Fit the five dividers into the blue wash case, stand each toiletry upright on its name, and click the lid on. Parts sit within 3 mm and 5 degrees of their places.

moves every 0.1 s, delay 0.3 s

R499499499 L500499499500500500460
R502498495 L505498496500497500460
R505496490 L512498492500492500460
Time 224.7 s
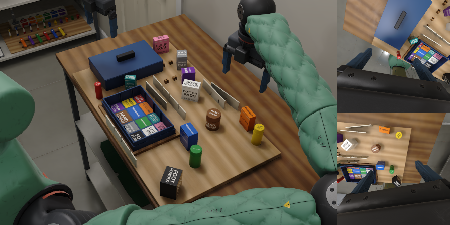C544 R553683469500600500574500432110e572646346 L446697552500600500574500432110e321660564

R512494481 L526499485500483500460
R519491470 L542501477501473500460e547479504
R526488460e499511468 L553510471501466500468e559477504
R531485452e498513463 L557522469500464500500e564483503
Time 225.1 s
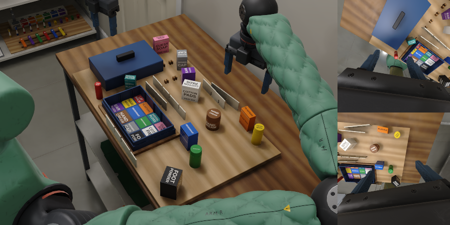C544 R554682467500600500574500432110e572647344 L450697550500600500579500439061e324659564

R532484450e497516463 L556536470500464500500e566491503
R532484450e497517464 L556548471500462499500e570496501
R529485454e496515469 L554553472500463499500e571501500
R524487461e497513476 L551552474500465499500e570505497
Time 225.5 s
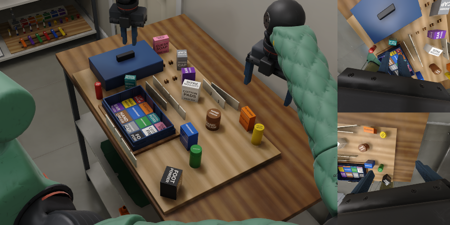C544 R564678452500600500574500432110e572652329 L470702540499600500598501479021e346650565

R517489471e498510485 L542543479500472499500e558507496
R510493481e499506493 L527528485500481499500
R503495491 L513514493500490499500
L503504498
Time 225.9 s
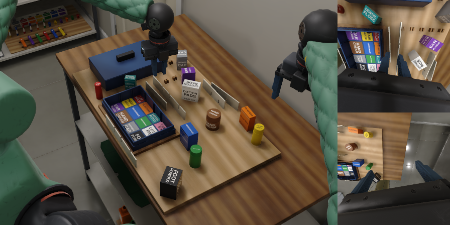C544 R579672430500600500574501432110e569659313 L497727526499600500592501539021e375648564

R497497500 L499500500500499499500
hold
hold
hold
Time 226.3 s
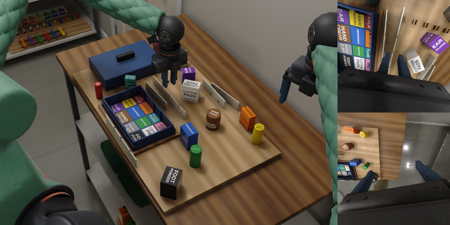C544 R581670426500600500574500432110e569661309 L503732523499600500586501550021e385649563

hold
R497497500 L497497500
hold
hold
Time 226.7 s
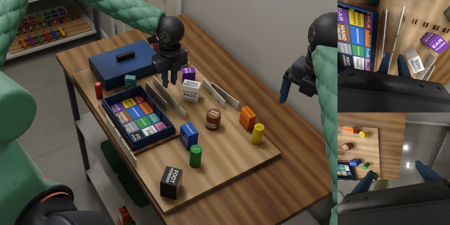C544 R581671426500600500574500432110e568661309 L503733523500600500586500551021e386649563

hold
R499498500 L499500500
L499505500
L498512500
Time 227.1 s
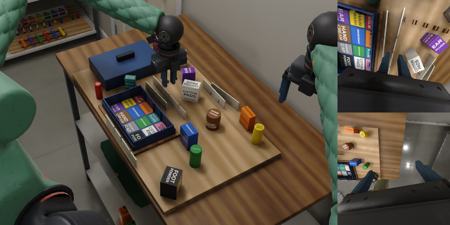C544 R581670426500600500574500432110e568661309 L502732523500600500586500551021e385649563

L498518500
L498522500
L499521500
L499519500e510510502
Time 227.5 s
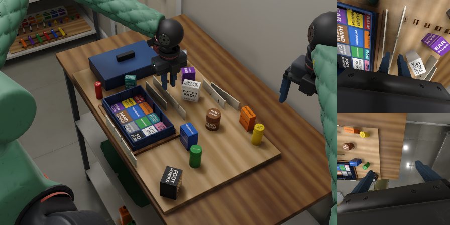C544 R581670426500600500574500432110e569661309 L502736523500600500586500551021e386650563

L499513500
L498507500500500500479
L498503500
hold
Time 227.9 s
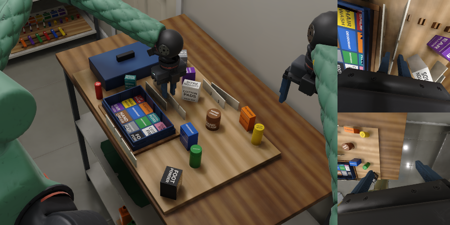C544 R581670426500600500574500432110e569661309 L502746523500600500586500551021e388655565

hold
L499497500
L499488500
L499476500
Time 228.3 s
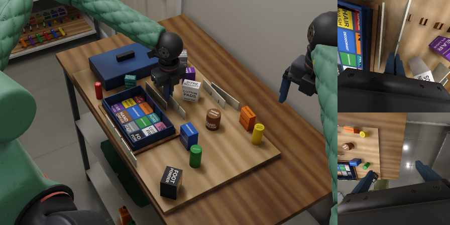C544 R581670426500600500574500432110e569661309 L502747523499600500586500551002e388655565

L498461499501501500500e498486495
L497452498501504500500e495482494
L494460496500513500500e497489496
L492474493500523501500e498498500
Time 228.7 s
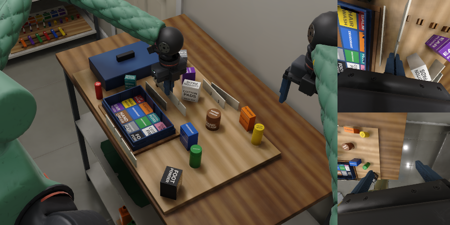C544 R581670426500600500574500432110e569661309 L502740523499600500586500550002e387654565

L489488491500531501500e499506503
L487496490500537501500e498511505
L486499489500540500500e498513505
L486499488500541500500e497513506
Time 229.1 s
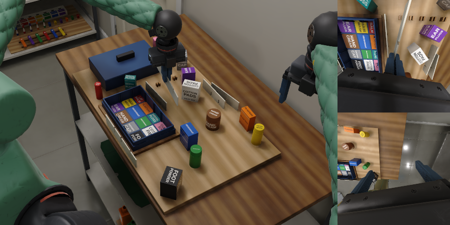C544 R581670426500600500574500432110e568661309 L500726521499600501595500533002e383647563

L485499487500541501500e500512505
L486498487500541501500e500512505
L486499488500540501500e500511504
L486499489499540501500e500512504
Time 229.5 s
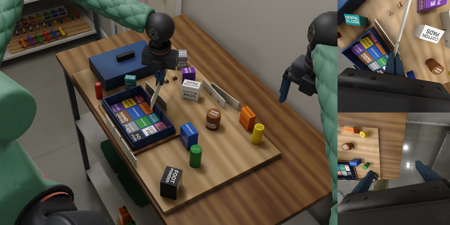C544 R581670426500600500574500432110e569661309 L495726517500600502597501475002e380651565

L486499488499540501500e500512504
L487499488500540501500e501512504
L486499488500541501500e501512504
L486498488500541501500e500512504
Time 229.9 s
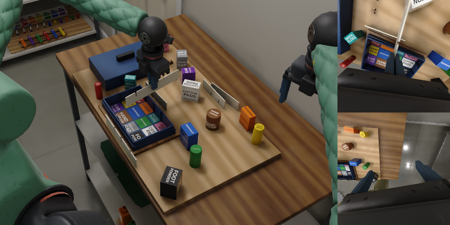C544 R581670426500600500574500432110e569661309 L489725511499600502559502419002e377655567

L486499488500540501500e500511504
L486499488500540502500e501511504
L486499488500540502500e501511504
L486499488499540501500e500511503
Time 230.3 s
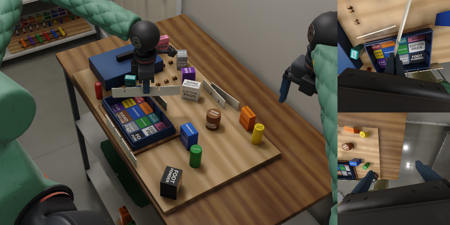C544 R581670426500600500574500432110e569661309 L483725505499600503500503400002e376659568

L486499489499539501500e500510503
L487500489500538501500e502511503
L489505491500531501500e505512502
L492511494500522501500e504513503
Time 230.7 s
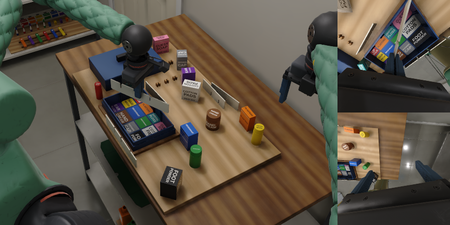C544 R581670426500600500574500432110e569661309 L478726501499600503449502414002e374662570

L495514497500512501500e505512503
L497515499e504511503
L498509499500501500500
hold
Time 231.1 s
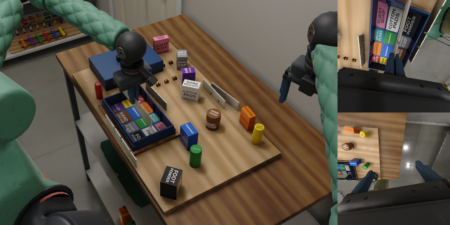C544 R581670426500600500574500432110e569661309 L474729497498600503414500448002e374666571

L499499500
hold
L498500500
L498504500
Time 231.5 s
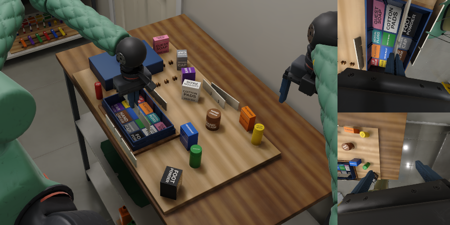C544 R581670426500600500574500432110e569661309 L474733497498600503413500450002e375669571

L499508499
L500506498
L500503498
L499503499499500499500
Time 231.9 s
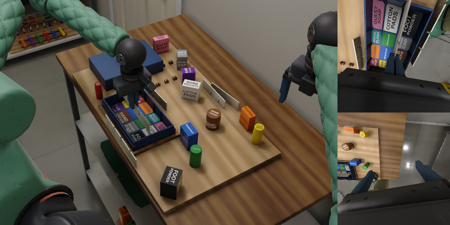C544 R581670426500600500574500432110e569661309 L474734497498600503414500450002e375669571

L498505500498500498500
L498510500497500498500
L498514500
L499516501499500499500
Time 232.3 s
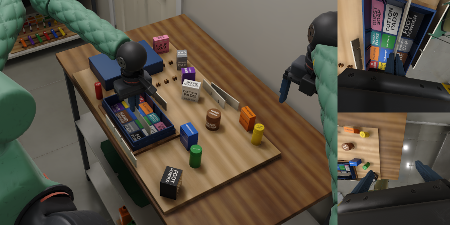C544 R581670426500600500574500432110e569661309 L474737496498600503414500450002e376671572

L499515500
L498511500e504506500
L498507500
L499502500
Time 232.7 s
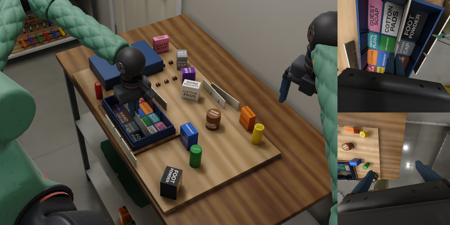C544 R581670426500600500574500432110e569661309 L474743497500600500414500450002e374676573

hold
hold
hold
L499501500500500500511
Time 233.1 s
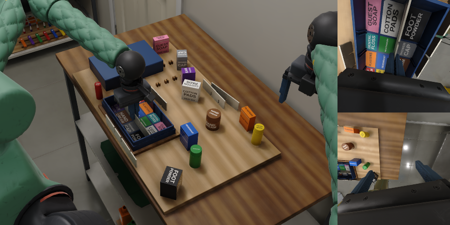C544 R581670426500600500574500432110e569661309 L474746497500600500414500450002e374677573

hold
hold
hold
L498493499
L498486499
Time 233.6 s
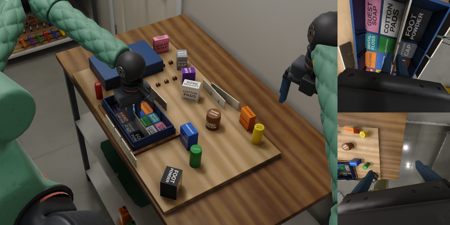C544 R581670426500600500574500432110e569661309 L474747497500600500414500450013e375677573

L499477499
L499468500
L497469494500500500496
L493481484e506488497
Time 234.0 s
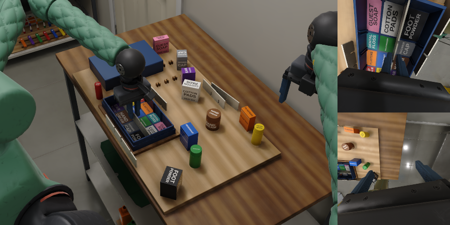C544 R581670426500600500574500432110e569661309 L474744497500600500414500450013e374676573

L490492472e514490496
L486496459e522492495
L484498455e526495495
L486499459e525494495
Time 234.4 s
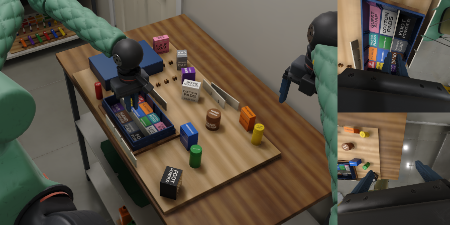C544 R581670426500600500574500432110e569661309 L473733493500600500413500450012e374670572

L489500469
L492499482
L495499492
hold
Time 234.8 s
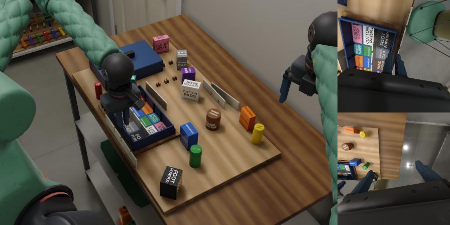C544 R581670426500600500574500432110e569661309 L467732474500600500414501450008e384665569

hold
hold
L499505499
L499511498
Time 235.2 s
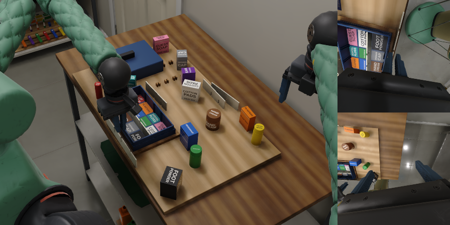C544 R581670426500600500574500432110e569660309 L465733471500600500414500450008e387664568

L499517499
L499520500
L499519500
L498516500e505511501
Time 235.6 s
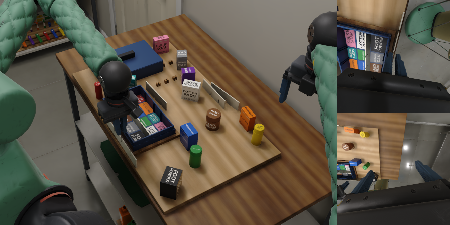C544 R581670426500600500574500432110e569661309 L465736470500600500414500450008e388666568

L498512499e504507501
L499508499500501500492
L499503500
hold
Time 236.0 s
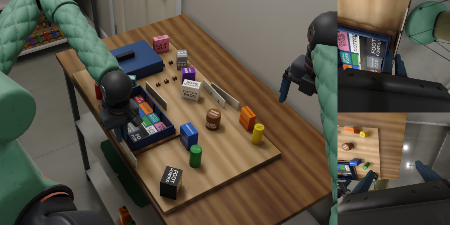C544 R581670426500600500574500432110e569661309 L465745470500600500414500450008e390671569

hold
L499498500
L499490500
L499479500
L499466500499499499500
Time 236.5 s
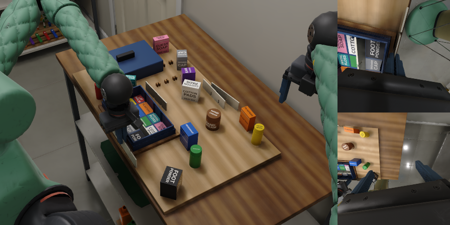C544 R581670426500600500574500432110e569660309 L465746470500600500413500450002e391672569

L499459501499496499500e490480496
L500468504500489500500
L502484507500480500500
L505494511499471500500
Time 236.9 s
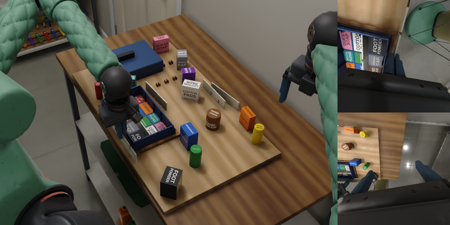C544 R581670426500600500574500432110e569660309 L466740470500600500413500450002e388668569

L506498514499465500500e492495500
L506499515500462500500e493492499
L506499515500460500500e494494499
L506498514500461500500e494495500
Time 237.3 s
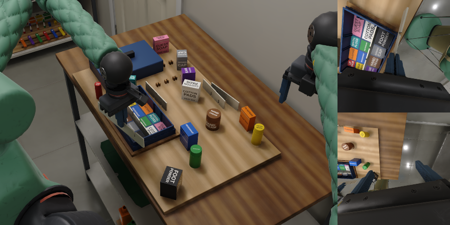C544 R581670426500600500574500432110e569660309 L467729473501600499432500427002e384662568

L506499514499461500500e495495499
L506499515499461500500e495495499
L506499515500462500500e496495499
L506499515500461500500e497495498
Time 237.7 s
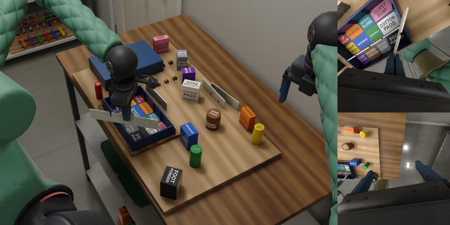C544 R581670426500600500574500432110e569661309 L470729480501600499484499401002e380658567

L506498514499461500500e497495498
L506498515499461501500e498494498
L506499515499462501500e499494498
L506499515500461500500
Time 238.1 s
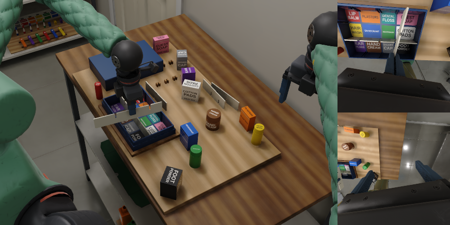C544 R581670426500600500574500432110e569661309 L474730486501600499541498409002e377654567

L506498514500461500500
L505499514499461500500
L505499515499461501500e501493497
L506498515499461501500e502490496
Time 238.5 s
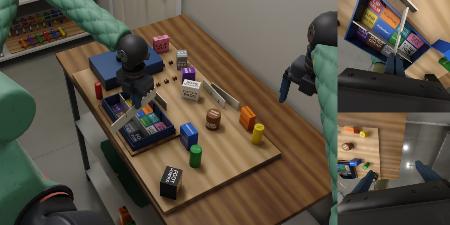C544 R581670426500600500574500432110e569661309 L477729493501600498586498449002e375651565

L507498514500462500500e503492496
L505499513500465500500e503495497
L504498511499471500500e502496498
L502498507499481500500
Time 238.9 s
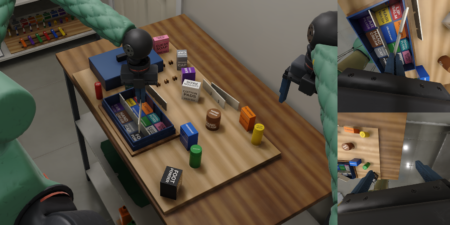C544 R581670426500600500574500432110e569660309 L480729499501600497600499498002e373647564

L500500504500490500500
L499504501500496500500
L499507500
L499505500
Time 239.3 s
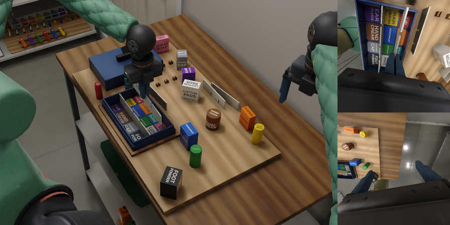C544 R581670426500600500574500432110e569661309 L483729504502600497588500547002e373644563

hold
hold
hold
L498504500
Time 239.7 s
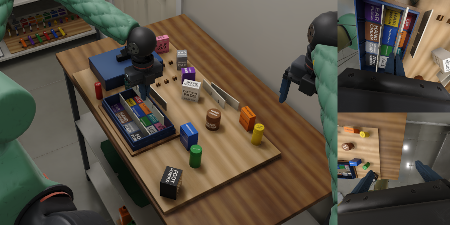C544 R581670426500600500574500432110e569661309 L483732505502600497587500550002e373645563

L498508500
L497507501
L497503502
L498503501501500500500
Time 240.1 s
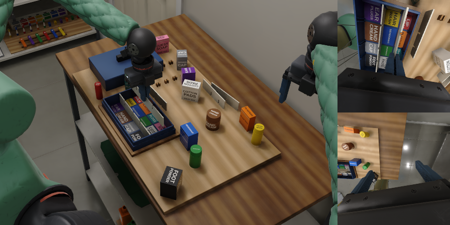C544 R581670426500600500574500432110e569661309 L483733505502600497587500550002e373645563

L499505500502500501500
L499510499502500502500
L499513499502500501500
L499515499
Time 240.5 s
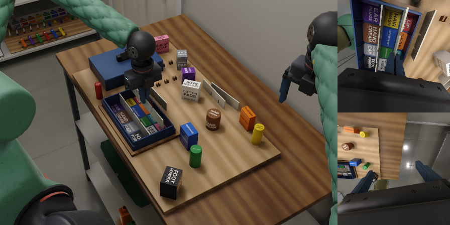C544 R581670426500600500574500432110e569661309 L482736505502600497587500550002e374647564

L498515500e510507501
L498511500
L499507500
L499503499
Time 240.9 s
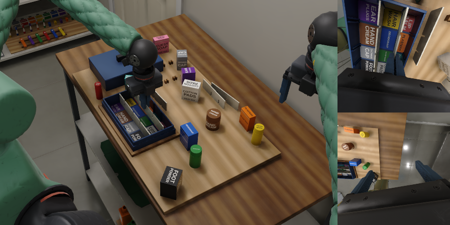C544 R581670426500600500574500432110e569661309 L483741505500600500587500550002e377648564

hold
hold
L499501500500500500511
hold
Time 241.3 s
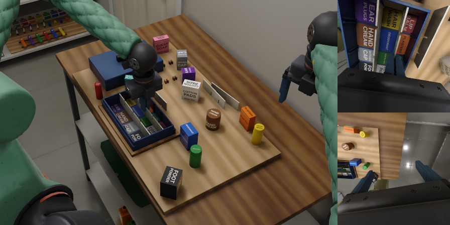C544 R581670426500600500574500432110e569661309 L482745505500600500587500550002e378649564

hold
L499499499500500500500
L498493499
L498484500
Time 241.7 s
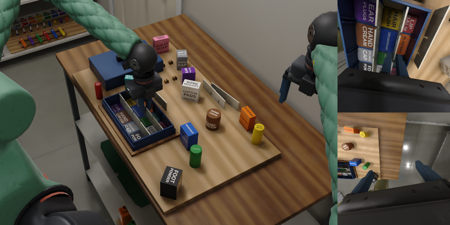C544 R581670426500600500574500432110e569661309 L483746505500600500587500550013e379649564

L499475500
L500467500
L508471503500499500500e505490495
L520484507e517494495
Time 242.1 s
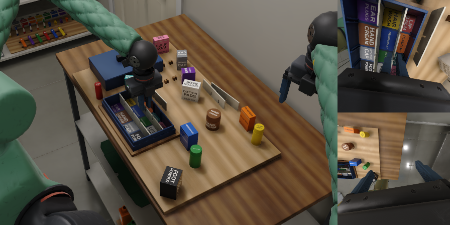C544 R581670426500600500574500432110e569661309 L483741505500600500587500550013e378648564

L534494511500498500507
L546498514500497500500
L552499516500496500500
L555499517500496500500e548508491
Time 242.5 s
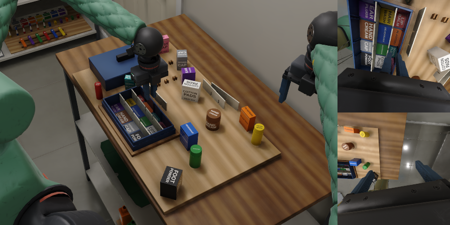C544 R581670426500600500574500432110e569660309 L487732506500600500586500551013e378643562

L555499517500497499493e548508489
L556498517501496499500e549511488
L556498517501496499500e550514486
L555499517500497499500e549516485
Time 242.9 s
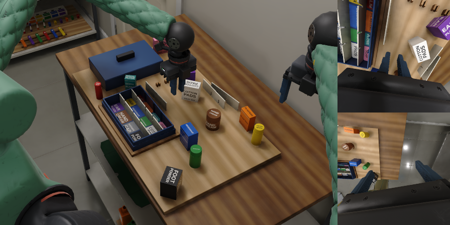C544 R581670426500600500574500432110e569661309 L513732514499600500583501556020e396645559

L553499517500497499500e548517484
L545499515501497499500e543516484
L534499511501497499500e535515486
L519500506e524512491
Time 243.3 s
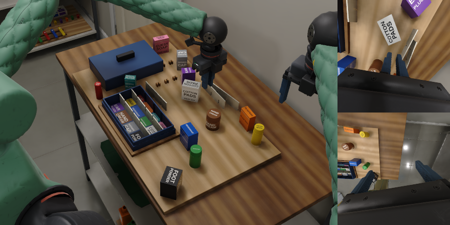C544 R581670426500600500574500432110e569661309 L535732520499600499580501560013e415649553

L507500503
hold
hold
L499499500
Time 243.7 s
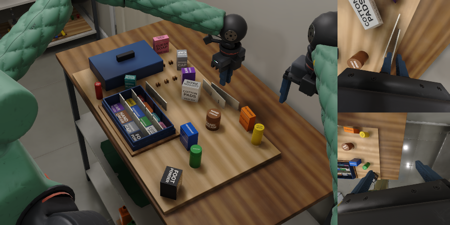C544 R581670426500600500574500432110e568660309 L551732525499600500578501563013e427653548

hold
L499502500
L498508500
L497515500
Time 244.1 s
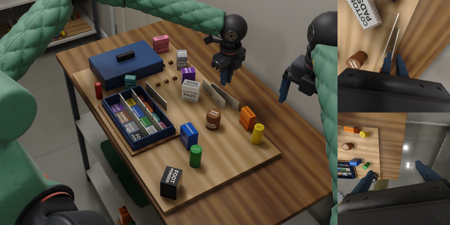C544 R581670426500600500574500432110e568660309 L551733525500600500578500563013e428653548

L498520500
L498521500
L498519500e511513498
L499515500
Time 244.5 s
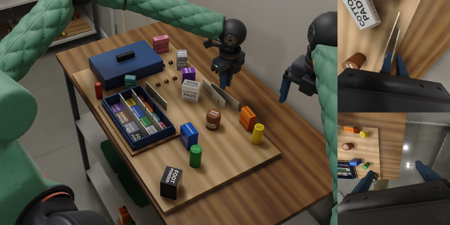C544 R581670426500600500574500432110e568660309 L551736525500600500578500563013e428655548

L499509499
L498506499500500500487
hold
hold
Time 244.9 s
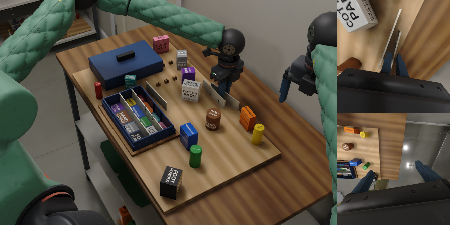C544 R581670426500600500574500432110e568660309 L551746526500600500578500563013e429659549

hold
L499492500
L499483500
L498469500500500501500
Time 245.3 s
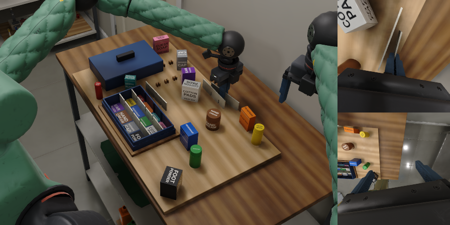C544 R581670426500600500574500432110e568660309 L551747525500600500578500563002e430660549

L497456499499500501500e503487493
L492455496499505501500e498485495
L482464491499512500500
L468480485499521500500
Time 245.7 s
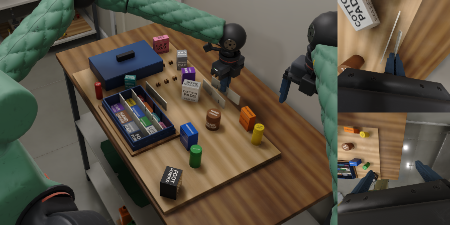C544 R581670426500600500574500432110e568660309 L551738525499600500578501563002e429657549

L456491479499531501500e477501513
L447498474499537501500e472504516
L444499470498539501500e470507517
L444499470498540501500e471508516
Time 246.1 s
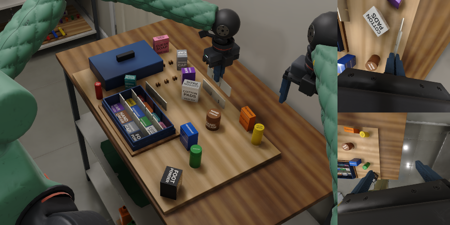C544 R581670426500600500574500432110e568660309 L541726520499600499591502542002e421650550

L444499470498540501500e472509515
L443499470498540501500e472511515
L444499471497540501500e473512513
L445499472497539501500e475513512
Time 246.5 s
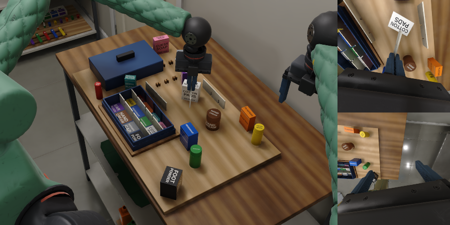C544 R581670426500600500574500432110e568660309 L517725508497600499599502483002e406650557

L448499474498537500500e478512510
L456503477498532500500e483512509
L469510483498521501500
L483515490498512502500
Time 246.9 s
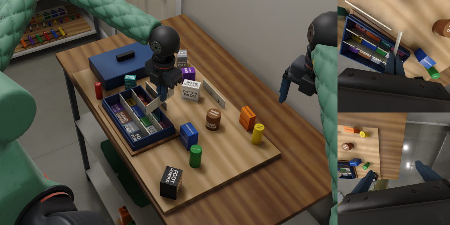C544 R581670426500600500574500432110e569661309 L494725496496600498573501431002e391653563

L493517496
L497513499
L498505500
hold
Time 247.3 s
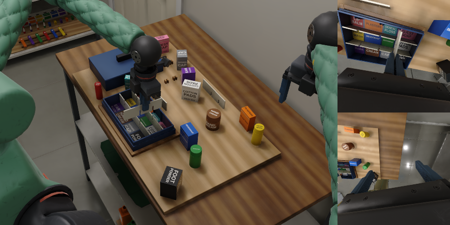C544 R581670426500600500574500432110e569660309 L483730490494600497550500414002e386658566

hold
L499498500
L499501500
L499506500
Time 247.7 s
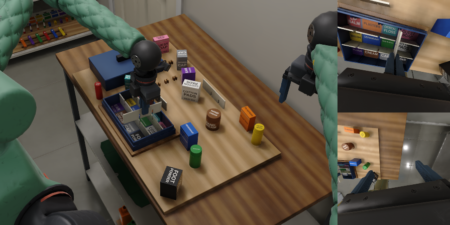C544 R581670426500600500574500432110e569660309 L482733490494600497550500414002e386660567

L499508500
L500505501
L500503501501500499500
L499503500502500497500
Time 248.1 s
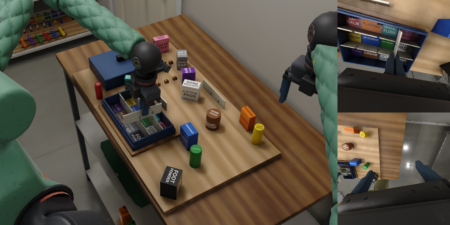C544 R581670426500600500574500432110e569660309 L483735490494600497550500414002e386661567

L498507499502500496500
L498512499502500496500e502506501
L498515500e504507501
L498516500
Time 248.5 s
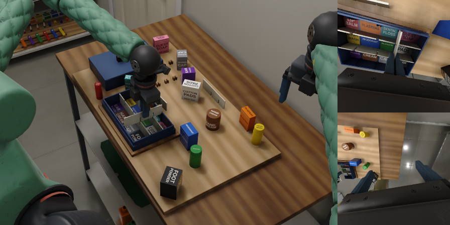C544 R581670426500600500574500432110e569660309 L483737490496600498550501414002e387662567

L498514500500500499500
L498509499
L499504499
hold
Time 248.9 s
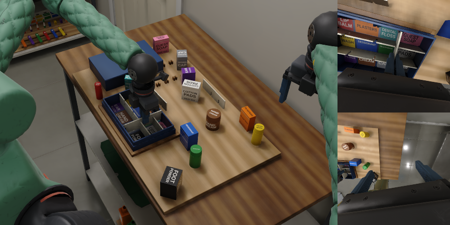C544 R581670426500600500574500432110e569661309 L483744490500600500550500414002e387664568

L499500500
hold
hold
L499500500500500500511
hold
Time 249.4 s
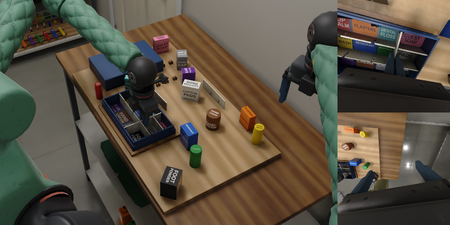C544 R581670426500600500574500432110e569661309 L483746490500600500550500414002e387666568

hold
hold
L498493500
L498484500
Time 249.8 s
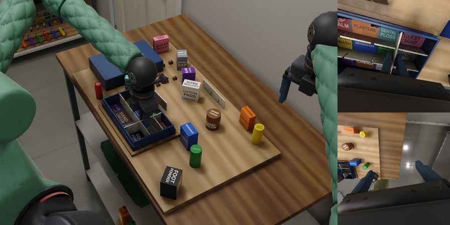C544 R581670426500600500574500432110e569661309 L483747490500600500550500414013e387666568

L498474500
L499465500e497484496
L504468502500503500512e500486496
L511481507500509500500e506497498
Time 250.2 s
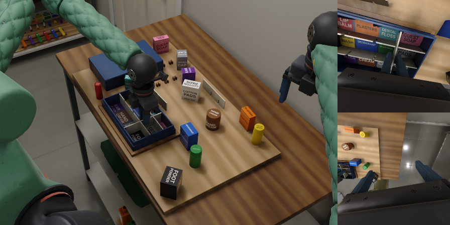C544 R581670426500600500574500432110e569661309 L483742490500600500550500414013e387664568

L522493515500518500500e513509500
L535498523500528500500e521515500
L544499528500534500500e527517499
L548499530500537500500e531517497
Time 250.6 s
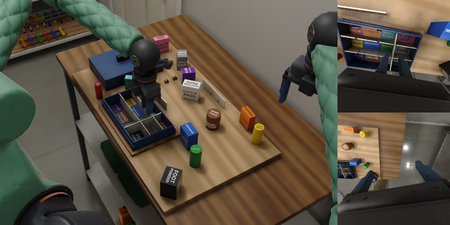C544 R581670426500600500574500432110e569660309 L486732492500600500542500409025e386659567

L548499530500537499500e531517496
L548499530500538499500e532518495
L548498531501538499500e535518493
L548499531501538499500e536517491
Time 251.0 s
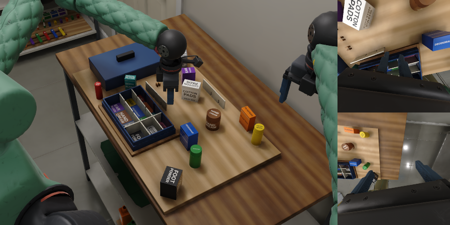C544 R581670426500600500574500432110e569660309 L506732504499600499491499400025e395664566

L546499529500537499500e537516489
L544499528500535499500e536515488
L536499523501528499500
L524501515501519499500
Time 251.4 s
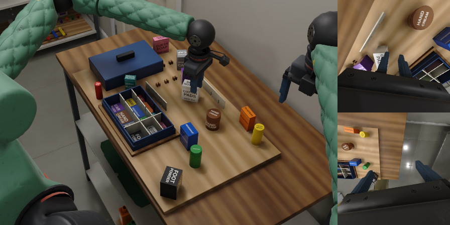C544 R581670426500600500574500432110e569660309 L525732516499600499444499417025e408671563

L512501509501511499500
L504499503
hold
hold
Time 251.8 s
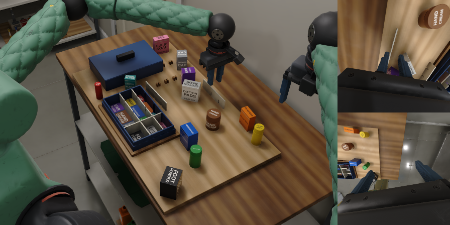C544 R581670426500600500574500432110e568660309 L542732526499600499415499448025e419675560

L498499500
hold
L499500500
L499505499
L499511499
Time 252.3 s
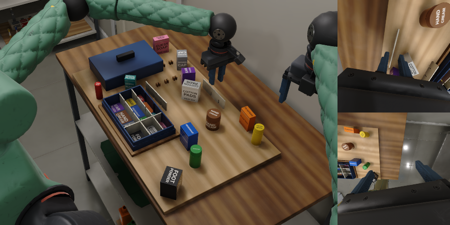C544 R581670426500600500574500432110e568660309 L543732527500600500413500451025e420676559

L499517500
L499521500e507514499
L499521500e506513499
L498517500e506513499
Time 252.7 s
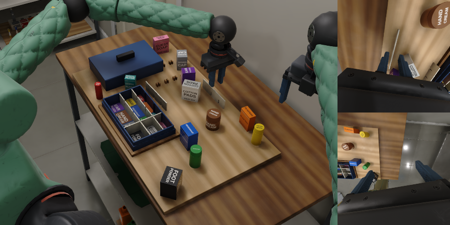C544 R581670426500600500574500432110e568660309 L543734527500600500413500451025e420677559

L498513500e505511499
L499508500500500500475
L499503500
hold
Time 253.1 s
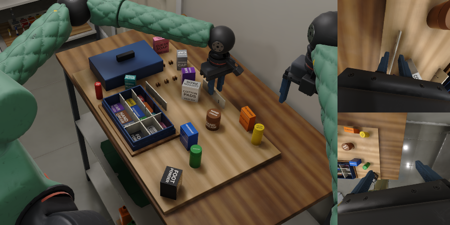C544 R581670426500600500574500432110e569660309 L543745527500600500413500451025e421681560

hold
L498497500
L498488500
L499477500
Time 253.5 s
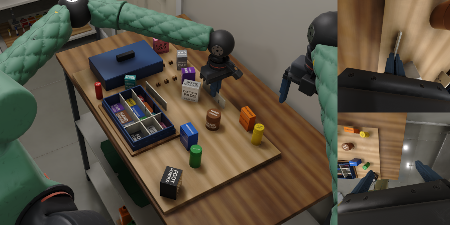C544 R581670426500600500574500432110e568660309 L543747527500600500413500451002e421683560

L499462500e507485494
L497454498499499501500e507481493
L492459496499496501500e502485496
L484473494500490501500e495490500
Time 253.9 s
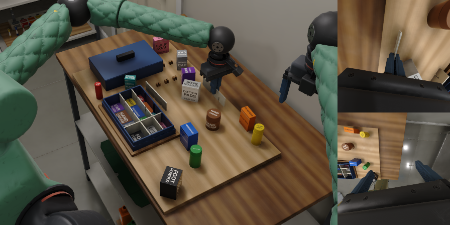C544 R581670426500600500574500432110e568660309 L543743527500600500413500451003e421681560

L469485489500480501500e483492506
L455495483499471501500e474494510
L446498480500465501500e467493512
L442498477500461502500e465492511
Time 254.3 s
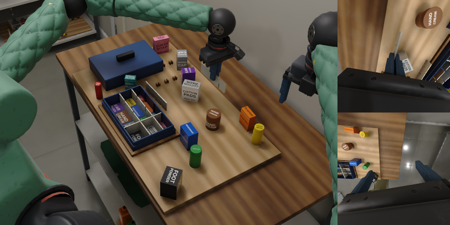C544 R581670426500600500574500432110e568660309 L541728526499600499416498447002e418672559

L442498476500461502500e466491509
L443499477500461502500e466490507
L442500477500461502500e465489506
L441500478500461502500e465489504
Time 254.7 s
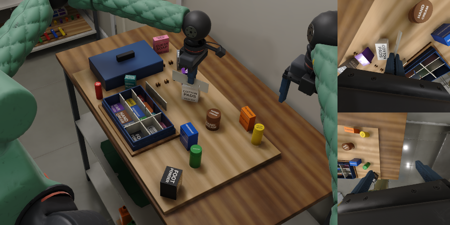C544 R581670426500600500574500432110e568660309 L518725517498600499455498411002e402667565

L443498478501462502500
L449500480500466502500
L463506485500475502500
L478512492500485502500
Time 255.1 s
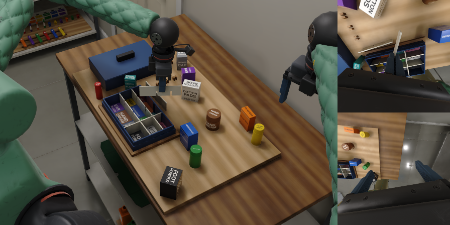C544 R581670426500600500574500432110e569660309 L497726508497600498505498400002e384660568

L489516496499493502500
L496515499499498501500e504507502
L498509500
L498501499
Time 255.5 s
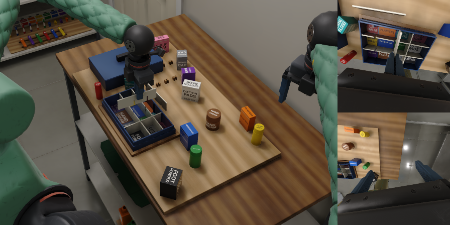C544 R581670426500600500574500432110e569661309 L477728501495600498549500413002e374659569

hold
hold
L499504500
L500509500
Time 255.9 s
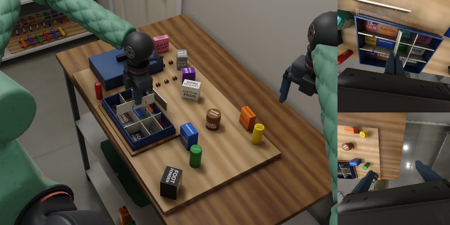C544 R581670426500600500574500432110e569661309 L476733501494600497550500414002e374660569

L500508501
L501504501
L500502500501500498500
L499504500502501496500
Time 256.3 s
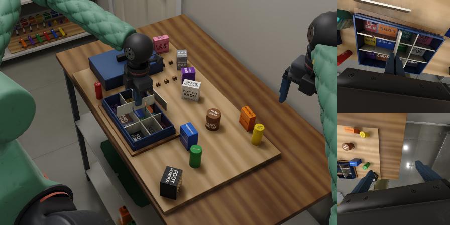C544 R581670426500600500574500432110e569661309 L477735500494600497550500414002e374661569

L499510500503501495500
L498514500502500496500
L498515500
L498515500
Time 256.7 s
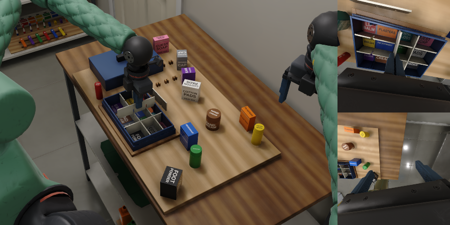C544 R581670426500600500574500432110e569661309 L477737501496600498550500413002e374662570

L498512499
L498507499e507503499
L498504500
hold
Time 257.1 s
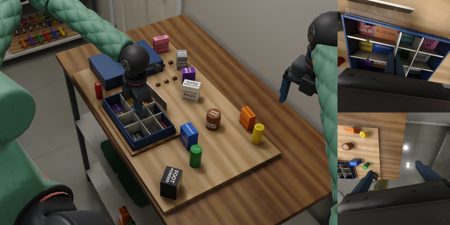C544 R581670426500600500574500432110e569661309 L477744501500600500550500413002e374666571

hold
hold
L498504500501500500511
hold
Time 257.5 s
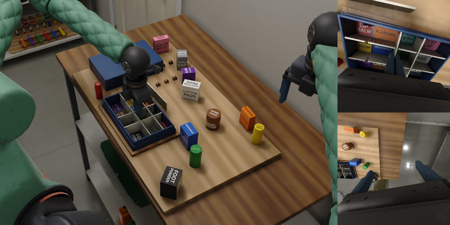C544 R581670426500600500574500432110e569661309 L477745501500600500550500413002e375666571

hold
L499500499500500499500
L499492499
L498482499
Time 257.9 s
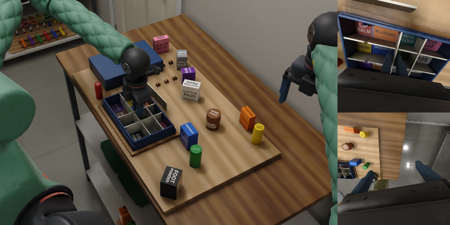C544 R581670426500600500574500432110e569661309 L477747501499600500550500413013e375666570

L498472500
L499466501500502500500
L502471505500508500505
L505485510500517500500e502498499
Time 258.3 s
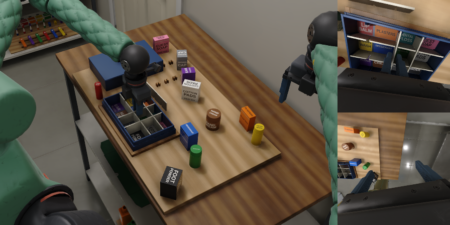C544 R581670426500600500574500432110e569661309 L477742500500600500550500413013e374665570

L509495515500527500500
L511498518500534500500
L512499521500539500500
L512499521500540500500e506513503
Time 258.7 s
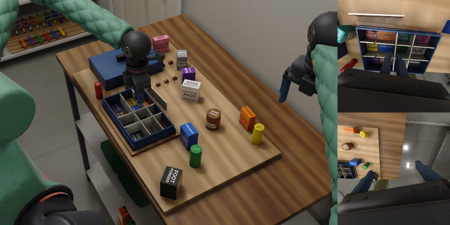C544 R581670426500600500574500432110e569661309 L479732504500600500533500406018e372661569

L513499521500541500500e507513503
L513498521500541499500e507512502
L512499520500539499500e507512502
L511499520501537500500e509512502
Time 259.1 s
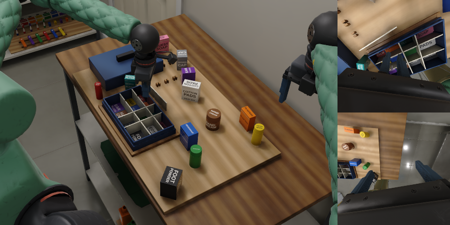C544 R581670426500600500574500432110e569661309 L485732513500600500474500403018e373666571

L509499517501532500500e508510502
L506499510500521499500e506508501
L503499506500512499500
hold
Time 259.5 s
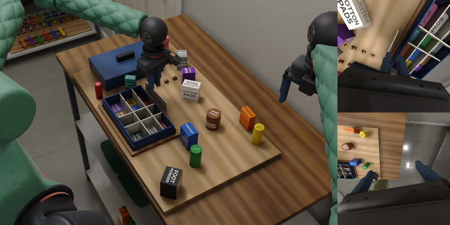C544 R581670426500600500574500432110e569661309 L491732522500600500426500433018e375670572

hold
hold
L498505499
L499512499
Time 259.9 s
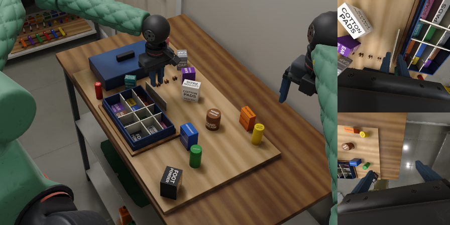C544 R581670426500600500574500432110e569661309 L492732524500600500416500445018e375672572

L499519500
L499522500
L498521500e506510501
L498517499
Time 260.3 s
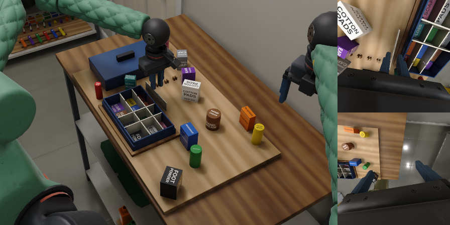C544 R581670426500600500574500432110e569661309 L492735524500600500416500445018e375674572

L498513499
L499508500500500500482
L499503500
hold
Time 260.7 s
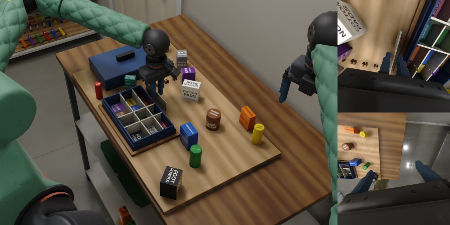C544 R581670426500600500574500432110e569661309 L492746524500600500416500445018e376677573

hold
L498497500
L498489500
L498479500500500501500
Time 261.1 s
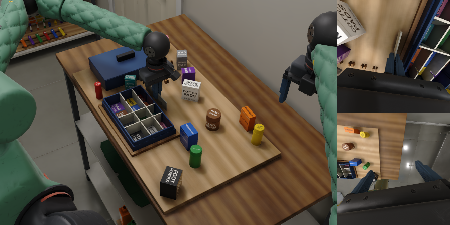C544 R581670426500600500574500432110e568661309 L492747524500600500416500445002e376679573

L498466499499499501500
L498457498499497501500e503481496
L494461498500490501500
L489474496500482501500
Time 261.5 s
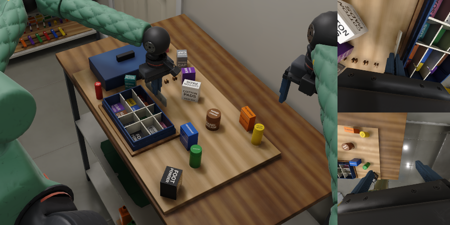C544 R581670426500600500574500432110e568661309 L492741524499600500417499445002e376677573

L483488494500473501500
L480495493500466501500e490492499
L479499492500463501500e490490498
L479499491500462502500
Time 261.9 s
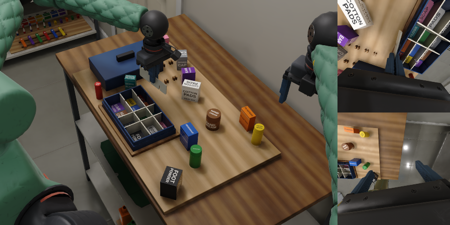C544 R581670426500600500574500432110e569661309 L489727522498600499430498429002e374669571

L479499491501462502500
L479499492501462502500
L478498492501462501500e488493498
L479499492501464501500e488491498
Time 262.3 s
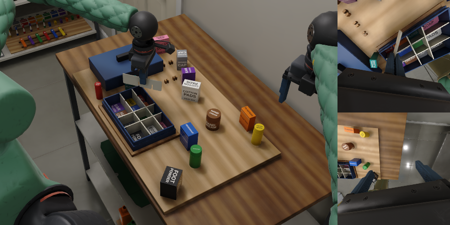C544 R581670426500600500574500432110e569661309 L481727519497600498472497404002e367665571

L482503493500470502500e493496499
L486508495500476502500e497501500
L492512497500486501500e501505501
L496512499500494501500
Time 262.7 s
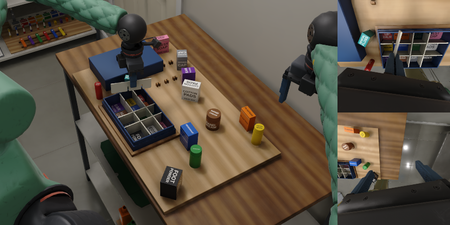C544 R581670426500600500574500432110e569661309 L472727515496600498533499406002e360661570

L497508500
hold
hold
hold
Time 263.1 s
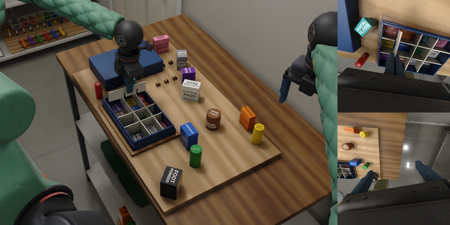C544 R581670426500600500574500432110e569661309 L469733514494600497550500414002e359662570

L499504499
L500509500
L501507501
L501503501500500499500
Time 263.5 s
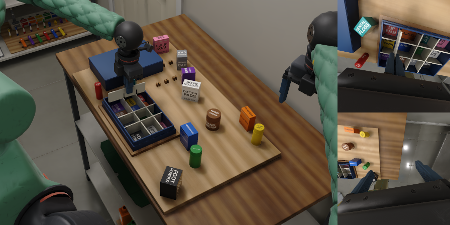C544 R581670426500600500574500432110e569661309 L469733514494600497550500413002e359662570

L499502500501500498500
L498505500502500496500
L498510500502500496500
L498514500502500497500
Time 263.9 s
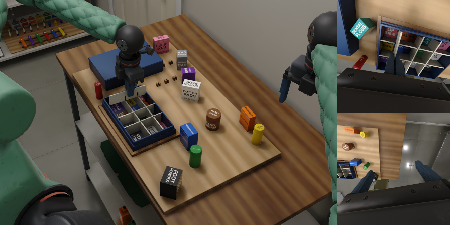C544 R581670426500600500574500432110e569661309 L469736514494600497550500413002e360664571

L498516499501500498500
L498515499e505507502
L498511499
L499507500
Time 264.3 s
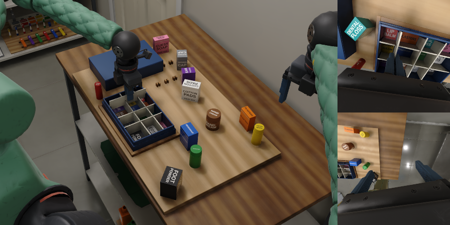C544 R581670426500600500574500432110e569661309 L469742514500600500550500413002e358666571

hold
hold
hold
L499501500500500500511
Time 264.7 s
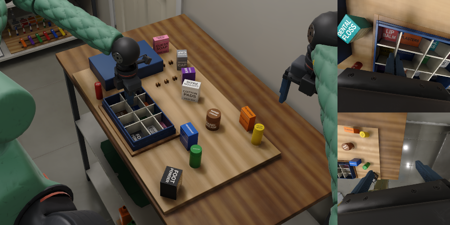C544 R581670426500600500574500432110e569661309 L469746514500600500550500413002e359668572

hold
hold
hold
L498496499
L498488499
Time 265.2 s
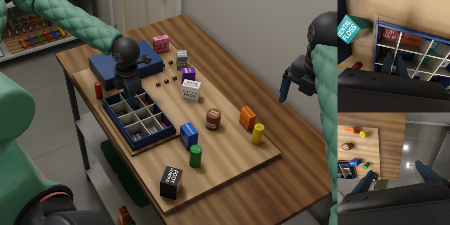C544 R581670426500600500574500432110e569661309 L469746514500600500550500413013e359668572

L499479500
L499468501
L500462504500500500533e497484496
L504472515500501500500e496490498
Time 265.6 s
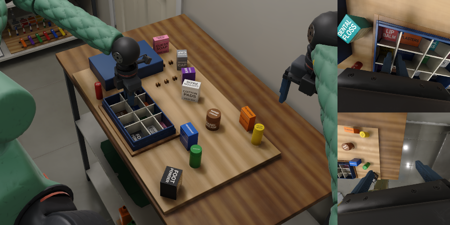C544 R581670426500600500574500432110e569661309 L469745514500600500550500413013e359668572

L508485529500502500500e498500500
L512496543500502500500e499507502
L515499553500503500500e501510503
L516500557500503500500e505510503
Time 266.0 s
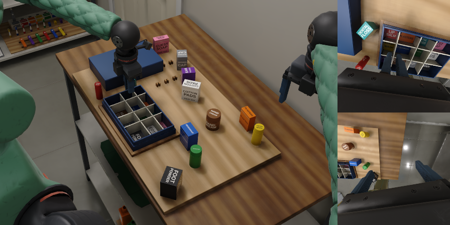C544 R581670426500600500574500432110e569661309 L469732516500600500550500413013e356662570

L516499557501503500500e507509503
L517498556501503499500e511507502
L517498556501504499500
L517499557501504500500
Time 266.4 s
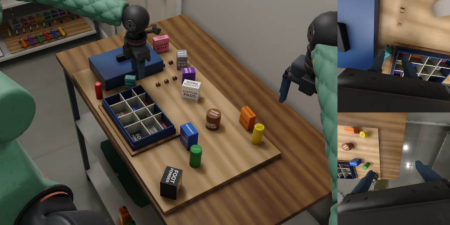C544 R581670426500600500574500432110e569661309 L477731539500600499546500411046e355665571

L517499558501503500500e520507502
L517499558501503499500e523507502
L517499557501503499500e525509502
L515499551501503500500e527509501
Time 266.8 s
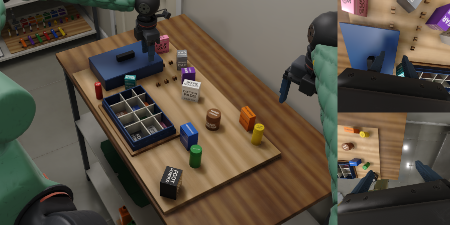C544 R581670426500600500574500432110e568661309 L485731563500600500541500409046e358668572

L513498544501503500500e527507500
L508499528e520503499
L504498515e514502499
hold
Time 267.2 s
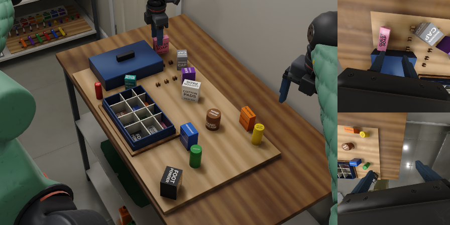C544 R581670426500600500574500432110e568661309 L491731585500600500537500407046e366670572

L499499501
hold
hold
L499504500500501499500
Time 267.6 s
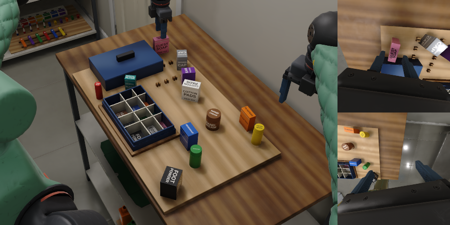C544 R581670426500600500574500432110e568661309 L495731596500600500535500407046e370670572

L499509500
L498513500
L498514500
L499511500
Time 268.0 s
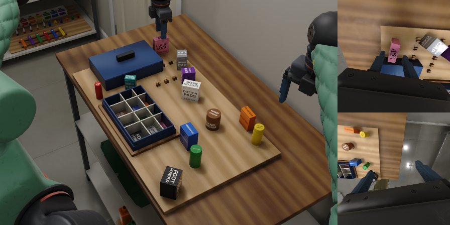C544 R581670426500600500574500432110e568661309 L495731596500600500535500406046e370671572

L499507499500500500475
L499503499
hold
hold
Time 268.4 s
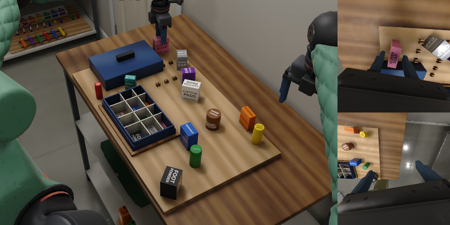C544 R581670426500600500574500432110e568661309 L495738596500600500535500406046e370674573

L498496500
L498488500
L499477500e509492498
L499465498500501500500e508485496
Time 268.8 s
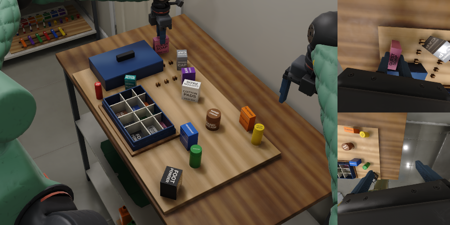C544 R581670426500600500574500432110e568661309 L495739596500600500535500406024e370675573

L499458493500502500500
L499468481500507500500
L499484467500512500500
L499494453500517500500
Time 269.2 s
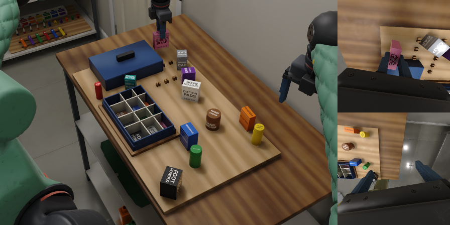C544 R581670426500600500574500432110e568661309 L495730596500600500534500406024e370670572

L500498443500521500500e505498499
L500499437499524500500e508497499
L500498437499524500500e511499499
L500499438500523500500e514500499
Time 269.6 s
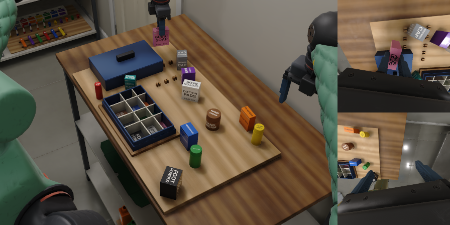C544 R581670426500600500574500432110e568661309 L495721583500600501518501402024e368667571

L500500437500523500500e516501499
L501498438499523500500e519499498
L501499438499523500500e522498497
L500499438499523500500
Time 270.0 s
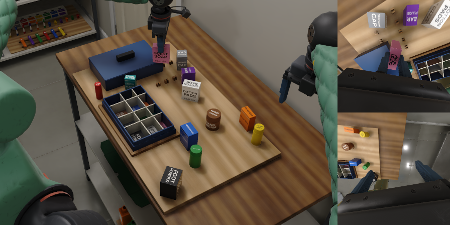C544 R581670426500600500574500432110e568661309 L496722555500600501482501402024e370664571

L500498437499524500500
L500499436500524500500
L500499437500523500500e534497493
L500499442499521501500e534497492
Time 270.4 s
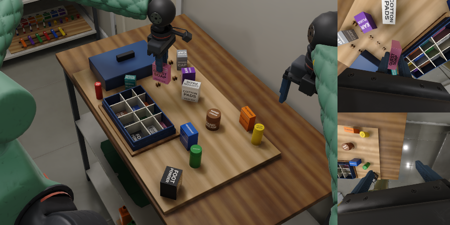C544 R581670426500600500574500432110e569661309 L496721528500600500449501414024e376663569

L500500446499520500500e534500492
L499506460499515500500e527504494
L499509476499509500500
L498506489500504500500
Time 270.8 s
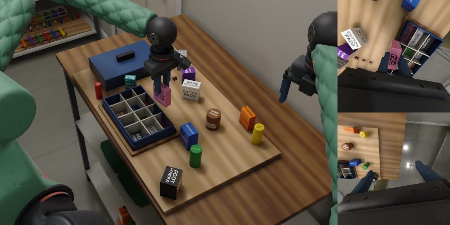C544 R581670426500600500574500432110e569661309 L497721504500600501425501434024e389661566

hold
hold
L499499500499500500500
hold
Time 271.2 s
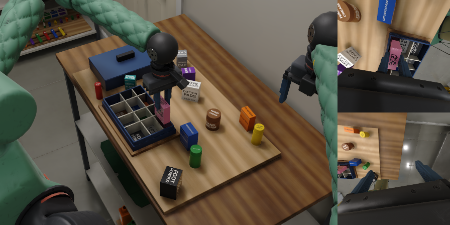C544 R581670426500600500574500432110e569661309 L497725488500600500414500450024e397661565

L499500500
L499504499
L499510499
L499515499
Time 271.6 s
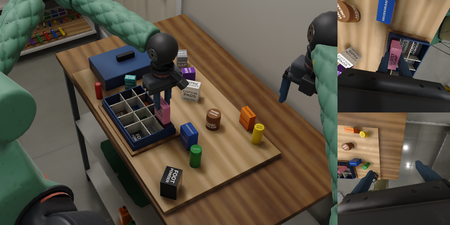C544 R581670426500600500574500432110e569661309 L497725488500600500414499450024e397662565

L499518500
L499518500
L500515499
L500511499e506506500
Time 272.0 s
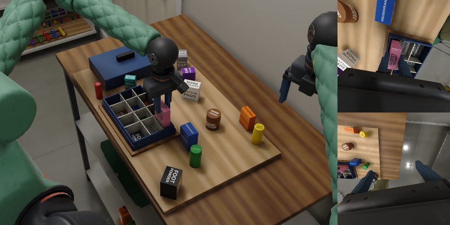C544 R581670426500600500574500432110e569661309 L497729488500600500413499450024e398664565

L499508500
hold
hold
hold
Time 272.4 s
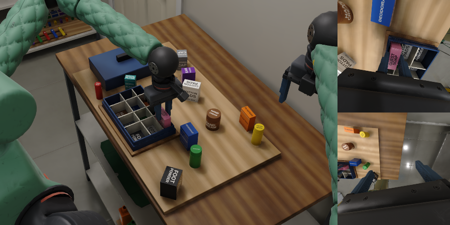C544 R581670426500600500574500432110e569661309 L498737488500600499414499450024e399668566

L498499500500500499510
hold
hold
hold
L499494499500500500519
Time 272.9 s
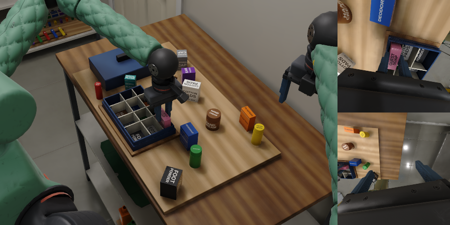C544 R581670426500600500574500432110e569661309 L498738488500600500414500450024e399668566

L499485499
L500479500
L500480500
L508486498
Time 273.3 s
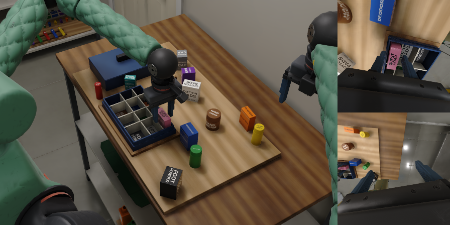C544 R581670426500600500574500432110e569661309 L498737488500600499414500450053e399668566

L521493496
L536498494500499500500e537500487
L549500492500498500500e546500482
L555499490501498500500e552503478
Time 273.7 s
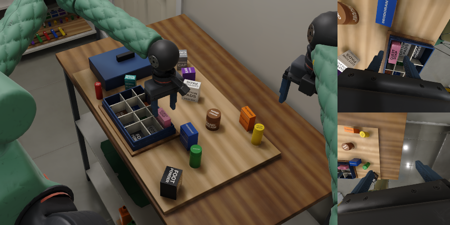C544 R581670426500600500574500432110e569661309 L498730488500600500414500450053e400665565

L556498490e552506476
L558498490500498499500e551507474
L556499491e548509473
L558499491500498499500e550509469
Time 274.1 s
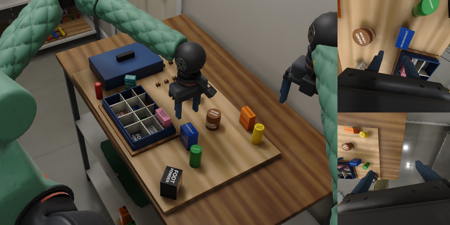C544 R581670426500600500574500432110e569661309 L516730485500600499415499448053e417664558

L559498490e550510466
L556498490500499499500e547511465
L552498491501498499500e544512464
L543499493e536511468
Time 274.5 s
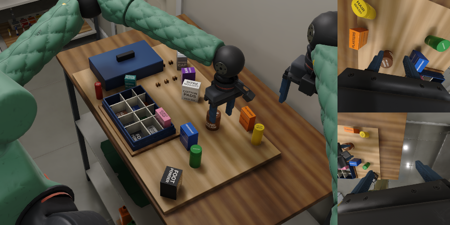C544 R581670426500600500574500432110e569660309 L546730480499600499416499446053e438665545

L529501496e526510476
L514501499
L504499499
hold
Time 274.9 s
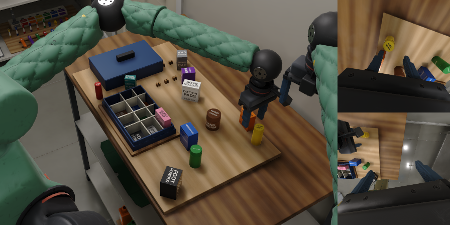C544 R581670426500600500574500432110e569660309 L569730476499600500417499444053e455668531

L499498500
hold
L499502499
L498506499
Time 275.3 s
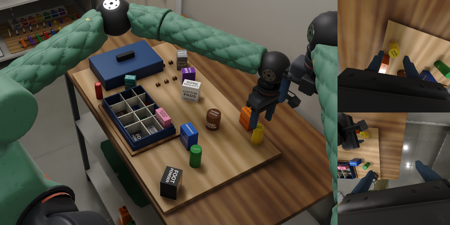C544 R581670426500600500574500432110e569660310 L573730475500600500417500444053e457669529

L498511499
L499513500
L499512500
L498509500
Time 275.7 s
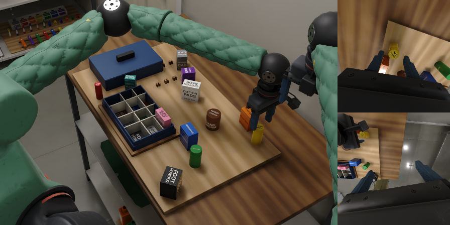C544 R581670426500600500574500432110e569660309 L573732475500600500417500444053e458670529

L498505500500500500474
hold
hold
hold
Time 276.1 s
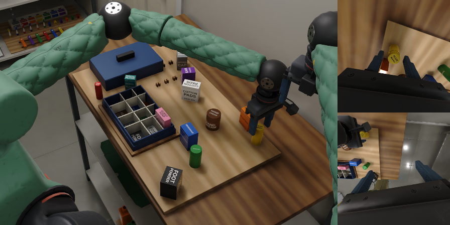C544 R581670426500600500574500432110e569660309 L573738475500600500417500444053e458673529

hold
hold
L498492500
L498482499e504496494
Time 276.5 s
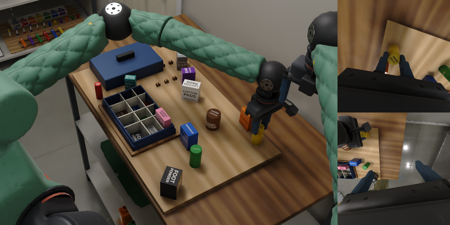C544 R581670426500600500574500432110e569660309 L573738475500600500417500444030e458674529

L496469500e500488495
L492457503e497484497
L481458508e488484506
L465473514e477490519
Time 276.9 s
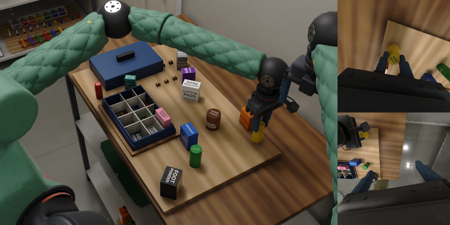C544 R581670426500600500574500432110e569660309 L573734475500600500417500444030e458672529

L453487519499501500500e468496529
L445495523e461499533
L440498525500501500500e456502535
L440499524500501500500e454503533
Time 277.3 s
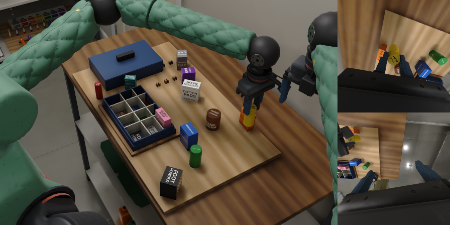C544 R581670426500600500574500432110e569660310 L562720480500600500417500444030e450663534

L440498523e454503530
L440499523500501501500e452504528
L441499524500502501500e451505525
L439499525e447506524
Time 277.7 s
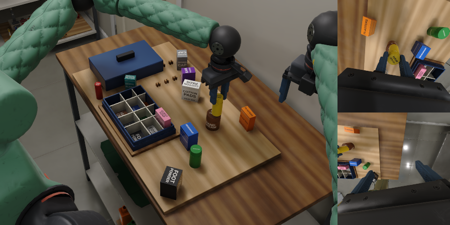C544 R581670426500600500574500432110e568660309 L537719490501600500416501445030e429661550

L438499525500501501500e445507522
L440499524500501501500e445508519
L440499524500502501500e443510517
L440499524e441510514
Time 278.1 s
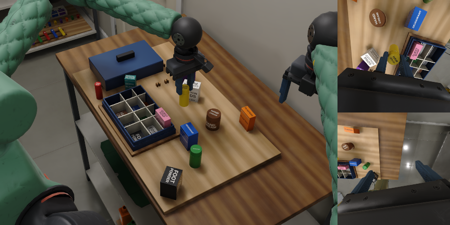C544 R581670426500600500574500432110e569661309 L515719500501600500415501447030e404661562

L442500524e441511511
L444503523499501500500e443513507
L453507519e451514505
L467512513500501501500
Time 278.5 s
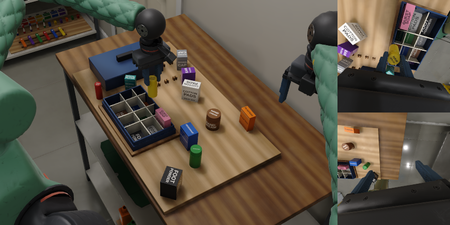C544 R581670426500600500574500432110e568661309 L486719512501600500414501448030e377664570

L482511507
L493506502
hold
hold
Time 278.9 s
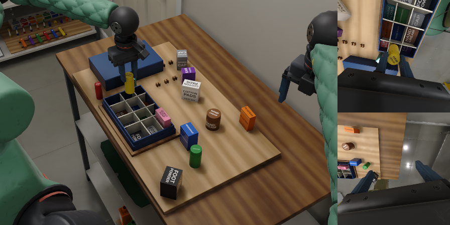C544 R581670426500600500574500432110e569661309 L468723519500600500414500450030e355669572

hold
hold
L498504501
L498511501
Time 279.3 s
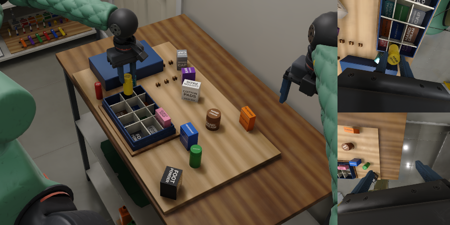C544 R581670426500600500574500432110e569661309 L468724519500600500414500450030e353670572

L498516500
L499519500
L499518500
L499515499e504507502
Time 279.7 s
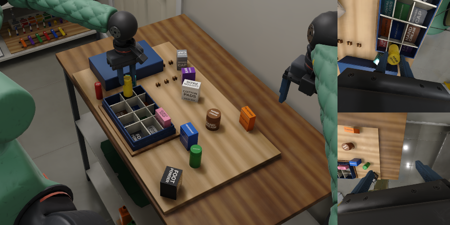C544 R581670426500600500574500432110e569661309 L467727520500600500414500450030e353671573

L498511499e504505501
L498507500e504505501
L499503500
L499500500
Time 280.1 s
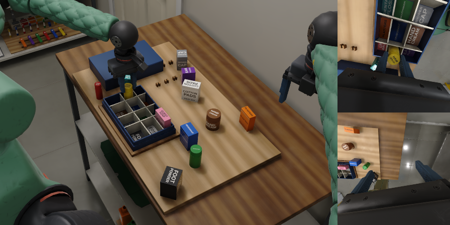C544 R581670426500600500574500432110e569661309 L468736520500600500414500450030e354675573

hold
hold
L499499500500500500511
hold
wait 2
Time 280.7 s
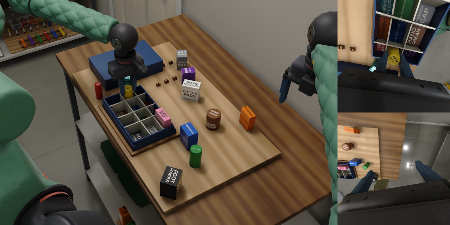C544 R581670426500600500574500432110e569661309 L467737520500600500414500450030e354676573

L498493500500500499519
L498483500
L500478501
L502482502
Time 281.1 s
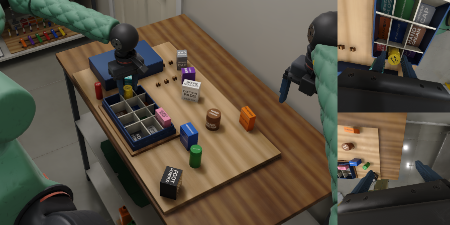C544 R581670426500600500574500432110e569661309 L468737520500600500414500450051e354676574

L508489510500503500500
L519494523500506500500e515499500
L529498535500509500500e521502501
L536499542500511500500e527504501
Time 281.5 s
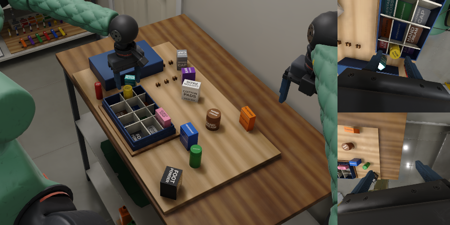C544 R581670426500600500574500432110e569661309 L469730520500600500413500450060e353673573

L540499547500512500500e531507501
L541499548500513499500e534507500
L542499549501513499500e537506499
L541498548501512499500e539506498
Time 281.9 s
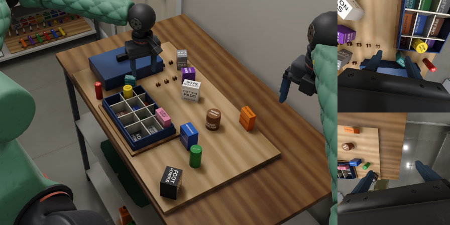C544 R581670426500600500574500432110e569661309 L483729537500600499407499463060e360673573

L541499547501512499500e541508497
L539500545501512499500e541509496
L532503538501510499500e537510496
L521508526501507499500e529508496
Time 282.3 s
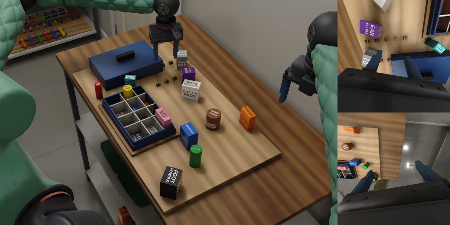C544 R581670426500600500574500432110e568661309 L500729555499600499402499480060e374675573

L511508515501504499500e520507497
L503502506e512507499
L500499501
hold
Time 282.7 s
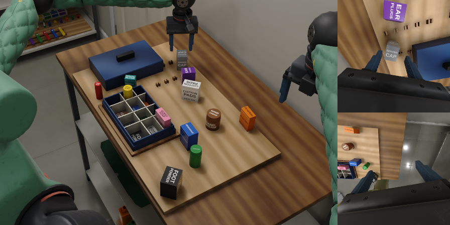C544 R581670426500600500574500432110e568661309 L514731572500600499400500494060e387677571

L499500499500500500500
L499502500
L499507499
L499511499
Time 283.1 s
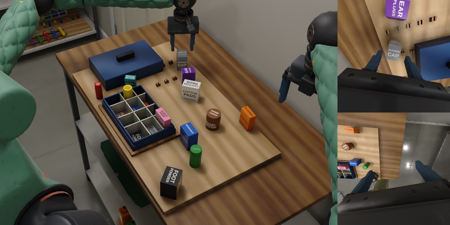C544 R581670426500600500574500432110e568661309 L515732573500600500400500496060e388678571

L498513499
L498512500
L498509500
L499505500500501500475
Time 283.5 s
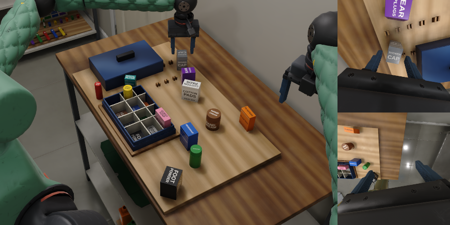C544 R581670426500600500574500432110e568661309 L516736573500600500400500496060e388680571

hold
hold
hold
L498493499
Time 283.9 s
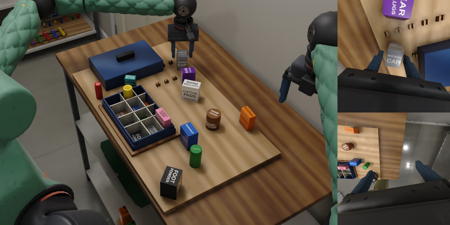C544 R581670426500600500574500432110e568661309 L515740573500600500400500496043e388682572

L498484499e506495498
L498471498e505489497
L496457495500501500500e505484496
L491457485500505500500e500485497
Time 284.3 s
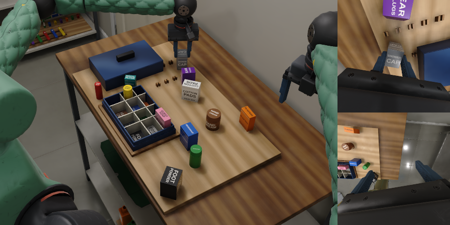C544 R581670426500600500574500432110e568661309 L515739573500600500400500496037e388682572

L483469472500511500500e494489499
L477485460500515500500e489495501
L472493452500518500500e487499502
L470497448500520500500e487501502
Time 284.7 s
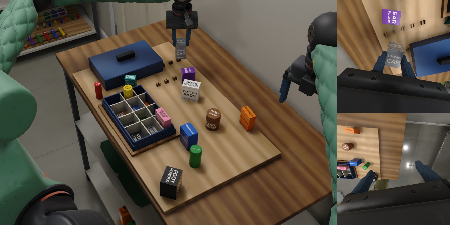C544 R581670426500600500574500432110e568661309 L513723568500600500400500502037e386675571

L470499446499520500500e488502502
L470499446499520500500
L470499446499520500500
L470500446499520501500e496502501
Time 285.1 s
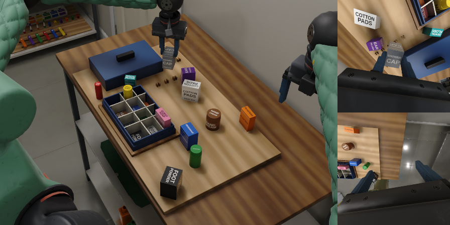C544 R581670426500600500574500432110e568661309 L501721547500600500404500530037e378672572

L470500446500520501500e499499500
L470499446500521500500e501500500
L470499446499521500500e503501500
L470501447499520500500e507501499
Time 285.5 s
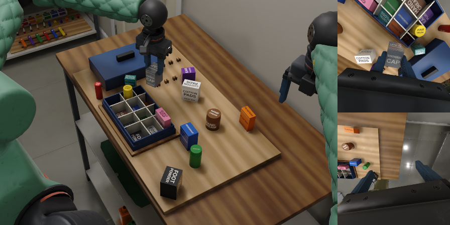C544 R581670426500600500574500432110e568661309 L488721523500600500418500557037e372672572

L472505450499518501500e510503500
L477508459499515501500e510505501
L485512472499510500500
L491511485499505500500
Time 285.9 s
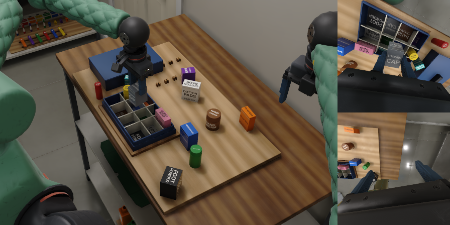C544 R581670426500600500574500432110e569661309 L476721500500600501439500579037e372671572

L495506494
L498500498500501500500
hold
hold
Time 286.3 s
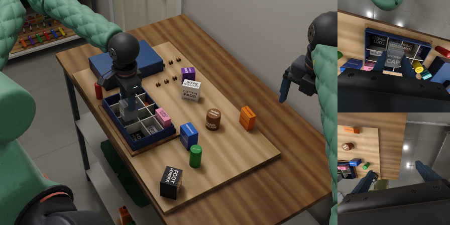C544 R581670426500600500574500432110e569661309 L470726490500600500449500586037e375673572

hold
L499505500
L498511500
L498516500
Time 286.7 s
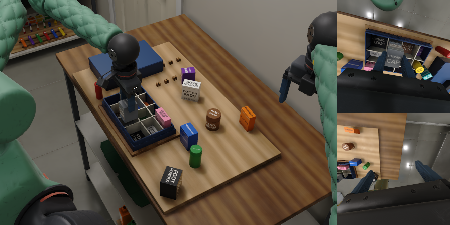C544 R581670426500600500574500432110e569661309 L470726489500600500450500587037e375673572

L499519500
L498519499
L498516499e504510501
L498511500e502506501
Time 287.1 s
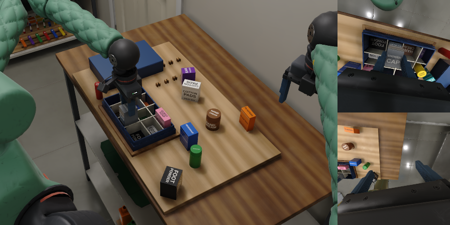C544 R581670426500600500574500432110e569661309 L470732490500600500450500587037e376676573

L498507499
hold
L499500500
hold
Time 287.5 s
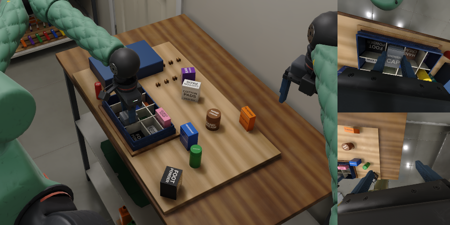C544 R581670426500600500574500432110e569661309 L470738489500600500450500587037e377679573

hold
L499500500500500500511
hold
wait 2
L498493500
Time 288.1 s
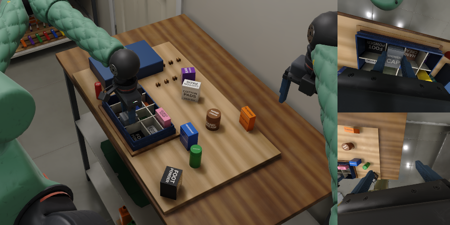C544 R581670426500600500574500432110e569660309 L470739489500600500450500587041e377680573

L498484500
L500479498500499499522
L502481494500498500500
L507487485500495500500
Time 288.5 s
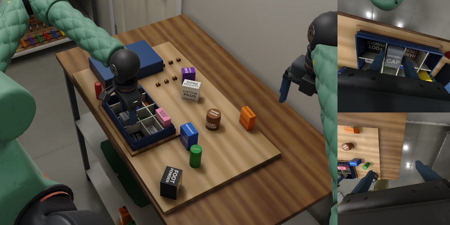C544 R581670426500600500574500432110e569660309 L470739489499600500450500587048e377679573

L515494471500490500500e538489491
L523498459500486500500e553486486
L528498450500483500500e563487481
L528498448500482500500e564488477
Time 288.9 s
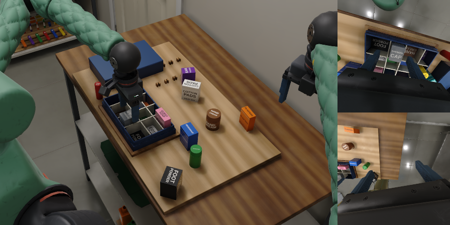C544 R581670426500600500574500432110e569660309 L472731486500600500446500584070e380675572

L528499446500481499500e564489473
L528499446500481499500e562490470
L529498446499481499500e560490466
L529498447499481500500
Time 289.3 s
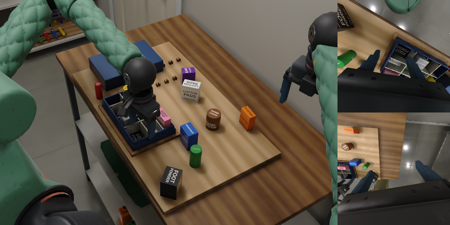C544 R581670426500600500574500432110e569661309 L484731466499600500428499569070e406668564

L526499451500483500500
L521499461500486499500
L514499473500490499500e526497479
L507499486499494499500e514499488
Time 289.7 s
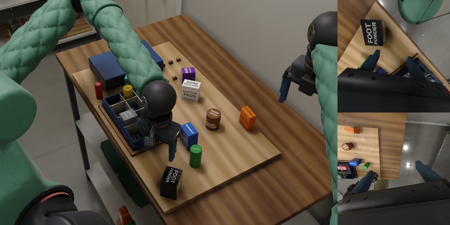C544 R581670426500600500574500432110e569660309 L497731442499600500411499545070e432662548

L501499495e506503496
L499499499
hold
hold
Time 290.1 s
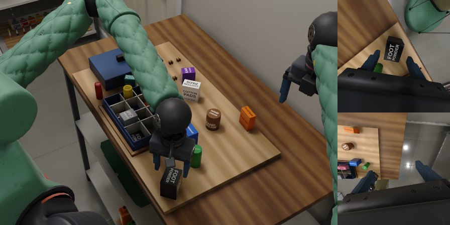C544 R581670426500600500574500432110e569660310 L504731429500600500405500530070e444659538

L498504499500501500500
L498509498
L498513499500501500500
L498514500
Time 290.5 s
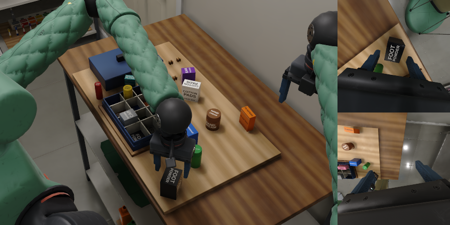C544 R581670426500600500574500432110e569660309 L504731429500600500405500530070e444659538

L498511500
L499507500500500500474
hold
hold
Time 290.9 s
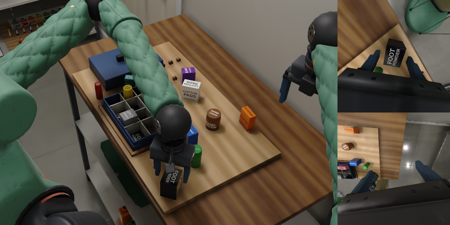C544 R581670426500600500574500432110e569660309 L504737429500600500405500531070e445662538

hold
L498497500
L498489500
L498478500
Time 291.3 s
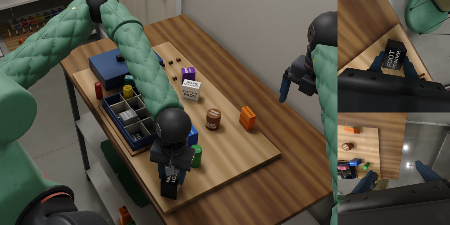C544 R581670426500600500574500432110e569660309 L504739429499600499405500531048e446664538

L497463503500498499500e491483500
L494454509500495499500e484477503
L486460521500489500500e473481513
L479473535500483500500e463488522
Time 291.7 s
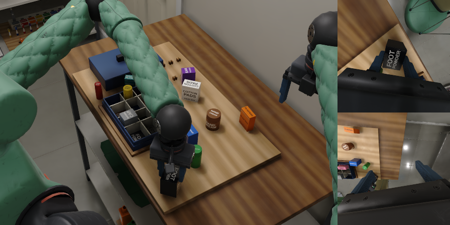C544 R581670426500600500574500432110e569660309 L504736429499600500405500531048e445662538

L474486546500478500500e453494529
L471495551500475501500e449498530
L469499553500473501500e445501529
L470499552501473500500e444502526
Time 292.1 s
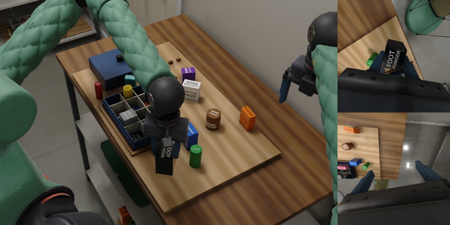C544 R581670426500600500574500432110e569660310 L499719438501600500401501515048e432652544

L471498549501475500500e446504522
L474498544500477500500e449505519
L480502533500483500500e463506513
L487505521500490500500
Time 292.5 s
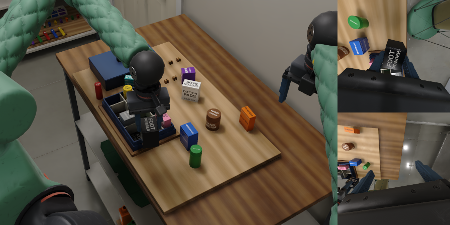C544 R581670426500600500574500432110e569660309 L486718461500600500403500475048e406651558

L494504510501495501500
hold
L499498499500500500500
hold
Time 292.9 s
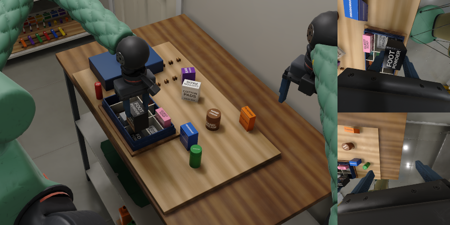C544 R581670426500600500574500432110e569661309 L478719475501600499412500452048e388652564

hold
hold
L499504500
L499510500
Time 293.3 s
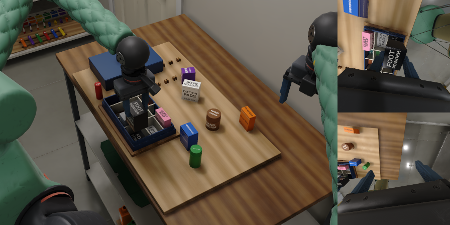C544 R581670426500600500574500432110e569661309 L478720477500600500414500450048e387652564

L499517500
L499522500
L498523500e508512502
L498522499
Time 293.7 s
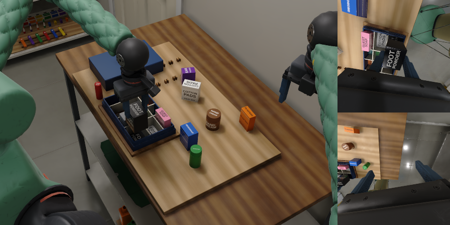C544 R581670426500600500574500432110e569661309 L477722477500600500414500450048e388654564

L498518498
L498515498
L498510499
L498506500
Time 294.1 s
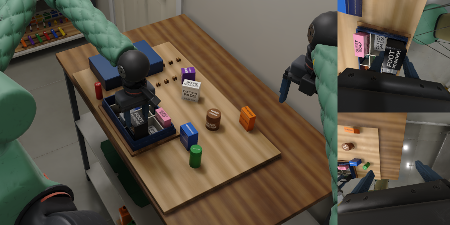C544 R581670426500600500574500432110e569660309 L477732477500600500414500450048e390658565

L499502500
L499500500
hold
hold
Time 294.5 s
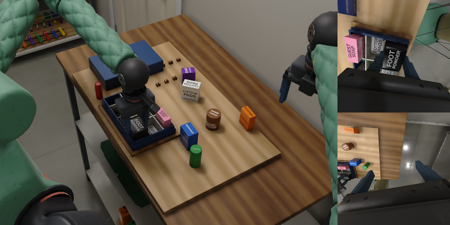C544 R581670426500600500574500432110e569661309 L477738476500600500414500450048e391661566

L499500500500500500510
hold
hold
hold
L498492500
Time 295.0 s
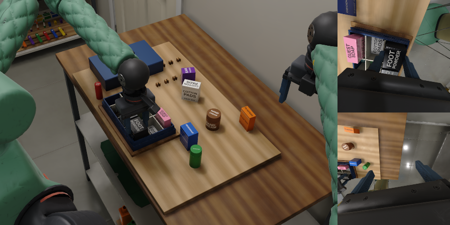C544 R581670426500600500574500432110e569661309 L477738476500600500413500450057e391662566

L498481499
L499477499
L500480500e500491497
L509487500
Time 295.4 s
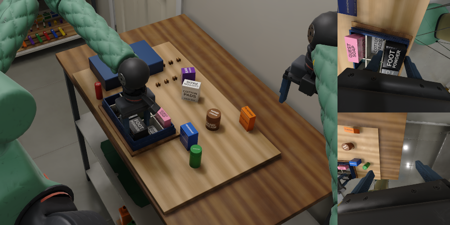C544 R581670426500600500574500432110e569661309 L477737476500600500413500450058e391661566

L522494498500501500500
L539499497500502500500
L555499496500502500500e547504486
L561499496500502499500e551504482
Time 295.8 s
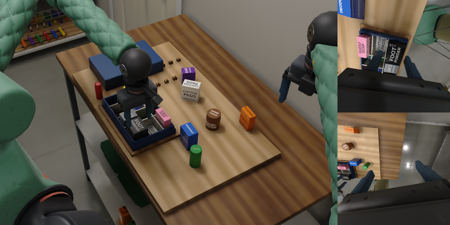C544 R581670426500600500574500432110e569660309 L479729476500600500413500450058e391657565

L560499495500502499500e549507482
L550500496500502499500e542507483
L533502498501502499500e530508488
L517502500e518509494
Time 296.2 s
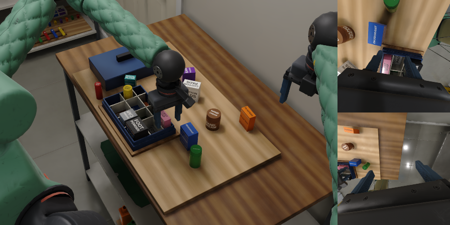C544 R582670426500600500574500432110e569661309 L505729474499600499412499453058e409657559

L505501500e509505497
Le505504499
hold
hold
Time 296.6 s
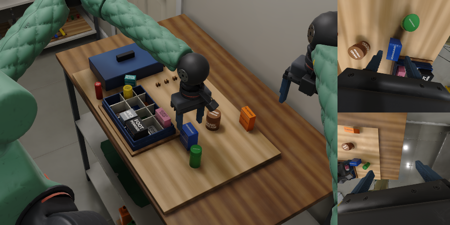C544 R581670426500600500574500432110e569660309 L518731473499600500411500455058e421659554

L499504499
L499510498
L499513499
L499513499
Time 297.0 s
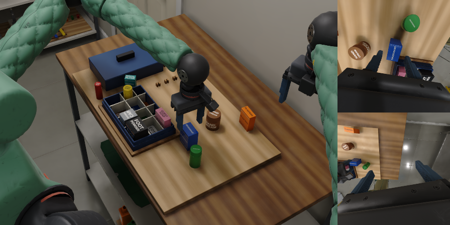C544 R581670426500600500574500432110e569660309 L518731473500600500411500455058e422659554

L498511499
L498507500500500500475
hold
L499500500
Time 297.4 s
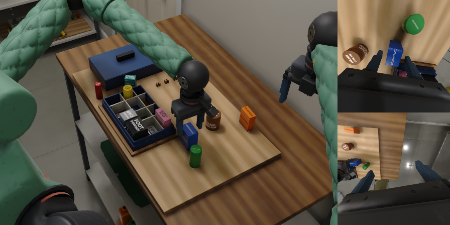C544 R581670426500600500574500432110e569660309 L518736473500600500411500455058e423662554

hold
L499498500
L499490500e502497498
L498479499e500492497
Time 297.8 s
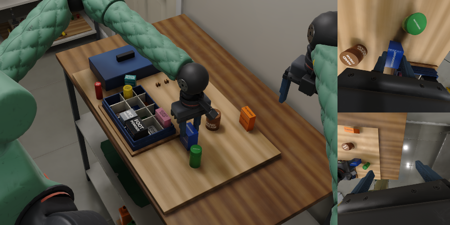C544 R581670426500600500574500432110e569660309 L518739473500600500411500455036e423664554

L498465499e498487496
L497455501e495482496
L492455506e489483500
L484464511e483490505
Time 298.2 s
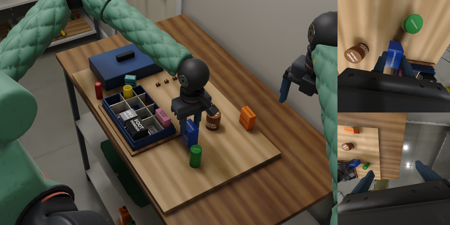C544 R581670426500600500574500432110e569660309 L518733473500600500411500455036e423661554

L472478521500499500500e472497512
L463491529500498500500e461502518
L456497534e453507521
L453498535500498500500e449510521
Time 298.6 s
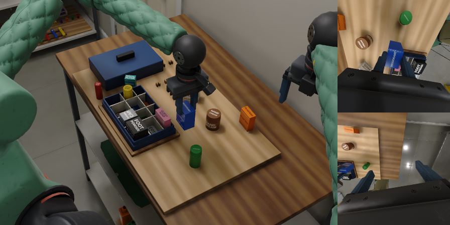C544 R581670426500600500574500432110e569660309 L515717475500600500411500455036e416653554

L453498535e447511519
L454498535500499501500e449511515
L457498533500498501500e450511513
L460499530e453511510
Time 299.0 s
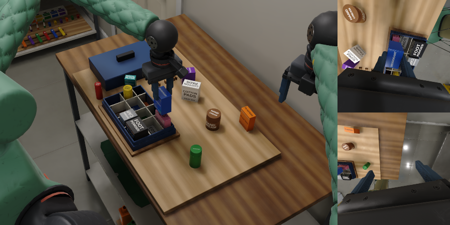C544 R581670426500600500574500432110e569660309 L495715492501600500412501452036e394654563

L470503522e468511506
L481505514e481510504
L492503506
hold
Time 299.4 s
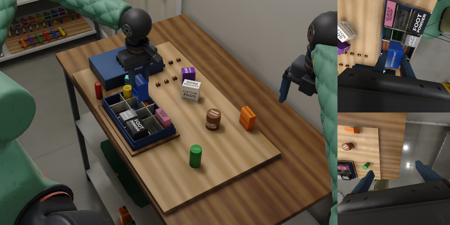C544 R581670426500600500574500432110e569660309 L477716506500600500413500450036e370658569

hold
hold
hold
hold
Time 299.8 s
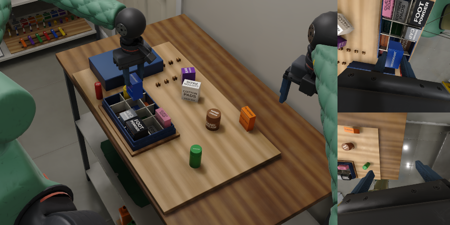C544 R581670426500600500574500432110e569661309 L474717508500600500413500450036e364660570

L499505500
L499512500500499500500
L499518500
L498523500
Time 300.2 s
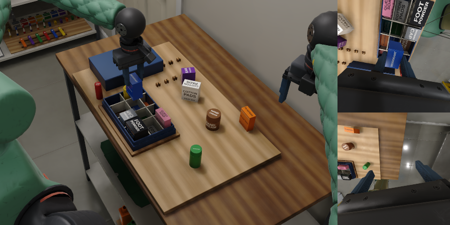C544 R581670426500600500574500432110e569661309 L474717508500600500413500450036e364660570

L498527500e506514504
L498525500e504512504
L499521499e505512504
L499517499e505511503
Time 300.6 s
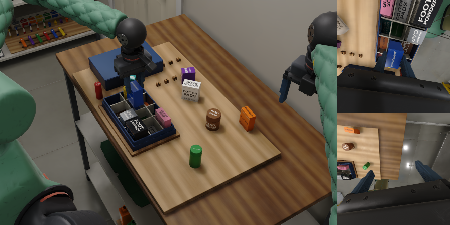C544 R581670426500600500574500432110e569661309 L474725508500600500414500450036e365664571

L499511500e504508502
L498507500e503507502
L498503500e502505502
Le503503501
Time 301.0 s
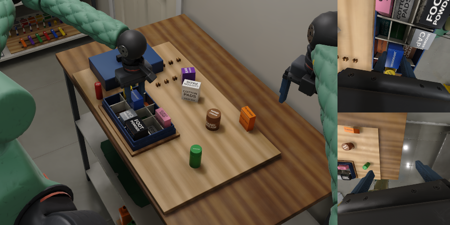C544 R581670426500600500574500432110e569661309 L474735508500600500414500450036e366668572

hold
hold
L499500500500500500510
hold
hold
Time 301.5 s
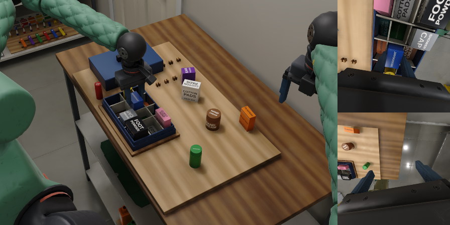C544 R581670426500600500574500432110e569661309 L474737508500600500414500450036e366669572

hold
L498494500500500500528
L498485500
L502480499500499500500
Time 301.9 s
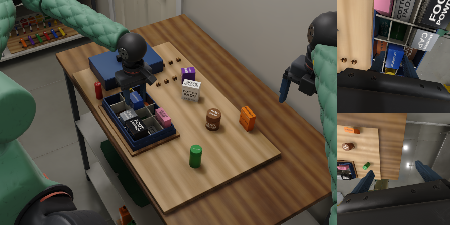C544 R581670426500600500574500432110e569661309 L474738508500600500414500450046e366670572

L508480498500496500500
L521485497500490500500e523489496
L536493495500483499500e539492494
L548498492500478500500e551493492
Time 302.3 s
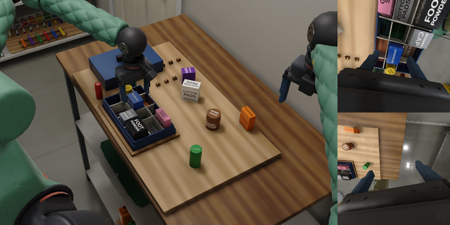C544 R581670426500600500574500432110e569661309 L475732508500600500414500448074e366668572

L553500491500475500500e556494489
L555499491500474499500e556494486
L555498492500474499500e555497484
L556498491500473499500e557496480
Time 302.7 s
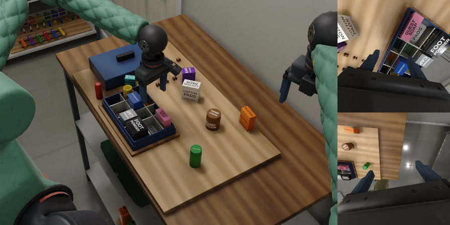C544 R581670426500600500574500432110e569661309 L493730505499600500432499427074e381663569

L556499491500474499500
L557498491500474499500
L558499491501473499500e556501473
L556499492501473499500e553500471
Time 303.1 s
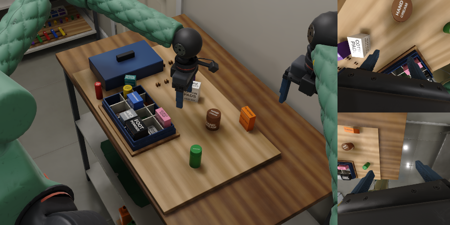C544 R581670426500600500574500432110e569661309 L518730501500600500466500406074e404659561

L556498491500474499500e552503469
L554498492500475499500e550506468
L551498493500476499500e548508467
L542500494500480499500
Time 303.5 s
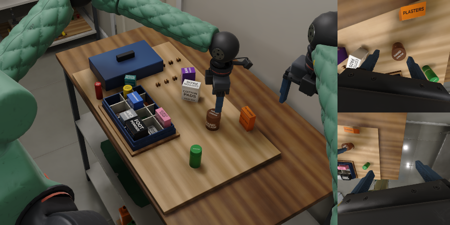C544 R581670426500600500574500432110e569660309 L544730497499600500507500400074e427657550

L526505496501487499500
L513505498501493499500
L503501500500497499500
hold
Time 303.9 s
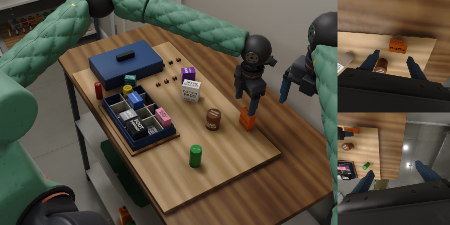C544 R581670426500600500574500432110e569660309 L565731494499600500538500408074e444658537

hold
L499499500
L500502499500501500500
L499507499
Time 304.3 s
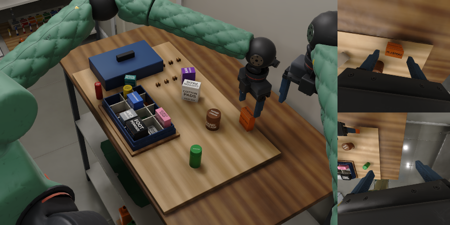C544 R581670426500600500574500432110e569660309 L567732494500600500543500410074e447660535

L499511499500501500500
L498513500
L498512500e508511497
L498509500e508508496
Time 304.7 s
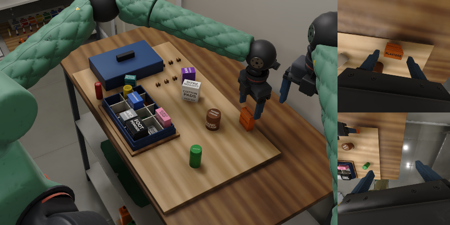C544 R581670426500600500574500432110e568660309 L567734493500600500542500409074e448661535

L499504500500500500475
L499501500
hold
hold
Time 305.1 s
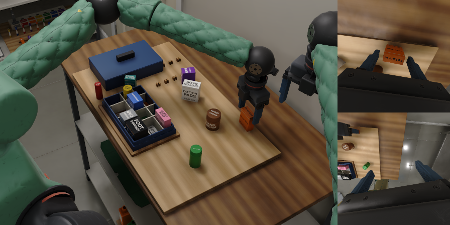C544 R581670426500600500574500432110e569660309 L567739494500600500541500409074e449663535

L498493500
L498482500
L496467500
L491454501e496483496
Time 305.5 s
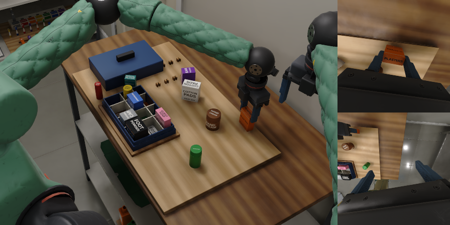C544 R581670426500600500574500432110e569660309 L567740494500600500541500409051e449663535

L479453504e487479502
L463462508500499500500e474481513
L449478512500498500500e464488523
L441490514500498500500e457493527
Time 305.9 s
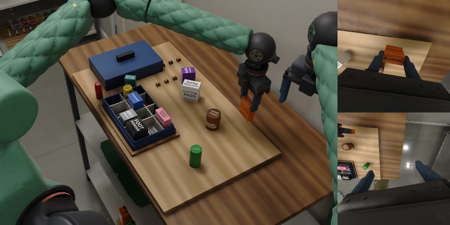C544 R581670426500600500574500432110e568660309 L566728494500600500541500409051e446658535

L437497515500498500500e454497528
L437500514500498500500e453499526
L437499513500498501500e453499523
L436499513500497501500e451501522
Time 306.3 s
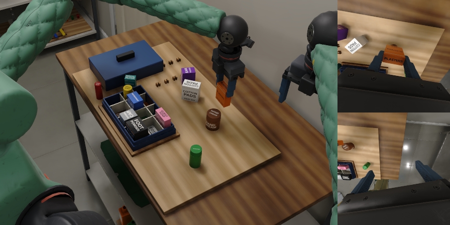C544 R581670426500600500574500432110e569660309 L543717499501600500544500410051e428649545

L435499514e448502521
L435499514499498501500e446504519
L437500514499498501500e446506516
L440500514500498501500e448507513
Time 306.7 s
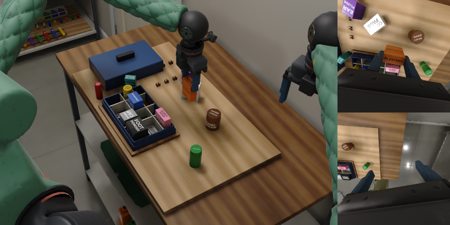C544 R581670426500600500574500432110e568660309 L516717505501600501547500412051e404646556

L451501511500498501500e459507509
L465504507
L480505503
L492503501
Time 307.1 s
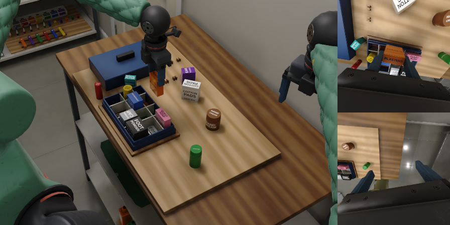C544 R581670426500600500574500432110e569661309 L492717511501600500549500413051e378647563

L498500501500499500500
hold
L498498500500500500500
hold
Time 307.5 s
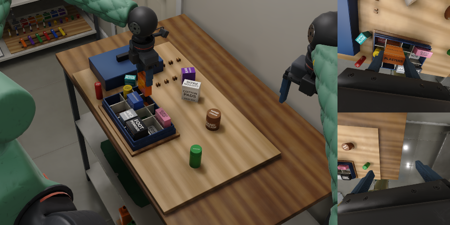C544 R581670426500600500574500432110e569661309 L483719513500600500550500413051e369649565

hold
L498499500
hold
hold
hold
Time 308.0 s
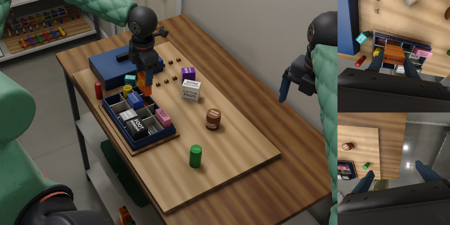C544 R581670426500600500574500432110e569661309 L482719513500600500550500414051e368649565

L499504500
L499511500
L499519500
L499523500e508511504
L499525500e509511504
L498524500e509513504
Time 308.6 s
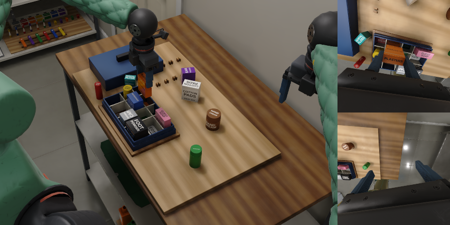C544 R581670426500600500574500432110e569661309 L483721513500600500550500414051e369650566

L499521500e508513504
L499516500e507510503
L499512500
L499507500
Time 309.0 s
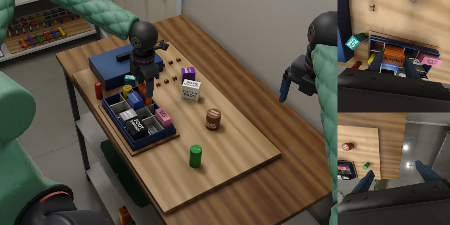C544 R581670426500600500574500432110e569661309 L483731513500600500550500414051e371654567

L499503500
hold
hold
L499499500500500500511
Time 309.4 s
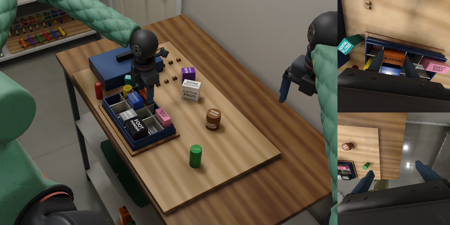C544 R581670426500600500574500432110e569661309 L483739513500600500550500414052e372657568

hold
hold
hold
L498493500
L498483500
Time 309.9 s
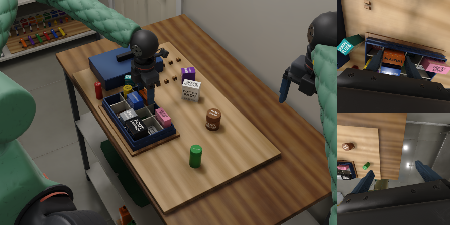C544 R581670426500600500574500432110e569661309 L483739513500600500550500414063e372657568

L499479500
L499481500
L504488505500502500492e505498499
L513494513500504500500e511502500
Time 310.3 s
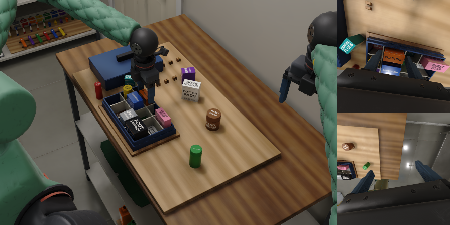C544 R581670426500600500574500432110e569661309 L483736513500600500550500414062e371656568

L524498524500507500500e517506501
L535499534500511500500e525510501
L541499540500513500500e531512500
L545499543500514499500e534513499
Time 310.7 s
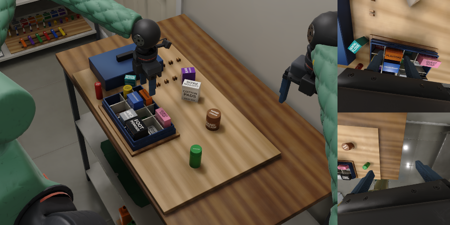C544 R581670426500600500574500432110e569661309 L486730516500600500548500412054e372654567

L544499542501513499500e536514498
L541498541501513499500e536514497
L533501534501511499500e532512496
L523505523501507499500
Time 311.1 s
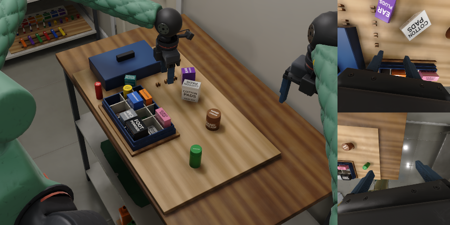C544 R581670426500600500574500432110e569661309 L504731532499600499531499405054e383658567

L512505512501504499500
L503501504
hold
L499498500500500500500
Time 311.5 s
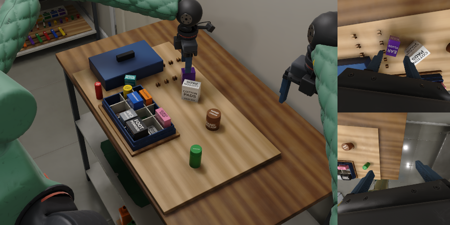C544 R581670426500600500574500432110e568661309 L519732547500600500516500401054e394662566

L499499500
hold
hold
L499504500
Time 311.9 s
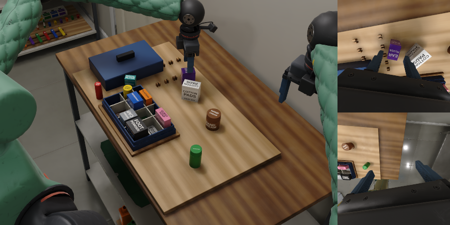C544 R581670426500600500574500432110e568661309 L520732548500600500514500401054e395663566

L499510500
L499514500
L498514500
L498512500
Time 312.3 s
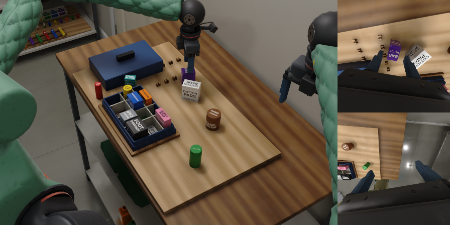C544 R581670426500600500574500432110e568661309 L520733548500600500514500401054e395663566

L498507500500500500474
L499502499
hold
hold
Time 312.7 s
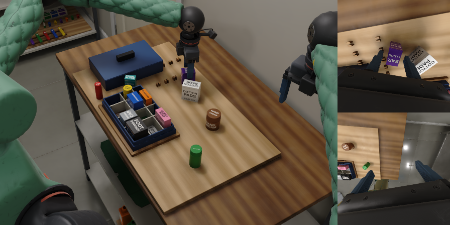C544 R581670426500600500574500432110e568661309 L520739548500600500514500401054e396667567

L498497500e506499498
L498488500
L498476499
L495461497500499499500
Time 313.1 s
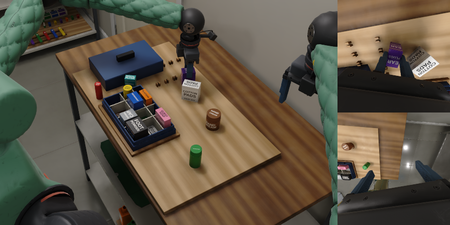C544 R581670426500600500574500432110e568661309 L520741548500600500514500401031e396667567

L488451494500498500500e494481496
L473455487500496500500e483480498
L459467478500493500500e472484501
L449483473500491500500e465491503
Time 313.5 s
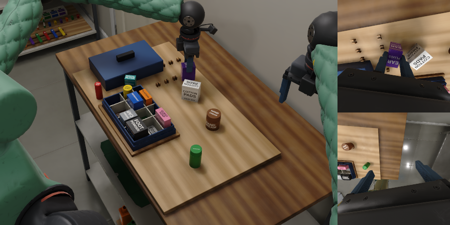C544 R581670426500600500574500432110e568661309 L520732548500600500515500401031e394663566

L446494470499491500500e463495504
L443500469499491500500e461498504
L443500469500490501500e460498503
L443499468500490501500e462499501
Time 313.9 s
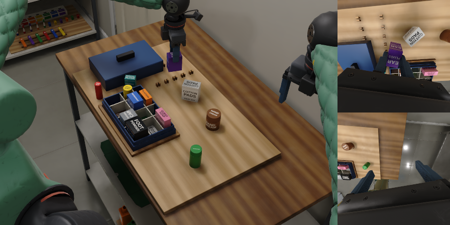C544 R581670426500600500574500432110e568661309 L504717539500600501524501403031e380654566

L443499468499490500500e461501500
L445499470499491500500e463501499
L448500472499491501500e467502498
L462503479499493501500e478504499
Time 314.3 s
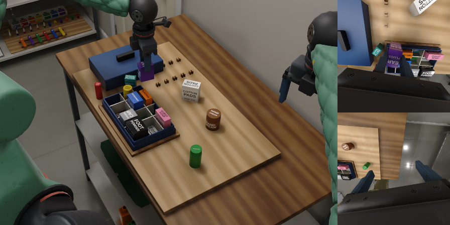C544 R581670426500600500574500432110e568661309 L480717526500600501538501407031e360652567

L476506487e488504500
L488505494500498501500e497504502
Le502503502
hold
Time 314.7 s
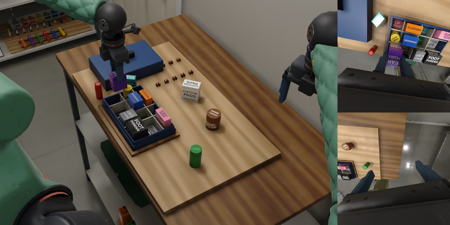C544 R581670426500600500574500432110e569661309 L459718514501600500549500413031e344652566

hold
L498504500
L498512500
L498520500
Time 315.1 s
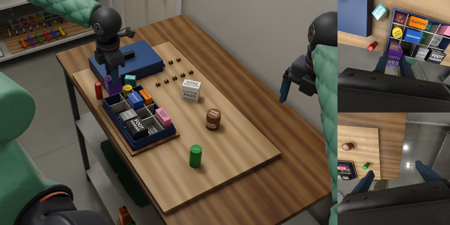C544 R581670426500600500574500432110e569661309 L457719513500600500551501414031e343653566

L498524499
L499526500e507511505
L499525500e507510505
L498522500e506511505
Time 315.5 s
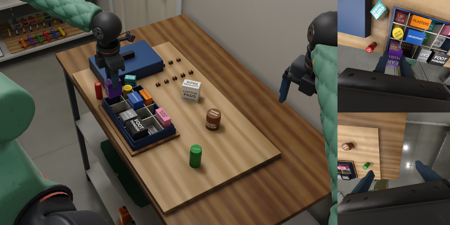C544 R581670426500600500574500432110e569661309 L456724513500600500551501414031e343655567

L497517500e503510505
L497511500e504507503
L498507500e505505502
L499503499
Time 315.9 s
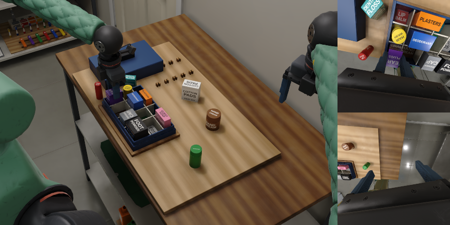C544 R581670426500600500574500432110e569661309 L456736513500600500551501414031e345659569

hold
hold
L499500500499500499511
hold
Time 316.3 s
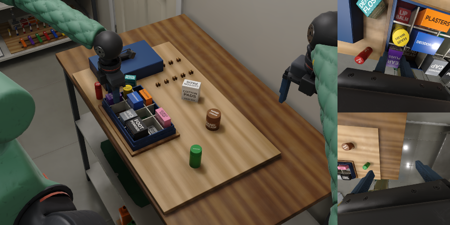C544 R581670426500600500574500432110e569661309 L456739513500600500551501414032e346661569

hold
hold
L498497499
L498490499
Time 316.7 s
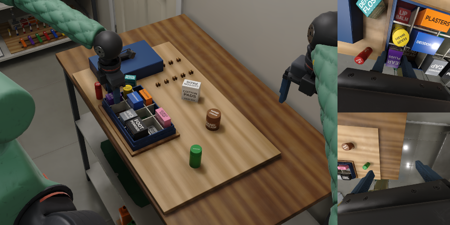C544 R581670426500600500574500432110e569661309 L456740513500600500551500414042e345661569

L499482500
L499476501500501500500
L500474503500502500493
L504482511500508500500e501496499
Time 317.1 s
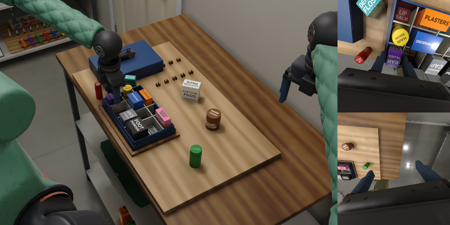C544 R581670426500600500574500432110e569661309 L456739513500600500551500414042e345661569

L509493521500515500500e504502501
L514499533500524500500e506510504
L518500543500531500500e508513505
L518501543500531500500e509513505
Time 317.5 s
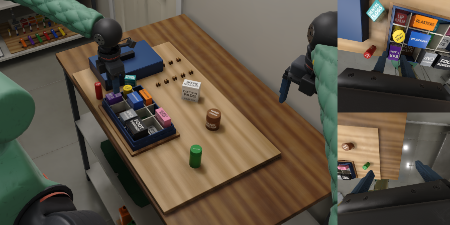C544 R581670426500600500574500432110e569661309 L457729515500600500545500411035e343658568

L515502535501526500500e510511505
L510505524501518499500e510511504
L505508511501509499500e508508503
L501506504
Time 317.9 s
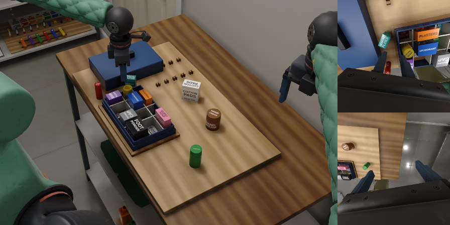C544 R581670426500600500574500432110e569661309 L464729530500600499511499401035e344662569

hold
L498499500500500500500
hold
L499500500
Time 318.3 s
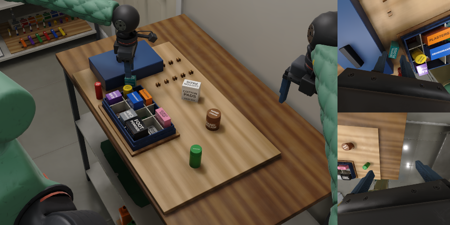C544 R581670426500600500574500432110e569661309 L468732538500600500488500401035e346665570

L499505500
L499510500
L499513500
L499515499
L499512499
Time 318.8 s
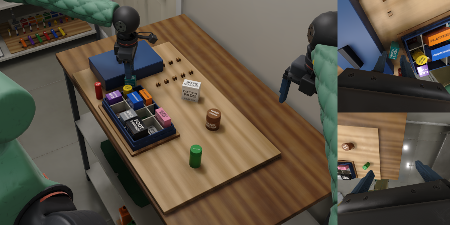C544 R581670426500600500574500432110e569661309 L468734538500600500488500401035e346665571

L498508500500500500485
L498504500
hold
hold
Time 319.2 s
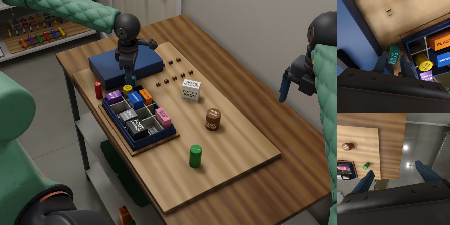C544 R581670426500600500574500432110e569661309 L468740538500600500488500401035e347668571

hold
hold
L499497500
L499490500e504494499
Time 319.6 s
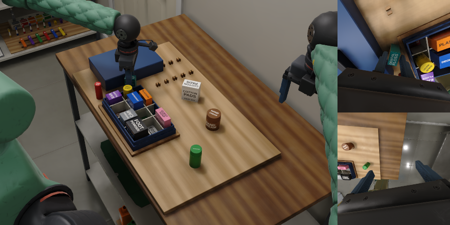C544 R581670426500600500574500432110e569661309 L468741538500600500488500401032e347669572

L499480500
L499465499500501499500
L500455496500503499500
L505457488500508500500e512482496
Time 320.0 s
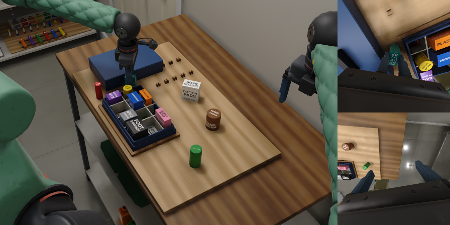C544 R581670426500600500574500432110e569661309 L468740538500600500488500401023e347668571

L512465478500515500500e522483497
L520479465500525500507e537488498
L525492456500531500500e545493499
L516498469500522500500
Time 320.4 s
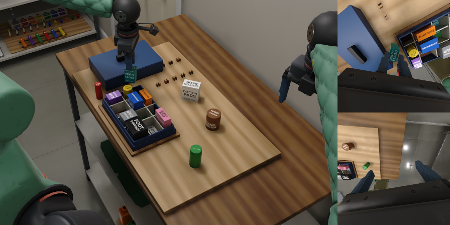C544 R581670426500600500574500432110e569661309 L470721535500600500479500402021e347661569

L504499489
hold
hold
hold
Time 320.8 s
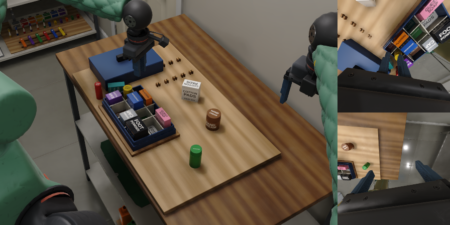C544 R582671426500600500574500432110e569661309 L479718521500600500447500415021e361657568

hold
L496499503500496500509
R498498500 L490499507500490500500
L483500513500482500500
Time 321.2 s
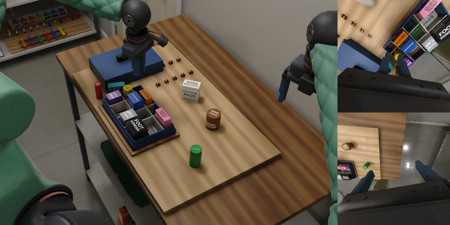C544 R581670426500600500574500432110e568661309 L478718521500600500447500415021e361657568

L477502518500474500500
L473511522500469500500e472507501
L472522523500468500500e472510501
L477530519500474500500e479516503
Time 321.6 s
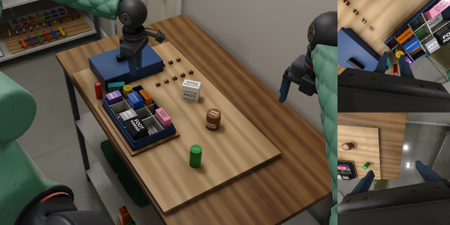C544 R581670426500600500574500432110e569661309 L474718525500600500465500406030e356657569

L483533514500481500500e487518504
L490527507500488500500e496513503
L495516503e501507502
L498507500
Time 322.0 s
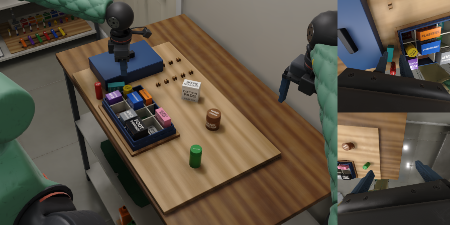C544 R581670426500600500574500432110e569661309 L463729534500600500508500400030e343662569

L498501500500500500500
hold
hold
L499505500
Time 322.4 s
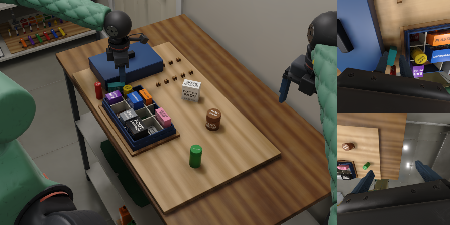C544 R581670426500600500574500432110e569661309 L462736535500600500515500401030e341665570

L498512500
L498517500
L499517500
L499514500
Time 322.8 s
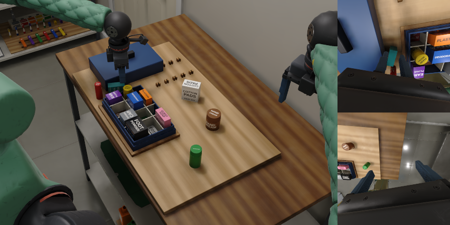C544 R581670426500600500574500432110e569661309 L462737535500600500515500401030e341666570

L498509500500499500490
L498503500
hold
hold
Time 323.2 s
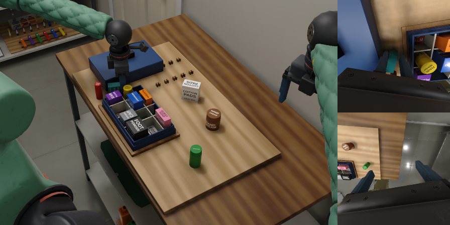C544 R581670426500600500574500432110e569661309 L461745536500600500515500401030e342669571

hold
L500495498
L501490496
L501483496e506491499
L500475499e504487497
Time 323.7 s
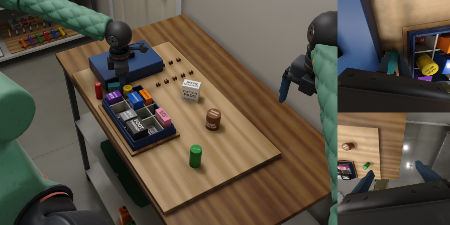C544 R581670426500600500574500432110e569661309 L461745536500600500516500401023e342670571

L499461500
L499453499500501500500
L502460497500503500500
L508477492500507500500e515490499
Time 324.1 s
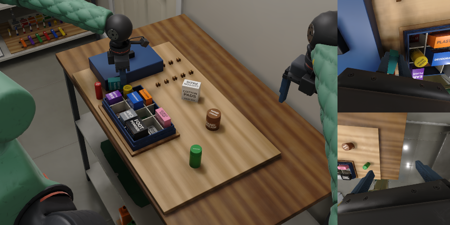C544 R581670426500600500574500432110e569661309 L462738534500600500516500401023e342666570

L522490482500515500500e533490501
L536496472500524500500e551492502
L544499465500530500500e562496501
L548499461500533499500e566498498
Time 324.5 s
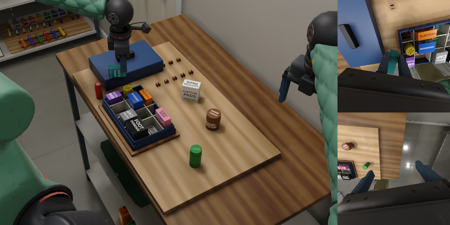C544 R581670426500600500574500432110e569661309 L464723533500600500510500401023e343660568

L549499459500534499500e569499495
L548500460500534499500e567502493
L548506461500534499500e568508491
L548514461500534500500e568514489
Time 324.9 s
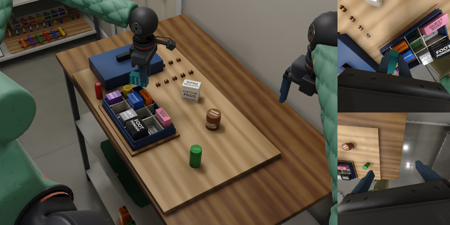C544 R581670426500600500574500432110e569661309 L486722516500600500462500408023e367656568

L546527463500532500500e566521487
L542537465499530499500e561527487
L532533473499523499500
L519521484500514499500
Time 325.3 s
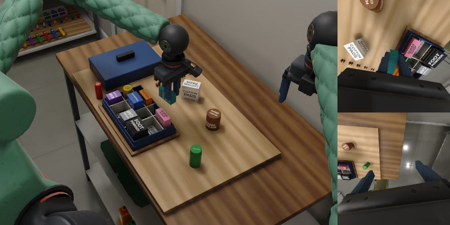C544 R581670426500600500574500432110e569661309 L507727499499600500421500439023e396658564

L507510493500506499500
hold
hold
hold
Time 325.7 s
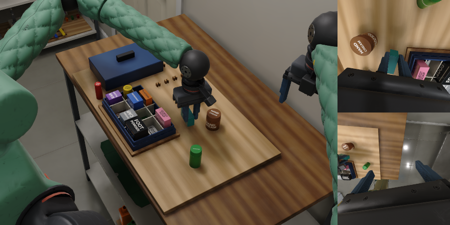C544 R581670426500600500574500432110e569660309 L520740488499600500406499465023e416666559

hold
hold
hold
L499499501
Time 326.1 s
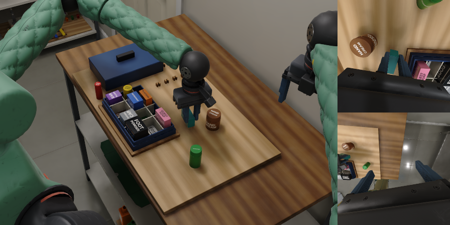C544 R581670426500600500574500432110e568660309 L520740488500600500406500465023e417667559

hold
hold
hold
L498502499
L498506499500501500500
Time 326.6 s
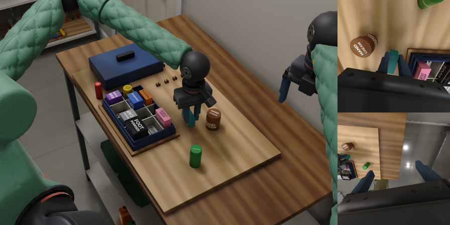C544 R581670426500600500574500432110e569660309 L520740489500600500406500465023e417667559

L499509500
L499509500
L498507500
L498505500500500500517
hold
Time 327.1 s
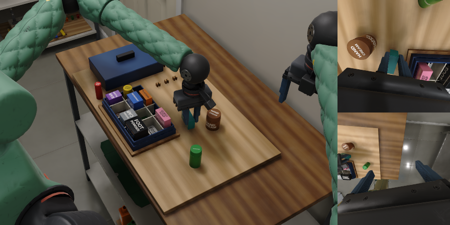C544 R581670426500600500574500432110e569660309 L520743488500600500406500466023e417669559

hold
hold
L499499500
L499499500499500499500
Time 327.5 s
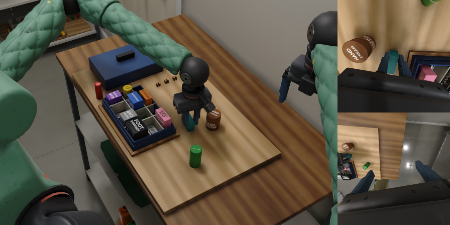C544 R581670426500600500574500432110e569660309 L520746488500600500406500466033e417670559

L498499501497500498500
L497500503493500497500
L497501504490500496500e485520511
L497501505487500495500e481525513
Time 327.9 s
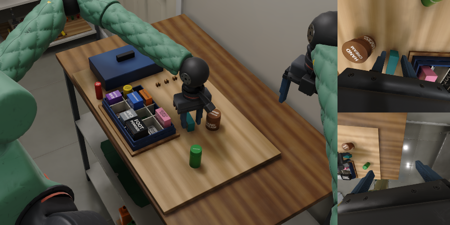C544 R581670426500600500574500432110e569660309 L520746488500600499406500466040e417671560

L497501505484500494500e478530514
L497501505483500493500e476534514
L496502505483500494500
L496501506483500494500
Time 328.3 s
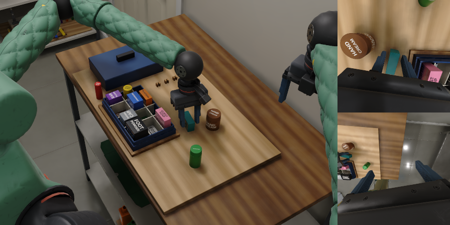C544 R581670426500600500574500432110e569660309 L520747490507598482406500466040e410678564

L497501506484500494500
L497500505486499494500
L497500504488499495500
L498499502492500497500
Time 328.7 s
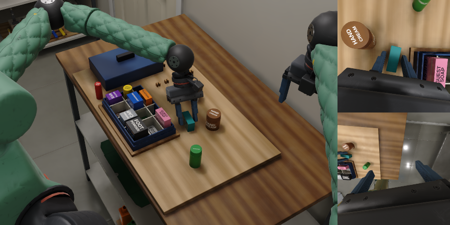C544 R581670426500600500574500432110e568661309 L519748492514591461406500466040e398692570

L498499501495500498500
hold
L498499500499500500500
hold
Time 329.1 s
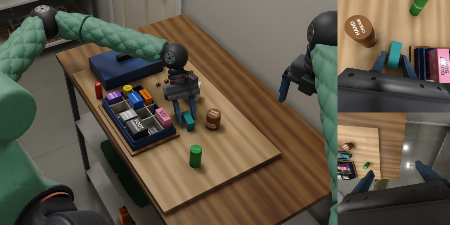C544 R581670426500600500574500432110e568661309 L518748494520581445406500465040e390703573

L499499500
L499499500500500500479
hold
hold
hold
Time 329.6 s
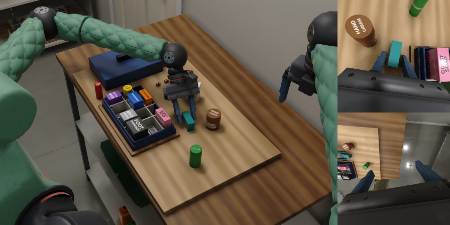C544 R581670426500600500574500432110e568661309 L518748495521580444406500465040e389704573

hold
hold
L499498500
L499495500
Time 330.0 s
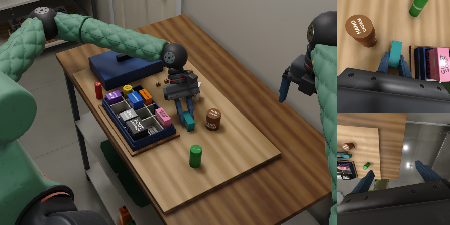C544 R581670426500600500574500432110e568661309 L518748495521580444406500465024e389704573

L499491500501500500500e505495499
L498489500505500501500e509486498
L498488501511500504500e516477496
L497488501517500506500e522464493
L496488502521500508500e526456490
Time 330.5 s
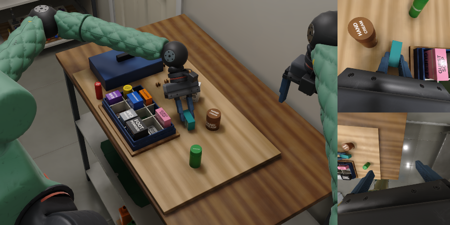C544 R581670426500600500574500432110e568661309 L518747495521580444406500465024e389703573

L496488502522500508500e529457487
L496490502523500508500e531458484
L496492503523500509500e532462482
L496492502523500509500e534464479
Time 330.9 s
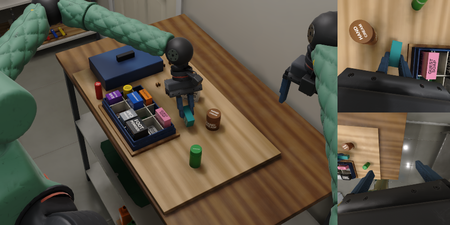C544 R581670426500600500574500432110e568661309 L517742495512594468406500465024e396687570

L496493501522500508500e534466477
L496495501523501508500e536467474
L496496502523501509500e536471473
L496497501522500509500e537475471
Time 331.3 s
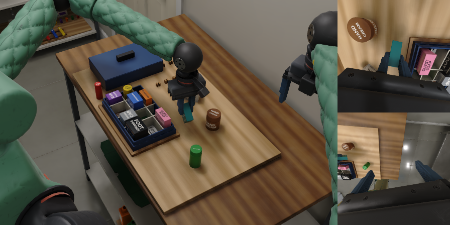C544 R581670426500600500574500432110e568661309 L516739496499600502406500465024e408669563

L496499501522500508500e537478470
L496500501523500508500e538481468
L496501501523500508500e539484465
L496502500522500508500e539479459
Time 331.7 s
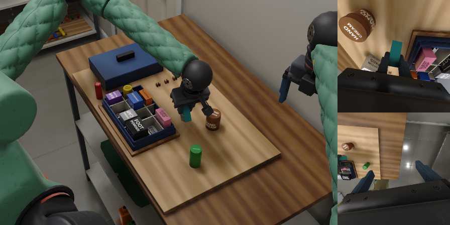C544 R581670426500600500574500432110e568660309 L515738497487592536406500466024e422654551

L497502500520500507500e537473453
L497502500517500506500e532481459
L497501500511500504500e524492471
L497500501507500503500e517495479
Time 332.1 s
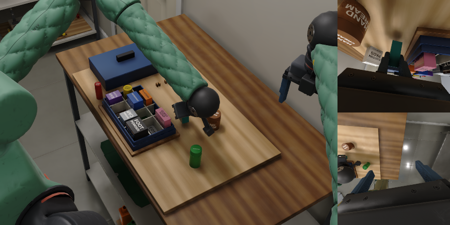C544 R581670426500600500574500432110e569660309 L514739498477573564406500466024e437643536

hold
hold
L499499499
hold
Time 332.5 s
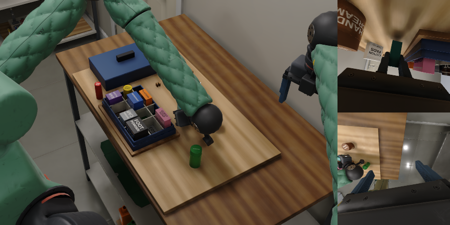C544 R581670426500600500574500432110e569660310 L513740498472560575406500466024e446635522

hold
hold
L498501500
L498504500
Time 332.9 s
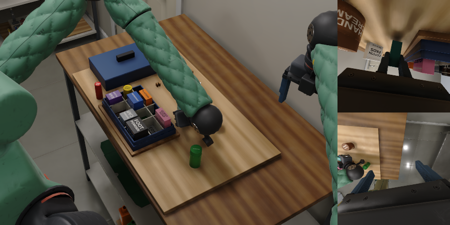C544 R581670426500600500574500432110e569660310 L513740498472560575406500466024e446635521

L499505500
L499503500
L499502500
L498500499500500500518
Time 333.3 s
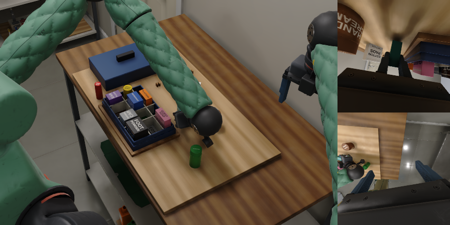C544 R581670426500600500574500432110e569660310 L513742498473560575406500466024e447636521

hold
hold
hold
hold
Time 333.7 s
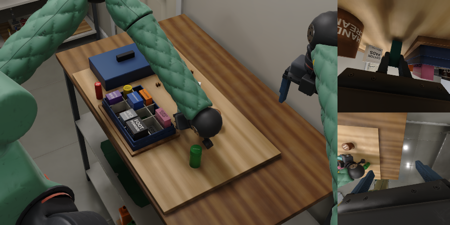C544 R581670426500600500574500432110e569660310 L513743497472560575406499466024e447637521

L499498501498500499500
L499497501495500498500e496503507
L498495500490500496500
L498493500485500494500
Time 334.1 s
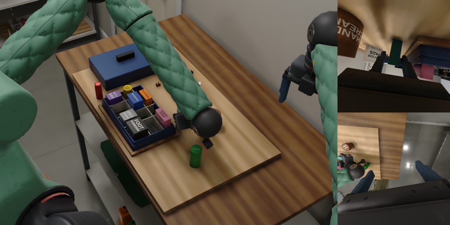C544 R581670426500600500574500432110e569660310 L513743497473561575406500466042e447637521

L498492501481500492500
L499491500478500492500
L499490500477500492500e466517535
L499489499477500491500
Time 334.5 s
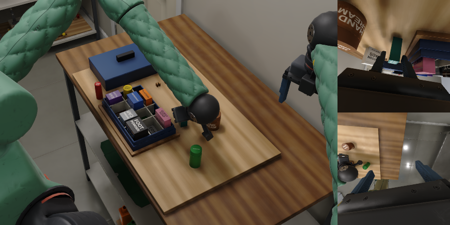C544 R581670426500600500574500432110e569660310 L513741498477575562406500466042e440637529

L499488498477500491500
L499489499477500492500
L499489500480500493500
L499490499483499493500e478523520
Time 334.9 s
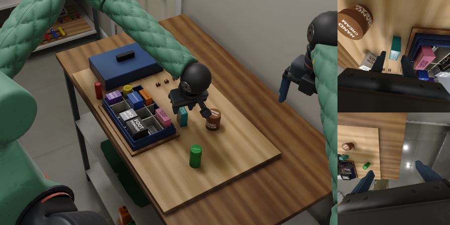C544 R581670426500600500574500432110e569660309 L513738498487592537406500466042e423642545

L499493498488500495500e486517513
L499495499492500497500e493513508
hold
hold
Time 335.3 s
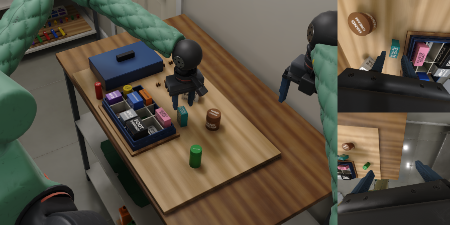C544 R581670426500600500574500432110e569660309 L513733497498600505406500465042e409652557

hold
hold
L499504499
L499510498
L499515498
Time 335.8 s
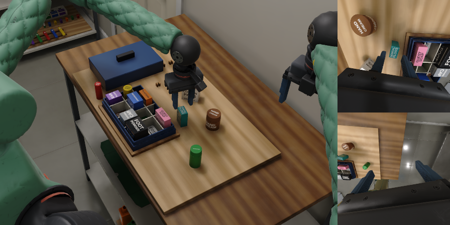C544 R581670426500600500574500432110e569661309 L514732497500600500406500466042e405655559

L498516499
L498512500
L499507500
hold
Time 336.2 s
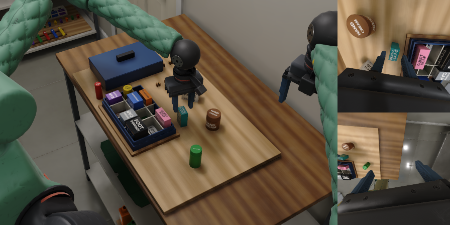C544 R581670426500600500574500432110e569660309 L514737496500600500406500465042e407657560

hold
L499498500500500500479
hold
hold
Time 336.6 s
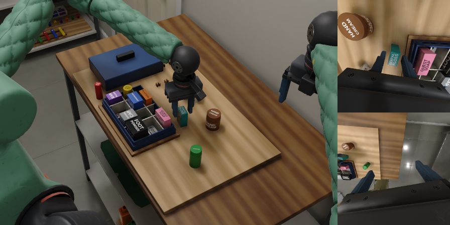C544 R581670426500600500574500432110e569660309 L514741496500600500406500465042e408659560

hold
L498497500
L498489500
L498478500e500492497
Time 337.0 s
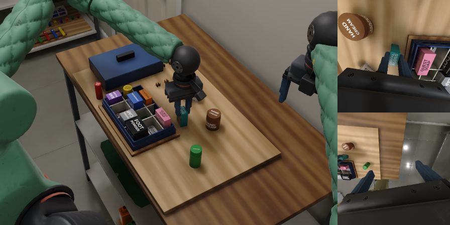C544 R581670426500600500574500432110e569660309 L514741496500600500406500465023e408659560

L497464500e498485495
L494453500500499500500e493482496
L482457503500497500500e483484500
L468467506500494500500e472487504
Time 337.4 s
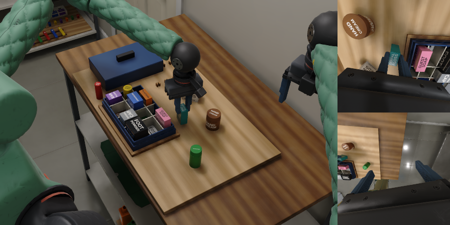C544 R581670426500600500574500432110e569661309 L514737497500600500406500465023e407657560

L456482509500491500500e462494509
L453494509500490500500e461500510
L461502507500492500500e470503508
L476505504500495500500e485505505
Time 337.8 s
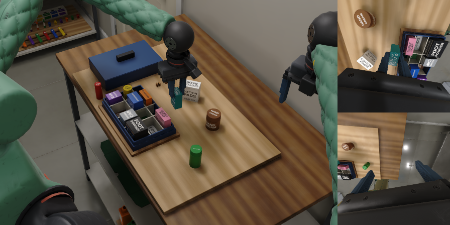C544 R581670426500600500574500432110e569660309 L506719498500600500408500461023e397648560

L489504502e495505503
Le502504501
hold
hold
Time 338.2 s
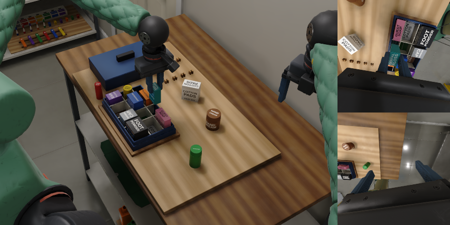C544 R581670426500600500574500432110e568661309 L490719501501600500413501450023e382648563

hold
hold
hold
L498499499
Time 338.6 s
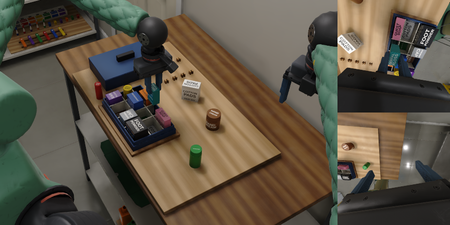C544 R581670426500600500574500432110e569661309 L490720501500600500413500450023e381648563

hold
L498498500
hold
hold
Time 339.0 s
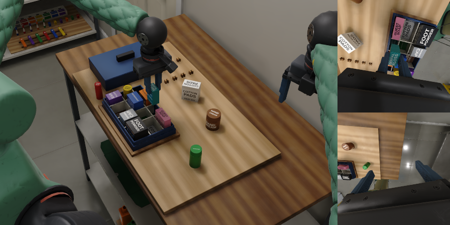C544 R581670426500600500574500432110e569661309 L490720501500600500413500450023e381648563

L499505500
L499512500
L499519499
L498523499e509512504
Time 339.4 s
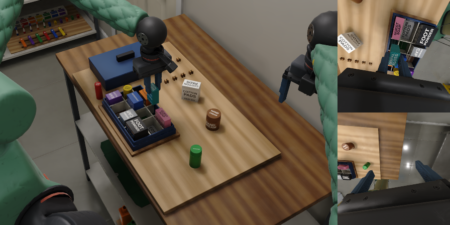C544 R581670426500600500574500432110e569661309 L490720501500600500413500450023e381648563

L498525500e509512503
L499524500e510513503
L499521500e510514503
L499516500e508511503
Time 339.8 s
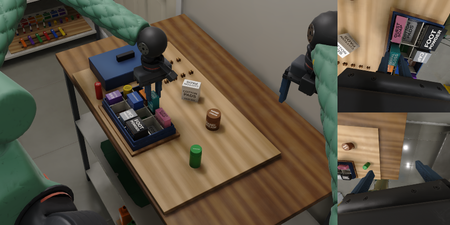C544 R581670426500600500574500432110e569661309 L490729501500600500413500450023e382652565

L499512500
L499507500
L499502500
hold
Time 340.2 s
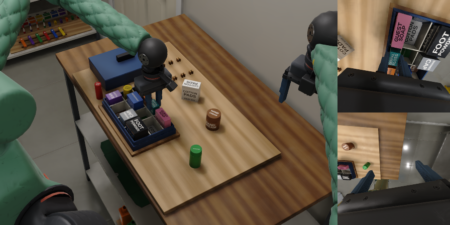C544 R581670426500600500574500432110e569661309 L490738501500600500413500450023e385656566

hold
L499500500500500500511
hold
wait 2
L498497500
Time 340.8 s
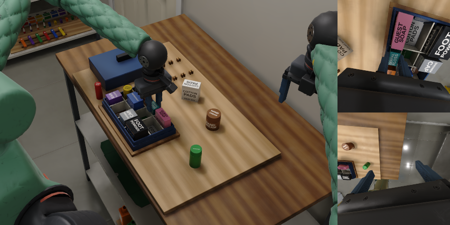C544 R581670426500600500574500432110e569661309 L490740501500600500413500450023e385657566

L498489500
L499480501500500500540
L503475504500503500540
L510475509500508500527e505495497
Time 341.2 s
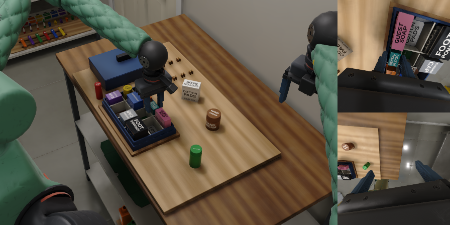C544 R581670426500600500574500432110e569661309 L490740501500600500413500450034e385657566

L521484518500516500500e512504499
L532494528500524500500e521513500
L539499534500530500500e526517500
L542499536500532500500e529518499
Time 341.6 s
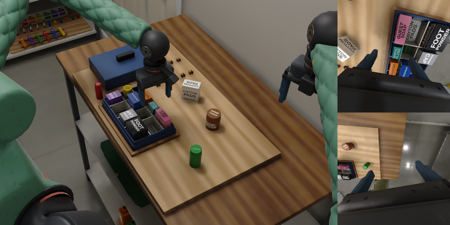C544 R581670426500600500574500432110e569661309 L492731503500600500411500455082e384654565

L540499535500531499500e529518498
L537500532500529499500e528518498
L526503523500521499500e523516498
L515506514501513499500
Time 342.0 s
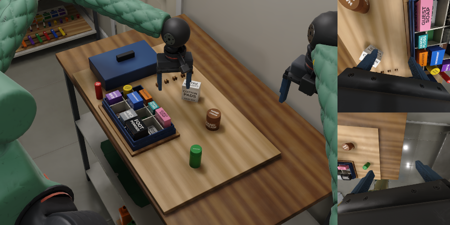C544 R581670426500600500574500432110e569661309 L509729517499600500400499495082e393659565

L506504507501506499500
hold
hold
hold
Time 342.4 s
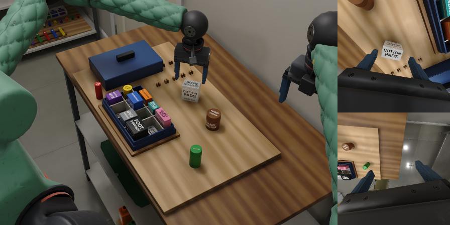C544 R581670426500600500574500432110e568661309 L522731528500600500404500528082e400664564

L499499500
hold
L499499500
hold
L499499499
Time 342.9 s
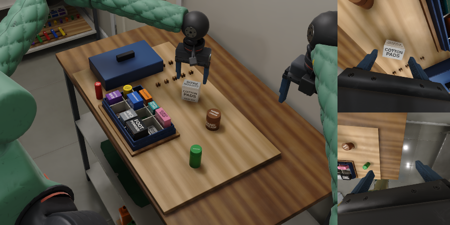C544 R581670426500600500574500432110e568661309 L522732528500600500405500530082e401665564

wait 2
L499498500
L499501500
L498506499
L498511499
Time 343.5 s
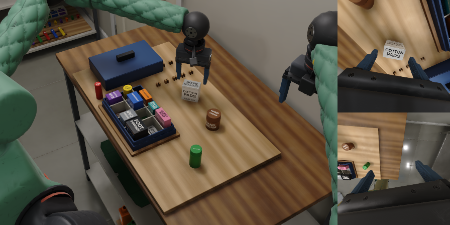C544 R581670426500600500574500432110e568661309 L522732528500600500405500530082e401665564

L498514500
L499513500
L499509500e507505499
L499505500500500500474e506504499
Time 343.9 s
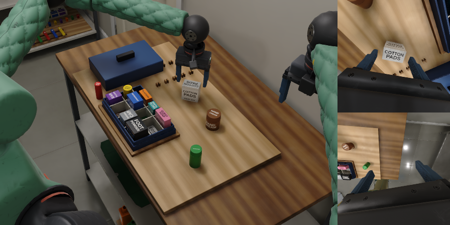C544 R581670426500600500574500432110e568661309 L522735528500600500405500530082e401667565

hold
L498499499
hold
hold
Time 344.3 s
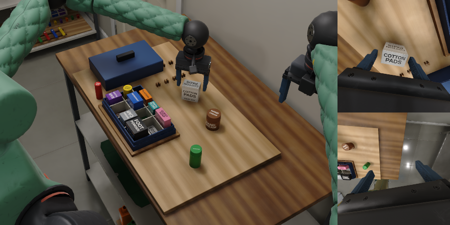C544 R581670426500600500574500432110e568661309 L523740528500600500405500530074e402668565

hold
L499493500
L499483500
L497470498500501500500e503489496
L494457495500502500500e500483495
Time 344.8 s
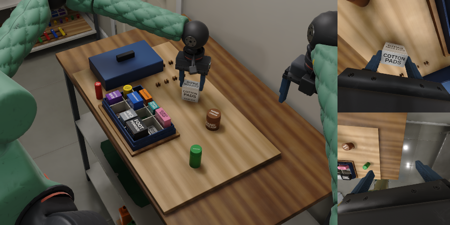C544 R581670426500600500574500432110e568661309 L522740528500600500405500530059e402669565

L488453486500506500500e497483496
L479462473500513500500e494487498
L471476463500518500500e492492500
L466490456499521500500e492497501
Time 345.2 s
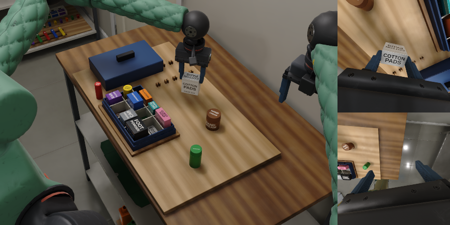C544 R581670426500600500574500432110e568661309 L522728527500600500405500531059e400663564

L462497452499523500500e493501502
L461499450500524500500e496503502
L462499451500523501500e500503501
L463499452499522501500e501503501
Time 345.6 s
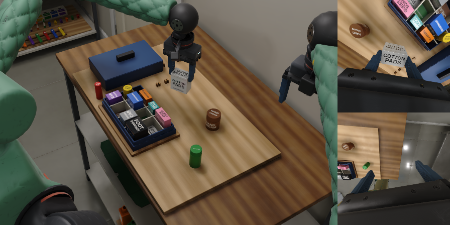C544 R581670426500600500574500432110e568661309 L510717512500600500416500554059e395657564

L470502462499518500500e502504501
L480505474499513500500e505506501
L488505486499507501500
L494502495
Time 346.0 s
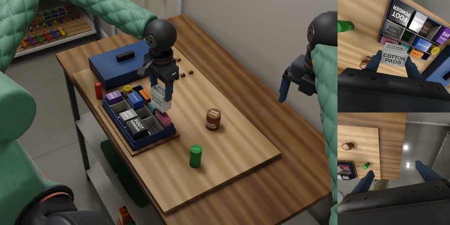C544 R581670426500600500574500432110e569661309 L494717491500600501439500579059e392656564

L498500499
hold
hold
hold
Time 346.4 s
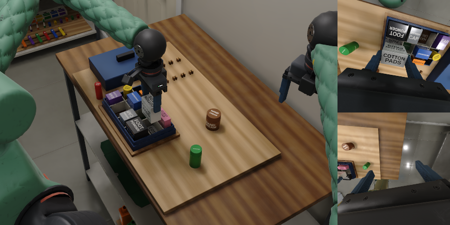C544 R581670426500600500574500432110e569660309 L489719484500600500450500586059e392657564

hold
L498498500
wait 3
L499504499
L498511499
L498519500500501499500
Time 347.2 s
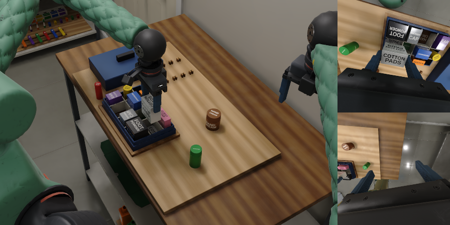C544 R581670426500600500574500432110e569661309 L489719483500600500449500586059e392657564

L498524500e506515503
L498527500500500500500e508514502
L499525499
L499521499
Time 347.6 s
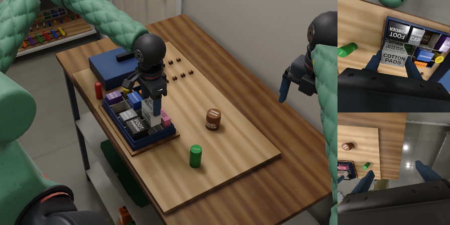C544 R581670426500600500574500432110e569661309 L489723483500600500450500586059e393660565

L499516499
L499511500
L499507500
hold
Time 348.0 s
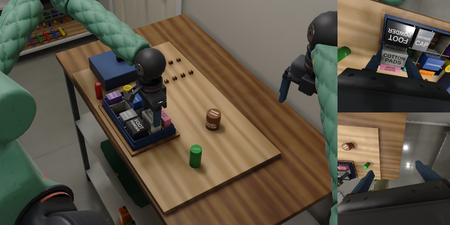C544 R581670426500600500574500432110e569660309 L489735483500600500450500587059e395665566

hold
L498500500500500500510
hold
hold
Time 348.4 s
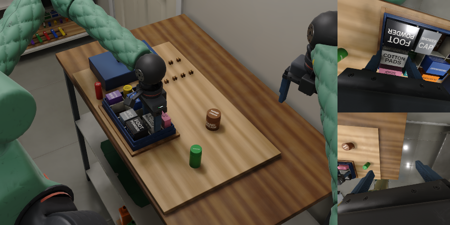C544 R581670426500600500574500432110e569660309 L489739483500600500450500586059e396667567

hold
L499497500
L499489499
L499482499e501491497
L499478499
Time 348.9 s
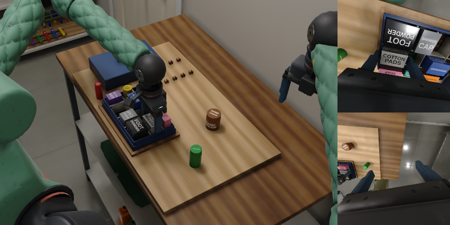C544 R581670426500600500574500432110e569660309 L489739483500600500450500586070e396668567

L501478498500499500487
L508485492500497500500
L517495484500495500500
L528499474500492500500e542495484
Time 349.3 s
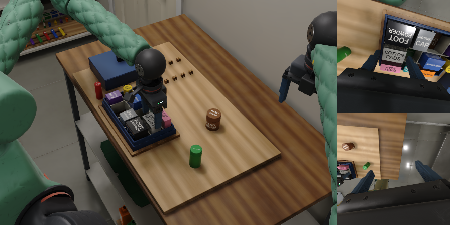C544 R581670426500600500574500432110e569661309 L489734483500600500450500586070e395664566

L536499467500490500500e551493478
L540499462500489499500e555495474
L540499462500488499500e553497472
L537498466500489500500e549498472
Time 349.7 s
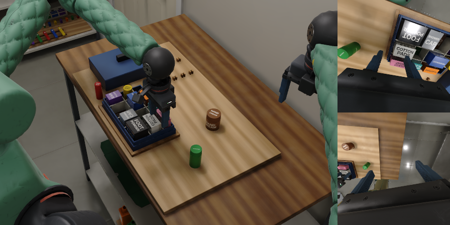C544 R581670426500600500574500432110e569661309 L497730476500600500443500582057e405661562

L533498469500490499500e543500474
L524500477500492499500e532502480
L514501486500495499500
L506500494
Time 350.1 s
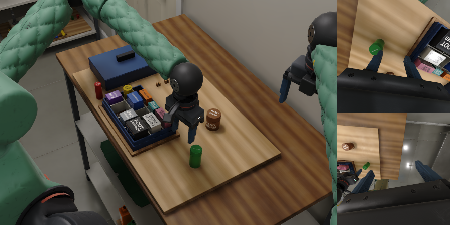C544 R581670426500600500574500432110e569660309 L515730460499600500430499571057e427657549

hold
hold
hold
L498503499
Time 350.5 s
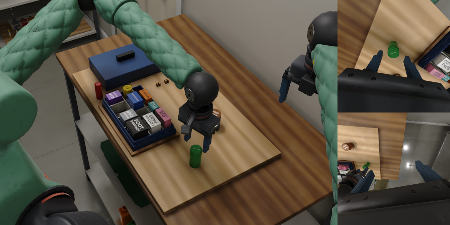C544 R581670426500600500574500432110e569660310 L523730453500600500424500565057e436656543

L498507498
L498509499
L498510499
L498509500
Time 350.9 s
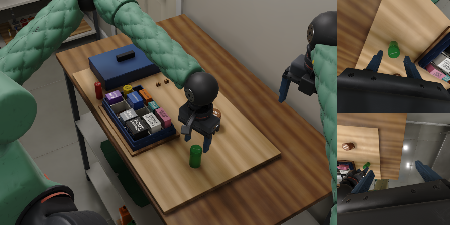C544 R581670426500600500574500432110e569660309 L522731453500600500424500565057e436657543

L499506500500500500475
hold
hold
hold
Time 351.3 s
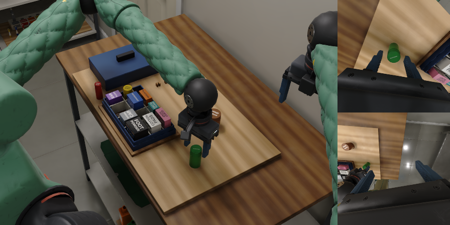C544 R581670426500600500574500432110e569660309 L522736453500600500424500565057e437660544

hold
hold
L498497500
L498488500500500500497e501495497
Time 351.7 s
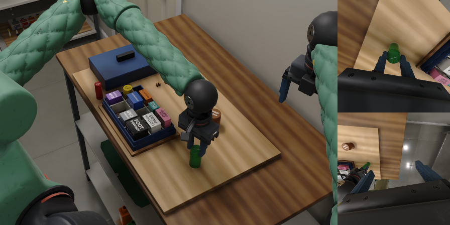C544 R581670426500600500574500432110e569660309 L522736452500600500424500565034e437660544

L498475500
L495460503500497500500
L490451509500492500500e484479502
L478458522500483500500e470478510
L467470533500473500500e458482518
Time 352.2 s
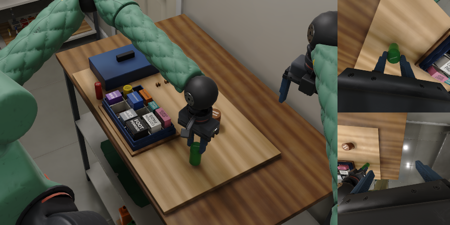C544 R581670426500600500574500432110e569660309 L522732453500600500424500565034e436657543

L459485542500466500500e450488522
L456494545500464500500e445491523
L455498546500462500500e443494521
L456499544500462500500e443496518
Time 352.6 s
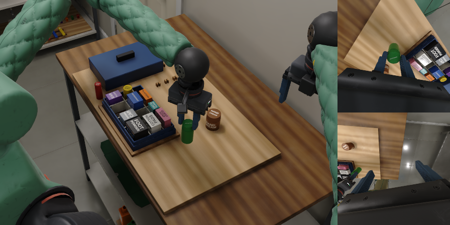C544 R581670426500600500574500432110e569660310 L514715461500600500410500544034e422647548

L456499544500463501500e442498516
L459499541500467501500e447500512
L469502531500475500500e462502508
L480505519501484500500
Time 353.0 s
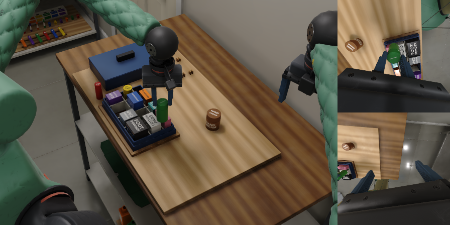C544 R581670426500600500574500432110e569661309 L495714482501600500401501488034e395642557

L491503509501492501500
hold
hold
hold
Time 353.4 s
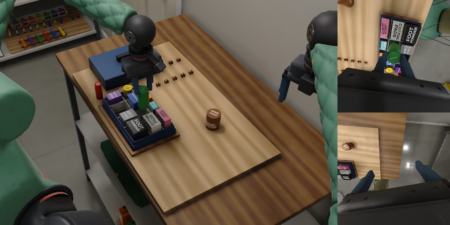C544 R581670426500600500574500432110e569661309 L481715495501600500412501452034e375642561

hold
hold
L499504500
L499511500
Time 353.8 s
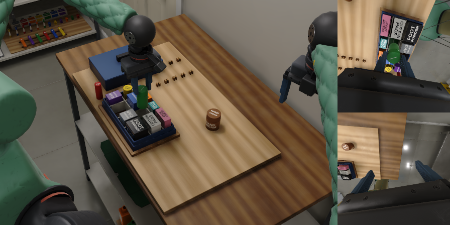C544 R581670426500600500574500432110e569661309 L481716496500600500414500450034e375642561

L499519500
L499524500
L499526500e510513505
L498524500e509511504
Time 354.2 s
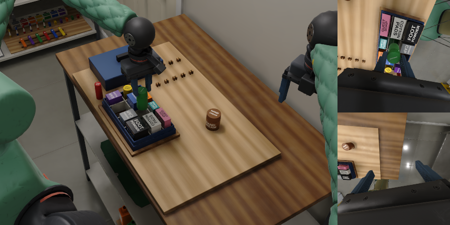C544 R581670426500600500574500432110e569661309 L481718496500600500414500450034e375643562

L498520499e508511504
L499516499e509511503
L499510499e506508503
L499507500e506507502
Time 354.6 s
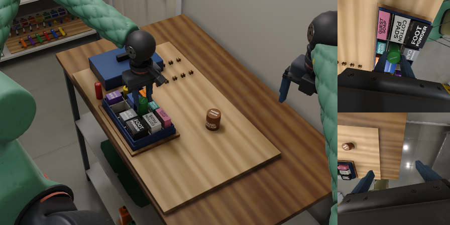C544 R581670426500600500574500432110e569660309 L481729496500600500414500450034e378648564

L498503500e505505501
hold
hold
hold
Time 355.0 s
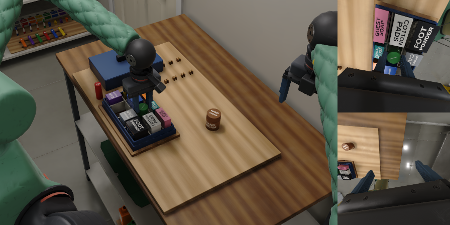C544 R581670426500600500574500432110e569661309 L481735496500600500413500450034e380650565

L499500500500500500503
hold
L499495500
L499486500
L502481499500501500532
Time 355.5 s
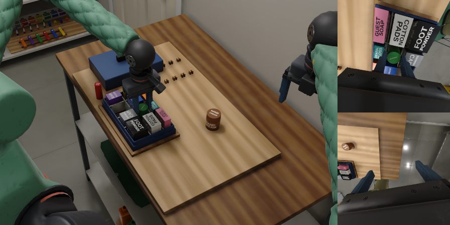C544 R581670426500600500574500432110e569661309 L481735496500600500413500450034e379650565

L509484499500504500500
L522491499500509500500e523500496
L539496499500514500500e539504494
L551499498500518500500e550509492
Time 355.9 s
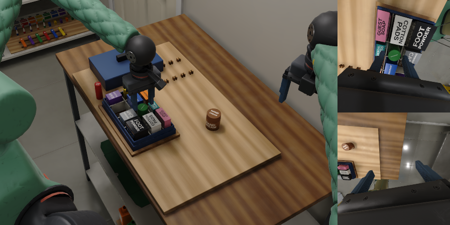C544 R581670426500600500574500432110e569661309 L482731496500600500413500450058e379649564

L556500497500520500500e553512490
L559498497500521499500e554514488
L560498497500522499500e555516486
L557499498500521499500e552516484
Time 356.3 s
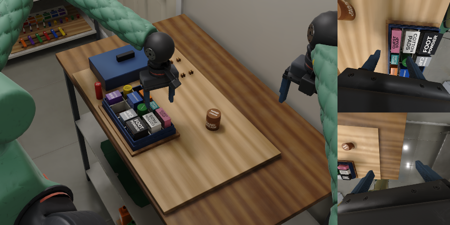C544 R581670426500600500574500432110e569661309 L498729495499600500405499468069e393649561

L555500498500520499500e550517483
L545503498500517499500e542518485
L530508498500511499500e531517489
L515509500500506499500e518513494
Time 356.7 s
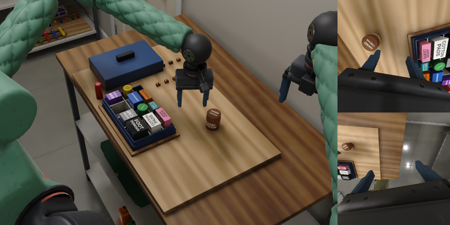C544 R581670426500600500574500432110e569660309 L524729494499600500400499500069e415654555

L504503501e510508497
hold
hold
hold
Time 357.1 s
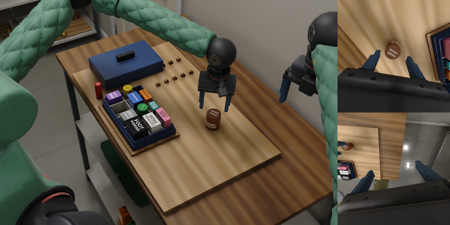C544 R581670426500600500574500432110e569660309 L538732493499600500402499517069e427659550

L499505499
L499511499
L499514499
L498514500
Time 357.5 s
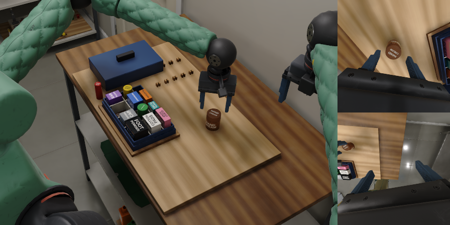C544 R581670426500600500574500432110e568660309 L539732493500600500402500519069e427659550

L498512500
L498507500500500500474
L499503499
hold
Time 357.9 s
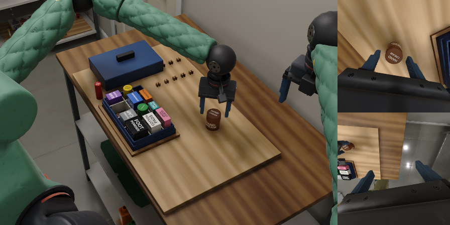C544 R581670426500600500574500432110e569660309 L539738493500600500402500519069e428663551

hold
L498497500
L498489500e503496497
L498479500
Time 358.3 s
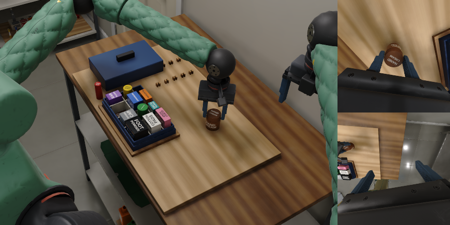C544 R581670426500600500574500432110e568660309 L539741493500600500402500518046e429664551

L496464500
L490454501e493482497
L477455502
L463463503500501500500
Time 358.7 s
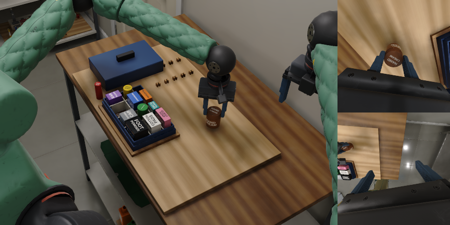C544 R581670426500600500574500432110e569660309 L539737493500600500402500518046e428661551

L452479506500502500500e465493515
L445491507e460497517
L441497507500501500500e457502518
L439499506500502500500e455504517
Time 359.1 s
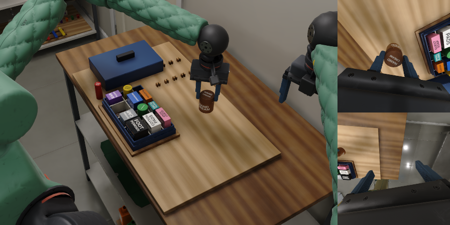C544 R581670426500600500574500432110e568660309 L530719494500600500402500519046e418652553

L440499506e453504516
L440499506500502501500e453505514
L440499506e452507512
L440500506499501501500e450508510
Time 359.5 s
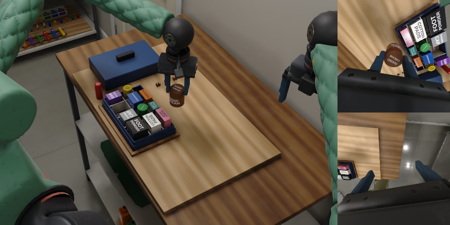C544 R581670426500600500574500432110e569660309 L505717497501600500402501522046e396651561

L443500506499501501500e451509508
L449500505500502500500e456510506
L462503504e469511504
L476506502e482509503
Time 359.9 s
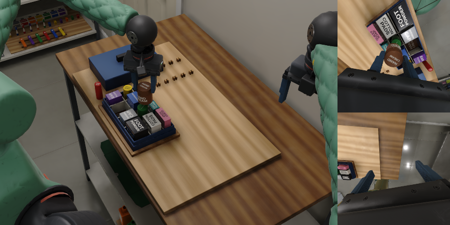C544 R581670426500600500574500432110e569661309 L480718499500600500403500524046e373652566

L490505501500500501500
hold
L499499500
hold
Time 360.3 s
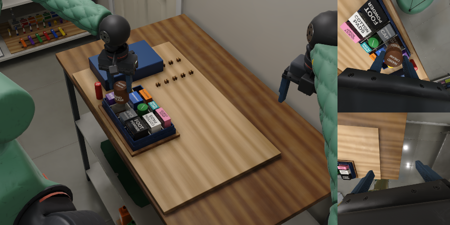C544 R581670426500600500574500432110e569661309 L463719501501600500403501526046e357655568

hold
hold
L498505499
L498512498
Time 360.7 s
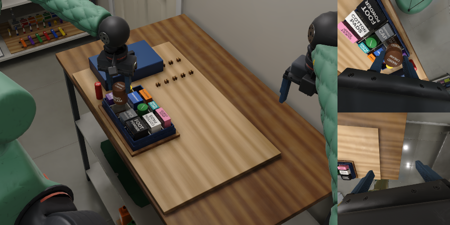C544 R581670426500600500574500432110e569661309 L463720501500600500403500525046e356655568

L498518499
L499523500
L498525500e507513504
L498525500e507512504
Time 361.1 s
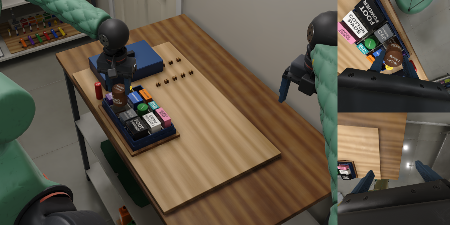C544 R581670426500600500574500432110e569661309 L463723501500600500403500526046e357657569

L499520500e506511504
L499517499e507509503
L499511499
L498507500
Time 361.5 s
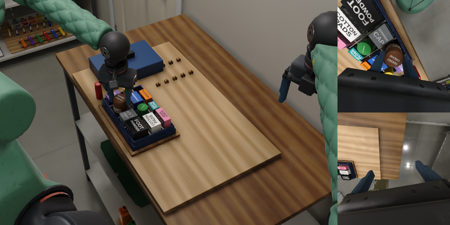C544 R581670426500600500574500432110e569661309 L463734501500600500403500525046e358662570

hold
hold
hold
L499500500500500500510
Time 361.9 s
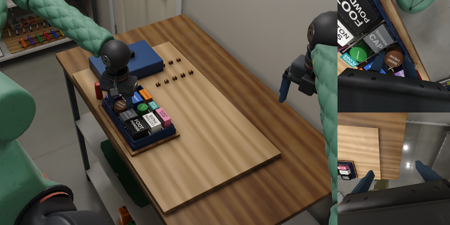C544 R581670426500600500574500432110e569661309 L463740501500600500403500526046e360664571

L499500500500500500508
hold
hold
L498494500
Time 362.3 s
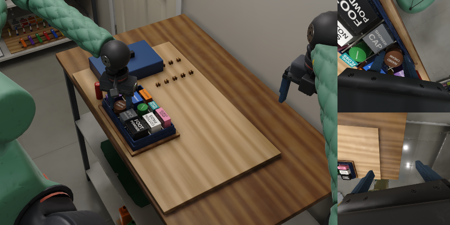C544 R581670426500600500574500432110e569661309 L463740501500600500403500526053e360664571

L498485500
L499478500
L499474499
L498478500500501500491
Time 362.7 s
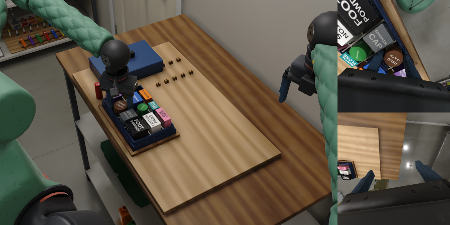C544 R581670426500600500574500432110e569661309 L462739501500600500403500526054e359664571

L497489502500502500500
L493496508500506500500e491502501
L485499517500513500500e478508502
L475499527500521500500e464516502
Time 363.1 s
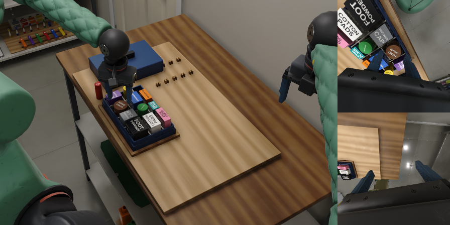C544 R581670426500600500574500432110e569661309 L462729501500600500404500527054e358661570

L467499536500528500500e452522501
L465499540500531500500e447524499
L467499539500530500500e452522496
L473502532500525500500e462519495
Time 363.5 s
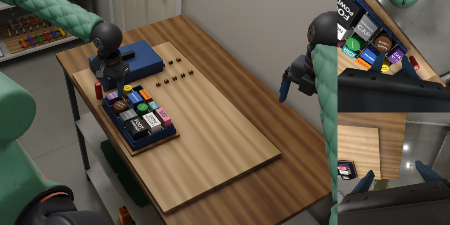C544 R581670426500600500574500432110e569661309 L455729511500600500413500549045e347664570

L481505521500517500500
L490506511500509500500
L496502504501504500500
L499500500
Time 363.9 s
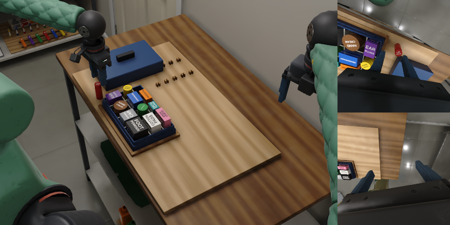C544 R581670426500600500574500432110e569661309 L442730526500600499439501579045e325673568

L499499499
hold
L498502499
L498507499
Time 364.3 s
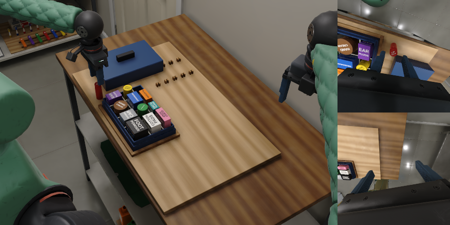C544 R581670426500600500574500432110e569661309 L441732528500600500444500583045e321675568

L499511499
L499514499
L499513500
L499509500
L499505500500500500474
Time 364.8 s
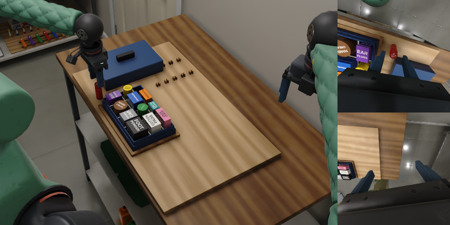C544 R581670426500600500574500432110e569661309 L441735527500600500444500583045e321677568

hold
hold
hold
hold
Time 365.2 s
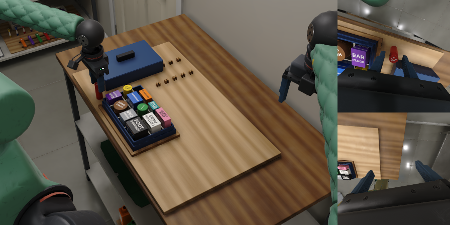C544 R581670426500600500574500432110e569661309 L441740527500600500444500583045e321679569

hold
L499494500
L498486500e503492499
L500474499
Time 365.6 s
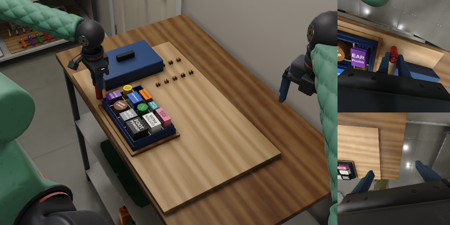C544 R581670426500600500574500432110e569661309 L441740527500600500444500583022e322679569

L503461499
L511457499
L524459498500501500500e530477503
L538470497500502500500e545477505
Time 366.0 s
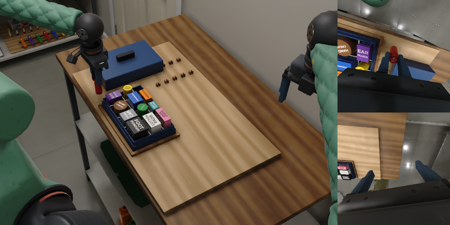C544 R581670426500600500574500432110e569661309 L441731527500600500444500583022e321676568

L549485495500503500500e557483507
L552495495500503500500e560489506
L549498496500503500500e555492504
L538500496500503499500e545496502
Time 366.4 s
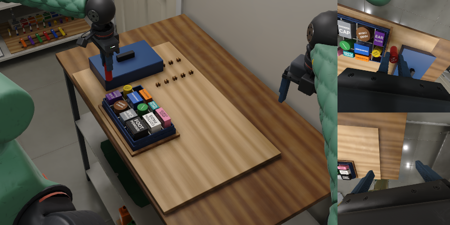C544 R581670426500600500574500432110e569661309 L454717526500600500446500584022e332667569

L525504497500502499500
L512505499
hold
hold
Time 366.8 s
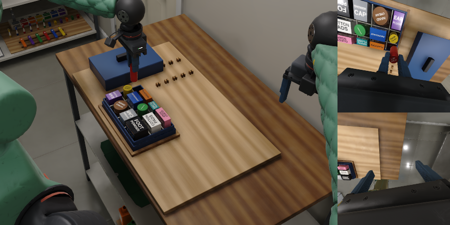C544 R581670426500600500574500432110e569661309 L474717525499600500449500586022e355662570

hold
hold
L499505500
L499512500
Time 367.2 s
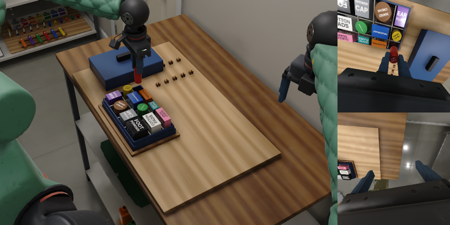C544 R581670426500600500574500432110e568661309 L476718525500600500450500586022e358662570

L498519500
L498524500e506511503
L498527500e506512503
L499525499e507513503
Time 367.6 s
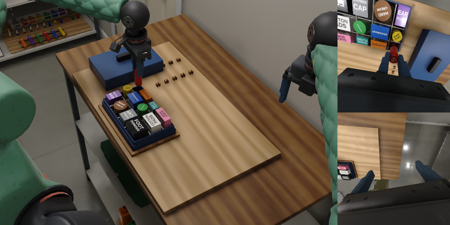C544 R581670426500600500574500432110e569661309 L476722524500600500450500586022e359664571

L499522499e507513503
L499516500e507509502
L498511500
L498507500
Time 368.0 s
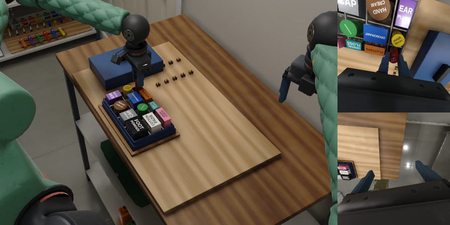C544 R581670426500600500574500432110e569661309 L476732524500600500450500586022e360669572

L498503500
hold
L499500500
hold
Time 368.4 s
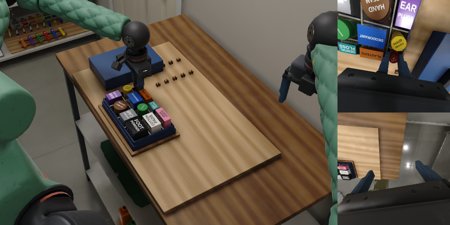C544 R581670426500600500574500432110e569661309 L476738525500600500450500586022e360671573

L499500500500500500508
hold
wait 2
L498497499
L498490499
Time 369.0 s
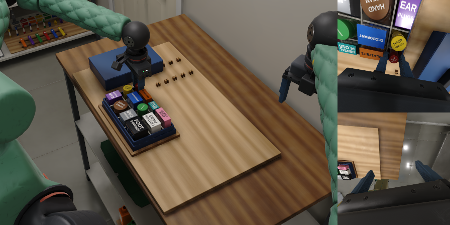C544 R581670426500600500574500432110e569661309 L476739525500600500450500586030e360671573

L499481500
L499472501
L498468503500500500510e500488497
L494477512e494493498
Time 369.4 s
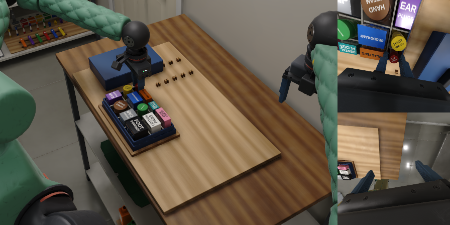C544 R581670426500600500574500432110e569661309 L476737524500600500450500586030e360671573

L491488523e487501500
L486496537e480508501
L483498547e476510501
L480499553e474512501
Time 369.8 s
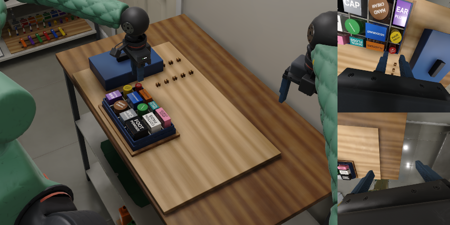C544 R581670426500600500574500432110e569661309 L476727526500600500450500586030e357666571

L481499553e477513501
L482499550e481511500
L484499545e485507499
L488499533
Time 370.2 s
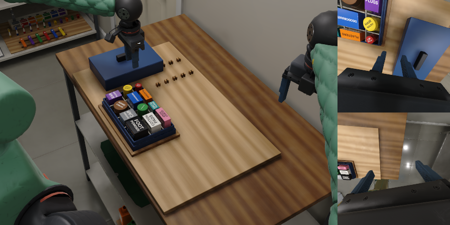C544 R581670426500600500574500432110e569661309 L469725546500600500450500586040e345670572

L492499519
L496499509
hold
hold
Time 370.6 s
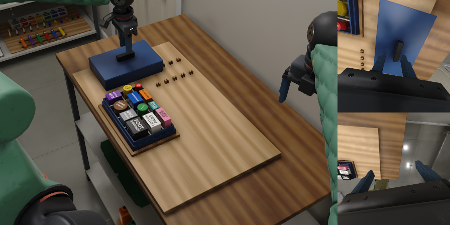C544 R581670426500600500574500432110e568661309 L463725565500600499450500586040e337673571

hold
L498498499500501500500
L498499499
L498505499
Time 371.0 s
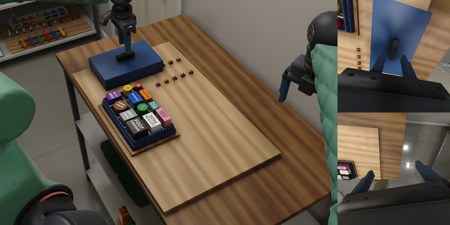C544 R581670426500600500574500432110e569661309 L462726568500600500450500586040e336673571

L498511499
L499516500
L499518500
L499518500e505505502
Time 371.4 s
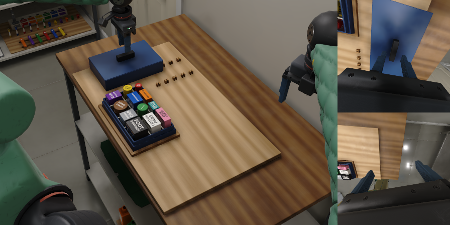C544 R581670426500600500574500432110e569661309 L462726567500600500450500587040e335674571

L499516500
L499512499
L498508499500500500460
hold
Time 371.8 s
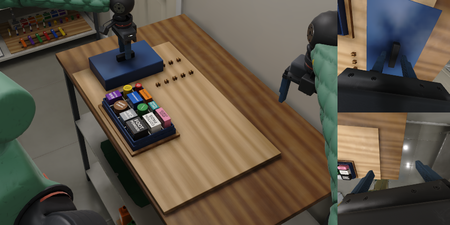C544 R581670426500600500574500432110e569661309 L462735567500600500450500587040e335677572

L499499500
hold
hold
hold
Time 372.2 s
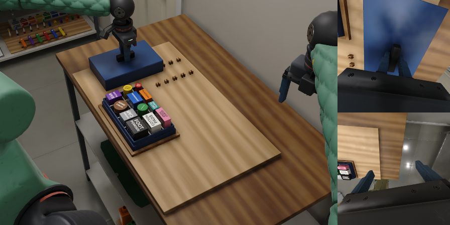C544 R581670426500600500574500432110e568661309 L462739567499600500450500587017e336678572

L499497500
L499488500
L499476499
L499461499e506485498
L499450497500498501500
L501452487500491501500
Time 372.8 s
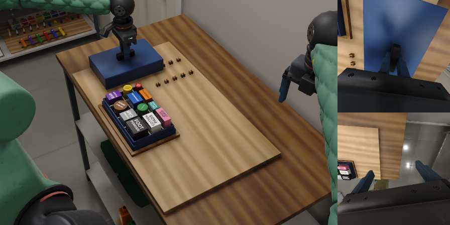C544 R581670426500600500574500432110e568661309 L462736567499600500450500587018e336678572

L505462474501483501500
L509478459501474501500e520481499
L512491447501466500500e524482499
L512497441501462500500e528482498
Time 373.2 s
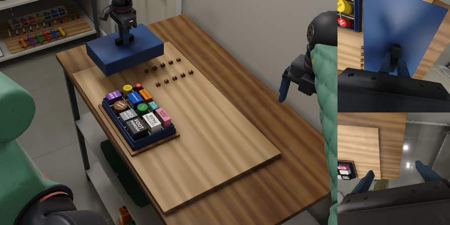C544 R581670426500600500574500432110e568661309 L463717563498600500442499581018e337670570

L513499439500461501500e531481498
L513499438500460501500e536478496
L513498439501461500500e538476494
L513498438501461500500e542475491
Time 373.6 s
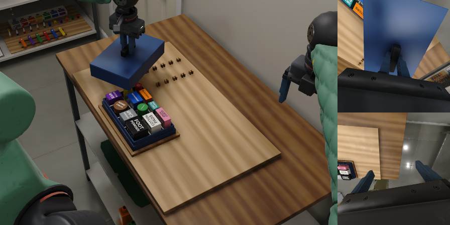C544 R581670426500600500574500432110e569661309 L467713544498600501412498548018e345662569

L512498440501462500500e542474489
L510499448501466501500e539476488
L508498459500473501500e533481489
L505499477500485500500
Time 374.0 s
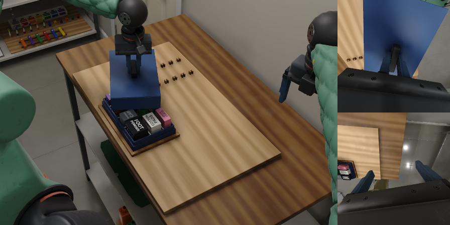C544 R581670426500600500574500432110e569661309 L474713516497600501401497489018e360650566

L501500491500494500500
L499503498500498500500
L498506499
L499505499
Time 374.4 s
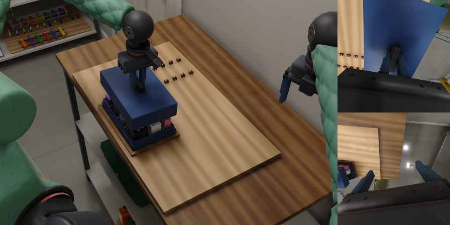C544 R581670426500600500574500432110e569661309 L478713498495600501413496451018e372641561

hold
hold
hold
L497507500
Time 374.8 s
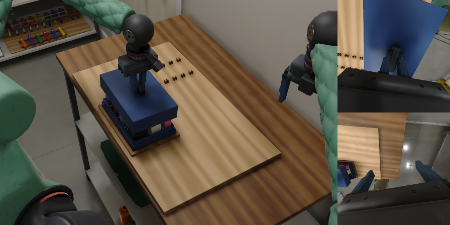C544 R581670426500600500574500432110e569661309 L478716498495600500414496450018e373642561

L497517501
L498519501e509509503
L499514500
L499509499
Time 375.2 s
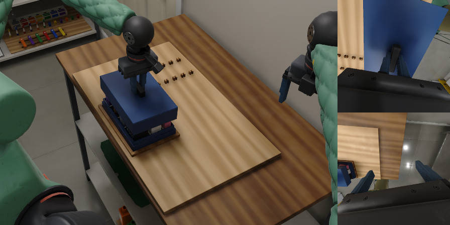C544 R581670426500600500574500432110e569661309 L478717498495600501414496450018e373642562

L498506500
L496502500
L495501501
L496501501
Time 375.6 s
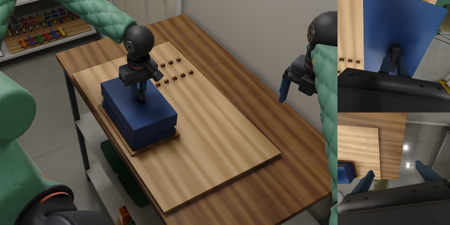C544 R581670426500600500574500432110e569661309 L478725498495600500414496450018e375645563

L496503501500500499500
L497504500501500498500
L497503500501500497500
L498501500
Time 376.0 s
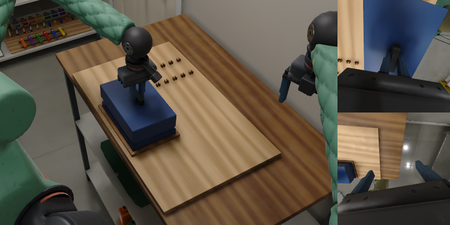C544 R581670426500600500574500432110e569661309 L477727498496600499414496450018e374647564

L498499500500500499500
hold
hold
L499502500
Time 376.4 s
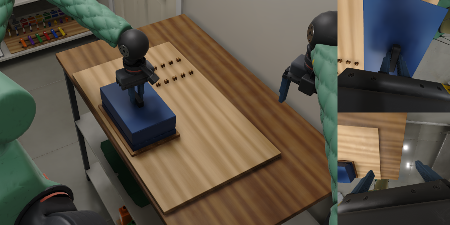C544 R581670426500600500574500432110e569661309 L476729498500600500414500450018e372648565

L499505500
L499507500e506504501
L498508500e506503501
L498510500
L498512501
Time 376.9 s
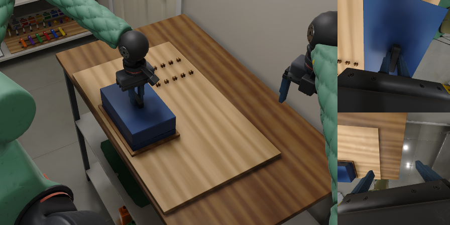C544 R581670426500600500574500432110e569661309 L477730498500600500414500450018e372649565

L498514501
L498515501
hold
hold
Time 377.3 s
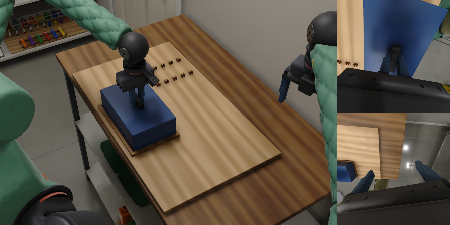C544 R581670426500600500574500432110e569660309 L477731498500600500414500450018e373649565

hold
L498507500
L498502500
L498498500
L498496500
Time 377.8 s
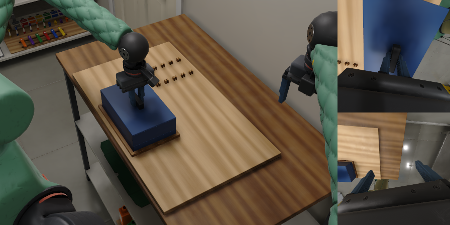C544 R581670426500600500574500432110e569661310 L477731498500600500414500450018e373649565

L498495500
hold
hold
hold
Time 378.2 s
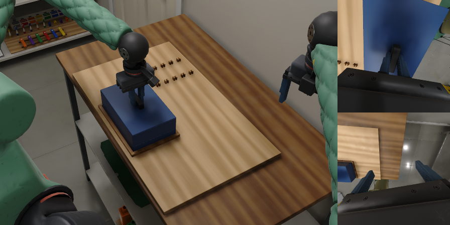C544 R581670426500600500574500432110e569661309 L477731498500600500414500450018e373649565

L498496500500500500522
hold
hold
hold
L499494500
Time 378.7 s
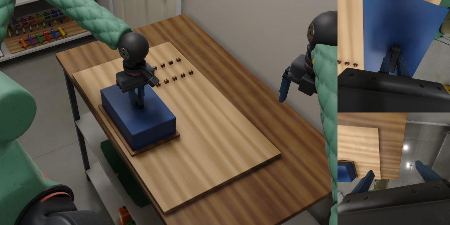C544 R581670426500600500574500432110e569661309 L477731498500600500413500450023e372649565

L499482500e500493497
L498467500e497486494
L498453500e494484493
L498451500e495484492
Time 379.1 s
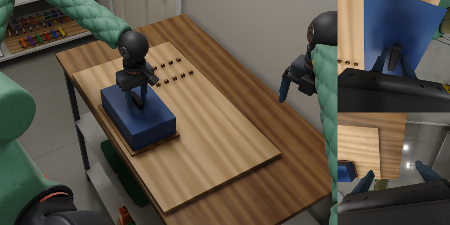C544 R581670426500600500574500432110e569661309 L476729498500600500414500450040e372649565

L499462499e498488494
L499477500
L499490501
hold
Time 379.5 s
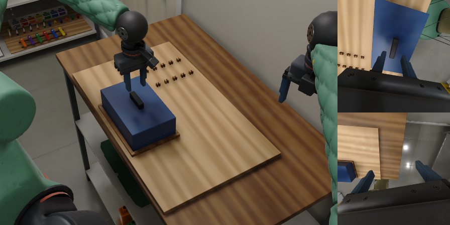C544 R581670426500600500574500432110e569661309 L476714498500600500414500450040e368641561

hold
hold
hold
hold
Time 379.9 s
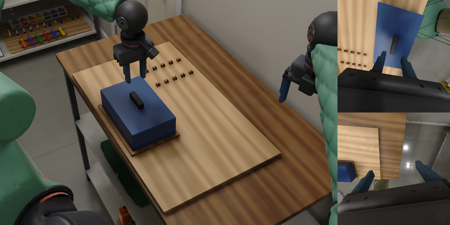C544 R581670426500600500574500432110e569661309 L476706498500600500414500450040e367639561

hold
hold
hold
hold
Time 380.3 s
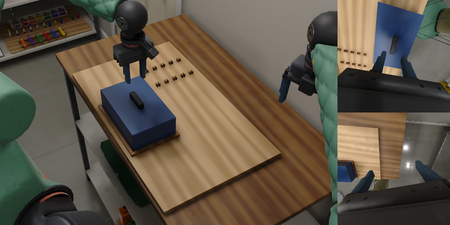C544 R581670426500600500574500432110e569661309 L476706498500600500414500450040e367639561

hold
hold
hold
hold
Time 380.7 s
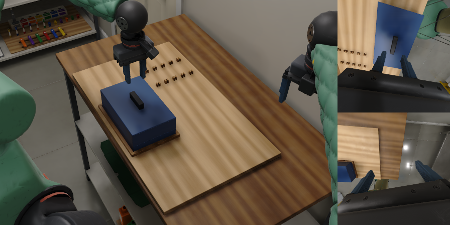C544 R581670426500600500574500432110e569661309 L476706498500600500414500450040e367639561

hold
hold
hold
hold
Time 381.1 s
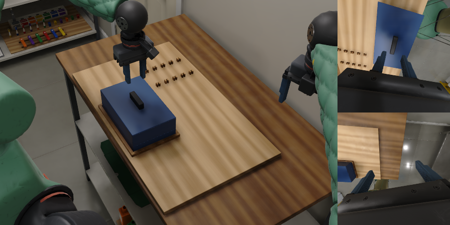C544 R581670426500600500574500432110e569661309 L476706498500600500414500450040e367639561

done
